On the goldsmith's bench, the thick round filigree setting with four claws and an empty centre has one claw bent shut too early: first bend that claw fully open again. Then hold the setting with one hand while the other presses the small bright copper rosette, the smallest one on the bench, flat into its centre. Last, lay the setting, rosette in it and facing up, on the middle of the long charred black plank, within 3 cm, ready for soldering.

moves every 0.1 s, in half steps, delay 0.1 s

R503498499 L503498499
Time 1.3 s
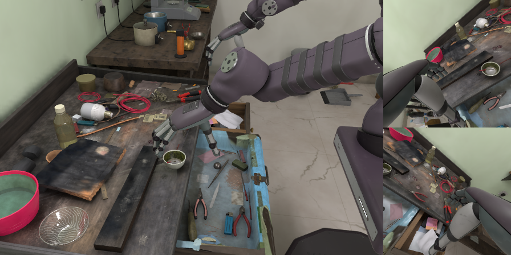C534 R536617531500600500401500513114t515476637i521609641m504609641r487610636l472611618e642524501 L500622408500600500599500486114t515524637i521391641m504391641r487390636l472389618e596530350

R503504499 L503504499
R503518499e497518501 L501518498e497520501
R503538499e497536501 L501538498e497538501
R501556498e497554501 L501556498e497554501
R501564498e497560501 L503564499e497562501
R501564498e497562501 L503564499e497562501
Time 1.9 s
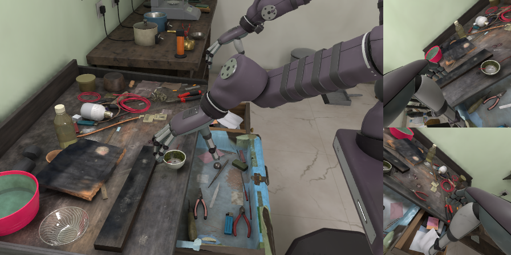C534 R536622531500600500401500513114t515476637i521609641m504609641r487610636l472611618e641528501 L500626408500600500599500486114t515524637i521391641m504391641r487390636l472389618e595534350

R503554499e500560500 L503556499e500560500
R503538499e503550499 L501538498e503550499
hold
hold
L503502499
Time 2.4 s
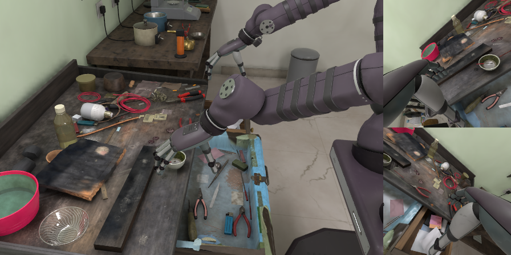C534 R536631531500600500401500514114t515476637i521609641m504609641r487610636l472611618e642539501 L500636408500600500599500486114t515524637i521391641m504391641r487390636l472389618e596545350

hold
hold
hold
hold
Rm500498500
Ri498500500m500476498r500488501l500497502
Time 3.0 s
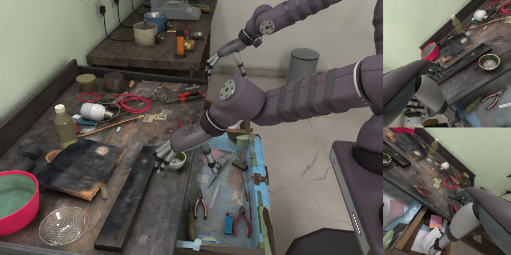C534 R536632531500600500401500513114t515476637i521609641m504609641r487610636l472611618e642539501 L500637408500600500599500486114t515524637i521391641m504391641r487390636l472389618e596545350

Ri496500500m501443479r501451491l498472508 L501498498
Ri495500500m502434452r502429464l501433494
Ri496500500m502456447r504441438l505425459
Rm502483464r502472452l506455439
hold
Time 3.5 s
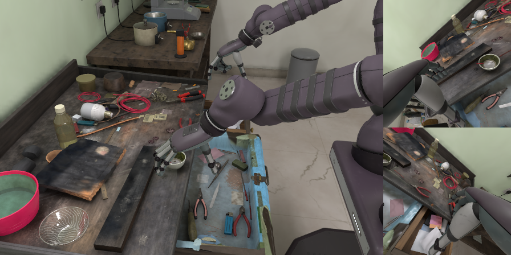C534 R536632531500600500401500514083t515475637i515609641m506537589r490533587l475532596e642539501 L500637408500600500599500486114t515524637i521391641m504391641r487390636l472389618e596545350

Rm500499495r501499492l501504482
Rr500501494l501501495
Rr500501495 Lt508495502i500496499m500499500
Lt538472503i502482494m500491500r500495499l500499500
Lt566435490i503471487m500467495r498482496l497494496
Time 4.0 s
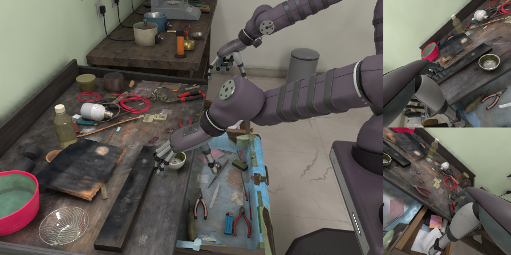C534 R536632531500600500401500513082t515475637i515609641m506535580r491532571l477531563e642539501 L500637408500600500599500486114t520522639i521388640m504390641r487390636l472389618e596545350

Lt561403465i505461476m500459490r497467489l494487491
Lt516393447i503475482m500455478r496463483l489479483
Lt481422457i502487490m500475484r497473484l489479481
Li501492491m500487489r498486489l494490490
Li501496496m500497497r499493493l498496496
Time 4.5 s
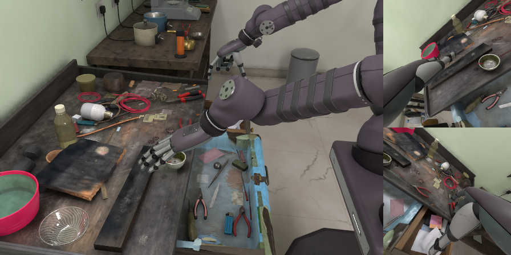C534 R536632531500600500401500513082t515475637i515609641m506535580r491532571l477531563e642539501 L500637408500600500599500486035t574390587i526346616m504334621r483345617l460369603e596545350

Lt492502506i502508507m500529520r500511509l500501501
Lt490512515i503519517m501601520r504573525l502532516
Lt482520518i502534524m501631470r508623490l512585507
Lt476520512i502527517m501597429r508607437l517596463
Lt479514507m501534436r505550424l514562440
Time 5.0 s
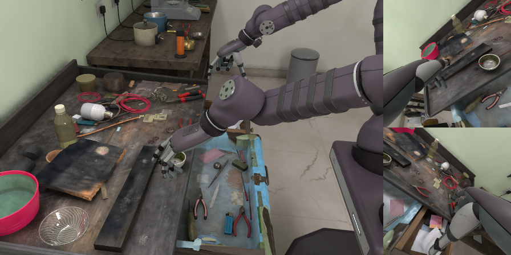C534 R536632531500600500401500513082t515475637i515609641m506535580r491532571l477531563e642539501 L500637408500600500599500486000t550400602i529370634m505458617r488448624l468434618e596545350

Lt489506501i500507503l506515451
Lt498503500m500500491l502498481
Rt500501500i500499500 Lt500503500m500498494l501498493
R490500492500508500500t500511502i500488500 Li500501501
R473504478500520500500t500514502i500488500
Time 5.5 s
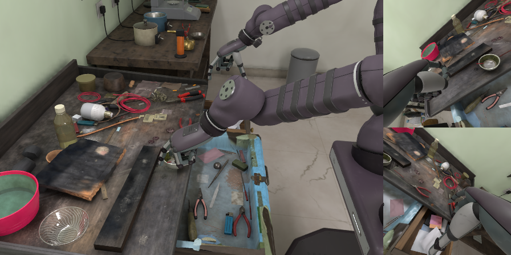C534 R536632531500600500401500514081t515476637i515608641m506535580r491532571l477531563e642539501 L500637408500600500599500486000t535411605i530382640m506469568r491471561l479470557e596545350

R451510462500532500500t500515502i500488500
R435512449500542500500i500488500
R427514441501546503500i500488499e439506481
R422514437501550503500i500488494
R422514437501550503500t500504498i500488486
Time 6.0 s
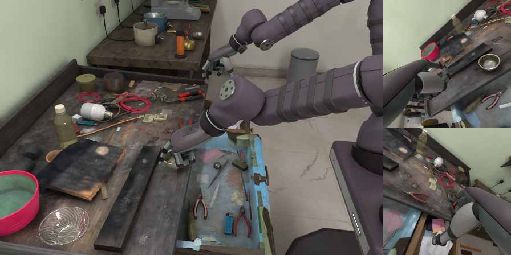C534 R526634523501600500406501535052t515494641i515586640m506535580r491532571l477531563e636540500 L500637408500600500599500486000t535412606i530382640m506468567r491471561l479470556e596545350

R422514437501552503500t500508496i500489484
R422514439501552503500t500511490i500496492
R422514439501552503500t500511486i500498496
R422514439501552503500t500509488i500499498
R422516437502552501500t500504503i501494497m500500498r500500498l500501499
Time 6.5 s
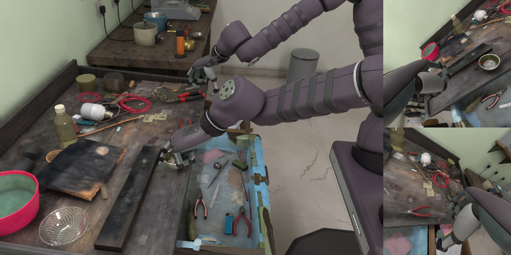C534 R511637512500600500423501564032t516507628i515574624m506535580r491532571l477531563e620543494 L500637408500600500599500486000t535412606i530382640m506468567r491471561l479470556e596545350

R426516439502552501500t500498503i500499499m500500499r500500499
R430516440502550501500t500500498
R435518449502548501500t500505496i500497499m500500499r500501499l500500499
R439522455500542500500t499501495i499501501m500500501r500500501l500500501
R439540466500532500500t499500500i500499500r500500501l500500501
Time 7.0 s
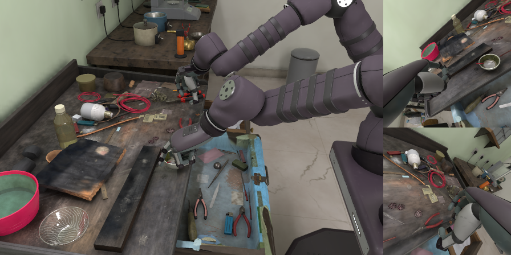C534 R497641501500600500449500586026t516511626i515570622m506535579r491532569l477532562e602550484 L500637408500600500599500486000t535412606i530382640m506468567r491471561l479470556e596545350

R437566476500520500500t500503499i501497499m500500498r500500498l500500498
R443582487t500501496i500502500m500500501r500500501l501500500
R451584497t500500496m500500501r500500501
R467564501
R480538502l500500501
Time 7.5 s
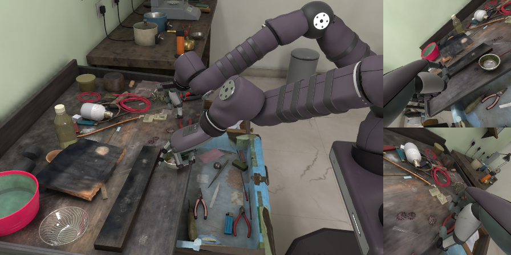C534 R486653497501600500459500591027t515512622i515572622m506535580r491532570l478532562e587562477 L500637408500600500599500486000t535412606i530382640m506468567r491471561l479470556e596545350

hold
R497504501
hold
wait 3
R504496500
hold
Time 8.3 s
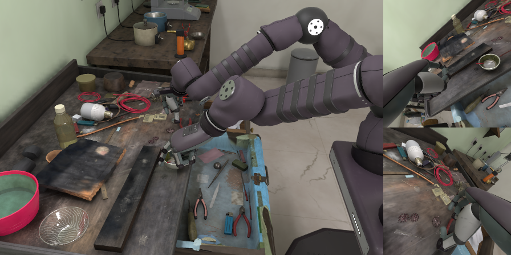C534 R484657498500600500459500591028t515511622i515573622m506535580r491532570l478532563e584566476 L500637408500600500599500486000t535412606i530382640m506468567r491471561l479470556e596545350

hold
R502496501
hold
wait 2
R500516500500492500500
R500536500500484500500e495508513
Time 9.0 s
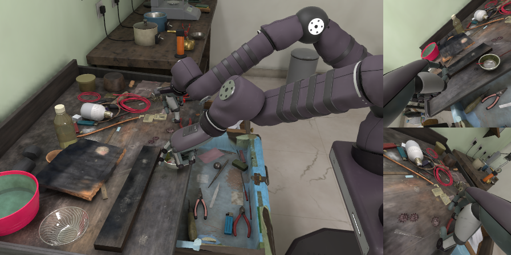C534 R484657498500600500459500591028t515511622i515573622m506535580r491532570l478532563e584566476 L500637408500600500599500486000t535412606i530382640m506468567r491471561l479470556e596545350

R500556500500478500500e492514514
R498566499499476502500
R499562497499482502500
R501554498
R502542501
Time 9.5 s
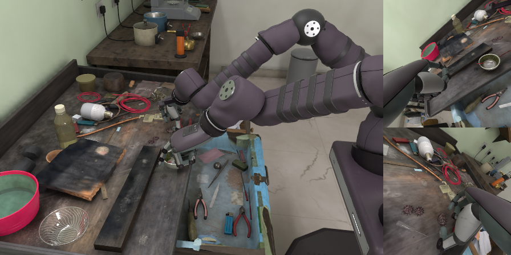C534 R483667498500600500447500585028t515511622i515573622m506535580r491532570l478532563e583568478 L500637408500600500599500486000t535412606i530382640m506468567r491471561l479470556e596545350

R502532501
hold
hold
hold
hold
R503500499t501510500i501490500
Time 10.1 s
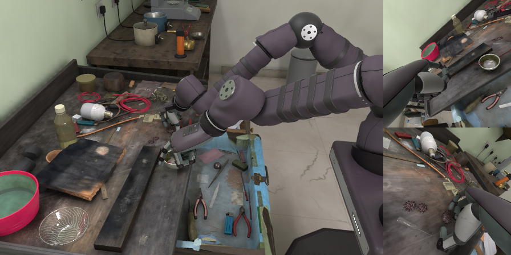C534 R483672498500600500447500585028t515511622i515573622m506535580r491532570l478532563e581570478 L500637408500600500599500486000t535412606i530382640m506468567r491471561l479470556e596545350

R503498499t500502500i500498500m500500498r500500499l500500499
Rt500503499i500498499m500500496r500500496l500500497
R502496501t500501499i500499499
Rm500500496r500500496l500500497
Rt500502500i500498500m500500497r500501497l500501497
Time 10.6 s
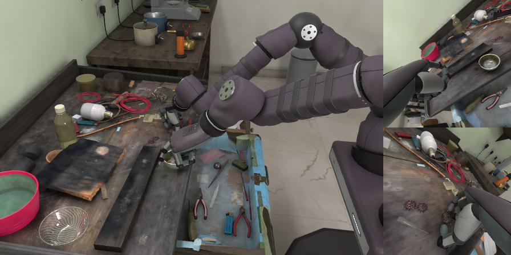C534 R483672498500600500447500585020t515516621i515567622m506535576r491532567l478532560e581570478 L500637408500600500599500486000t535412606i530382640m506468567r491471561l479470556e596545350

Rt500502501i500497501m500500504r500500504l500500503
Rt500503501i500496501
Ri500497501
Rt500498500i500499500
Rt500500499i500498499m500500499r500500499l500500499
Rm500500496r500500496l500500497
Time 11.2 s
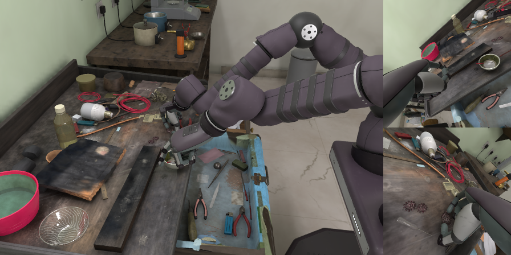C534 R483672498500600500447500585016t515518622i515564623m506535580r491532570l478532563e581570478 L500637408500600500599500486000t535412606i530382640m506468567r491471561l479470556e596545350

Rt500503499i500497499
Rm500500496r500500496l500500497
Rm500500497r500501497l499501497
hold
Rt500501500m500501498r500501499 L503498499
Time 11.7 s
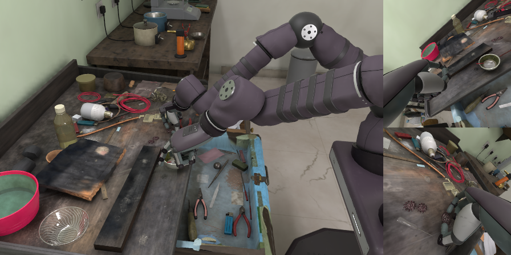C534 R483672498500600500447500585015t515519621i516563622m506535574r491533565l478532558e581570478 L500637408500600500599500486000t535412606i530382640m506468567r491471561l479470556e596545350

R502490501 L505502493498506506500
R501478498 L510506487495514511500
R501462492500496500500 L514510478491524516500
R502448479500492500500t500502500i500497500 L519514471489532521500
R502430460500482500500 L520516467488536523500
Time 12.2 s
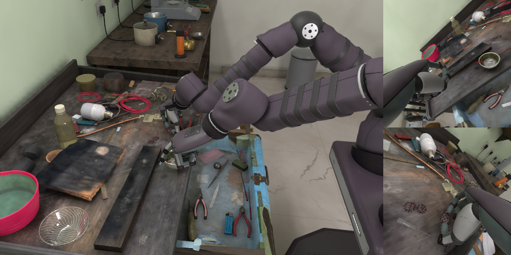C534 R483670497500600500447500585015t515520621i516562622m506536572r491533564l477533557e582569478 L501637406496600498598504481000t535412606i530382640m506468567r491471561l479470556e598545349

R503418441500470500500 L521520465487538525500
R502420423500462500500t500501499 L524522464487540525500
R502432416500458500500i500499499m500499501r500500501 L525522465487540525500
R504454419500454500500t500500499m500499502l500500501 L525524465487540525500
R503470425500450500500m500499503r500499502l500499502 L526524463488540523500e504534417
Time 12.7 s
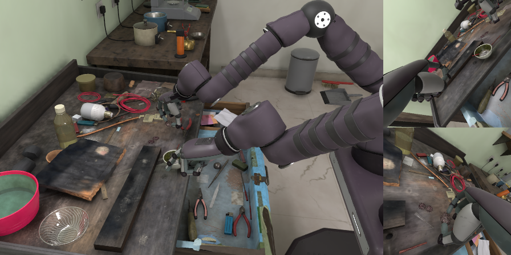C534 R483656487500600500432500574014t515520622i516562623m506536572r491534564l477533557e588561477 L503641399478597493589517457000t535412606i530382640m506468567r491471561l479470556e603544342

R504486434500452500500r500499502 L524524464488538523500e502548403
R502492438500454500500t500502500i500498500 L522522468489536521500e499564389
R503498436500454500500i500498499m500500499r500501500l500500499 L519518469489534521500e498584376
R504498432500452500500t501502500r500501498l500501499 L517516466490536524500e502606362
R505498426498450499500m500501498 L519514460489536526500e511626355
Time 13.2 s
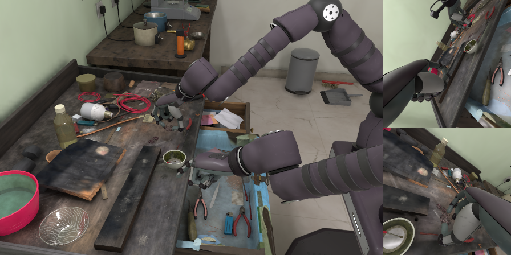C534 R483653474500600501413500549014t515520622i516562623m506535575r491533566l477532559e591558478 L506646393462592492573524435000t535412606i530382640m506468567r491471561l479470556e603553324

R502498423498448499500t500500499i500499500r500500499 L518514458488538528500e520640359
R503498421498448499500m500500501r500500501 L519514456488538528500e530644372
R503498421499446502500l500499501 L516514457488536528500e537640392
R503498421499446502500t500501500r500499502 L516514461489534526500e541624413
R503498421499446502500t500502500i500498500r500500501 L514514467488530523500e538602436
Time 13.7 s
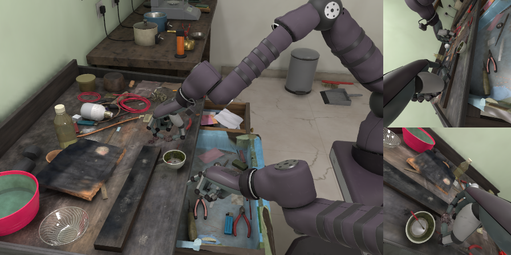C534 R483653459500600501402500517014t515519621i516562622m506535575r491533565l477533558e592557479 L509649386446584497550529418000t535412606i530382640m506468567r491471561l479470556e607578299

R503498421498446499500m500500499r500500499l500501499 L513510475490524518500e531572457
R503498421498446499500i500498499
R503500421498446499500t500500499 L505502493498508506500
R503498421500446500500i500499499m500500501l500500501
R502498423499446502500r500500501 L502500501
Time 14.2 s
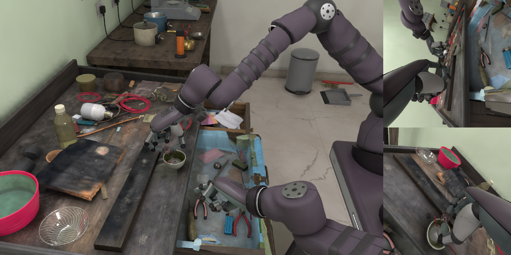C534 R484653443500600500402500482014t515520622i516562622m506535574r491533565l477533558e589561482 L510650381437578501534529410000t535412606i530382640m506468567r491471561l479470556e612591290

R503500430499446502500m500500502r500500502l500499501
R504508432497448501500t500502500i500498500m500500501r500500501
R504524428498452499500m500500499r500500499l500500499
R503544425498456499500m500500498e455570505
R503566425500460500500e451578497
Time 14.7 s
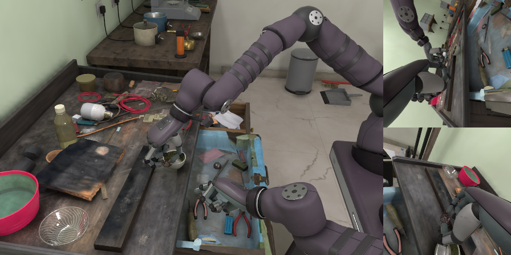C534 R484654429500600500414500449014t515520622i516562623m506535576r491533566l477532559e583569486 L510651381437578502533529410000t535412606i530382640m506468567r491471561l479470556e612592290

R502576438500466500500t500500499e455576494
R502574453500476500500i500499499m500500501
R502562470r500500501l500500501
R502548486499494502500m500500502r500500502
R502532494t500501500i500498500
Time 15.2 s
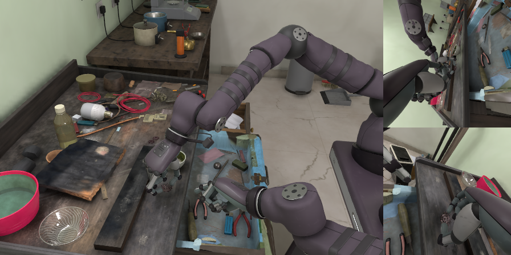C534 R484667418500600501426501432014t515519621i516562622m506535575r491533565l477533558e576581484 L510651381437578502533529410000t535412606i530382640m506468567r491471561l479470556e612592290

R503518499t500502500m501500500r500500499
R502508501m500500498l500500499
Rt500502500
Rt500501500i499503500m500500505r500499505l501499504
Ri500503500
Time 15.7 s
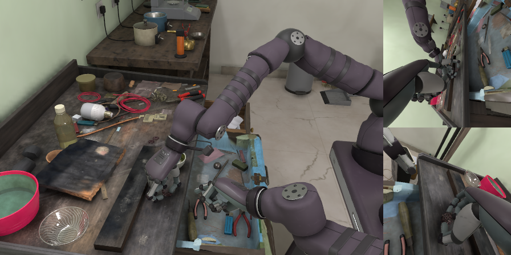C534 R484672417500600500427500432011t515521621i516560622m506535574r491533565l477533558e575583484 L510651381437578501533529410000t535412606i530382640m506468567r491471561l479470556e612592290

Rt500499500
hold
hold
L503496503
R503498503
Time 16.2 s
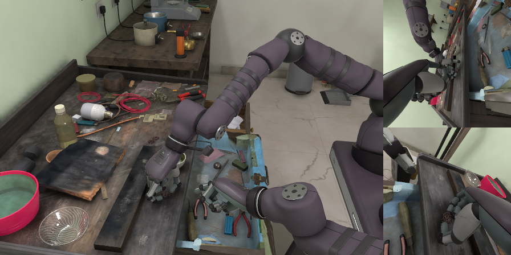C534 R484672417500600500427500432013t516521621i516563622m507535580r491532570l478532563e574583484 L510651381437578501533529410000t535412606i530382640m506468567r491471561l479470556e612592290

hold
L504498502
L504498502
hold
hold
Rt499495500i499505500
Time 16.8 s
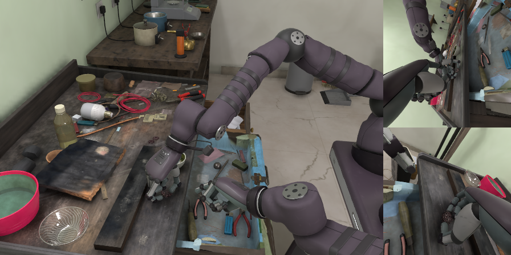C534 R484672417500600500427500432013t516521621i516563622m507535580r491532570l478532563e575583484 L511651382437578502533529410000t535412606i530382640m506468567r491471561l479470556e613592290

Rt499491500i499509500
hold
hold
hold
hold
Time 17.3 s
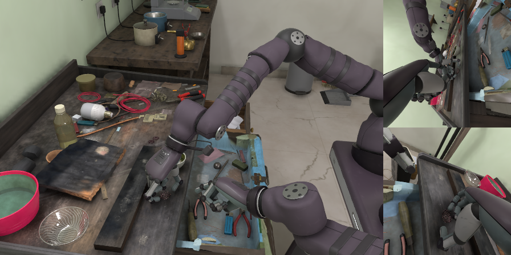C534 R484672417500600500427500432026t515512622i515572622m507535580r491532570l478532563e575583484 L511651382437578501533529410000t535412606i530382640m506468567r491471561l479470556e613592290

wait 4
R502484501
R501470503
R499450513500508500500
R498436525500518500500
R496420546500530500500
R493412562500540500500
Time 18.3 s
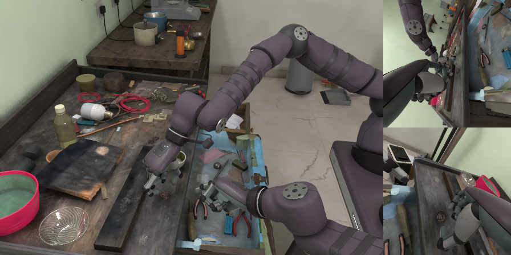C534 R484665419500600500424500435027t515512622i515572622m507535580r491532570l478532563e576580484 L511651382437578502533529410000t535412606i530382640m506468567r491471561l479470556e613592290

R492424570500546500500
R492444570500550500500
R493468562500552500500e530452480
R494482556500554500500
R493490553499554502500
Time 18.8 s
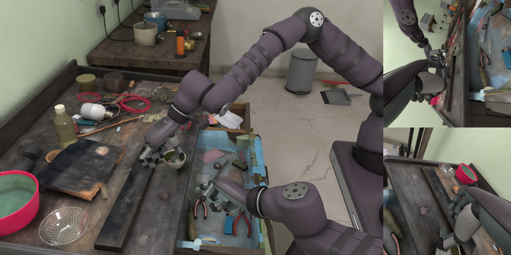C534 R482653431500600500408500461027t515512622i515572622m507535580r491532570l478532563e584567483 L511651382437578501533529410000t535412606i530382640m506468567r491471561l479470556e613592290

R493494558499554502500
R493496562499554502500
R492498566500554500500
R492498566500554500500
R491498568502554501500
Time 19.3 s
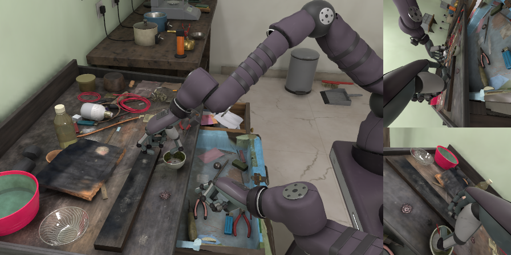C534 R480653442500600500400500496027t515512622i515572622m507535580r491532570l478532563e587562477 L511651382437578501533529410000t535412606i530382640m506468567r491471561l479470556e613592290

R491496568502552501500
R491498568502552501500
R492498566500552500500
R493498564500554500500
R494498560500554500500e488514488
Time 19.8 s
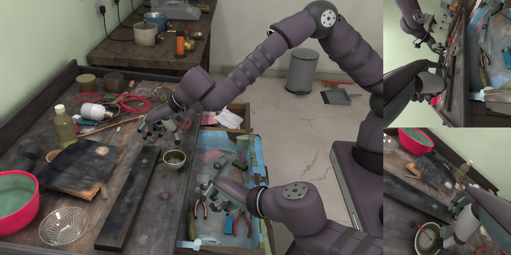C534 R478653455500600500405500531027t515512622i515572622m507535580r491532570l478532563e587561473 L511651382437578501533529410000t535412606i530382640m506468567r491471561l479470556e613592290

R494500556500554500500
R495502554502552501500
R494508556502552501500
R493524564502552501500
R491542574500552500500
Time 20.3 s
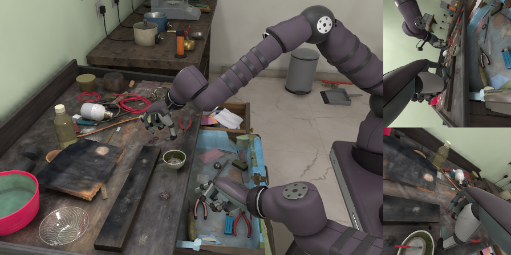C534 R477654465500600500421500562027t515512622i515572622m507535580r491532570l478532563e585564470 L511651382437578501533529410000t535412606i530382640m506468567r491471561l479470556e613592290

R491552574500548500500
R493550562500540500500
R496536540502528501500
R500520522
hold
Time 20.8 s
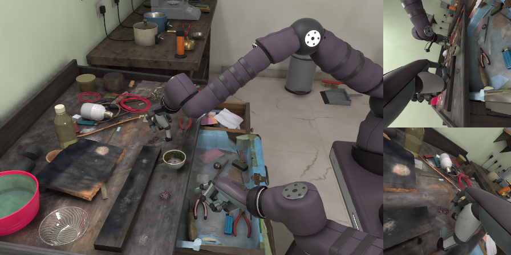C534 R475662477500600500441500581027t515512622i515572622m507535580r491532570l478532563e579571469 L511651382437578501533529410000t535412606i530382640m506468567r491471561l479470556e613592290

hold
hold
hold
R503518503500502500500t501510500i501490500 L488508512
R505538504500504500500t501503500i501496499m500500499r500500499l500500499 L474518526e455538505
R504550506t500501500i500497500m499500500r501500500l499500500 L454532542e426568510
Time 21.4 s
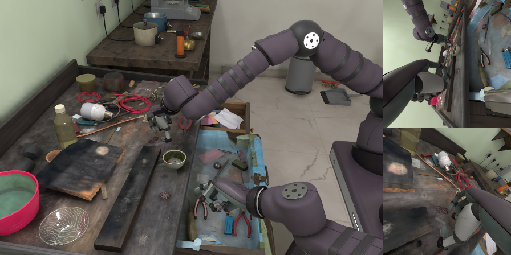C534 R475664477500600501443499582019t515517622i515567623m507535580r491532570l478532563e578572468 L510651382437578501533529410000t535412606i530382640m506468567r491471561l479470556e612592290

R503550503t500501500i500496500r500500501 L440544555e408594518
R504534502i500496501r500500501 L433552561e404610523
Ri500496500 L432554565e404618533
Rt501504500m501500500 L439552557e420618531
R502500501t501504499i501495498m501500499r500500498l501500499 L448546547e434604533
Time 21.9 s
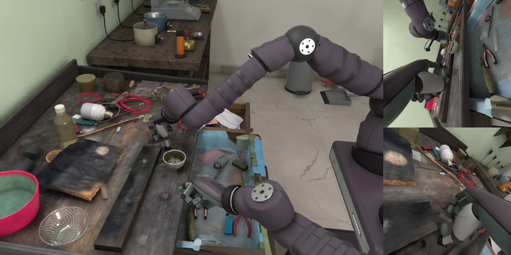C534 R475671478500600501444499583015t515519622i516563623m506535580r491532571l477532563e576576467 L498660392437578502534529410000t535412606i530382640m506468567r491471561l479470556e597608293

Rt500503500i500499500m501500500r500500499l501500500 L459540535e451580529
Rt500502499i501496499m500500499r500500499l500500499 L470532524e466556525
Rt500499500i500501501m500500501r500500501l500500501 L481520514e478532517
Rt500499500 Le487516510
Rt500500501i499502501
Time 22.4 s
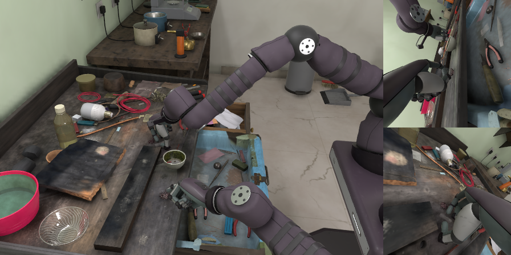C534 R475671478500600501444499583010t516522621i516560622m507535579r491532570l478532563e576576467 L491667398437578501534529410000t535412606i530382640m506468567r491471561l479470556e588623298

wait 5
L502496501
hold
hold
Rt501505500i501495500 L500504500e499512502
L497510501e499522502
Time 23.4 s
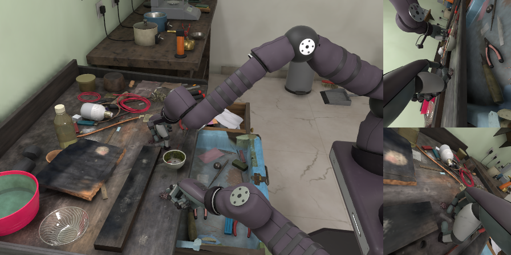C534 R475671478500600501444499583010t516523622i516561623m507535580r491532570l478532563e576576467 L490667398437578501533529410000t535412606i530382640m506468567r491471561l479470556e587623298

Ri501495500 L497516501e498538506
Ri500495500 L497518501e501538503
Rt500501500i500495500 L500516500e500536504
Rt500502500i500495500 L503516499
Rt500503500i501494500 L504516500
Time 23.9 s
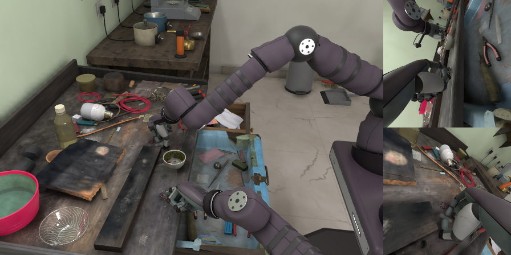C534 R475671478500600501444499583000t517528622i517553623m507535580r491532570l478532563e576576467 L490670398437578502533529410000t535412606i530382640m506468567r491471561l479470556e587629299

Rt500504500i501494500 L504516500
Rt500500499i501498498l500500499 L504514500
Rt500502498i501497497m500500498r500500498l500500498 L503514497
Rt500505497i501495495m500500496r500500496l500500497
Rl500500497
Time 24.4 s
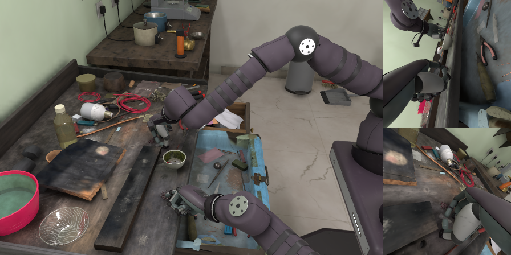C534 R475671478500600501444499583000t517530621i518550623m507535579r491532569l478532562e576576467 L490672397437577502533530410000t535412606i528380639m506468567r491471561l479470556e588633299

Rt501506498i501493497m500500496r500500496l500500497 Li503504501
Rm500500496r500501496l500501497
Rm500500496l500501497 Li504506502
Rm500500496r500501497l500501497 Li504507502
R502498501t500508497i501492496m500500496r500501497l500501497
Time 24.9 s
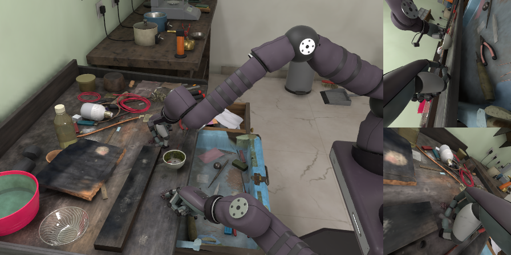C534 R475671478500600501444499583000t517530622i518550623m507535572r491533563l478533557e576576467 L490673397437577503533530411000t535412606i528379639m506468567r491471561l479470556e589634299

R502490501t501514494i502487492m500501497r500501497 Li504508503
R502478501t502517492i503484489m500501497l499501498 Li505508503
R503462499499492502500m500501498r500501498l499501498
R504452495499482502500t501518492i501482488m500501498r499502498 Li505509503
R504448491500470500500m500501498l500501499
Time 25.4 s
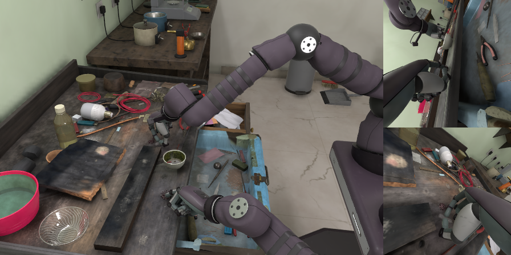C534 R475668478500600501443499582000t517530622i518550623m507536567r491535559l477534553e577575467 L490673397436577503533531411000t535412606i529380639m506468567r491471561l479470556e589634299

R505452487500462500500l500501499 Li504510503
R504464491500468500500
Li504510503
R503490499 Li504511504
hold
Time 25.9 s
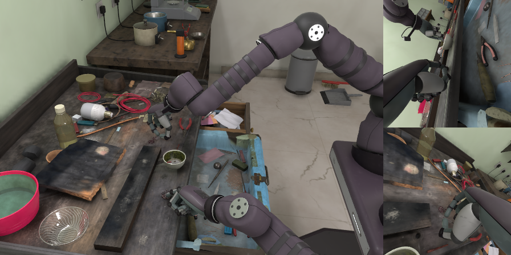C534 R476661476500600501428499570000t517530622i518550624m507537566r490536558l477535552e581568470 L490672398436577503533531411000t535412606i530381639m506468567r491471561l479470556e589634299

hold
R502498501
Li503511503
Li503512503
R503496499
R502484490496498500500
R504470476490494502500e511488515
R504448454486488503500 Li503512504
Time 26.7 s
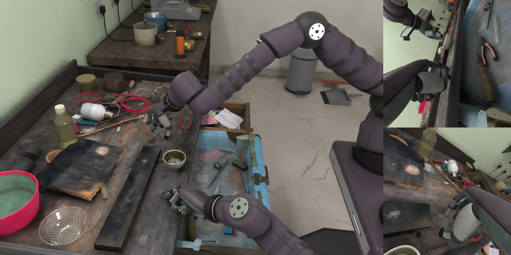C534 R476660475500600500428500569000t517530622i518550624m507537566r490536558l477535552e582567471 L490672398436577503533531411000t535412606i530382640m506468567r491471561l479470556e589634299

R507436438481484505500
R508438425476480505500
R507452421472478505500
R509470417467474506500
R509484412465472507500
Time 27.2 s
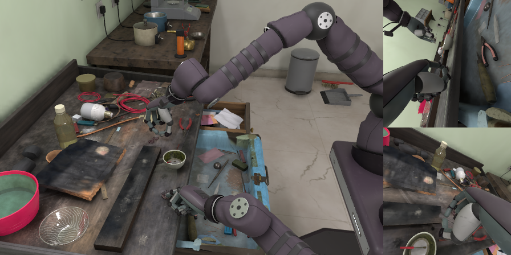C534 R476650462497599486420507560000t517530622i518550624m507537565r490536558l477535552e586562474 L490672398436577503533531411000t535412606i530382640m506468567r491471561l479470556e589634299

R509494406462470508500
R508498399462470508500
R507500396461468510500 Li503513504
R507502395461468510500
R507502395459468509500
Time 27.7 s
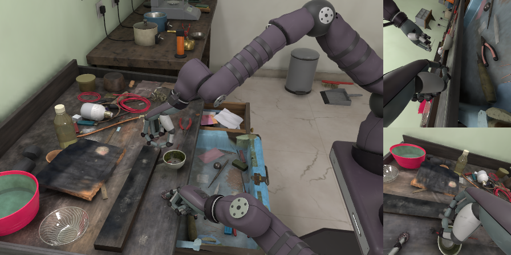C534 R478649442498593462410514540000t517530622i518550624m507537565r490536558l477535552e588561478 L490672398436577504533531411000t535412606i530382640m506468567r491471561l479470556e589634299

R507502395460470507500
R507502401460470507500
R506504407462470508500e468560551
R505512411464472509500
R505524411466474508500
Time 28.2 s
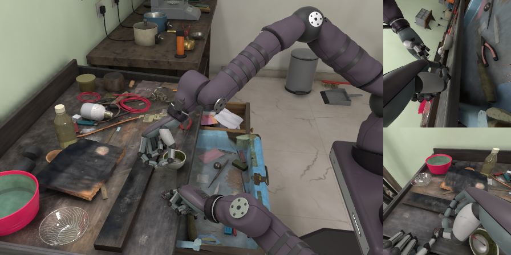C534 R479650421504580440403517517000t517530622i518550624m507537565r490536558l477535552e584568485 L490672398436577504533531411000t535412606i530382640m506468567r491471561l479470556e589634299

R505536415471478507500 Li503513503
R504546424474482504500
R503546441479484504500
R504540454483488504500
R503528473
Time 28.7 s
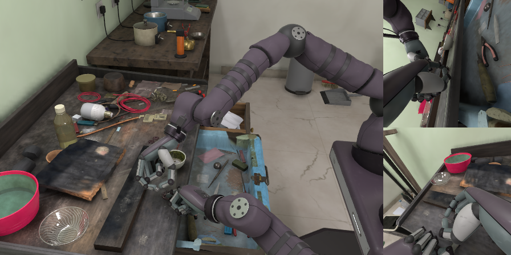C534 R480656406510569428401515500000t517530622i518550624m507537565r490536558l477535552e577582489 L490672398436577504533532411000t535412606i529384640m506468567r491471561l479470556e589634299

hold
Li503511503
hold
hold
R506502500493500501500
R511508500490498502500 Li503510503
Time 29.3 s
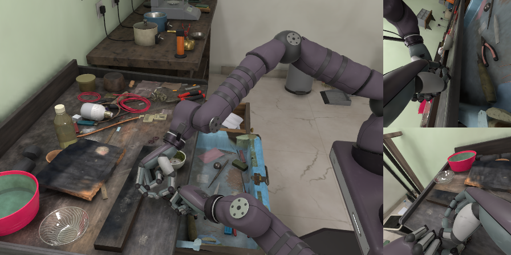C534 R480659403511567426401514498000t517530622i518550624m507537565r490536558l477535552e575586490 L490672398436577504533532411000t535412606i529384640m506468567r491471561l479470556e589634298

R512512503490498502500
R509514504
R507516505 Li504510504
R507516505498500499500
R505512504
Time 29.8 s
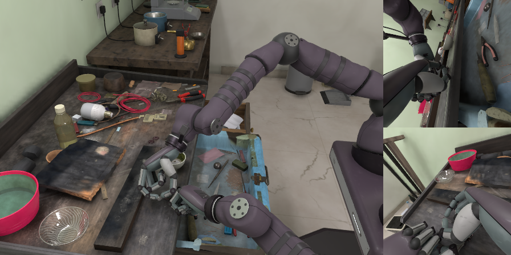C534 R481661403511563423401513496000t517530622i518550624m507537565r490536558l477535552e575589493 L490672398436577504533532411000t535412606i529383640m506468567r491471561l479470556e589634298

R503510503 Li504509503
Li504508502
hold
R499500502502500501500
R499500502504500500500
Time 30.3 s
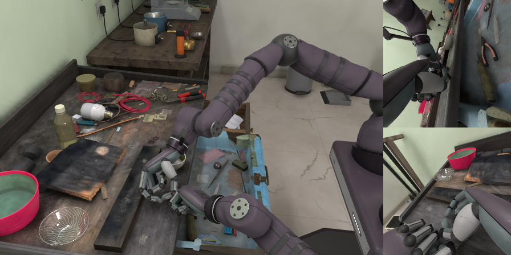C534 R481663403511563423401513496000t517530622i518550624m507537565r490536558l477535552e574590493 L490672397436577504533532411000t535412606i530383641m506468567r491471561l479470556e589634298

R500502500509500499500 Li503509502
R500504500514500497500
R501506498520500498500
R500508500526500496500
R501508498529500497500
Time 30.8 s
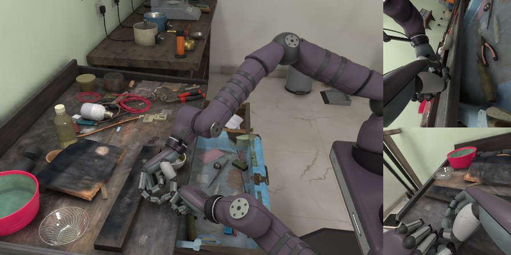C534 R481664404512568427401514497000t517530622i518550624m507537565r490536558l477535552e574587490 L490672398436577504533532411000t535412606i530383640m506468567r491471561l479470556e589634298

R499508502529500497500
R500506504527500498500
R500508504523500497500
R501508503523500497500
R500508500523500497500
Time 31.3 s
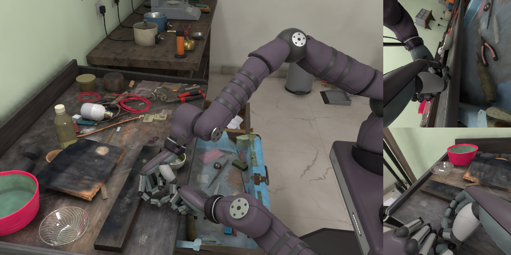C534 R481667404513579440401517500000t518530622i518549623m507537565r490536558l477535552e574582480 L490672398436577504533531411000t535412606i530382640m506468567r491471561l479470556e589634299

R501508498527500498500
R502508496529500497500e498496454
R502510496532500496500 Li503510504
R500512496532500496500
R502514496534500497500
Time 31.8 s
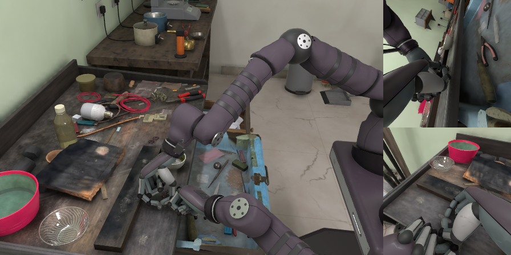C534 R481668404515588455402519503000t518530622i518549623m507537565r490536558l477535552e575580472 L490672398436577504533531411000t535412606i530382640m506468567r491471561l479470556e589634299

R502514496532500496500
R502514496532500496500 Li503510503
R501512498528500495500 Li503509503
R501512498526500496500
R503510499523500497500
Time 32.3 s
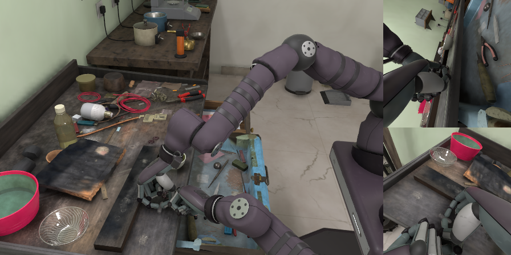C534 R481671404518595474402520508000t518530622i518549623m507537565r490536558l477535552e574581462 L490672397436577504533532411000t535412606i530382640m506468567r491471561l479470556e589634298

Li503509502
hold
Li503510502
R502506501501498498500 Li503511503m500500501
hold
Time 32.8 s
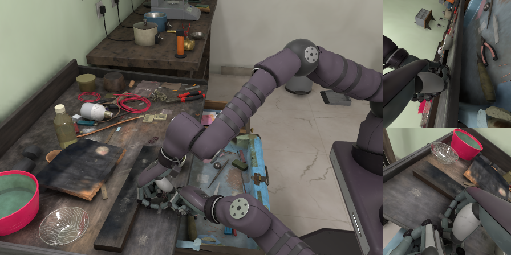C534 R481671405518597484403520510000t518530622i518549623m507537565r490536558l477535552e574581457 L490672397436577503533531411000t535412606i530381639m506469567r491471561l479470556e589634299

Li503512504
hold
Li502512504
hold
R503500497492498499500 Li502512504
R503494493483498499500 Lm499499501
R501488481478498500500 Li502513504
R501478468480500500500
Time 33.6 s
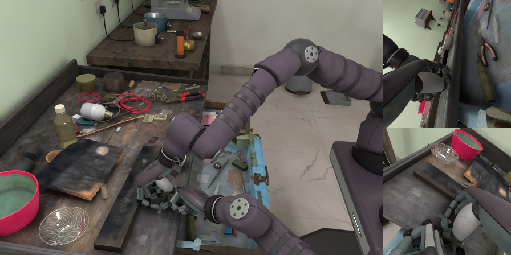C534 R481671405518597482402520509000t518530622i517549623m507537565r490536558l477535552e574581457 L490672398436577504533532411000t535412606i530382640m506469567r491471561l479470556e589634299

R500458463
R502438468496500505500 Lm500499502
R505430478509502510500
R505436493524506516500 Li504509502m501499502
R504440500533508520500 Li504509502m501500500
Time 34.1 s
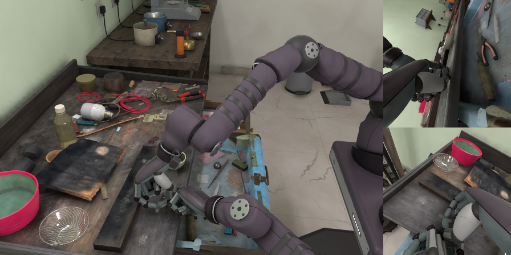C534 R480664400516596476402518508000t517531622i518550624m507537565r490536558l477535552e575579458 L490672397436577504533532411000t535412606i528384641m505468568r492471560l479470556e590635298

R504444512538512523500e533456451 Lm500501499r499499501
R500448537535516521500e532458466 Li505508502m500501499
R499456560528520516500e528462486
R498470584518524510500e522468505 Li505507502
R499480595510526506500e516474520 Lr501500500
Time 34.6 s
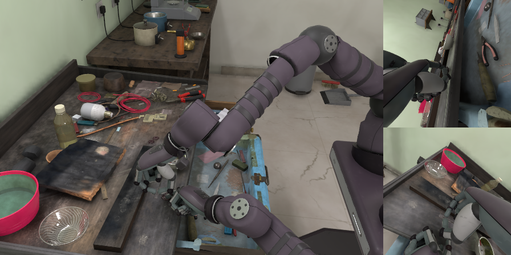C534 R479654405502600496402503518000t517531622i518550624m507537565r490536558l477535552e581570451 L490672397436577504533532411000t535412606i528385641m506469567r491470561l479470556e589635298

R499488591506524502500e511480524 Li505506502
R501492576502520501500 Li506506502
R500494552 Li506505502
hold
hold
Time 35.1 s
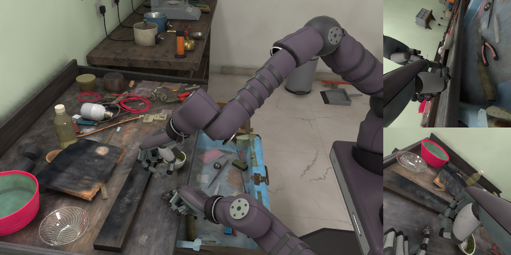C534 R479652420500600500405500533000t517531622i518550624m507537565r490536558l477535552e584566454 L490672397436577504533532411000t535412606i529383641m506469567r492470561l479470556e589635298

Li505507502
hold
Li504507502
Li504508502
hold
R503500499497500501500
R501504487486496498500 Li503509502
R500508474471492497500
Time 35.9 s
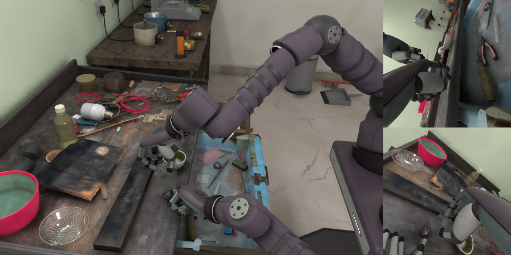C534 R479652422500600500406500533000t517531622i518550624m507537565r490536558l477535552e584566455 L490672397436577504533532411000t535412606i530381640m506469567r492470561l479470556e589634299

R499512461458486496500 Li503509503
R498514454452484495500 Li503510503
R497516451450484496500
R497518451450484496500 Li503510503
R497518455448484495500
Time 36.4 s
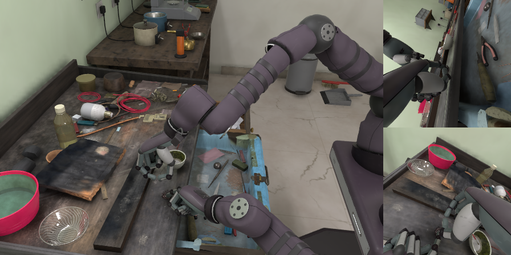C534 R479654413504597477404510525000t517531622i518550624m507537565r490536558l477535552e582567461 L490672397436577503533531411000t535412606i530382639m506469567r492470561l479470556e589634299

R497518460448484495500 Li502510504
R499522465451486497500
R503526471454488500500 Li502511504
R510530482460494503500
R514532497466496503500
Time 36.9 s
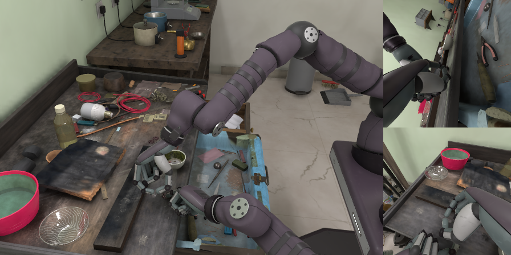C534 R478658404510585448402518511000t517531622i518550624m507537565r490536558l477535552e577575472 L490672398436577504533532411000t535412606i530382640m506469567r492470561l479470556e589634298

R514522504477500503500
R508514506
hold
R504500502497500501500
hold
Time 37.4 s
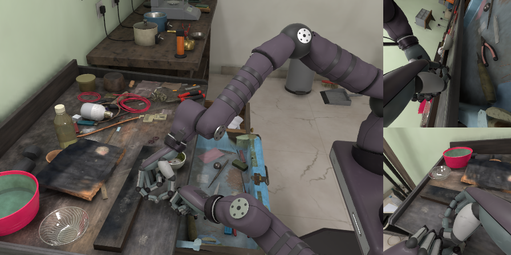C534 R480662402509576436402517507000t517531622i518550624m507537565r490536558l477535552e576578478 L490672398436577504533532411000t535412606i530382640m506469567r492470561l479470556e589634298

R502498501
Li502511503
hold
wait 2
R504502506488500502500
R504504510478500506500
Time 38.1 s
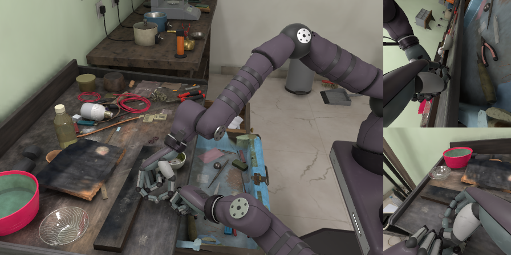C534 R480662402509576436402517507000t517531622i518550624m507537565r490536558l477535552e576578478 L490672398436577504533532411000t535412606i529383640m506469567r492470561l479470556e589634298

R506508516469500507500
R506506516468500508500
R505506513474500506500
R505506509
Rt503517492
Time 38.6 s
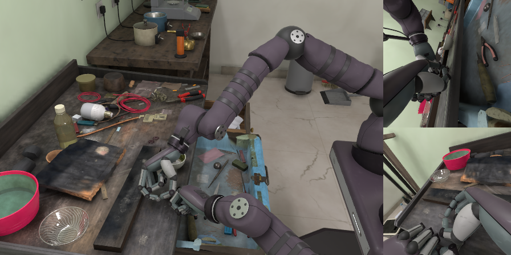C534 R480663404506564424401514504000t517531622i518550624m507537565r490536558l477535552e576582487 L490672398436577504533532411000t535412606i529383640m506469567r492470561l479470556e589634298

R500504504500500500500 Li503510503
R499502502507500499500
R497504501512500496500
R498504499519500497500
R497504501522500494500
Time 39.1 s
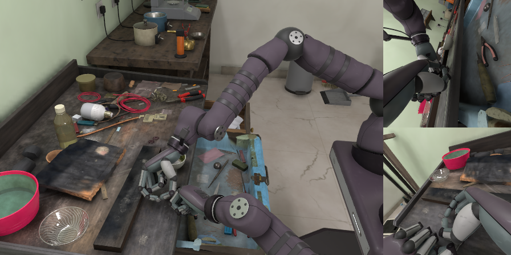C534 R480664404507565425401515504000t518531622i518550624m507537565r490536558l477535552e575583487 L490672398436577504533531411000t535412606i529383640m506469567r492470561l479470556e589634298

R499506502526500496500
R501506503524500495500
R502502501519500497500
hold
hold
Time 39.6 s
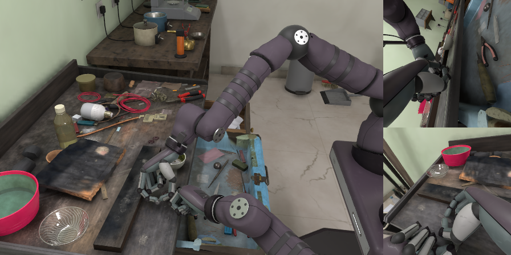C534 R480666405509575435402517506000t518531622i518550624m507537565r490536558l477535552e575579480 L490672398436577504533532411000t535412606i529383640m506469567r492470561l479470556e589634298

hold
hold
R501502498512498498500e498504490
R500506496524496495500
R501508492534494492500
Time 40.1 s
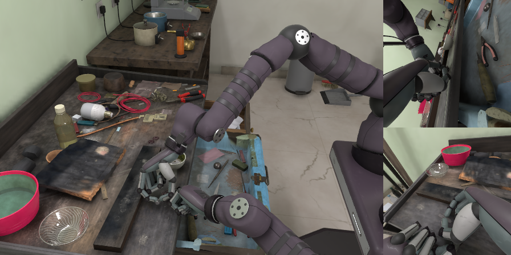C534 R480666405509578438402517507000t518531622i518550624m507537565r490536558l477535552e576579478 L490672398436577504533532411000t535412606i529383640m506469567r492470561l479470556e589634298

R501508492538492492500
R501508492535492493500
R500506494535492495500
R502508496535492495500
R502508494535492495500
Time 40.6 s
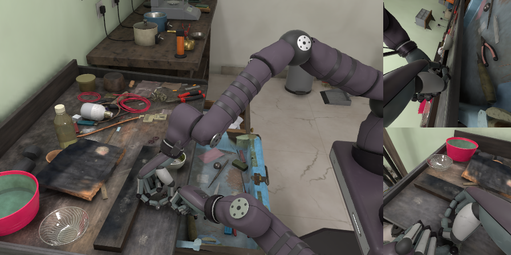C534 R480668405516589457402521506000t519531622i518550624m507537565r490536558l477535552e574580471 L490672398436577504533532411000t535412606i529383640m506469567r492470561l479470556e589634299

R502508496532490496500
R502508494532490496500
R502504496525492497500t500517492
R501502498516496498500 Li504510502
R499494497497504501500
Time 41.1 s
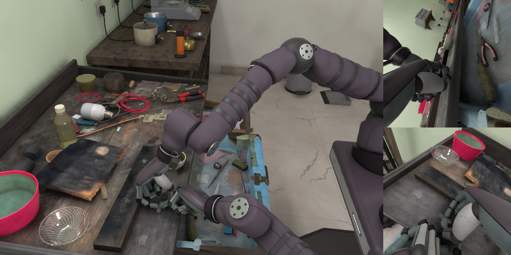C534 R481670404520595477403522505000t519530622i518549623m507537565r490536558l477535552e573582462 L490672398436577504533532411000t535412606i529382640m506469567r492470561l479470556e589634299

R496486494481512503500
R495480491470516505500 Li503511503
R494474489465516507500 Li503512504
R493470491467510506500
R493464495474506506500 Li503512504
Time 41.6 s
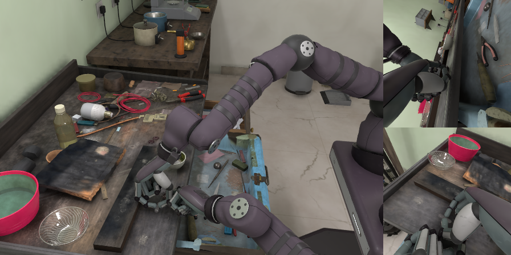C534 R479668402516592464403521510000t518530622i518549623m507537565r490536558l477535552e574581463 L490672398436577504533532411000t535412606i530382640m506469567r492470561l479470556e589634299

R491458505487508505500 Li503511504
R490456518501512507500
R493452532514516508500e521462485
R497456542527518509500e527456477
R504462552536518508500e528456469
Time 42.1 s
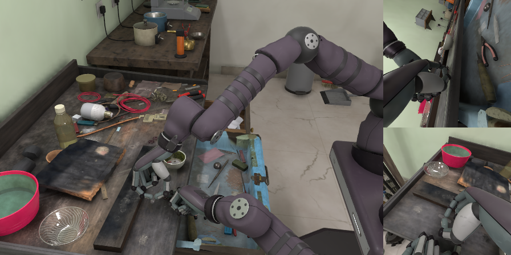C534 R477660404509591459403517516000t518530622i518549623m507537565r490536558l477535552e576576465 L490672398436577504533532411000t535412606i529383640m506469567r492470561l479470556e589634298

R508468553543516507500e528460460
R510472554545514506500 Li503511503
R511474557545514506500
R511476557543514505500
R513478551539512505500
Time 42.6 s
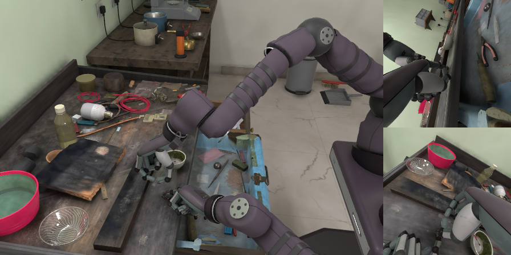C534 R478655415502599485404507529000t518530622i518549623m507537565r490536558l477535552e581568459 L490672398436577504533532411000t535412606i529383641m506469567r492470561l479470556e589634298

R511484537529508503500 Li504510502
hold
R502494510508502501500
Rt499518491
Li503511503
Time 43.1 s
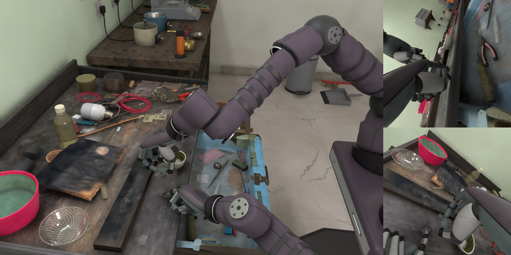C534 R479653422500600500406500534000t518530622i518549623m507537565r490536558l477535552e584566455 L490672398436577504533532411000t535412606i530383640m506469567r492470561l479470556e589634299

hold
Li503511504
Li503512504
R502500505500502500500 Li503511504
R501500529500508500500
R498502556500518500500
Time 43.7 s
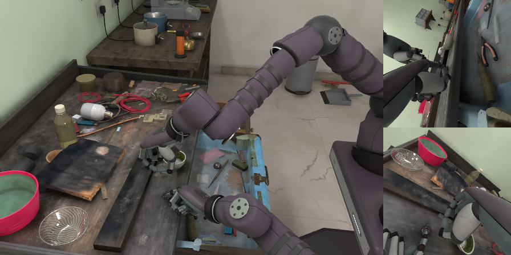C534 R479653422500600500406500534000t518530622i518549623m507537565r490536558l477535552e584566454 L490672398436577504533532411000t535412606i530383640m506469567r492470561l479470556e589634299

R495502594500530500500
R493502621500540500500
R492502638500546500500
R491502646500548500500
R492502648500550500500 Li503510503
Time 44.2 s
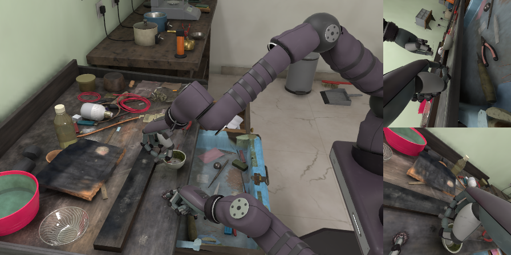C534 R478653441500600500415500553000t518531622i518549624m507537565r490536558l477535552e584565458 L490672398436577504533532411000t535412606i529383641m506469567r492470561l479470556e589634298

R492504648500548500500
R493514636500544500500e483520534
R494530623500540500500e478528532
R497552605500534500500 Li503510502
R497568590502528501500
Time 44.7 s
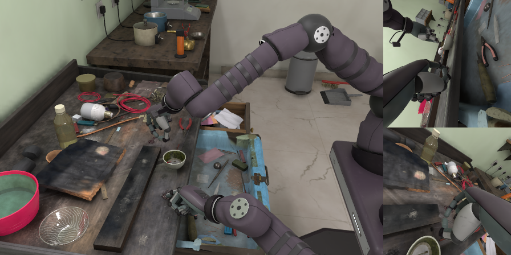C534 R476656467500600500435500576000t518531622i518550624m507537565r490536558l477535552e582567464 L490672398436577504533532411000t535412606i529383641m506469567r492470561l479470556e589634298

R497572568502520501500
R499566545
R500552526 Li503511503
R502540512
Li503511504
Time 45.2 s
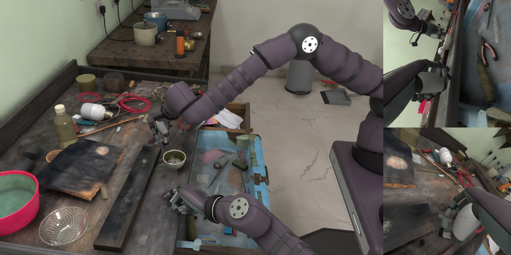C534 R475669478500600500444500583000t518531622i518550624m507537565r490536558l477535552e577574466 L490672398436577504533532411000t535412606i530383640m506469567r492470561l479470556e589634298

R502512501
hold
hold
R502502501500502500500t500513494i502486491
Rt500505498i501495497 Li503510503
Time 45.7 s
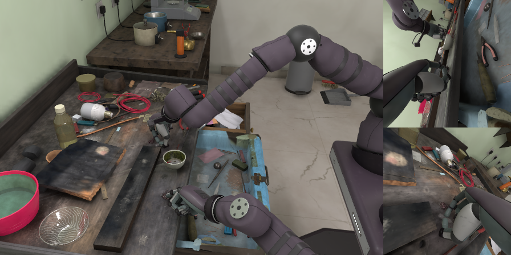C534 R475671478500600500444500583000t517531622i518550624m507537565r490536558l477535552e577575466 L490672398436577504533532411000t535412606i529383640m506469567r492470561l479470556e589634298

Rt500499500i500501500
Rt500497500i498503500
Rt499495501i499505500
Rt499493499i499511499m500498506r500498505l501498505
Rt499497500i498507499m500497509r500498506l500498505
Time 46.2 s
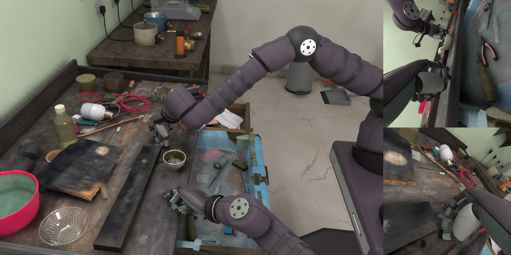C534 R475671478500600501444500583004t517526622i518554624m507537566r490536558l477535552e576576466 L490672398436577504533532411000t535412606i529383640m506469567r492470561l479470556e589634298

Rm499499511r501498506l500498505
Rt500501500m499500508r501499506l500499506
Rr501498506l500499505
Ri500499500m500500502l500499504
hold
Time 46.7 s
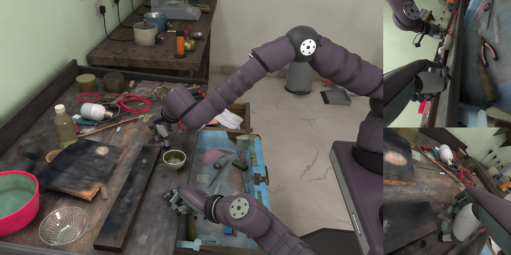C534 R475671478500600501444500583008t516524622i516560623m506535578r492532569l477532561e576576466 L490672398436577504533532411000t535412606i529383640m506469567r492470561l479470556e589634298

Rm500500501
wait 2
R502488501m500501501
R502476501 Li503509502
R502460501
R502448501
R502440501
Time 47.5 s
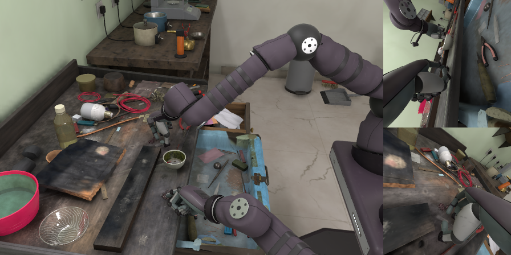C534 R475668478500600500444500583008t516525622i516560623m506535580r492532570l477532562e577574466 L490672398436577504533532411000t535412606i530382640m506469567r492470561l479470556e589634298

R502438501 Li503510503
R502452501
hold
hold
Li503510504
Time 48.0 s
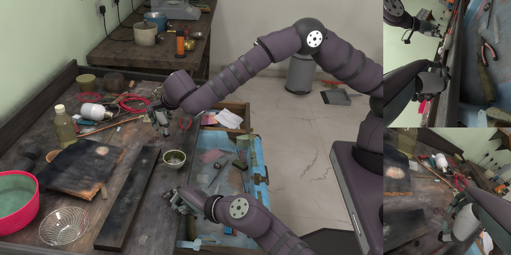C534 R475659478500600500444500583008t516525622i516560623m506535580r492532570l477532562e579571467 L490672398436577504533531411000t535412606i530382640m506469567r492470561l479470556e589634298

hold
hold
Rt500499501i500501501
Rt501492510i499510508
Rt500475518i497525515
Rt500462515i499542515 Li503509502
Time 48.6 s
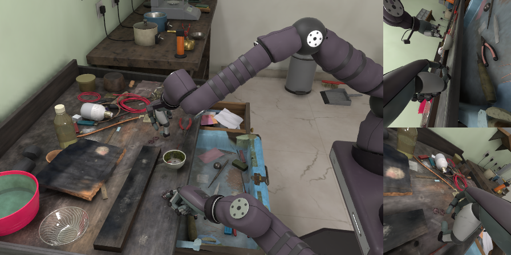C534 R475658478500600501444500583012t517522625i516563626m506535580r492532570l477532562e580570467 L490672398436577504533532411000t535412606i529383641m506469567r492470561l479470556e589634298

Rt501462505i501533508
Rt499477499i502521502
Ri501509500
Rt498496499
hold
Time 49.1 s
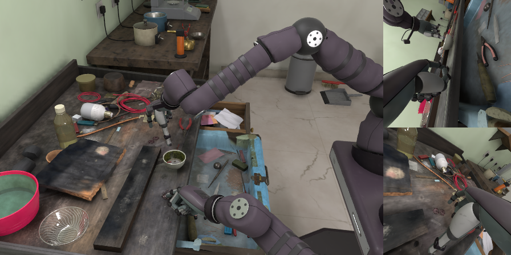C534 R475659478500600501444500583080t516477638i515609641m506535580r492532570l477532562e579570467 L490672398436577504533532411000t535412606i530382640m506469567r492470561l479470556e589634298

R502492496500494500500t499511502i500488500
R501482487500486500500t500515503
R503472477502476501500t500515502i500490499
R503466467504464502500i500490499
R504464454504456502500i500489500
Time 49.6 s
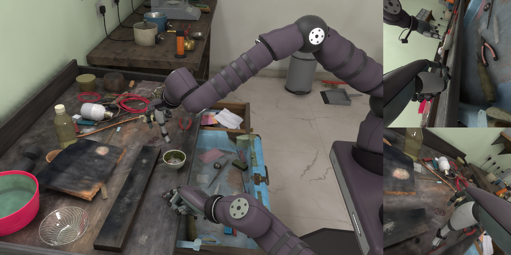C534 R475656476500600501438499579061t515490640i515596641m506535580r492532570l477532562e581569467 L490672398436577504533532411000t535412606i530382640m506469567r492470561l479470556e589634298

R507464438504450502500i500487500e526466511 Li503510503
R506468435504448502500t500504497i500488500
R506478444504448502500t500509499i500488500
R504488458504448502500t500511500i500488500
R505494467504448502500t500511500i500488500
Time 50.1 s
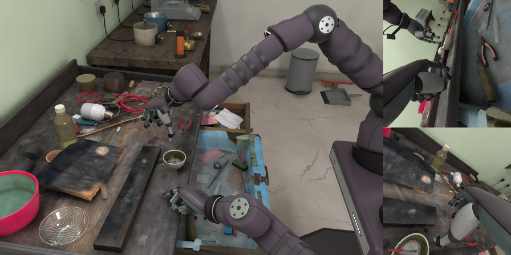C534 R476651465498600504416497555041t515500639i515576641m506535580r492532570l477532562e585563469 L490672398436577504533532411000t535412606i530382640m506469567r492470561l479470556e589634298

R506496470504448502500t500509500i500488500
R506498466504448502500t500508500i500488500
R505498461504448502500t500507500i500488500
R505500457504448502500t500507500i500489500
R503498456504448502500t500507500i500495500 Li503510504
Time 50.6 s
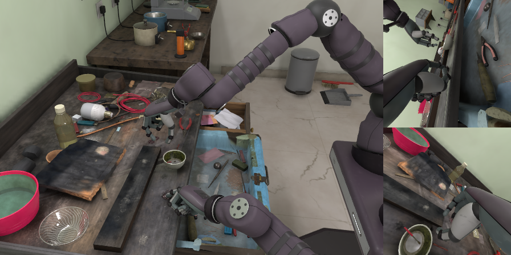C534 R476650459496600506403495523018t515513640i515557641m506535580r492532570l477532562e588560472 L490672398436577504533532411000t535412606i530382640m506469567r492470561l479470556e589634298

R506498455504448502500t500510500i500496500
R504498454504448502500t500511500
R506498455504448502500t500512500 Li504508503
R506500455504448502500t500503499i500495498m500500499 Li503509503
R505500457504448502500t500508497i501489495m500500497r500501498l500500498 Li503510503
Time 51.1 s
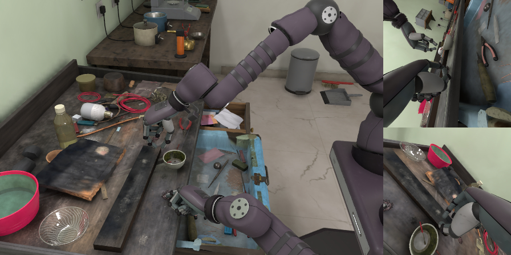C534 R477650450493599507401494488000t515529640i515552641m506535580r492532570l477532562e589560476 L490672397436577504533532411000t535412606i530382641m506469567r492470561l479470556e589634298

R504500454504448502500t500502499i500498499m500499500r500500501l501500500
R504498454504448500500t500507499i500496499m500500499r500500499l500500499 Li503510502
R506498455504448500500t501511498i501493497m500500496r500500496l500501497
R505498457504448502500t501511497m500500496r500500496l500500497 Li504507502
R505498457504448502500t499498501i499507502m500500503r500500502l500500502 Li503508502
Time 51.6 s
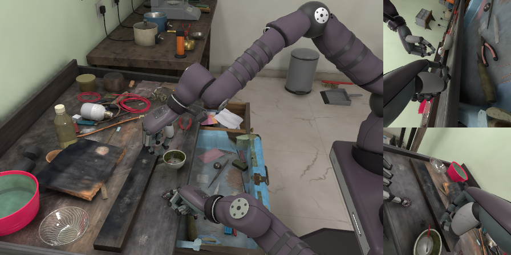C534 R477650441490599508411495456000t516535638i516545638m507535576r492532566l478532560e586564483 L490672398436577504533532411000t535412606i530383640m506469567r492470561l479470556e589634298

R505498457504448502500m500500503
R505496457504448502500m500500503l500500503
R505498461504448502500t500498501m500500501
R505498467504448502500 Li503509503
R505500474504448502500
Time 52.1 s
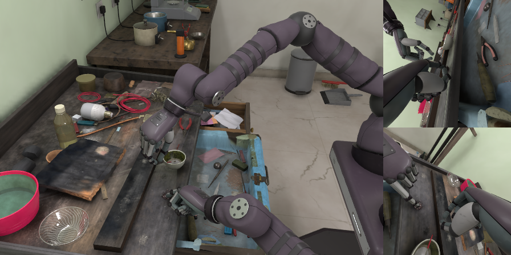C534 R478650432487599507431496428000t515532639i515552640m507535580r492532570l478532563e582573490 L490672398436577504533531411000t535412606i530382640m506469567r492470561l479470556e589634298

R504504469504446502500
R505512457504446502500
R505526446504446500500
R505540441504448500500
R506550444504450500500 Li503510503
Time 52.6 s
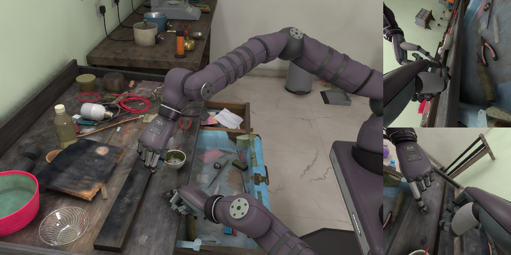C534 R478653425484599505460498409000t515531640i515552640m507535580r492532570l478532563e576585492 L490672397436577504533531411000t535412606i530382640m506469567r492470561l479470556e589634298

R506552450504452502500e463578463
R505542463504460502500
R505526478
R502512490
hold
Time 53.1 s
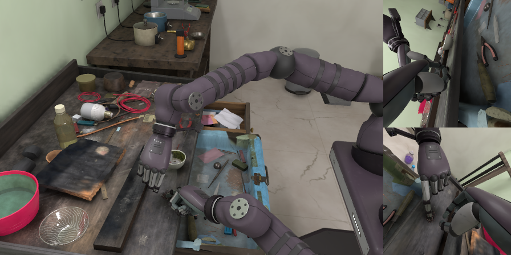C534 R479661416483598503485500401000t515531640i515552640m507535580r492532570l478532563e570597486 L490672398436577504533532411000t535412606i530382640m506469567r492470561l479470556e589634298

hold
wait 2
R503508503500498500500
R503518503500496500500
R503526503
R503526503
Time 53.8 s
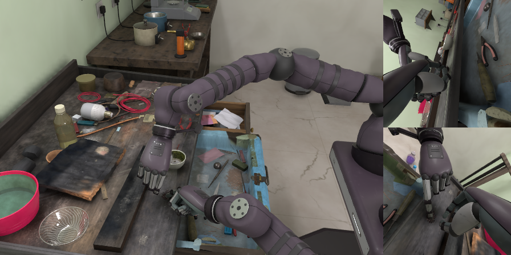C534 R479662416483598503487500401000t515531640i515552640m507535580r492532570l478532563e569599485 L490672398436577504533532411000t535412606i530382640m506469567r492470561l479470556e589634298

R506520502 L503504499
R508516501 L505498498
R508510501 L504492500i503511504
R510506502 L502490501
L497492503i502508503
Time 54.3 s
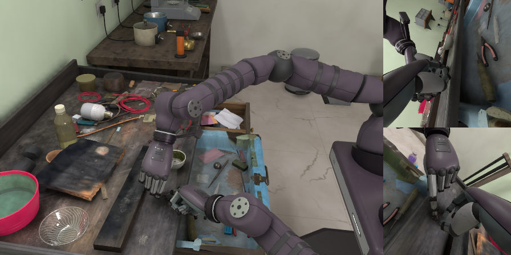C534 R479667416483598503488501401000t515531640i515552640m507535580r492532570l478532563e569600486 L491672397436577503533531411000t535412606i530384641m506469567r492470561l479470556e589633298

L494496504i501507502
L490500502i500507502
L490502502
L489502500i499504501
L487502499i499503500
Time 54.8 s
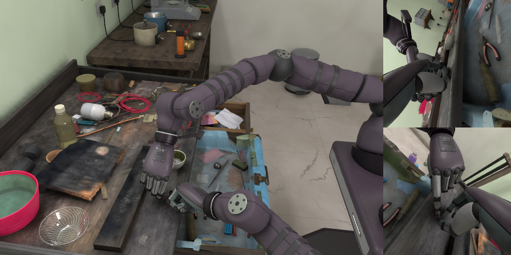C534 R480667417483598503488501401000t515531640i515552640m507535580r492532570l478532563e569600487 L489670398437577503533530411000t535412606i531390643m506469567r492470561l479470556e588631299

L487502499i499502500
L487502499i499500500
R504500500i501498500 L489502500i499497499
Li499496499
Rt501501500 Li498496498
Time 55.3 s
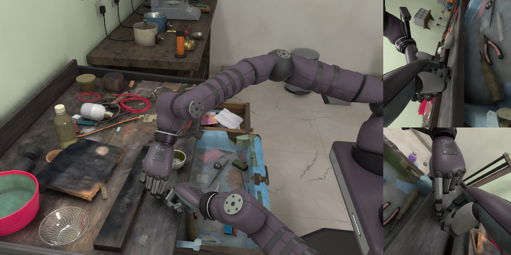C534 R480667417482598503488500401000t514531640i514554641m507535580r492532570l478532563e569600487 L488671398437577503532530410000t535412606i531389642m506469567r492470561l479470556e587630300

Ri501497499 Li498495498
Ri501497499 Li497495498
Li497495499
Rt502503499i500497498 Li496495499
Li496497499
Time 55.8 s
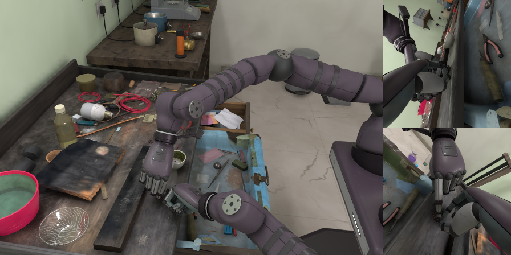C534 R480667417482598503488500401000t514530640i515553641m507535580r492532570l478532563e569600487 L487671398437578503532529410000t535412606i531384640m506469567r492470561l479470556e586630300

Rt503503499i500497498 Li496497499
Li496497499
Ri501498499
Rt502506499i501495499m500500498r500500499l500500499 Li496498500
Rt502509498i501492498m500500496r500500496l500500497 Li496498500
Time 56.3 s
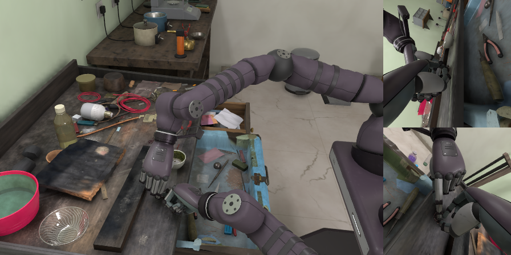C534 R480667417482598503488501401000t513530640i515553640m507535580r492532570l478532563e569600487 L487671398437578502532529410000t535412606i530382640m506469567r492470561l479470556e586630300

Ri501492497 Li496499500
Rt502505499i501494498m500500496r500500496l500500497
Rt502501500i500498499m500500496r500501496l500501497 Li497499500
R504502500t503500500i500501500m500500496l500501497 Li497500500
Rm500500497 Li498500500
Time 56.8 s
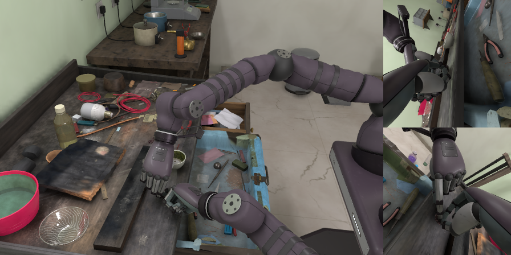C534 R480667417482598503488500401000t513536639i516547639m507535574r492533564l478532558e569600487 L487671398437578502532529410000t535412606i529381640m506469567r492470561l479470556e586630300

Rt503500500i500502501m500500499 Li498499499
Rt502499500m500500501r500500501l500500501 Li498500500
Rt502498501m500500503r500500503l500500502 Li498501500
Ri499502501 Li498502500
Rm499500503r500499503l500499502 Li499502500
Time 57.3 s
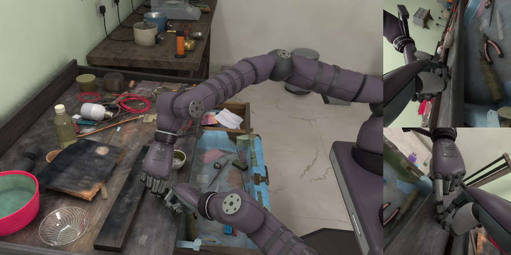C534 R480667417482598503488500401000t513535638i516548639m507535573r492533564l478533558e569600487 L487671398437578502532529410000t535412606i529381640m506469567r492470561l479470556e586630300

Ri499503501m499500503l500499502 Li499502501
Rr500499502 Li499503501
Rm500500502l500500501
Rt502498500i500502501r500500502l500500501
R504500502 L500500500i499503502
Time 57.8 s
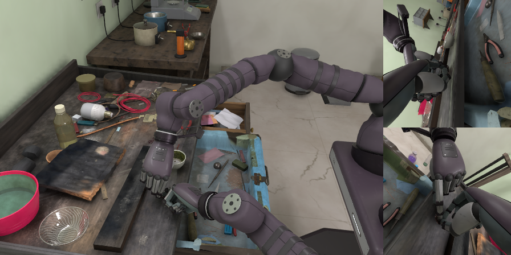C534 R480666416482598502488500401000t513535639i515549639m506535577r492532567l478532560e569600487 L487671398437578502533529410000t535412606i529382639m506469567r492470561l479470556e586630300

R504496502m500500501l500500501 L502502501i499504502
R501490503 L502504501i499503502
R499484502t502500500i500499500r500500499 L504508502
R495480502t501501500m500500499r500500498l500500499 L504510500
R493480501t501498501i500501501m500500502r500500502l500500501 L506508500i500502501
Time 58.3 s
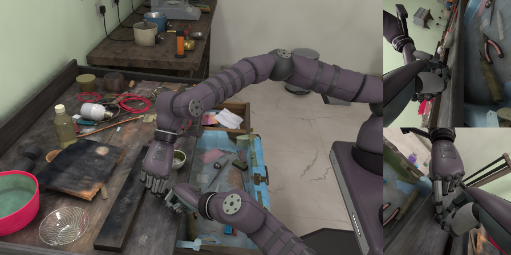C534 R480666417483598503488500401000t515533639i515551640m507535578r492532568l478532561e569599486 L487671398437578502533529410000t535412606i528383641m506469567r492470561l479470556e586631300

R490482502t500498501 L506506500
R488490502 L504506502i502502500
R488496502 L504506502i503502500
R491500501 Li504503501
Ri500500499 Li504504501
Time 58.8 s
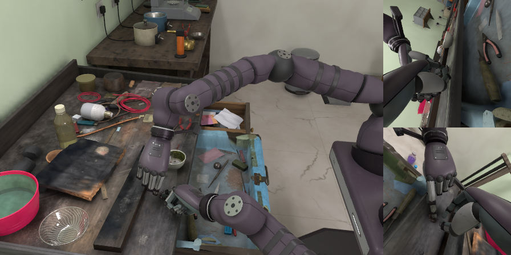C534 R478663417483598503488500401000t515532640i515552641m507535580r492532570l478532562e569600484 L488672398437577502533530411000t535412606i527381640m506469567r492470561l479470556e587633300

hold
Li505505502
hold
Li504506502
hold
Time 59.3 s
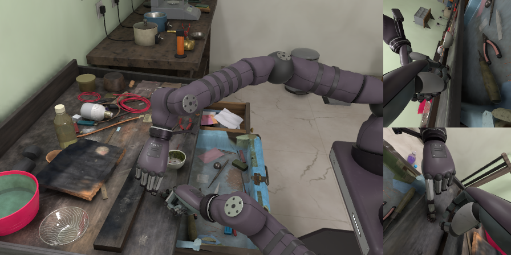C534 R477663417483598503488501401000t515532640i516552640m507535580r492532570l478532562e569600483 L488672398437577502533530411000t535412606i529380639m506469567r492470561l479470556e587633300

Li503507502
R502498501500496500500 Li503508502
R502502501500486500500
R503504499500478500500 Li503508503
R503508499500472500500
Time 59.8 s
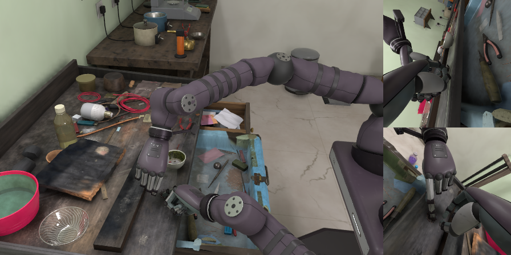C534 R477664417483598502491501400000t515532640i516552640m507535580r492532570l478532562e568601482 L488672398436577503533531411000t535412606i529381639m506469567r492470561l479470556e587633300

R503510499500474500500 Li503509503
R504514500
R506516502500490500500
R507514503
R509512504 L502504501i503509503
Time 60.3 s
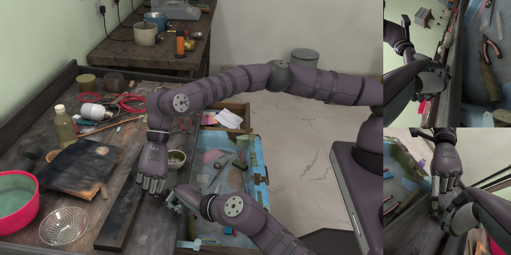C534 R477666416483598500504501400000t515532640i516552640m507535580r492532570l478532562e567605479 L488672398436577503533531411000t535412606i529381640m506469567r492470561l479470556e587633300

R510510502 L500500500
R509506504 L497496501
Rt501500500 L494496500i503509503
Ri499501501 L491498501
L491500501
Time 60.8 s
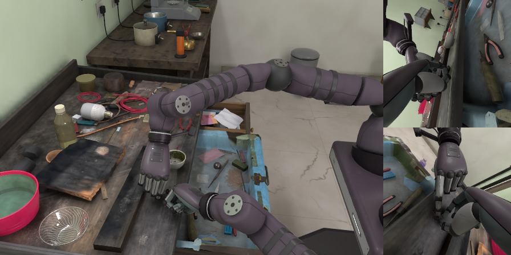C534 R478667416482598500505501400000t513532639i515552640m507535580r492532570l478532562e567605480 L487671398437577503533530411000t535412606i531385641m506469567r492470561l479470556e587633300

R504504502t503499500 L491502501
L490502498i500505502
L492504499i500504501
Li499503501
Rt503500501i500502501
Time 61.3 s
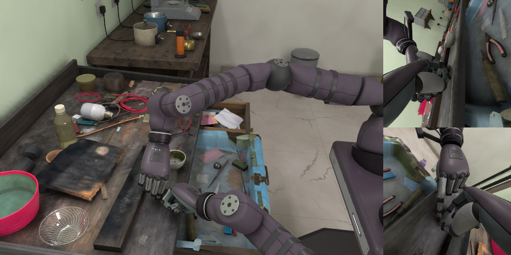C534 R478667416482598500505500400000t514531639i515551640m507535580r492532570l478532562e567605481 L486671398437577503532530410000t535412606i533385641m506469567r492470561l479470556e586631300

L496504498i498503501
Li498502501
Li497502501
Li497502501
Rt503500500 Li496502501
Li496501501
hold
Li496501500
Li496501500
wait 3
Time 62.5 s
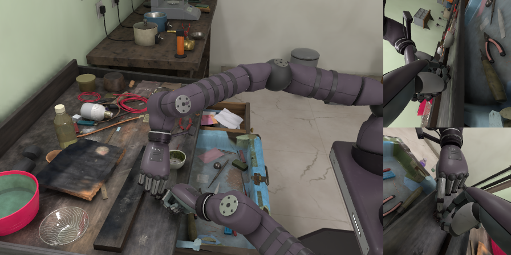C534 R478667417482598500505500400000t515531640i515552641m507535580r492532570l478532562e567605481 L486672398437577503532530410000t535412606i530383640m506469567r492470561l479470556e586630300

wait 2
Li496501500
Rt504501499 Li496500500
hold
L496498498
L494498500
L492496499
Rt503502500 L490496498
L488496497
Rt504503500 L488496497
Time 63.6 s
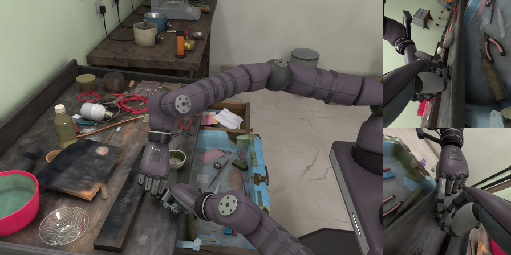C534 R478667417482598499505500400000t515531639i515552641m507535580r492532570l478532562e567605481 L485671398437578503532529410000t535412606i530383640m506469567r492470561l479470556e585630301

L488496497
L491496496
hold
Rt504503500
Li494500501
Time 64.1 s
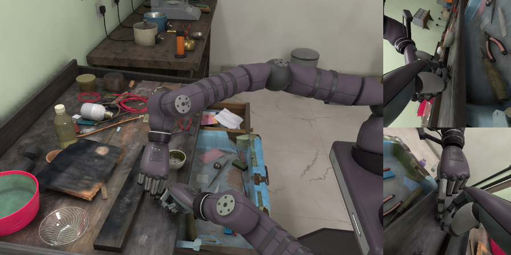C534 R478667417482598500505500400000t515531640i515553641m507535580r492532570l478532562e567605481 L484671398437578503531529410000t535412606i531383640m506469567r492470561l479470556e585629301

Ri500499500
Rt504504499 Li493500501
Li493499500
Li493498499
hold
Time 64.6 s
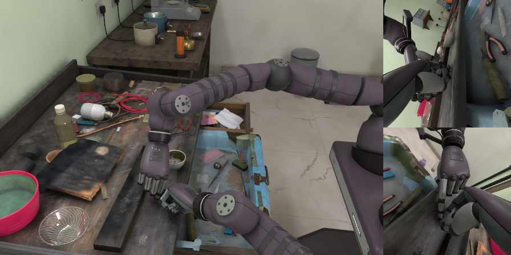C534 R478667417482598500505500400000t515531640i515553641m507535580r492532570l478532562e567605481 L484671398437578503531529409000t535412606i531383641m506469567r492470561l479470556e585629301

Li493498499
Li493500500
Ri501498499
Li493500500
hold
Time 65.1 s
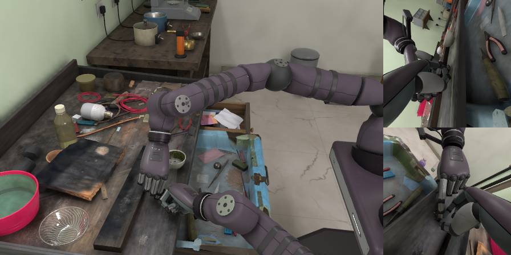C534 R478667417482598500505500400000t514532640i515553641m507535580r492532570l478532562e567605481 L484671398437578503531529409000t535412606i530382640m506469567r492470561l479470556e585629301

Rt505504499 Li493500500
Ri501497499
Li493500500
hold
hold
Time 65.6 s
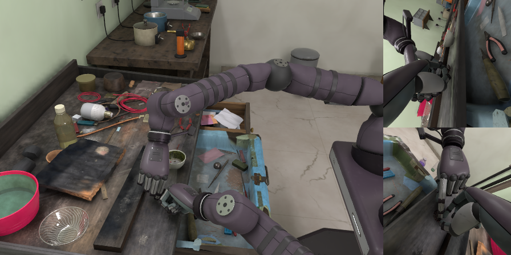C534 R477667417482598500505500400000t515532640i515553641m507535580r492532570l478532562e567605480 L484671398437578503531529409000t535412606i530382640m506469567r492470561l479470556e585629301

Ri500496499
hold
hold
hold
hold
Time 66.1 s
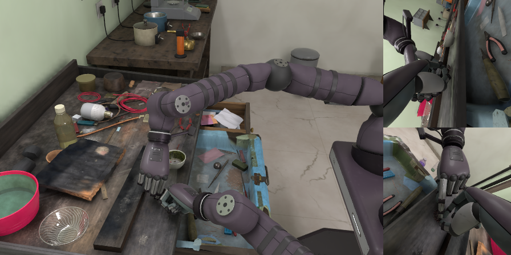C534 R478667417482598500505500400000t514532640i515553641m507535580r492532570l478532562e567605481 L484671398437578503531529409000t535412606i529382640m506469567r492470561l479470556e585629301

Ri501496499
hold
hold
Rt506504499
hold
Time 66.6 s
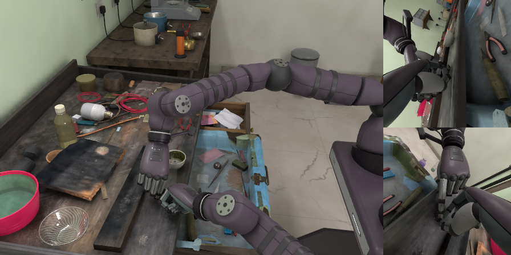C534 R478667417482598500505500400000t515532640i515553641m507535580r492532570l478532562e567605480 L484671398437578503531529409000t535412606i529382640m506469567r492470561l479470556e585629301

Rt506504498
Ri501495498
hold
Li494500500
hold
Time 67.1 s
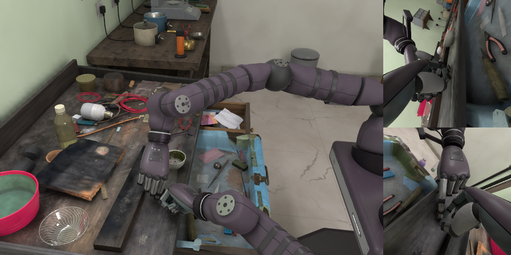C534 R478667416482598499505500400000t515531639i515553641m507535580r492532570l478532562e567605480 L484671398437578503531529409000t535412606i529382640m506469567r492470561l479470556e585629301

Ri501495499
Rt505504500
hold
Li495500500
Rt505505499
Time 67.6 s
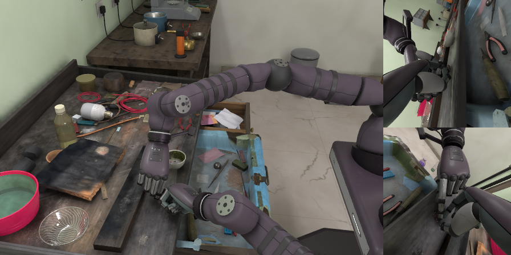C534 R478667416482598499505500400000t515531639i515552641m507535580r492532570l478532562e567605480 L484671398437578503531529410000t535412606i529382640m506469567r492470561l479470556e585629301

Ri501495498
hold
hold
hold
hold
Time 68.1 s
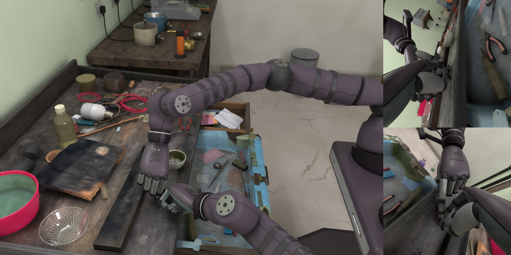C534 R478667416482598499505500400000t515531640i515552641m507535580r492532570l478532562e567605480 L484671398437578503531529410000t535412606i529382640m506469567r492470561l479470556e585629301

Li495500501
hold
Rt505506499
Li495499500
Li496498499
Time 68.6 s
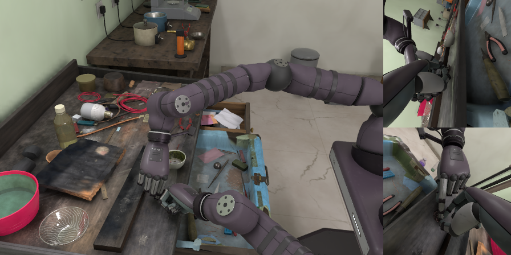C534 R478667416482598499505500400000t515531640i515552641m507535580r492532570l478532562e567605480 L484671398437578503531529410000t535412606i529383641m506469567r492470561l479470556e585629301

Li496500500
Li496500499
Li495499499
hold
hold
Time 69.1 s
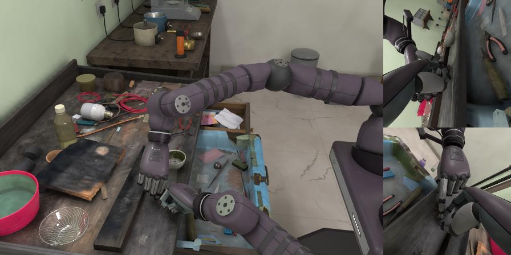C534 R478667417482598500505500400000t515532640i515552641m507535580r492532570l478532562e567605480 L484671398437578503531529410000t535412606i529382640m506469567r492470561l479470556e585629301

Li496500500
hold
hold
Li496500501
Ri501494498 Li496501501
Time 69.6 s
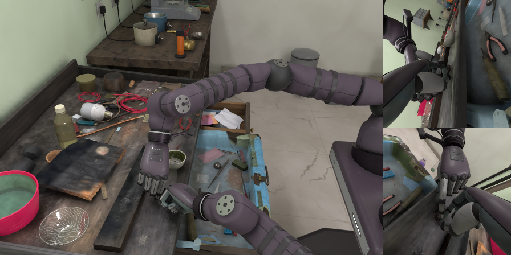C534 R478667417482598500505500400000t515532640i515552641m507535580r492532570l478532562e567605481 L484671398437578503531529410000t535412606i529382640m506469567r492470561l479470556e585629301

Li496500501
hold
Li496500500
Li496500500
hold
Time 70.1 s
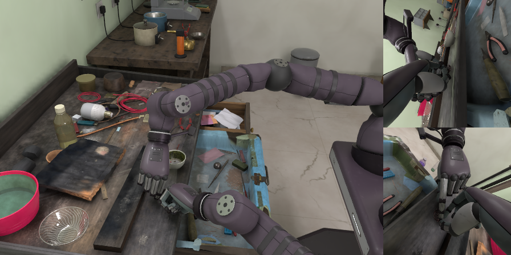C534 R478667417482598500505500400000t515532640i515552641m507535580r492532570l478532562e567605480 L484671398437578503531529410000t535412606i529382640m506469567r492470561l479470556e585629301

hold
Li496501500
hold
Ri501494497
hold
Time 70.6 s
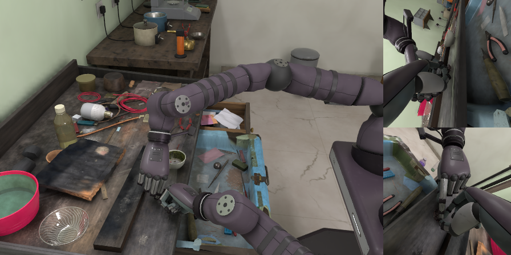C534 R478667417482598500505500400000t515532640i515552641m507535580r492532570l478532562e567605480 L484671398437578503532529410000t535412606i529382640m506469567r492470561l479470556e585629301

hold
hold
Ri501494498
hold
Li497502501
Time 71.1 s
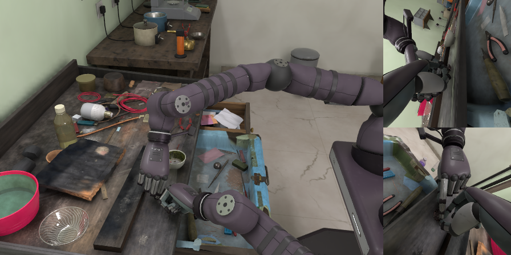C534 R478667417482598500505501400000t515532640i515552640m507535580r492532570l478532562e567605480 L484671398437578503532529410000t535412606i529382640m506469567r492470561l479470556e585629301

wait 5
Rt504505498i501494498
R506504500 L498498499i496503502
R504504500 L502494501
R503502499t504505499 L504492502
L506488502i497501501
R500500500 L506484502i497500500
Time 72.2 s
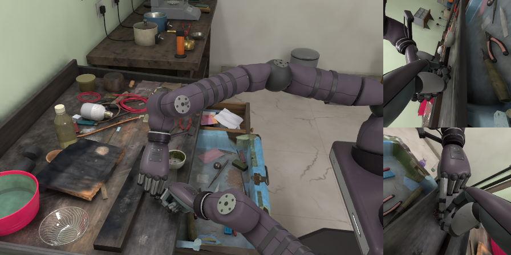C534 R478667416482598500505500400000t516532639i515552640m507535580r492532570l478532562e567605480 L485670398437578503532529410000t535412606i529384641m506469567r492470561l479470556e585629301

L506480502i498500500
R498498499t502503500i500498500 L510476502
R496494498i500500501 L516474502
R492488499t500501500i499503501 L524470504i501499499
R488478497t499499500i500503501 L535470504i502499499
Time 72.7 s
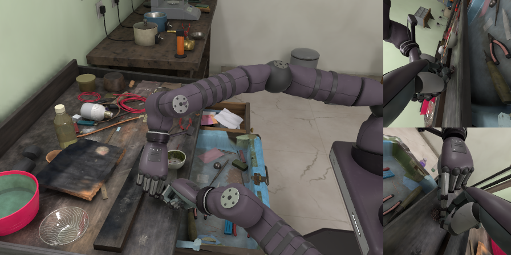C534 R477667416483599500505501400000t518535639i516549640m507535580r492532570l478532562e567606479 L486667398437578502533529410000t535412606i527384641m506469567r492470561l479470556e585627300

R488470497t497497500i499503500 L542472504i503499499
R491464496 L543476505
R496470500 L535482504
R497478501 L524488504
hold
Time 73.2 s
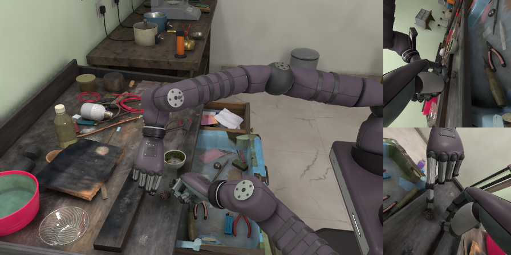C534 R475662415483599500505501400000t515532639i515551640m507535580r492532570l478532562e566605474 L493662399437578502533529410000t535412606i530383640m506469567r492470561l479470556e588625298

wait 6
L501498503
hold
hold
R504494502498514499500
R504492502499530497500
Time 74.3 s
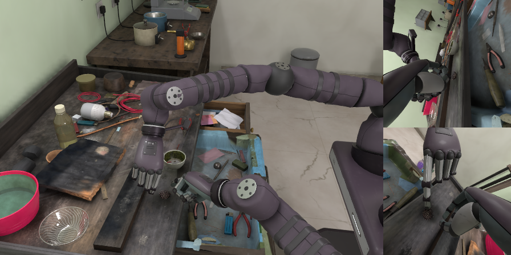C534 R474661416483598500505501400000t515532639i515551640m507535580r492532570l478532562e566604473 L494662399437578501533529410000t535412606i530383640m506469567r492470561l479470556e588624298

R503488503499542497500e510472548
R505490504498548495500
R505490504497550497500
R505490504497550497500
R504490502497550497500
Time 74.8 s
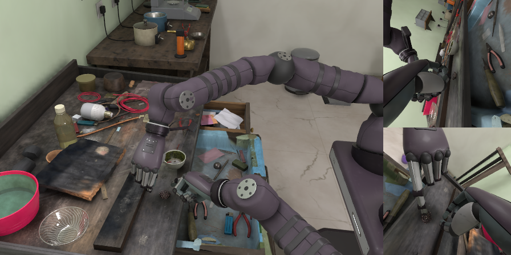C534 R475660416486599503477500403000t515532639i515551640m507535580r492532570l478532562e568599480 L494662399437578502533529410000t535412606i530383640m506469567r492470561l479470556e588624298

R504490502498550495500
R504492502498550495500
R503492503498550495500
R501494503498550495500
R501496503496550494500
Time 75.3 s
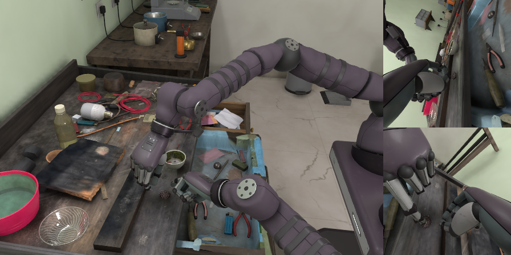C534 R475658417491599506447500415000t515532639i515551640m507535580r492532570l478532562e571589482 L494662399437578501533529410000t535412606i530383640m506469567r492470561l479470556e588624298

R502496501496550494500
R504496502496550494500e514460471
R503496503497550497500
R504498502498550495500
R501498503498550495500
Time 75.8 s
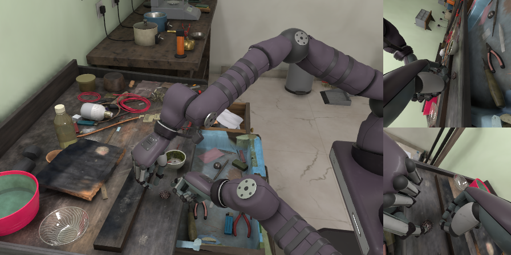C534 R475658417497600506422501437000t515532639i515551640m507535580r492532570l478532562e574581477 L494662399437578501533529410000t535412606i530383640m506469567r492470561l479470556e588624298

R501496503496550494500
R501496503495550496500
R503496503497550497500
R503496503498550495500
R501496503498550495500e506490459
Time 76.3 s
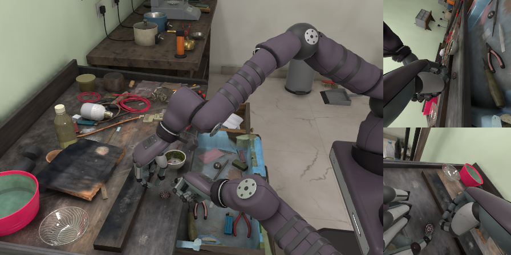C534 R476658417502600504406504465000t515532639i515551640m507535580r492532570l478532562e577575469 L494662399437578501533529410000t535412606i530383640m506469567r492470561l479470556e588624298

R501496503498550495500
R503498503498548495500
R504498502497536497500
hold
hold
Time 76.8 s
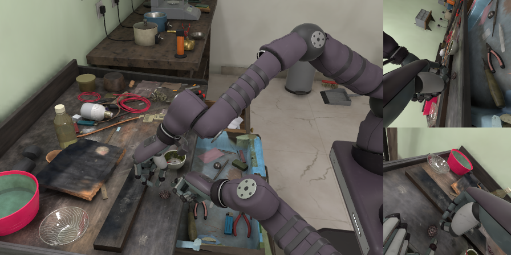C534 R476658417507600501400507494000t515532639i515551640m507535580r492532570l478532562e578573461 L494662399437578501533529410000t535412606i530383640m506469567r492470561l479470556e588624298

hold
hold
hold
Rt505502501i500505502m500500501
Rt531517497i499532505m499502521r500498508l500499502
Rt553537483i502572496m496532556r498507539l499497517
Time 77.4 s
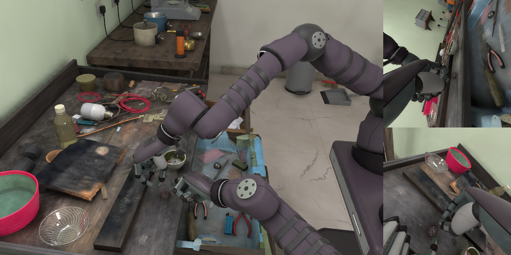C534 R476658417507600500400507497000t519533640i515555641m507535581r492532571l478532562e578573461 L494662399437578501533529410000t535412606i530383640m506469567r492470561l479470556e588624298

Rt551556464i506586478m494597556r494557567l491525550
Rt522563452i510565471m497622519r486621536l481580547
Rt494551458i510532479m502599477r488616499l479601514
Rt484529477i506513489r499570471l490576482
Rt490509495i501501500m502512489
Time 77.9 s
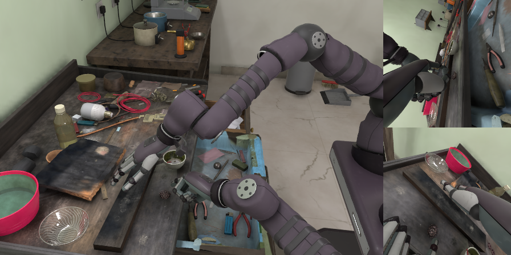C534 R476658417507600500400507497031t570613586i525652617m503663624r478651621l457619610e578573461 L494662399437578501533529410000t535412606i530383640m506469567r492470561l479470556e588624298

Rt499492507i493475519m499474518r504494505l501506495
Rt496474514i489432532m499413525r503444526l503475517
Rt483458513i491406522m501377483r507389505l511422515
Rt467448502i497423506m503403446r508391454l518403476
Rt466455492i500461496m502457445r507435436l515431448
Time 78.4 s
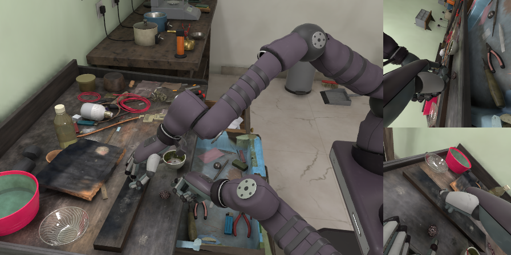C534 R476658417507600500400507497000t552585599i514571647m504556626r487569632l465576619e578573461 L494662399437578501533529410000t535412606i530383640m506469567r492470561l479470556e588624298

Rt477472493r503483458l508476457
Rt490488495i500495498m501499494r501498488
Rt496496498i500495498m501499497r500500493l501500493
R508500501m500499497r500501495l501501495 L497504501
R520506500i501496499m500499497 L489514500
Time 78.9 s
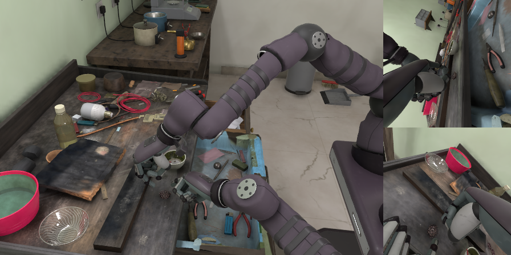C534 R476658417507600500400507497000t522547589i515546642m507535584r491531572l478531565e578572461 L494662399437578501533529410000t535412606i530383640m506469567r492470561l479470556e588624298

R526508500t500499500m500500497 L482524497
L478528495
L480526496
L486524498
R504500502m500500499 L489522500
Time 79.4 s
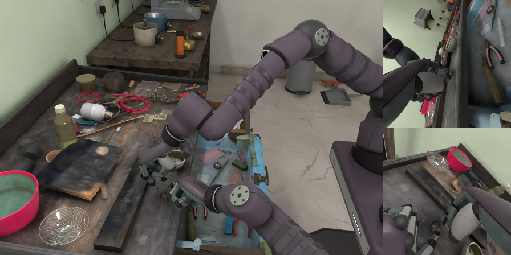C534 R479659417507600500400507497000t522546589i516542641m507535581r492532571l478532563e580570461 L490667398437578502533529410000t535412606i530383640m506469567r492470561l479470556e587627299

L496520500
L497518501
L500516500
L503516499
L503516499
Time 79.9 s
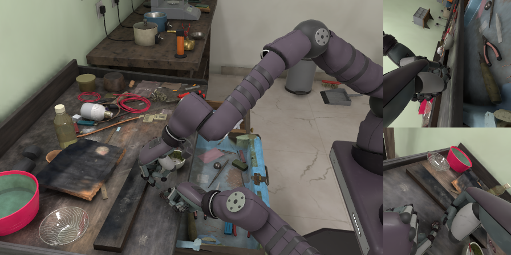C534 R479659417507600500400507497000t522546589i516542641m507535580r492532571l478532563e580570461 L489671398437578502533529410000t535412606i530383640m506469567r492470561l479470556e587631300

L504514500
L503514499
L503514499
hold
Li503504501
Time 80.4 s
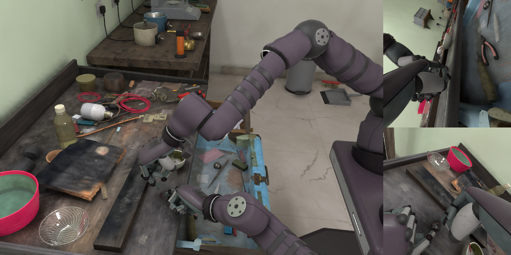C534 R479659416507600500400507497000t522546589i516542641m507535580r492532571l478532563e580570461 L489673398436577503533530411000t535412606i527380639m506469567r492470561l479470556e588634299

hold
Li504506502
hold
Li505506503
Li505507503
Li505508503
R504502502
R507510503 Li505509503
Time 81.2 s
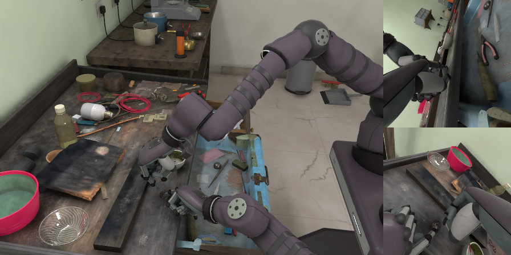C534 R479660417507600500400507497000t522546589i516542641m507535580r492532571l478532563e580570461 L489673398436577503533531411000t535412606i528380639m506469567r492470561l479470556e588635299

R512516503
R512520503 Li505510503
R510518502 Li505510503
R508518501 Li506510503
R506516502 Li506510503
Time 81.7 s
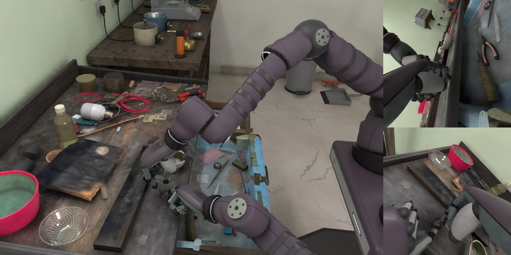C534 R481662417507600500400507497000t522546589i516542641m507535580r492532571l478532563e580570460 L489673398436577503533531411000t535412606i529381639m506469567r492470561l479470556e588635299

R501514503 Li506511503
R499512502
R496512500
R493510501 Li505511504
R491508501
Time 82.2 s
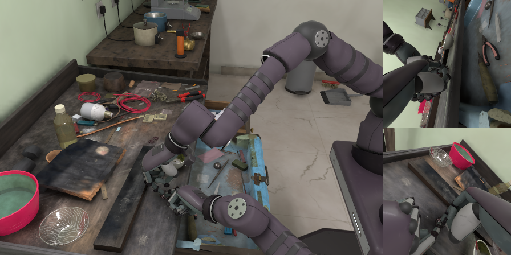C534 R481665417507600500400507497000t522546589i516541640m507535580r492532571l478532563e579571460 L489672398436577503533532411000t535412606i529381639m506469567r492470561l479470556e588635299

R491508501i499503501 Li505512504
R491508501i499505502
R491508501i498507503
hold
R495506502
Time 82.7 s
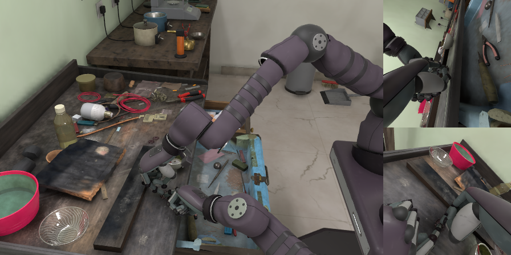C534 R479666417507600500400507497000t522546589i517535637m507535580r492532571l478532563e578573459 L489672398436577503533532411000t535412606i529381640m506469567r492470561l479470556e588635299

Ri498510504 Li505512503
Ri498511505
hold
Ri497514507 Li505513503
Ri497515507
hold
Ri496520507
Ri496521508 Li505513504
R501502503i496522508
R505498504i496520508
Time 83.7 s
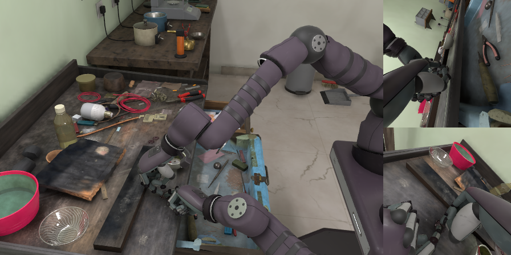C534 R479666416507600500400507497000t522546589i517535637m507535580r492532571l478532563e578574459 L489672398436577503533532411000t535412606i529382640m506469567r492470561l479470556e588636299

R507494503i496521508
R509490504i496522508 Li505514504
R508486506i496522507 L502506501
R505480504 L501502503
R500472506i496518505 L501496503
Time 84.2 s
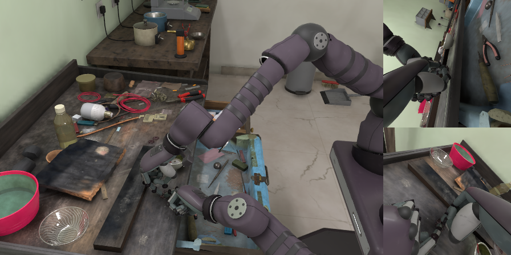C534 R480665416507600500400507496000t522546589i515544642m507535580r492532571l478532563e579572459 L489672398436577504534532411000t535412606i529382640m506469567r492470561l479470556e588636299

R496466505 L500492504
R493460501i500497499 L501488503
R491458501i501491497 L501486503
R491468501i502491497 L500482500i502508502
R492480503i501495498 L499478502i502506502
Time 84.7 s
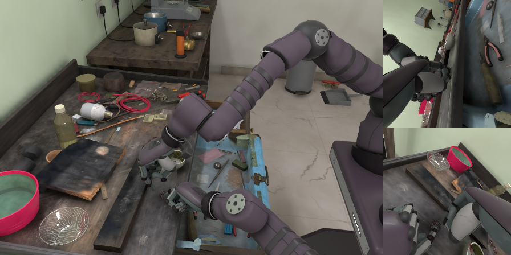C534 R479659416507600500400507497000t522546589i513554645m507535580r492532571l478532563e580570460 L489670398437577503534531411000t535412606i533389642m506469567r492470561l479470556e587632300

Ri501495498 L508468497i501505501
Ri501495498 L525456487i500501500
R502496501 L546446467i498493498
Ri500496499 L565442443i497491498e571426450
Ri500497499 L572444431i496490497
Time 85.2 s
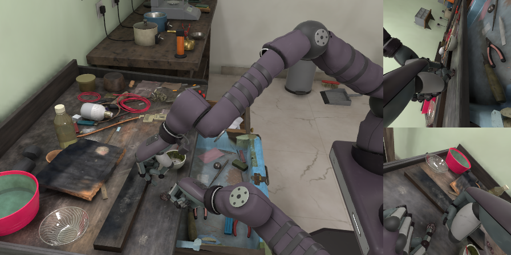C534 R478657417507600500400507497000t522546589i515546642m507535580r492532571l478532563e580571460 L491665396437578502534529410000t535412606i534393643m506469567r492470561l479470556e589626297

L572452426i497494498
L559464442
L537478463
hold
L509496495
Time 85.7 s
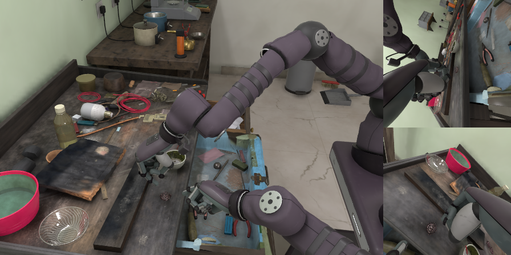C534 R478657417507600500400507497000t522546589i515543641m507535580r492532571l478532563e580571461 L503656384437577502533529410000t535412606i530383640m506469567r492470561l479470556e604613289

hold
R504498502
L502498501
hold
Rt500500502i500503501
Rt499498518i498519504
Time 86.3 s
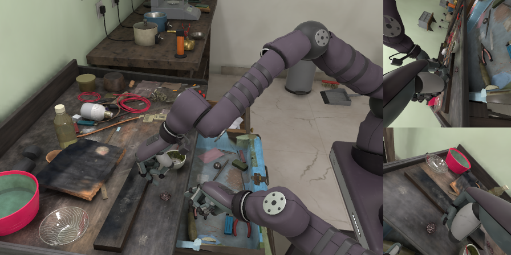C534 R478657417507600500400507497000t522546589i515543641m507535580r492532571l478532563e580571461 L504656383437578501533529410000t535412606i530383640m506469567r492470561l479470556e606612288

Rt497477544i497540505
Rt494443547i498552501
Rt495436528i500546496
Ri502527494
Rt499480496i502512497
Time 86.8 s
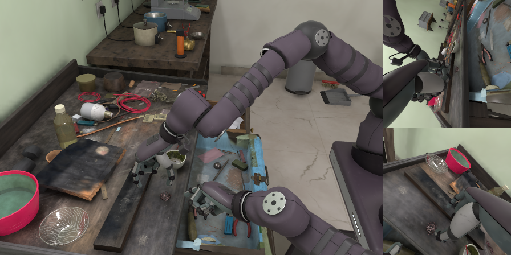C534 R478657417507600500400507497056t516496642i513598644m507535580r492532571l478532563e580571461 L504656383437578501533529410000t535412606i530383640m506469567r492470561l479470556e606612288

Rt499492497
hold
R504496510500498500500t500514502i500488500
R508492527500492500500t500517503
R516486554499484502500t500515502i500489500
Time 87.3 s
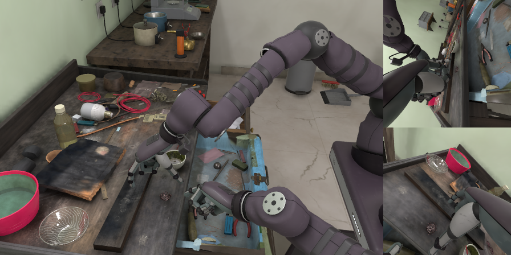C534 R478657417507600500400507497078t515478638i515607641m507535580r492532571l478532563e580571461 L504656383437578501533529410000t535412606i530383640m506469567r492470561l479470556e606612288

R524480584499474502500i500489500
R529476601499468502500i500489500e527470602
R531478608497464501500i500489497
R532484611497462501500t500503497i500488489
R533490613497458501500t500507496i500487482
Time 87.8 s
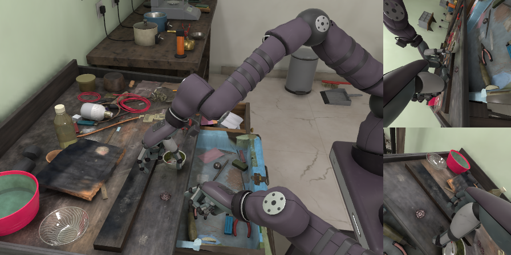C534 R482654431506600501402506481052t515494640i515586640m507535580r492532571l478532563e584566475 L504656384437578502533529410000t535412606i530383640m506469567r492470561l479470556e606612288

R536494621497456501500t500511490i500489486
R537496628497454501500t500511485i500490493
R539498634499452502500t500510486i501491499
R540498636499452502500t499512491i500495500
R540498638497450501500t500511496i500497500e537550624
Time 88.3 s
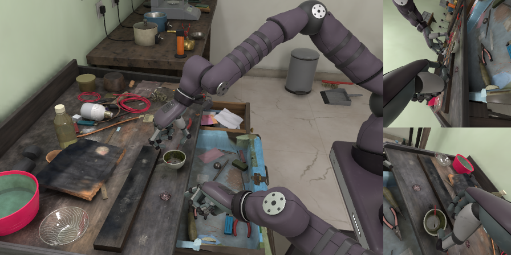C534 R488653454505600502411505454027t516509625i515567623m507535580r492532571l478532563e590566497 L504656383437578502533529410000t535412606i530383640m506469567r492470561l479470556e606612288

R539496640497450501500t500504499i501496499m500500499r500500499l500500499e537558618
R539498640497450501500t500499500i500499500m500501500e535564608
R540498638497452501500t500501500e532566594
R540498638497452501500t500503500m500500501
R540498638497452501500t500504499i501495498m500500499r500500499l500500499
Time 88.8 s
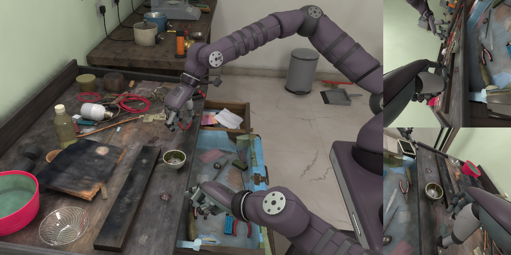C534 R495653480503600502430503428018t515517622i516563622m507535580r492532570l478532562e598576519 L504656384437578502533529410000t535412606i530383640m506469567r492470561l479470556e606612288

R538498633497450503500t500502500i500500501m500499500r500500501l500500501
R534500621497450503500i500501500r500500501l500500501
R533508612497454501500m500500501
R533522613499460502500i500501500
R533536613500464500500
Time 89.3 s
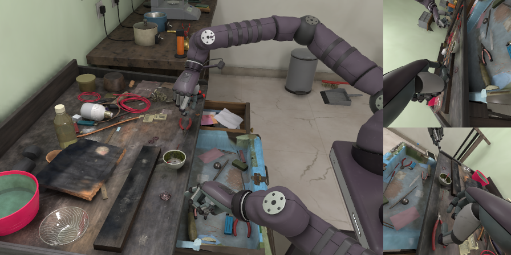C534 R502653504501600501456501410014t515521621i516564622m507535580r492532570l478532563e601587530 L504656384437578501533529410000t535412606i530383640m506469567r492470561l479470556e606612288

R531550608500468500500
R528552594500470500500
R524548577500474500500
R518534555500480500500
R511520531
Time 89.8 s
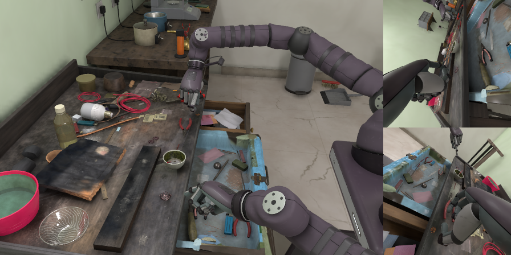C534 R507661524500600500476500403014t515521621i516564623m507535580r492532570l478532563e599597533 L504656384437578501533529410000t535412606i530383640m506469567r492470561l479470556e606612288

hold
R503502503
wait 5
R501498498
hold
hold
R503512499e500514504
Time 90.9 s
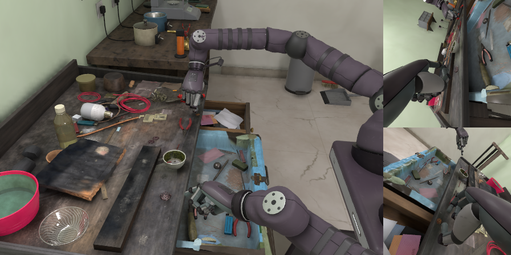C534 R508664527500600500482500402014t515521621i516564623m507535580r492532570l478532563e598600532 L504656384437578501533529410000t535412606i530383640m506469567r492470561l479470556e606612288

R503526499
R504536500
R504536500
R504530502
R504524502
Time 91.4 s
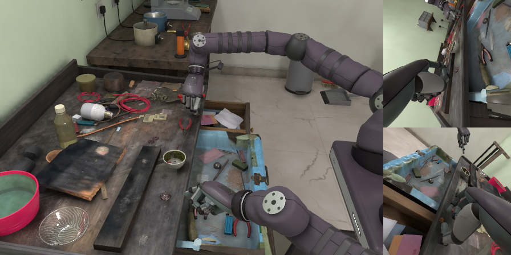C534 R508669527500600500482500402014t515521621i516564623m507535580r492532570l478532563e598602533 L504656384437578501533529410000t535412606i530383640m506469567r492470561l479470556e606612288

R502516501
hold
hold
hold
hold
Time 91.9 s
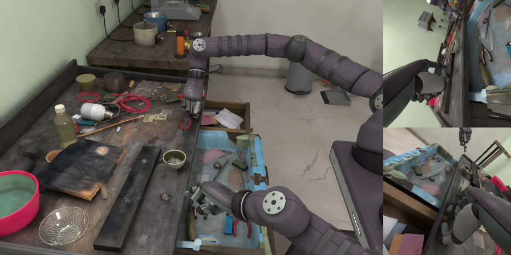C534 R508672527500600500482500402014t515521621i516564623m507535580r492532570l478532563e598604534 L504656384437578501533529410000t535412606i530383640m506469567r492470561l479470556e606612288

Rt501505500i500495500
hold
Ri501495500
Ri501495500
Ri500495500
Rt500501500i500495500
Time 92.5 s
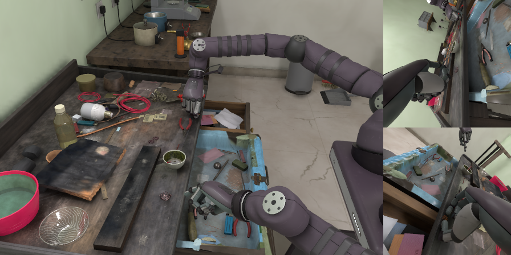C534 R508672527500600500482500402005t516526622i517557623m507535580r492532570l478532563e598604534 L504656384437578501533529410000t535412606i530383640m506469567r492470561l479470556e606612288

Rt500503500i500495500
Rt501504500i501495500
Rt501504500i501495500
Rt500501499i500498498m500500499r500500499l500500499
Rt500503498i501496497m500500496r500500496l500500497
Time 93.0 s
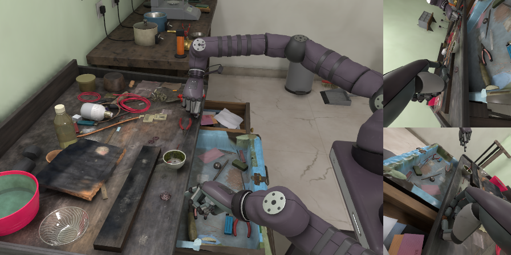C534 R508672527500600500482500402002t516527622i517553624m507535580r492532570l478532563e598604534 L504656384437578501533529410000t535412606i530383640m506469567r492470561l479470556e606612288

hold
Rt500504499i501494498m500500496r500500496l500500497
Rm500500496r500500496l500500497
hold
Rm500500496r500501497l500501497
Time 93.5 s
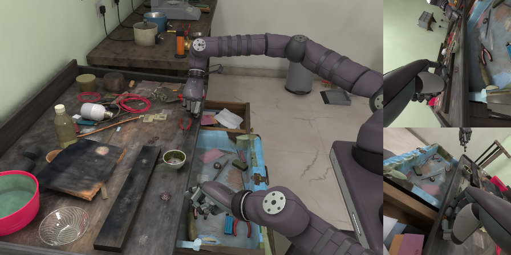C534 R508672527500600500482500402002t516528622i517553624m507535574r492532564l478532558e598604534 L504656384437578501533529410000t535412606i530383640m506469567r492470561l479470556e606612288

hold
Rm500501497r500501497l500501498
Rm500501497r499501498l499501498
hold
Rm500501498r500502499l499501499
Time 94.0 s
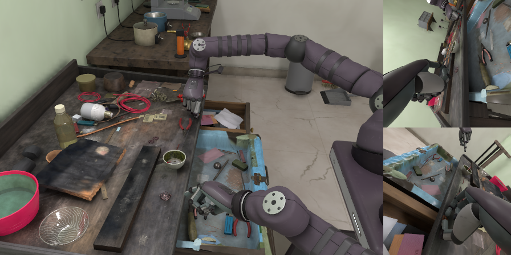C534 R508672527500600500482500402002t516528622i517553624m507536569r491534560l478533555e598604534 L504656384437578501533529410000t535412606i530383640m506469567r492470561l479470556e606612288

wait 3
R502492501
R498482499
R492466494500502500500
R483452484500504500500
R466438468500506500500
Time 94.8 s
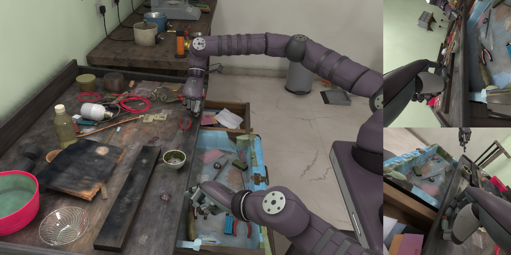C534 R508670527500600500481500402002t516528622i517553624m507537567r491535559l477534554e598603533 L504656384437578501533529410000t535412606i530383640m506469567r492470561l479470556e606612288

R452430449500510500500
R446434421499514502500
R448446396500516500500
R454462377500518500500e484472472
R461474366500518500500e485474474
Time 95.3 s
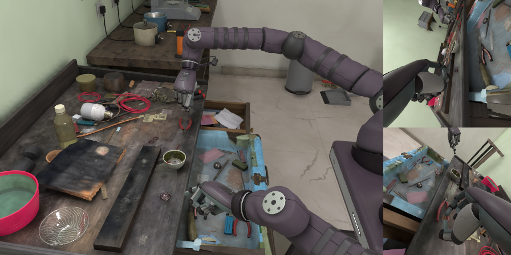C534 R500659517500600500475500403002t516528622i517553624m507537567r491535559l477534554e593598527 L504656384437578501533529410000t535412606i530383640m506469567r492470561l479470556e606612288

R462482363499518502500e485476474
R466484360499518502500e481474468
R466486360499518502500e477474462
R466484360499518502500e473476456
R466486360499518502500e471476451
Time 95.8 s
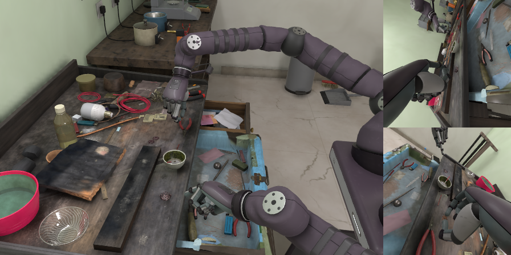C534 R492655491501600500464500407002t516528622i517553624m507537567r491535559l477534554e590593521 L504656384437578501533529410000t535412606i530383640m506469567r492470561l479470556e606612288

R468486359499518502500e470476446
R475490357499520502500e471474445
R484492357499520502500e476470444
R491496355500522500500e477468441
R493498356499522502500e478466434
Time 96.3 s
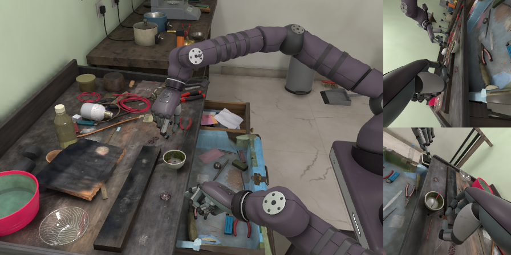C534 R486653464500600500452500412002t516528622i517553624m507537567r491535559l477534554e584588511 L504656384437578501533529410000t535412606i530383640m506469567r492470561l479470556e606613288

R494498354499524502500e478466428
R495500357499524502500e479466422
R497512358499522502500e476476418
R499526363499520502500e473484415
R502544377499516502500
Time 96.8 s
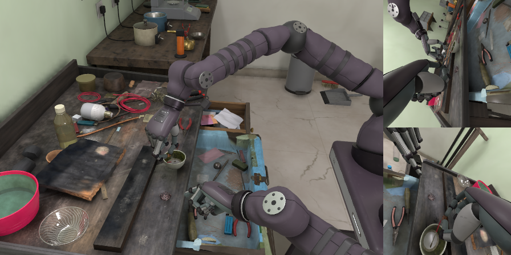C534 R484653437500600500439500421002t516528622i517553624m507537567r491535559l477534554e580581498 L504656383437578501533529410000t535412606i530383640m506469567r492470561l479470556e606612288

R503552395499512502500
R504552417500508500500
R502542438500506500500
R503528462
hold
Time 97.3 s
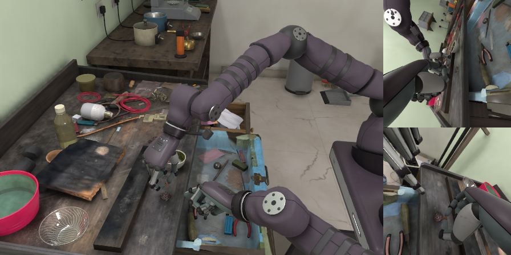C534 R484662417501600500433501426002t516528622i517553624m507537567r491535559l477534554e576581484 L504656383437578501533529410000t535412606i530383640m506469567r492470561l479470556e606612288

R503504493499502502500
hold
hold
hold
hold
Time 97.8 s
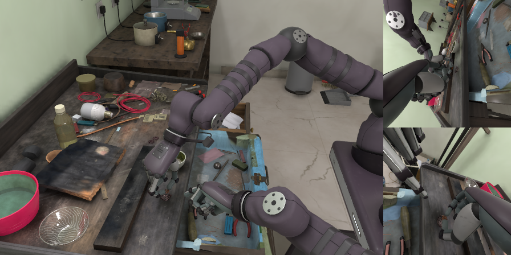C534 R484664414500600500432500427002t516528622i517553624m507537567r491535559l477534554e575581482 L504656383437578501533529410000t535412606i530383640m506469567r492470561l479470556e606612288

hold
hold
R500496504
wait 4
R500510504
R500520506
R497528507
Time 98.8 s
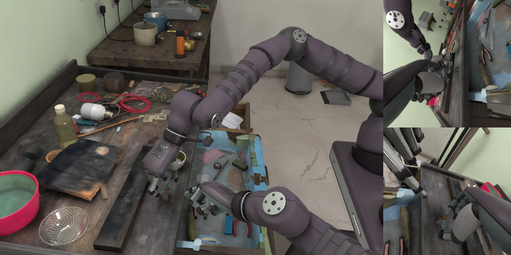C534 R484664415500600500432500427002t516528622i517553624m507537567r491535559l477534554e575581482 L504656383437578502533529410000t535412606i530383640m506469567r492470561l479470556e606612288

R498526506
R498522504
R501516503
hold
hold
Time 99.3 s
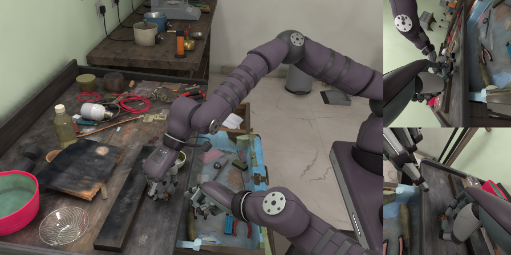C534 R483669415500600500432500427002t516528622i517553624m507537567r491535559l477534554e574584482 L504656383437578501533529410000t535412606i530383640m506469567r492470561l479470556e606612288

hold
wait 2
Rt500502499i500497498
Rt500501500i500499500
Rt500498500i500502500
Rt499495501i499505500
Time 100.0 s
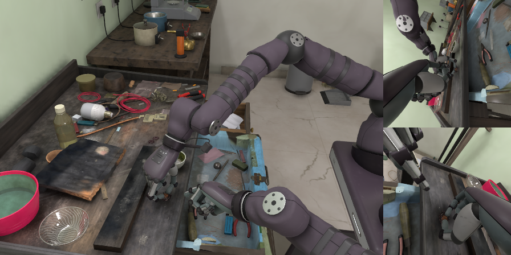C534 R483670415500600500432500427003t516528622i517553624m507537567r491535559l477534554e574584482 L504656383437578501533529410000t535412606i530383640m506469567r492470561l479470556e606612288

Rt499493500i499509499m500499503r500499503l500499502
Rt499494501i499508499m500499507r500498506l501498505
Rt500496499m500499507r500497508l501499506
Ri500501500m500500507r500498506l501499505
Rt500501499i500498500m500500506r500499504l500500503
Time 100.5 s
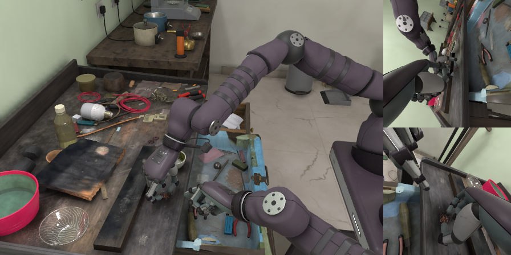C534 R483670415500600500432500427014t515520623i516562623m507535574r491533565l478532559e574584482 L504656383437578501533529410000t535412606i530383640m506469567r492470561l479470556e606612288

R502496501t500502500r500500502l500499502
Rt501504500
Rt500501500r500500501
Rt501503499i501496498m500500499r500500499l500500499
Rt500499500i500499500m500500501r500500501l500500501
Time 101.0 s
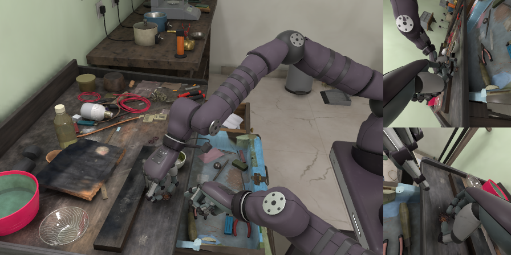C534 R483670415500600500432500427009t516524621i516559622m507535579r491532569l478531562e574584482 L504656383437578501533529410000t535412606i530383640m506469567r492470561l479470556e606612288

Rt500502499i500498499m499500500r500500499l500501500
Rt500500501i500502501m500500501r500500501l500500501
hold
R504494502t499490501i499512501 L500500504503498497500
R504490502t499490500 L500504511508494490500
R506486500t499491500i499509500 L497510518518488484500
R506482500t499496499 L495514526523484477500
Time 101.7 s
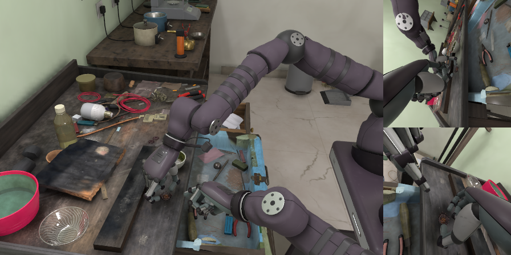C534 R483669415500600500432500427023t515515622i515570623m507535580r491532570l478531563e574584482 L503656384439579502536530411000t535412606i530383640m506469567r492470561l479470556e605613288

R506484500 L494518530528480475500
R504488500t500499500 L494518534529478473500
L494520534531478472500
Rt501500500 L492522534531478472500
L493522532529478471500
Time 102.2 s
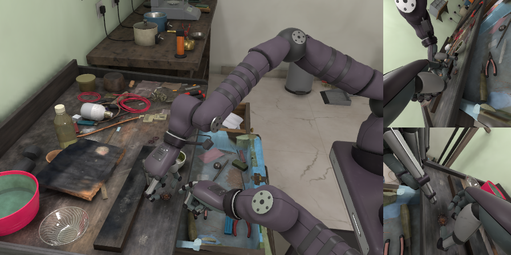C534 R484667415500600500432500427026t515512622i515572623m507535580r491532570l478531563e575582483 L503660390453587511552538424000t535412606i530383640m506469567r492470561l479470556e600621290

L494520530528480475500
L496516524522484479500
hold
hold
hold
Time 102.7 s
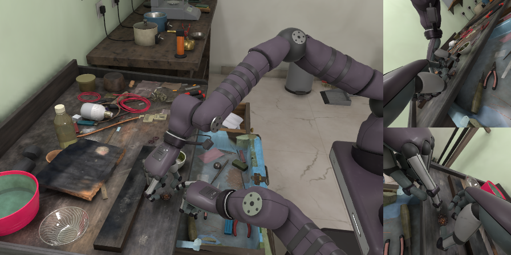C534 R484667415500600500432500427026t515512622i515572623m507535580r491532570l478531563e575582482 L502664395464591520566540436000t535412606i530383640m506469567r492470561l479470556e596630293

hold
hold
R504510502
R504520502
R504526502
R504524502
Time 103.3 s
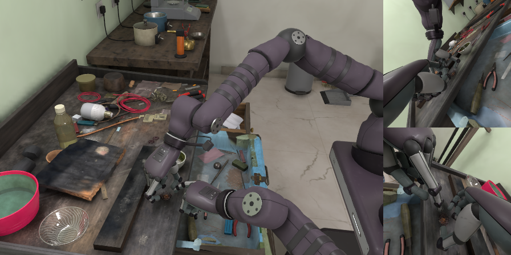C534 R484669415500600500432500427026t515512622i515572623m507535580r491532570l478531563e575582482 L502664395464591520566540437000t535412606i530383640m506469567r492470561l479470556e596631294

R502516501
hold
R502502501
hold
hold
Rt500505500i500495500 L489506511
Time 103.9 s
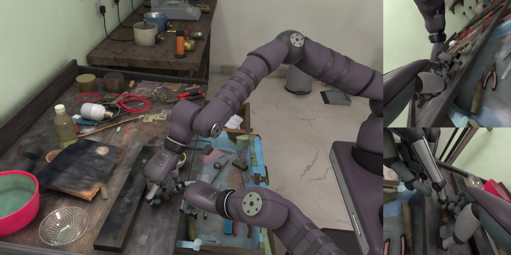C534 R484672415500600500432500427026t515512622i515572623m507535580r491532570l478531563e574584482 L502664395464591520566540436000t535412606i530383640m506469567r492470561l479470556e596631294

L474514520
Ri500495500 L464522528
Rt500502500i500495500 L461526531
Rt500502500 L469528526
Rt500500501 L480528517
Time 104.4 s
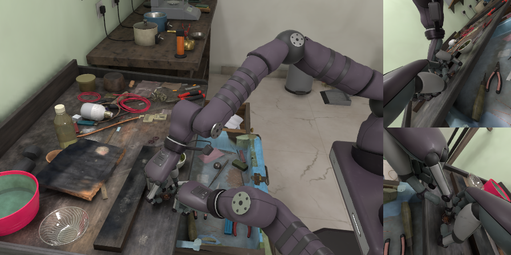C534 R484672415500600500432500427017t515518622i515565623m507535580r491532570l478531563e574584482 L497668399465591520566540436000t535412606i530383640m506469567r492470561l479470556e591633297

Rt500499500i500498499m500500499r500500499l500500499 L490520509
Rt500500499m500500496r500500497l500501497 L496510505i500499500
Rt500503499i501496499r500500496l500500497
Ri500497499m500500496r500500496l500500497 Li500498499
Rm500500496r500501497l500501497 Li500497499
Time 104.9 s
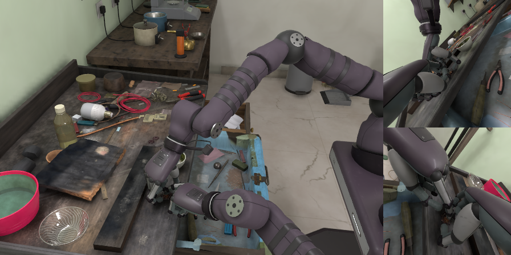C534 R484672415500600500432500427016t515518622i516562623m507535576r491532567l478532560e574584482 L495671401464591520566540436000t535412606i530384641m506469567r492470561l479470556e589637299

Rr500501498
Rr500501498 Li499497499
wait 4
R504500502
L500496500
hold
R502500501
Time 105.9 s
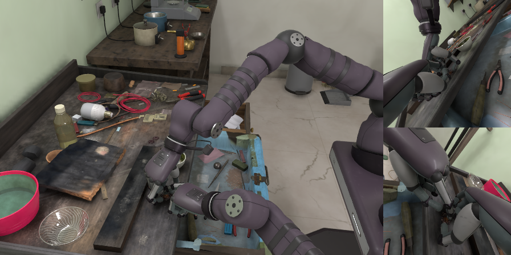C534 R484672415500600500432500427015t515519622i516563623m507536573r491534563l478533557e574583482 L495671401464591520566540436000t535412606i529383640m506469567r492470561l479470556e589637299

Li500497499
hold
hold
L501504503
L503512503
L504516502
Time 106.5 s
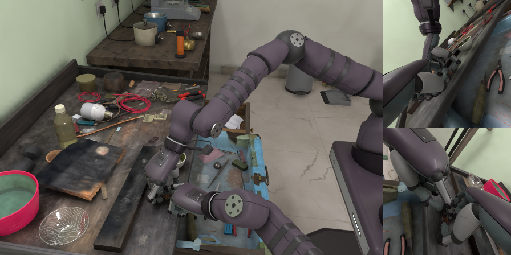C534 R484672415500600500432500427015t515519622i516563623m507536572r491534563l478533557e574584482 L495671400464591520566540436000t535412606i529383640m506469567r492470561l479470556e589636299

L504518502
L503514499i500501500
L502510496
L502506496i500502501
L502504496
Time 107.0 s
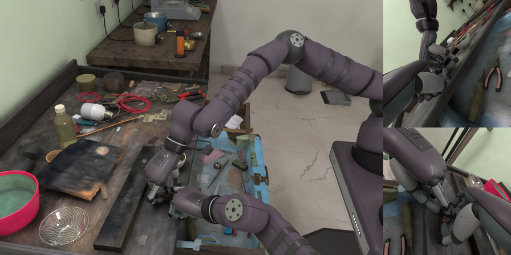C534 R484672415500600500432500427015t515519622i516563623m507535573r491534563l478533557e574584482 L495674400464591520566540436000t535412606i529381640m506469567r492470561l479470556e589639299

L503506497
L503508497i500503501
L503510497
L505510498
Li500506502
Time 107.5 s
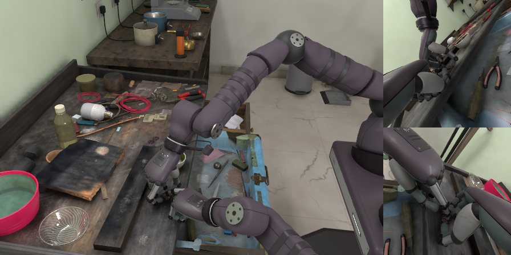C534 R484672415500600500432500427015t515519622i516563623m507535573r491534563l478533557e574584482 L495675400464591521566541437000t535412606i530379639m506469567r492470561l479470556e590640299

Li500508503
Li500509503
Li500510504
Li500511504
hold
Li499512504
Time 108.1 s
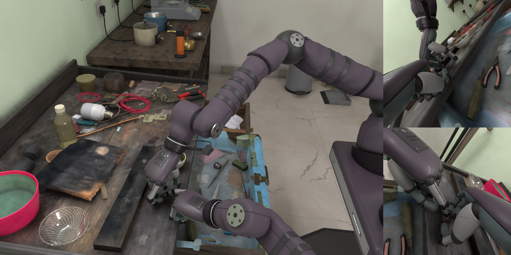C534 R484672415500600500432500427015t515519622i516563623m507535573r491534563l478533557e574584482 L495676400463591521566541437000t535412606i530378638m506469567r492470561l479470556e591641299

Li499513504
L503506499i499514505
L503510499
L503514497i500513504
L503518497i500513504
L504520495i500514504
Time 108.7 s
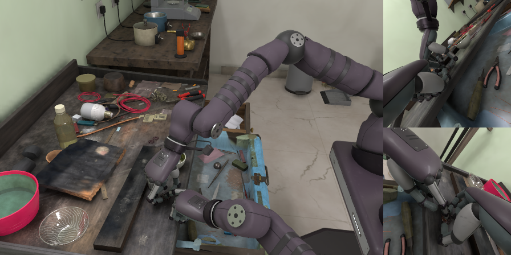C534 R484672415500600500432500427015t515519622i516563623m507535573r491534563l478533557e574584482 L495675399463590522565542437000t535412606i529380639m506469567r492470561l479470556e591642299

hold
Li499516505
Li499517506
hold
Li499518506
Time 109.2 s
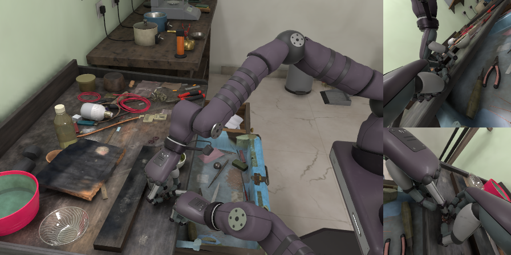C534 R484672415500600500432500427015t515519622i516563623m507535573r491534563l478533557e574584482 L496676399462590523565543437000t535412606i530378638m506469567r492470561l479470556e592643299

Li499520507
L502514501i499521507
Li499522507
L502514501
L499508502
L498500504i499522506
L496486505
L496470505i499521505
L513452490i499519505
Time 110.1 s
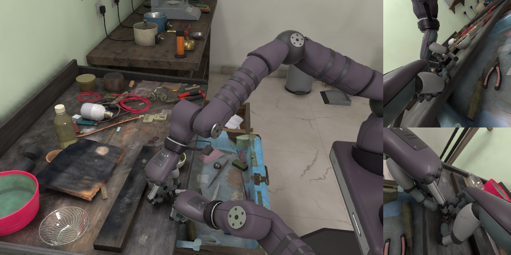C534 R484672415500600500432500427015t515519622i516563623m507535573r491534563l478533557e574584482 L495675400462590523565543437000t535412606i530383641m506469567r492470561l479470556e592642299

L533438473i499514503
L558432449i498512502
L576430432t500499499i499499500
L589434422i500490498
L592438419i501488497
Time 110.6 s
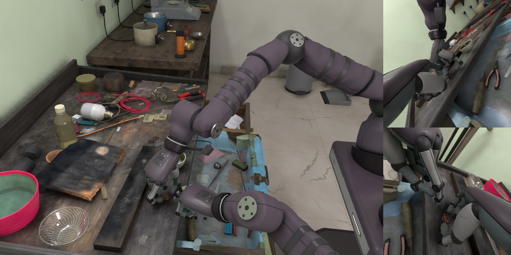C534 R484672415500600500432500427015t516519622i516563623m507535573r491534563l478533557e574584482 L501665393464591520566540437000t535413607i528401645m506469567r492470561l479470556e597631293

L587444426i501486496
L576454437i501490497
L553468457
hold
hold
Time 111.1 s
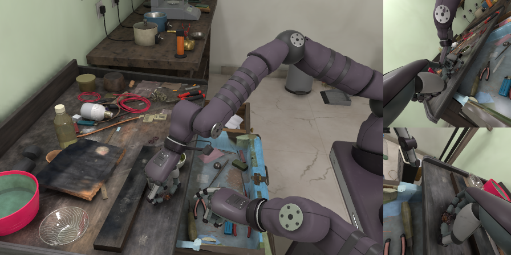C534 R484672415500600500432500427015t515519622i516563623m507535573r491534563l478533557e574584482 L516655380464591520566540437000t535411605i529383640m506469567r492470561l479470556e617616284

hold
hold
hold
L489508515
L472518530
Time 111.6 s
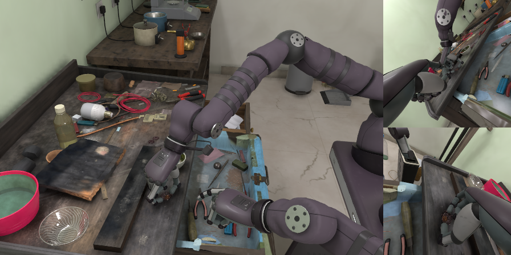C534 R484672415500600500432500427015t515519622i516563623m507535573r491534563l478533557e574584482 L518654378464591520566540436000t535411605i529383640m506469567r492470561l479470556e619614283

L451532551
L436540564
L427548576
L423552580
L426550578
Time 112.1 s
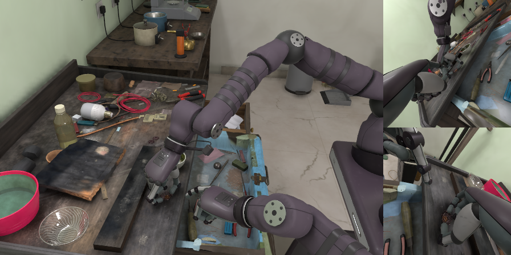C534 R484672415500600500432500427015t515519622i516563623m507535573r491534563l478533557e574584482 L509660387465591520566540436000t535411605i529383640m506469567r492470561l479470556e606624288

L434546570
L449542555
L465540537
L480536522
L492532510
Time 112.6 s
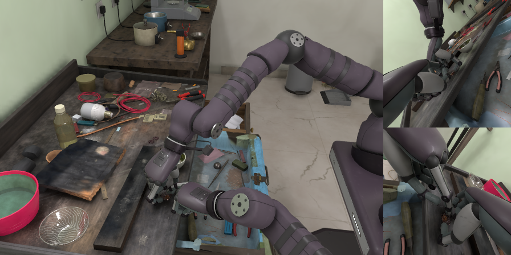C534 R484672415500600500432500427015t515519622i516563623m507535573r491534563l478533557e574584482 L497669399465591520566540436000t535411605i529383640m506469567r492470561l479470556e590634298

L500524506
L502518501
L502514501
L501508498
hold
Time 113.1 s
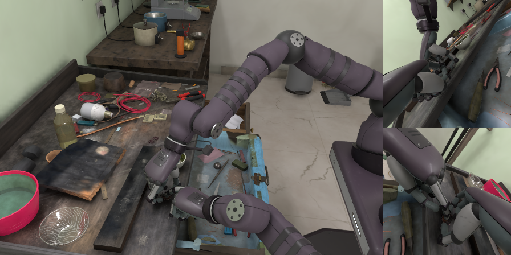C534 R484672415500600500432500427015t515519622i516563623m507535573r491534563l478533557e574584482 L495674400464591520566540436000t535411605i530382640m506469567r492470561l479470556e590639299

L498502499
hold
L498500499i500502501
Li500503501
L500500500
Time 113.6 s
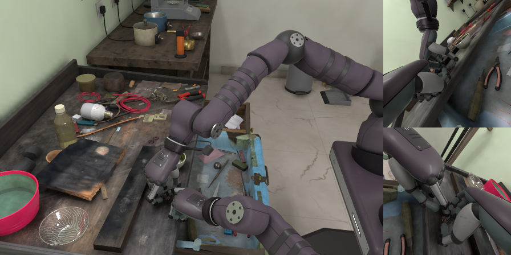C534 R484672415500600500432500427015t515519622i516563623m507535573r491534563l478533557e574584482 L495675400464591521566540437000t535411605i530380639m506469567r492470561l479470556e590640299

Li500504501
Li499504501
hold
Li499504502
hold
L502504501i500504502
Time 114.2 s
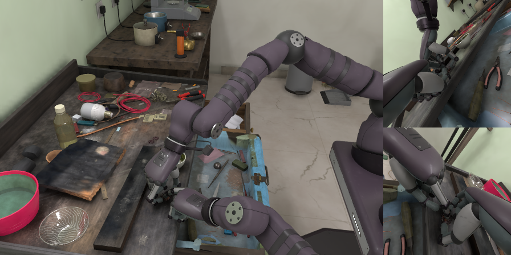C534 R484672415500600500432500427015t515519622i516563623m507535573r491534563l478533557e574584482 L495675400464591521566541437000t535411605i529381640m506469567r492470561l479470556e590640299

L502508501
L503510499i500505502
L503512499
L503516499
L503518499
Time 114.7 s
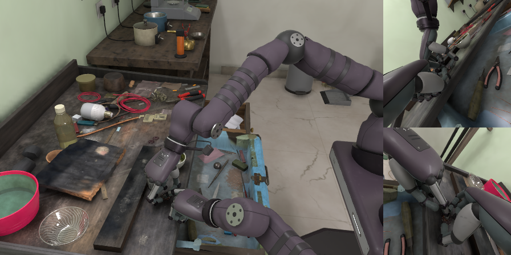C534 R484672415500600500432500427015t515519622i516563623m507535573r491534563l478533557e574584482 L495675399463591521566541437000t535411605i529380639m506469567r492470561l479470556e591641299

L503518499
L503518499i500509503
hold
Li500512504
L502514501i500513505
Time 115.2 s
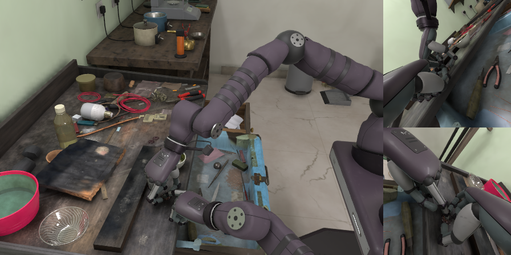C534 R484672415500600500432500427015t515519622i516563623m507535573r491534563l478533557e574584482 L495676399463590522565543437000t535411605i529376638m506469567r492470561l479470556e592643299

Li500514505
Li500515505
Li500516506
Li500517506
hold
L502512501i500519506
L502506501i500520506
L499500502i500521506
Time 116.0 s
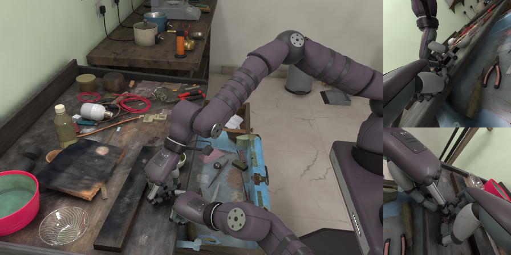C534 R484672415500600500432500427015t515519622i515563623m507535573r491534563l478533557e574584482 L495676399462590523565543438000t535411605i530377638m506469567r492470561l479470556e592644299

L499496502i500520506
L498492504i500520506
L498490504i499520506
L500486504i499518505
L501478503i498516504
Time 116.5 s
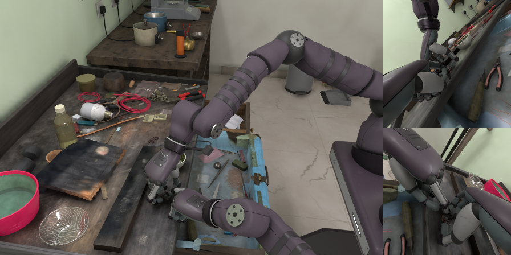C534 R484672415500600500432500427015t515519622i516563623m507535573r491534563l478533557e574584482 L495674400463590522565542437000t535411605i530386641m506469567r492470561l479470556e591641299

L507470499i498512503
L521460485i498509503
L539448469i499501501
L561442448
L578438433i501489497e588428439
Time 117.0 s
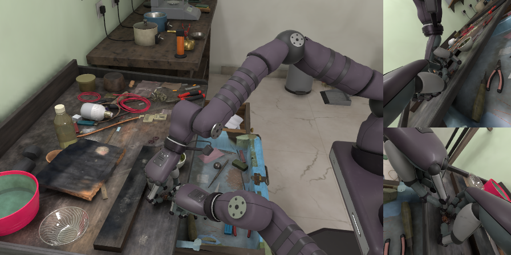C534 R484672415500600500432500427015t516519622i516563623m507535573r491534563l478533557e574584482 L497669398464591520566540437000t535412606i528398645m506469567r492470561l479470556e591635297

L589438422i501487496e604420439
L592440419e616414440
L586446425i500495498e615416453
L574454438i500498499e603420465
L550470458
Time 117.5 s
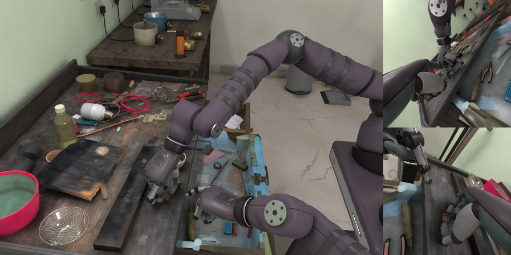C534 R484672415500600500432500427015t515519622i516563623m507535573r491534563l478533557e574584482 L512658384464591520566540437000t535411605i529384641m506469567r492470561l479470556e610621286

L529482477
hold
hold
L504498502
hold
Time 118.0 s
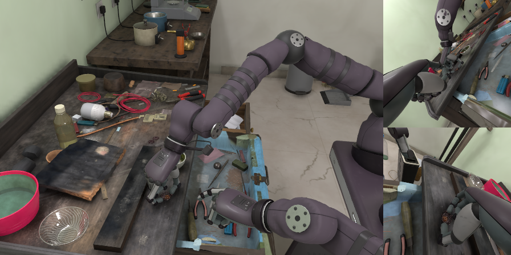C534 R484672415500600500432500427015t515519622i516563623m507535573r491534563l478533557e574584482 L518654378464591520566540437000t535411605i529383640m506469567r492470561l479470556e620614283

hold
hold
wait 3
R501492503
R501482503
R501468503
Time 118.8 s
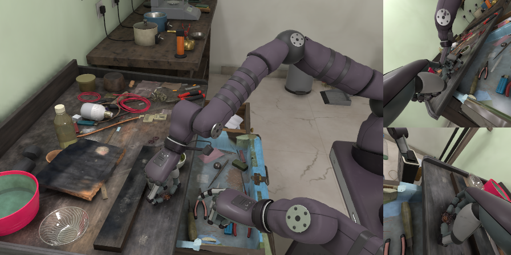C534 R484672415500600500432500427015t515519622i516563623m507535573r491534563l478533557e574584482 L518654378464591520566540436000t535411605i529383640m506469567r492470561l479470556e620614283

R499458502
R483456504500506500500e501498498
R464460509500512500500e493510486
R437470515500520500500e484526472
R419482518500526500500e475540455
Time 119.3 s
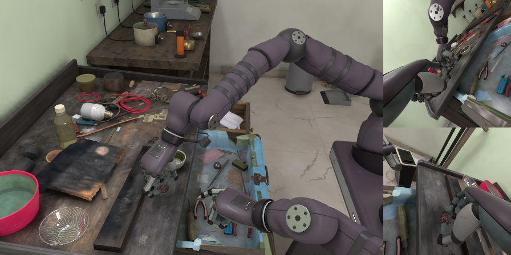C534 R481665416500600500430500429015t515519622i516563623m507535573r491534563l478533557e574582482 L518654378464591520566540436000t535411605i529383640m506469567r492470561l479470556e620614283

R412490519500528500500e470552446
R412496519502530501500e471560440
R424500516501526503500e475556442
R439502516501522503500
R459506511
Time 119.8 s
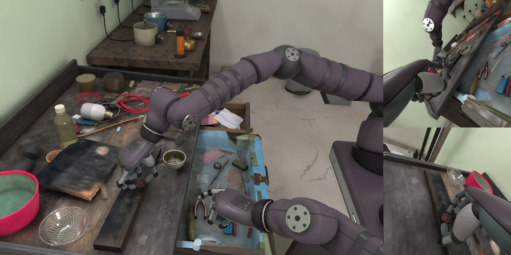C534 R465663419500600500418501442015t515519622i516563623m507535573r491534563l478533557e569591473 L518654378464591520566540436000t535411605i529383640m506469567r492470561l479470556e620614283

R475510509
R488510504500504500500
R497506503
hold
hold
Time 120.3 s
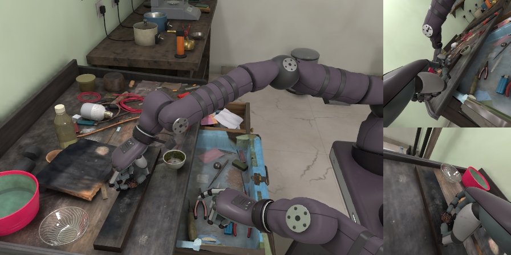C534 R460665420500600500415501447015t515519622i516563623m507535573r491534563l478533557e568597467 L518654378464591520566540436000t535411605i529383640m506469567r492470561l479470556e620614283

R502498501499500502500
hold
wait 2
R503502503
R503506503
R503510503
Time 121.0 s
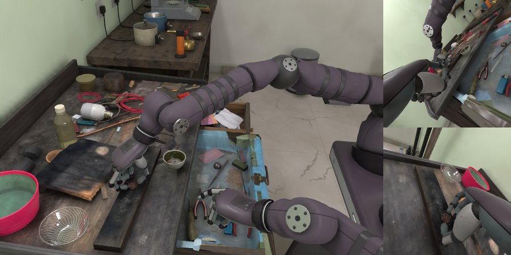C534 R460665420500600500415500447015t515519622i516563623m507535573r491534563l478533557e568597468 L518654378464591520566540436000t535411605i529383640m506469567r492470561l479470556e620614283

R502510501
R502508501
R502506501
hold
hold
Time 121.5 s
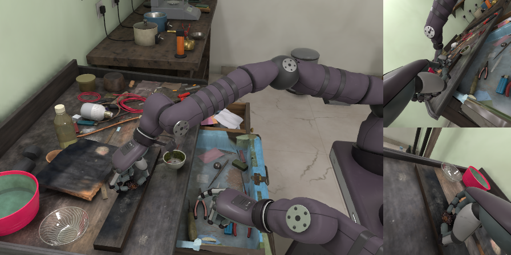C534 R460667420500600500415500447015t515519621i516563622m507535573r491534563l478533557e567597468 L518654378464591520566540436000t535411605i529383640m506469567r492470561l479470556e620614283

R504502502i500498500
Ri500499500
R504500502t500499500i500501500
Rt500496500i500503500
R502498501t498494500i500505500
Rt501492500i499509500m500500503r500499503l500499502
Rt498493501i499509501m500500505r500499505l500499504
R504496502t500494500i499504500m500500506r500499505l500499504
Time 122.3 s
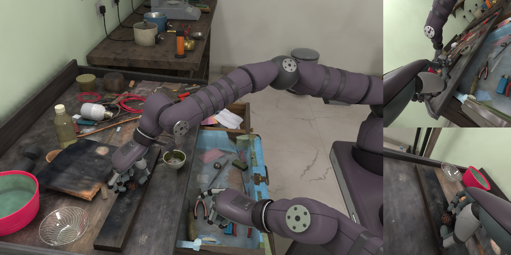C534 R460667420500600500415500447025t515513621i515571622m507535574r491533565l478532558e567597468 L518654378464591520566540436000t535411605i529383640m506469567r492470561l479470556e620614283

R504490502t500496500r500500504l500500503
R503480503i500498500r500500502
R503462503l500500501
R507446503t500503499m500500501
R521430513
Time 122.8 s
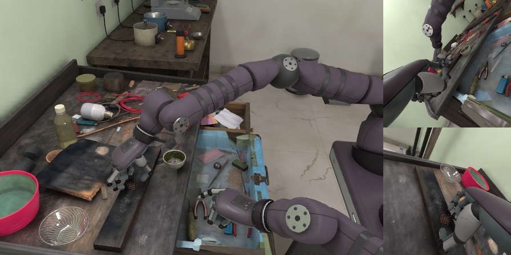C534 R460664420500600500415500447030t515509622i515572623m507535579r491532570l478532562e568596468 L518654378464591520566540436000t535411605i529383640m506469567r492470561l479470556e620614283

R539420525
R561414541t500501500
R576416551
R585418555
R587422556
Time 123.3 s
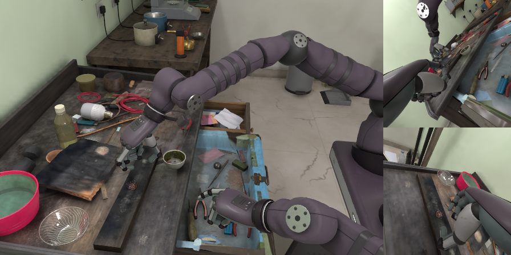C534 R469649426499600500415499447026t515512622i515571623m507535580r491532570l478532562e574582476 L518654378464591520566540436000t535411605i529383640m506469567r492470561l479470556e620614283

R580430553
R568442546
R548460531e535464534
Re519484521
hold
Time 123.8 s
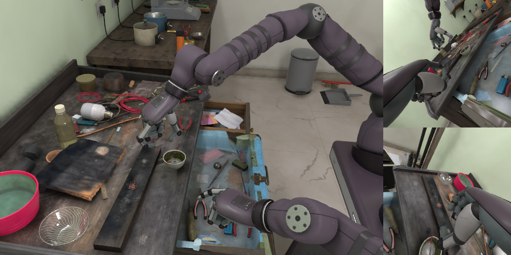C534 R482638434499600500415499447026t515512622i515571623m507535580r491532570l478532562e586566487 L518654378464591520566540436000t535411605i529383640m506469567r492470561l479470556e620614283

hold
hold
hold
L479502513
L452506526
L419512542
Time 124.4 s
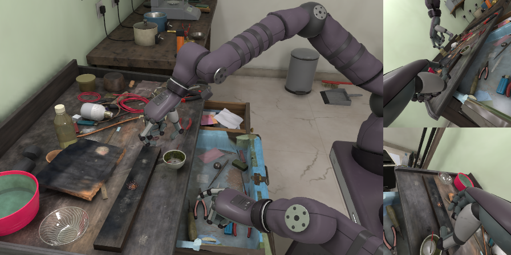C534 R482637435500600500415500447026t515512622i515571623m507535580r491532570l478532562e587566489 L517654379464591520566540436000t535411605i529383640m506469567r492470561l479470556e619614284

L396514552
L379516560
L373518566
L368518566
L370520567
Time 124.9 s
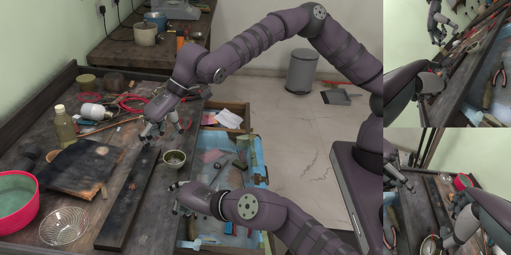C534 R482637434500600500415500447026t515512622i515571623m507535580r491532570l478532562e587566489 L496658389465591520566540436000t535411605i529383640m506469567r492470561l479470556e598619291

L378524568
L393528570
L416534565
L441536553
L466536535
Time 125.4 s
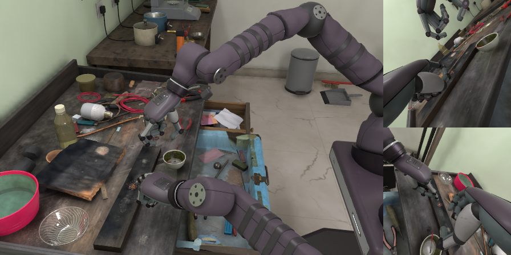C534 R482637435500600500415500447026t515512622i515571623m507535580r491532570l478532562e587566489 L475663402465591520566539436000t535411605i529383640m506469567r492470561l479470556e578623306

L483534519
L494526508
L498520504
L501512503
L500508500
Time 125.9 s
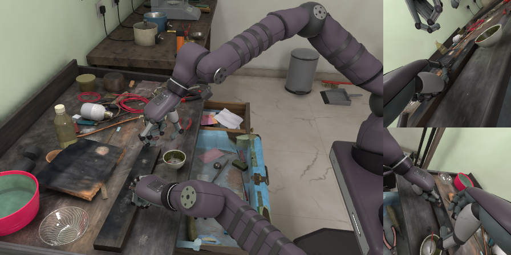C534 R482637435500600500415500447026t515512622i515571623m507535580r491532570l478532562e587565489 L471669405464591520566540436000t535411605i529383640m506469567r492470561l479470556e574628311

L500506500
L498504499
L498502499
L498500499i500503501
L498500499
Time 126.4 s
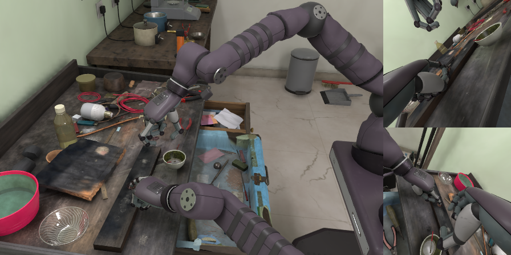C534 R482637435500600500415500447026t515512622i515571623m507535580r491532570l478532562e587566489 L471670405464591521566540437000t535411605i530380639m506469567r492470561l479470556e574629311

Li500504502
Li500504502
Li500505502
hold
Li499505501
hold
Li499505502
L501498503
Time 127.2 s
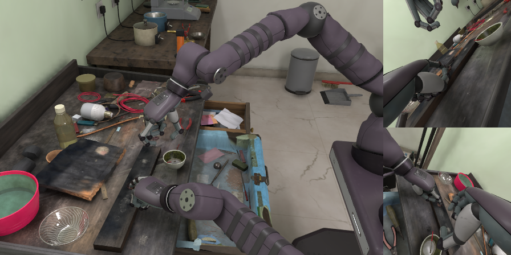C534 R482637435500600500415500447026t515512622i515571623m507535580r491532570l478532562e587566489 L470669405464591521566541437000t535411605i529382640m506469567r492470561l479470556e574629311

L501496503
L500492504
L501488503
L501480503
L505470498
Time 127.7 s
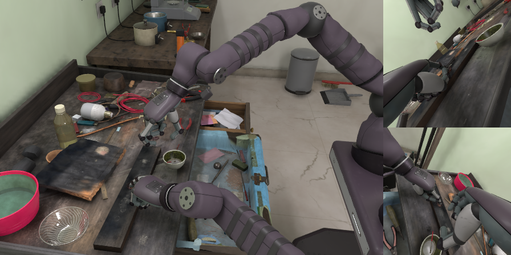C534 R482637435500600500415500447026t515512622i515571623m507535580r491532570l478532562e587566489 L470669405464591521566540437000t535411605i529384641m506469567r492470561l479470556e574629311

L515458485i501500500
L527450466i500497499
L544444441
L559440421
L572438406i500499499
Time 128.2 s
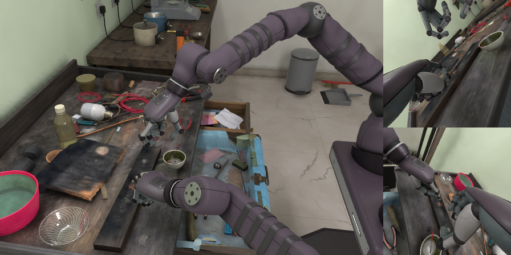C534 R482637435500600500415500447026t515512622i515571623m507535580r491532570l478532562e587566489 L474661400464591520566540437000t535411605i529383641m506469567r492470561l479470556e577622308

L575438404
L570444410
L559454427
L539470453
L523484477
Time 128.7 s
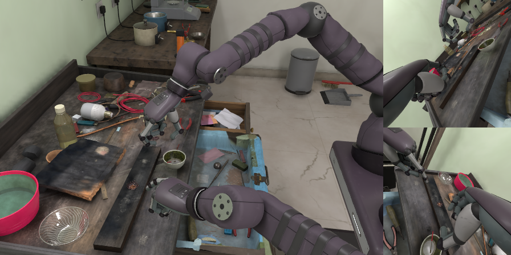C534 R482637435500600500415500447026t515512622i515571623m507535580r491532570l478532562e587566489 L487650383464591520566540437000t535411605i529383640m506469567r492470561l479470556e594609295

hold
hold
hold
hold
hold
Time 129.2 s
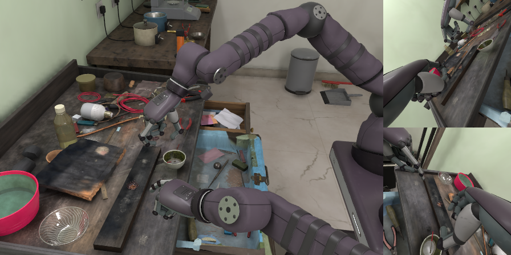C534 R482637435500600500415500447026t515512622i515571623m507535580r491532570l478532562e587566489 L488649380464591520566540436000t535411605i529383640m506469567r492470561l479470556e597605293

hold
hold
hold
hold
hold
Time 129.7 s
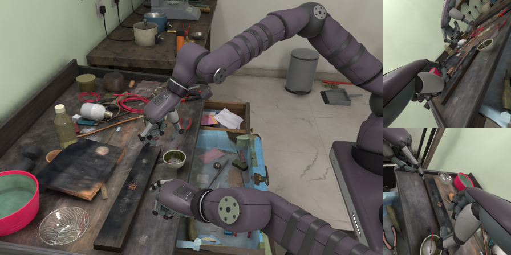C534 R482637435500600500415500447026t515512622i515571623m507535580r491532570l478532562e587566489 L488649380464591520566540436000t535411605i529383640m506469567r492470561l479470556e597605293

done
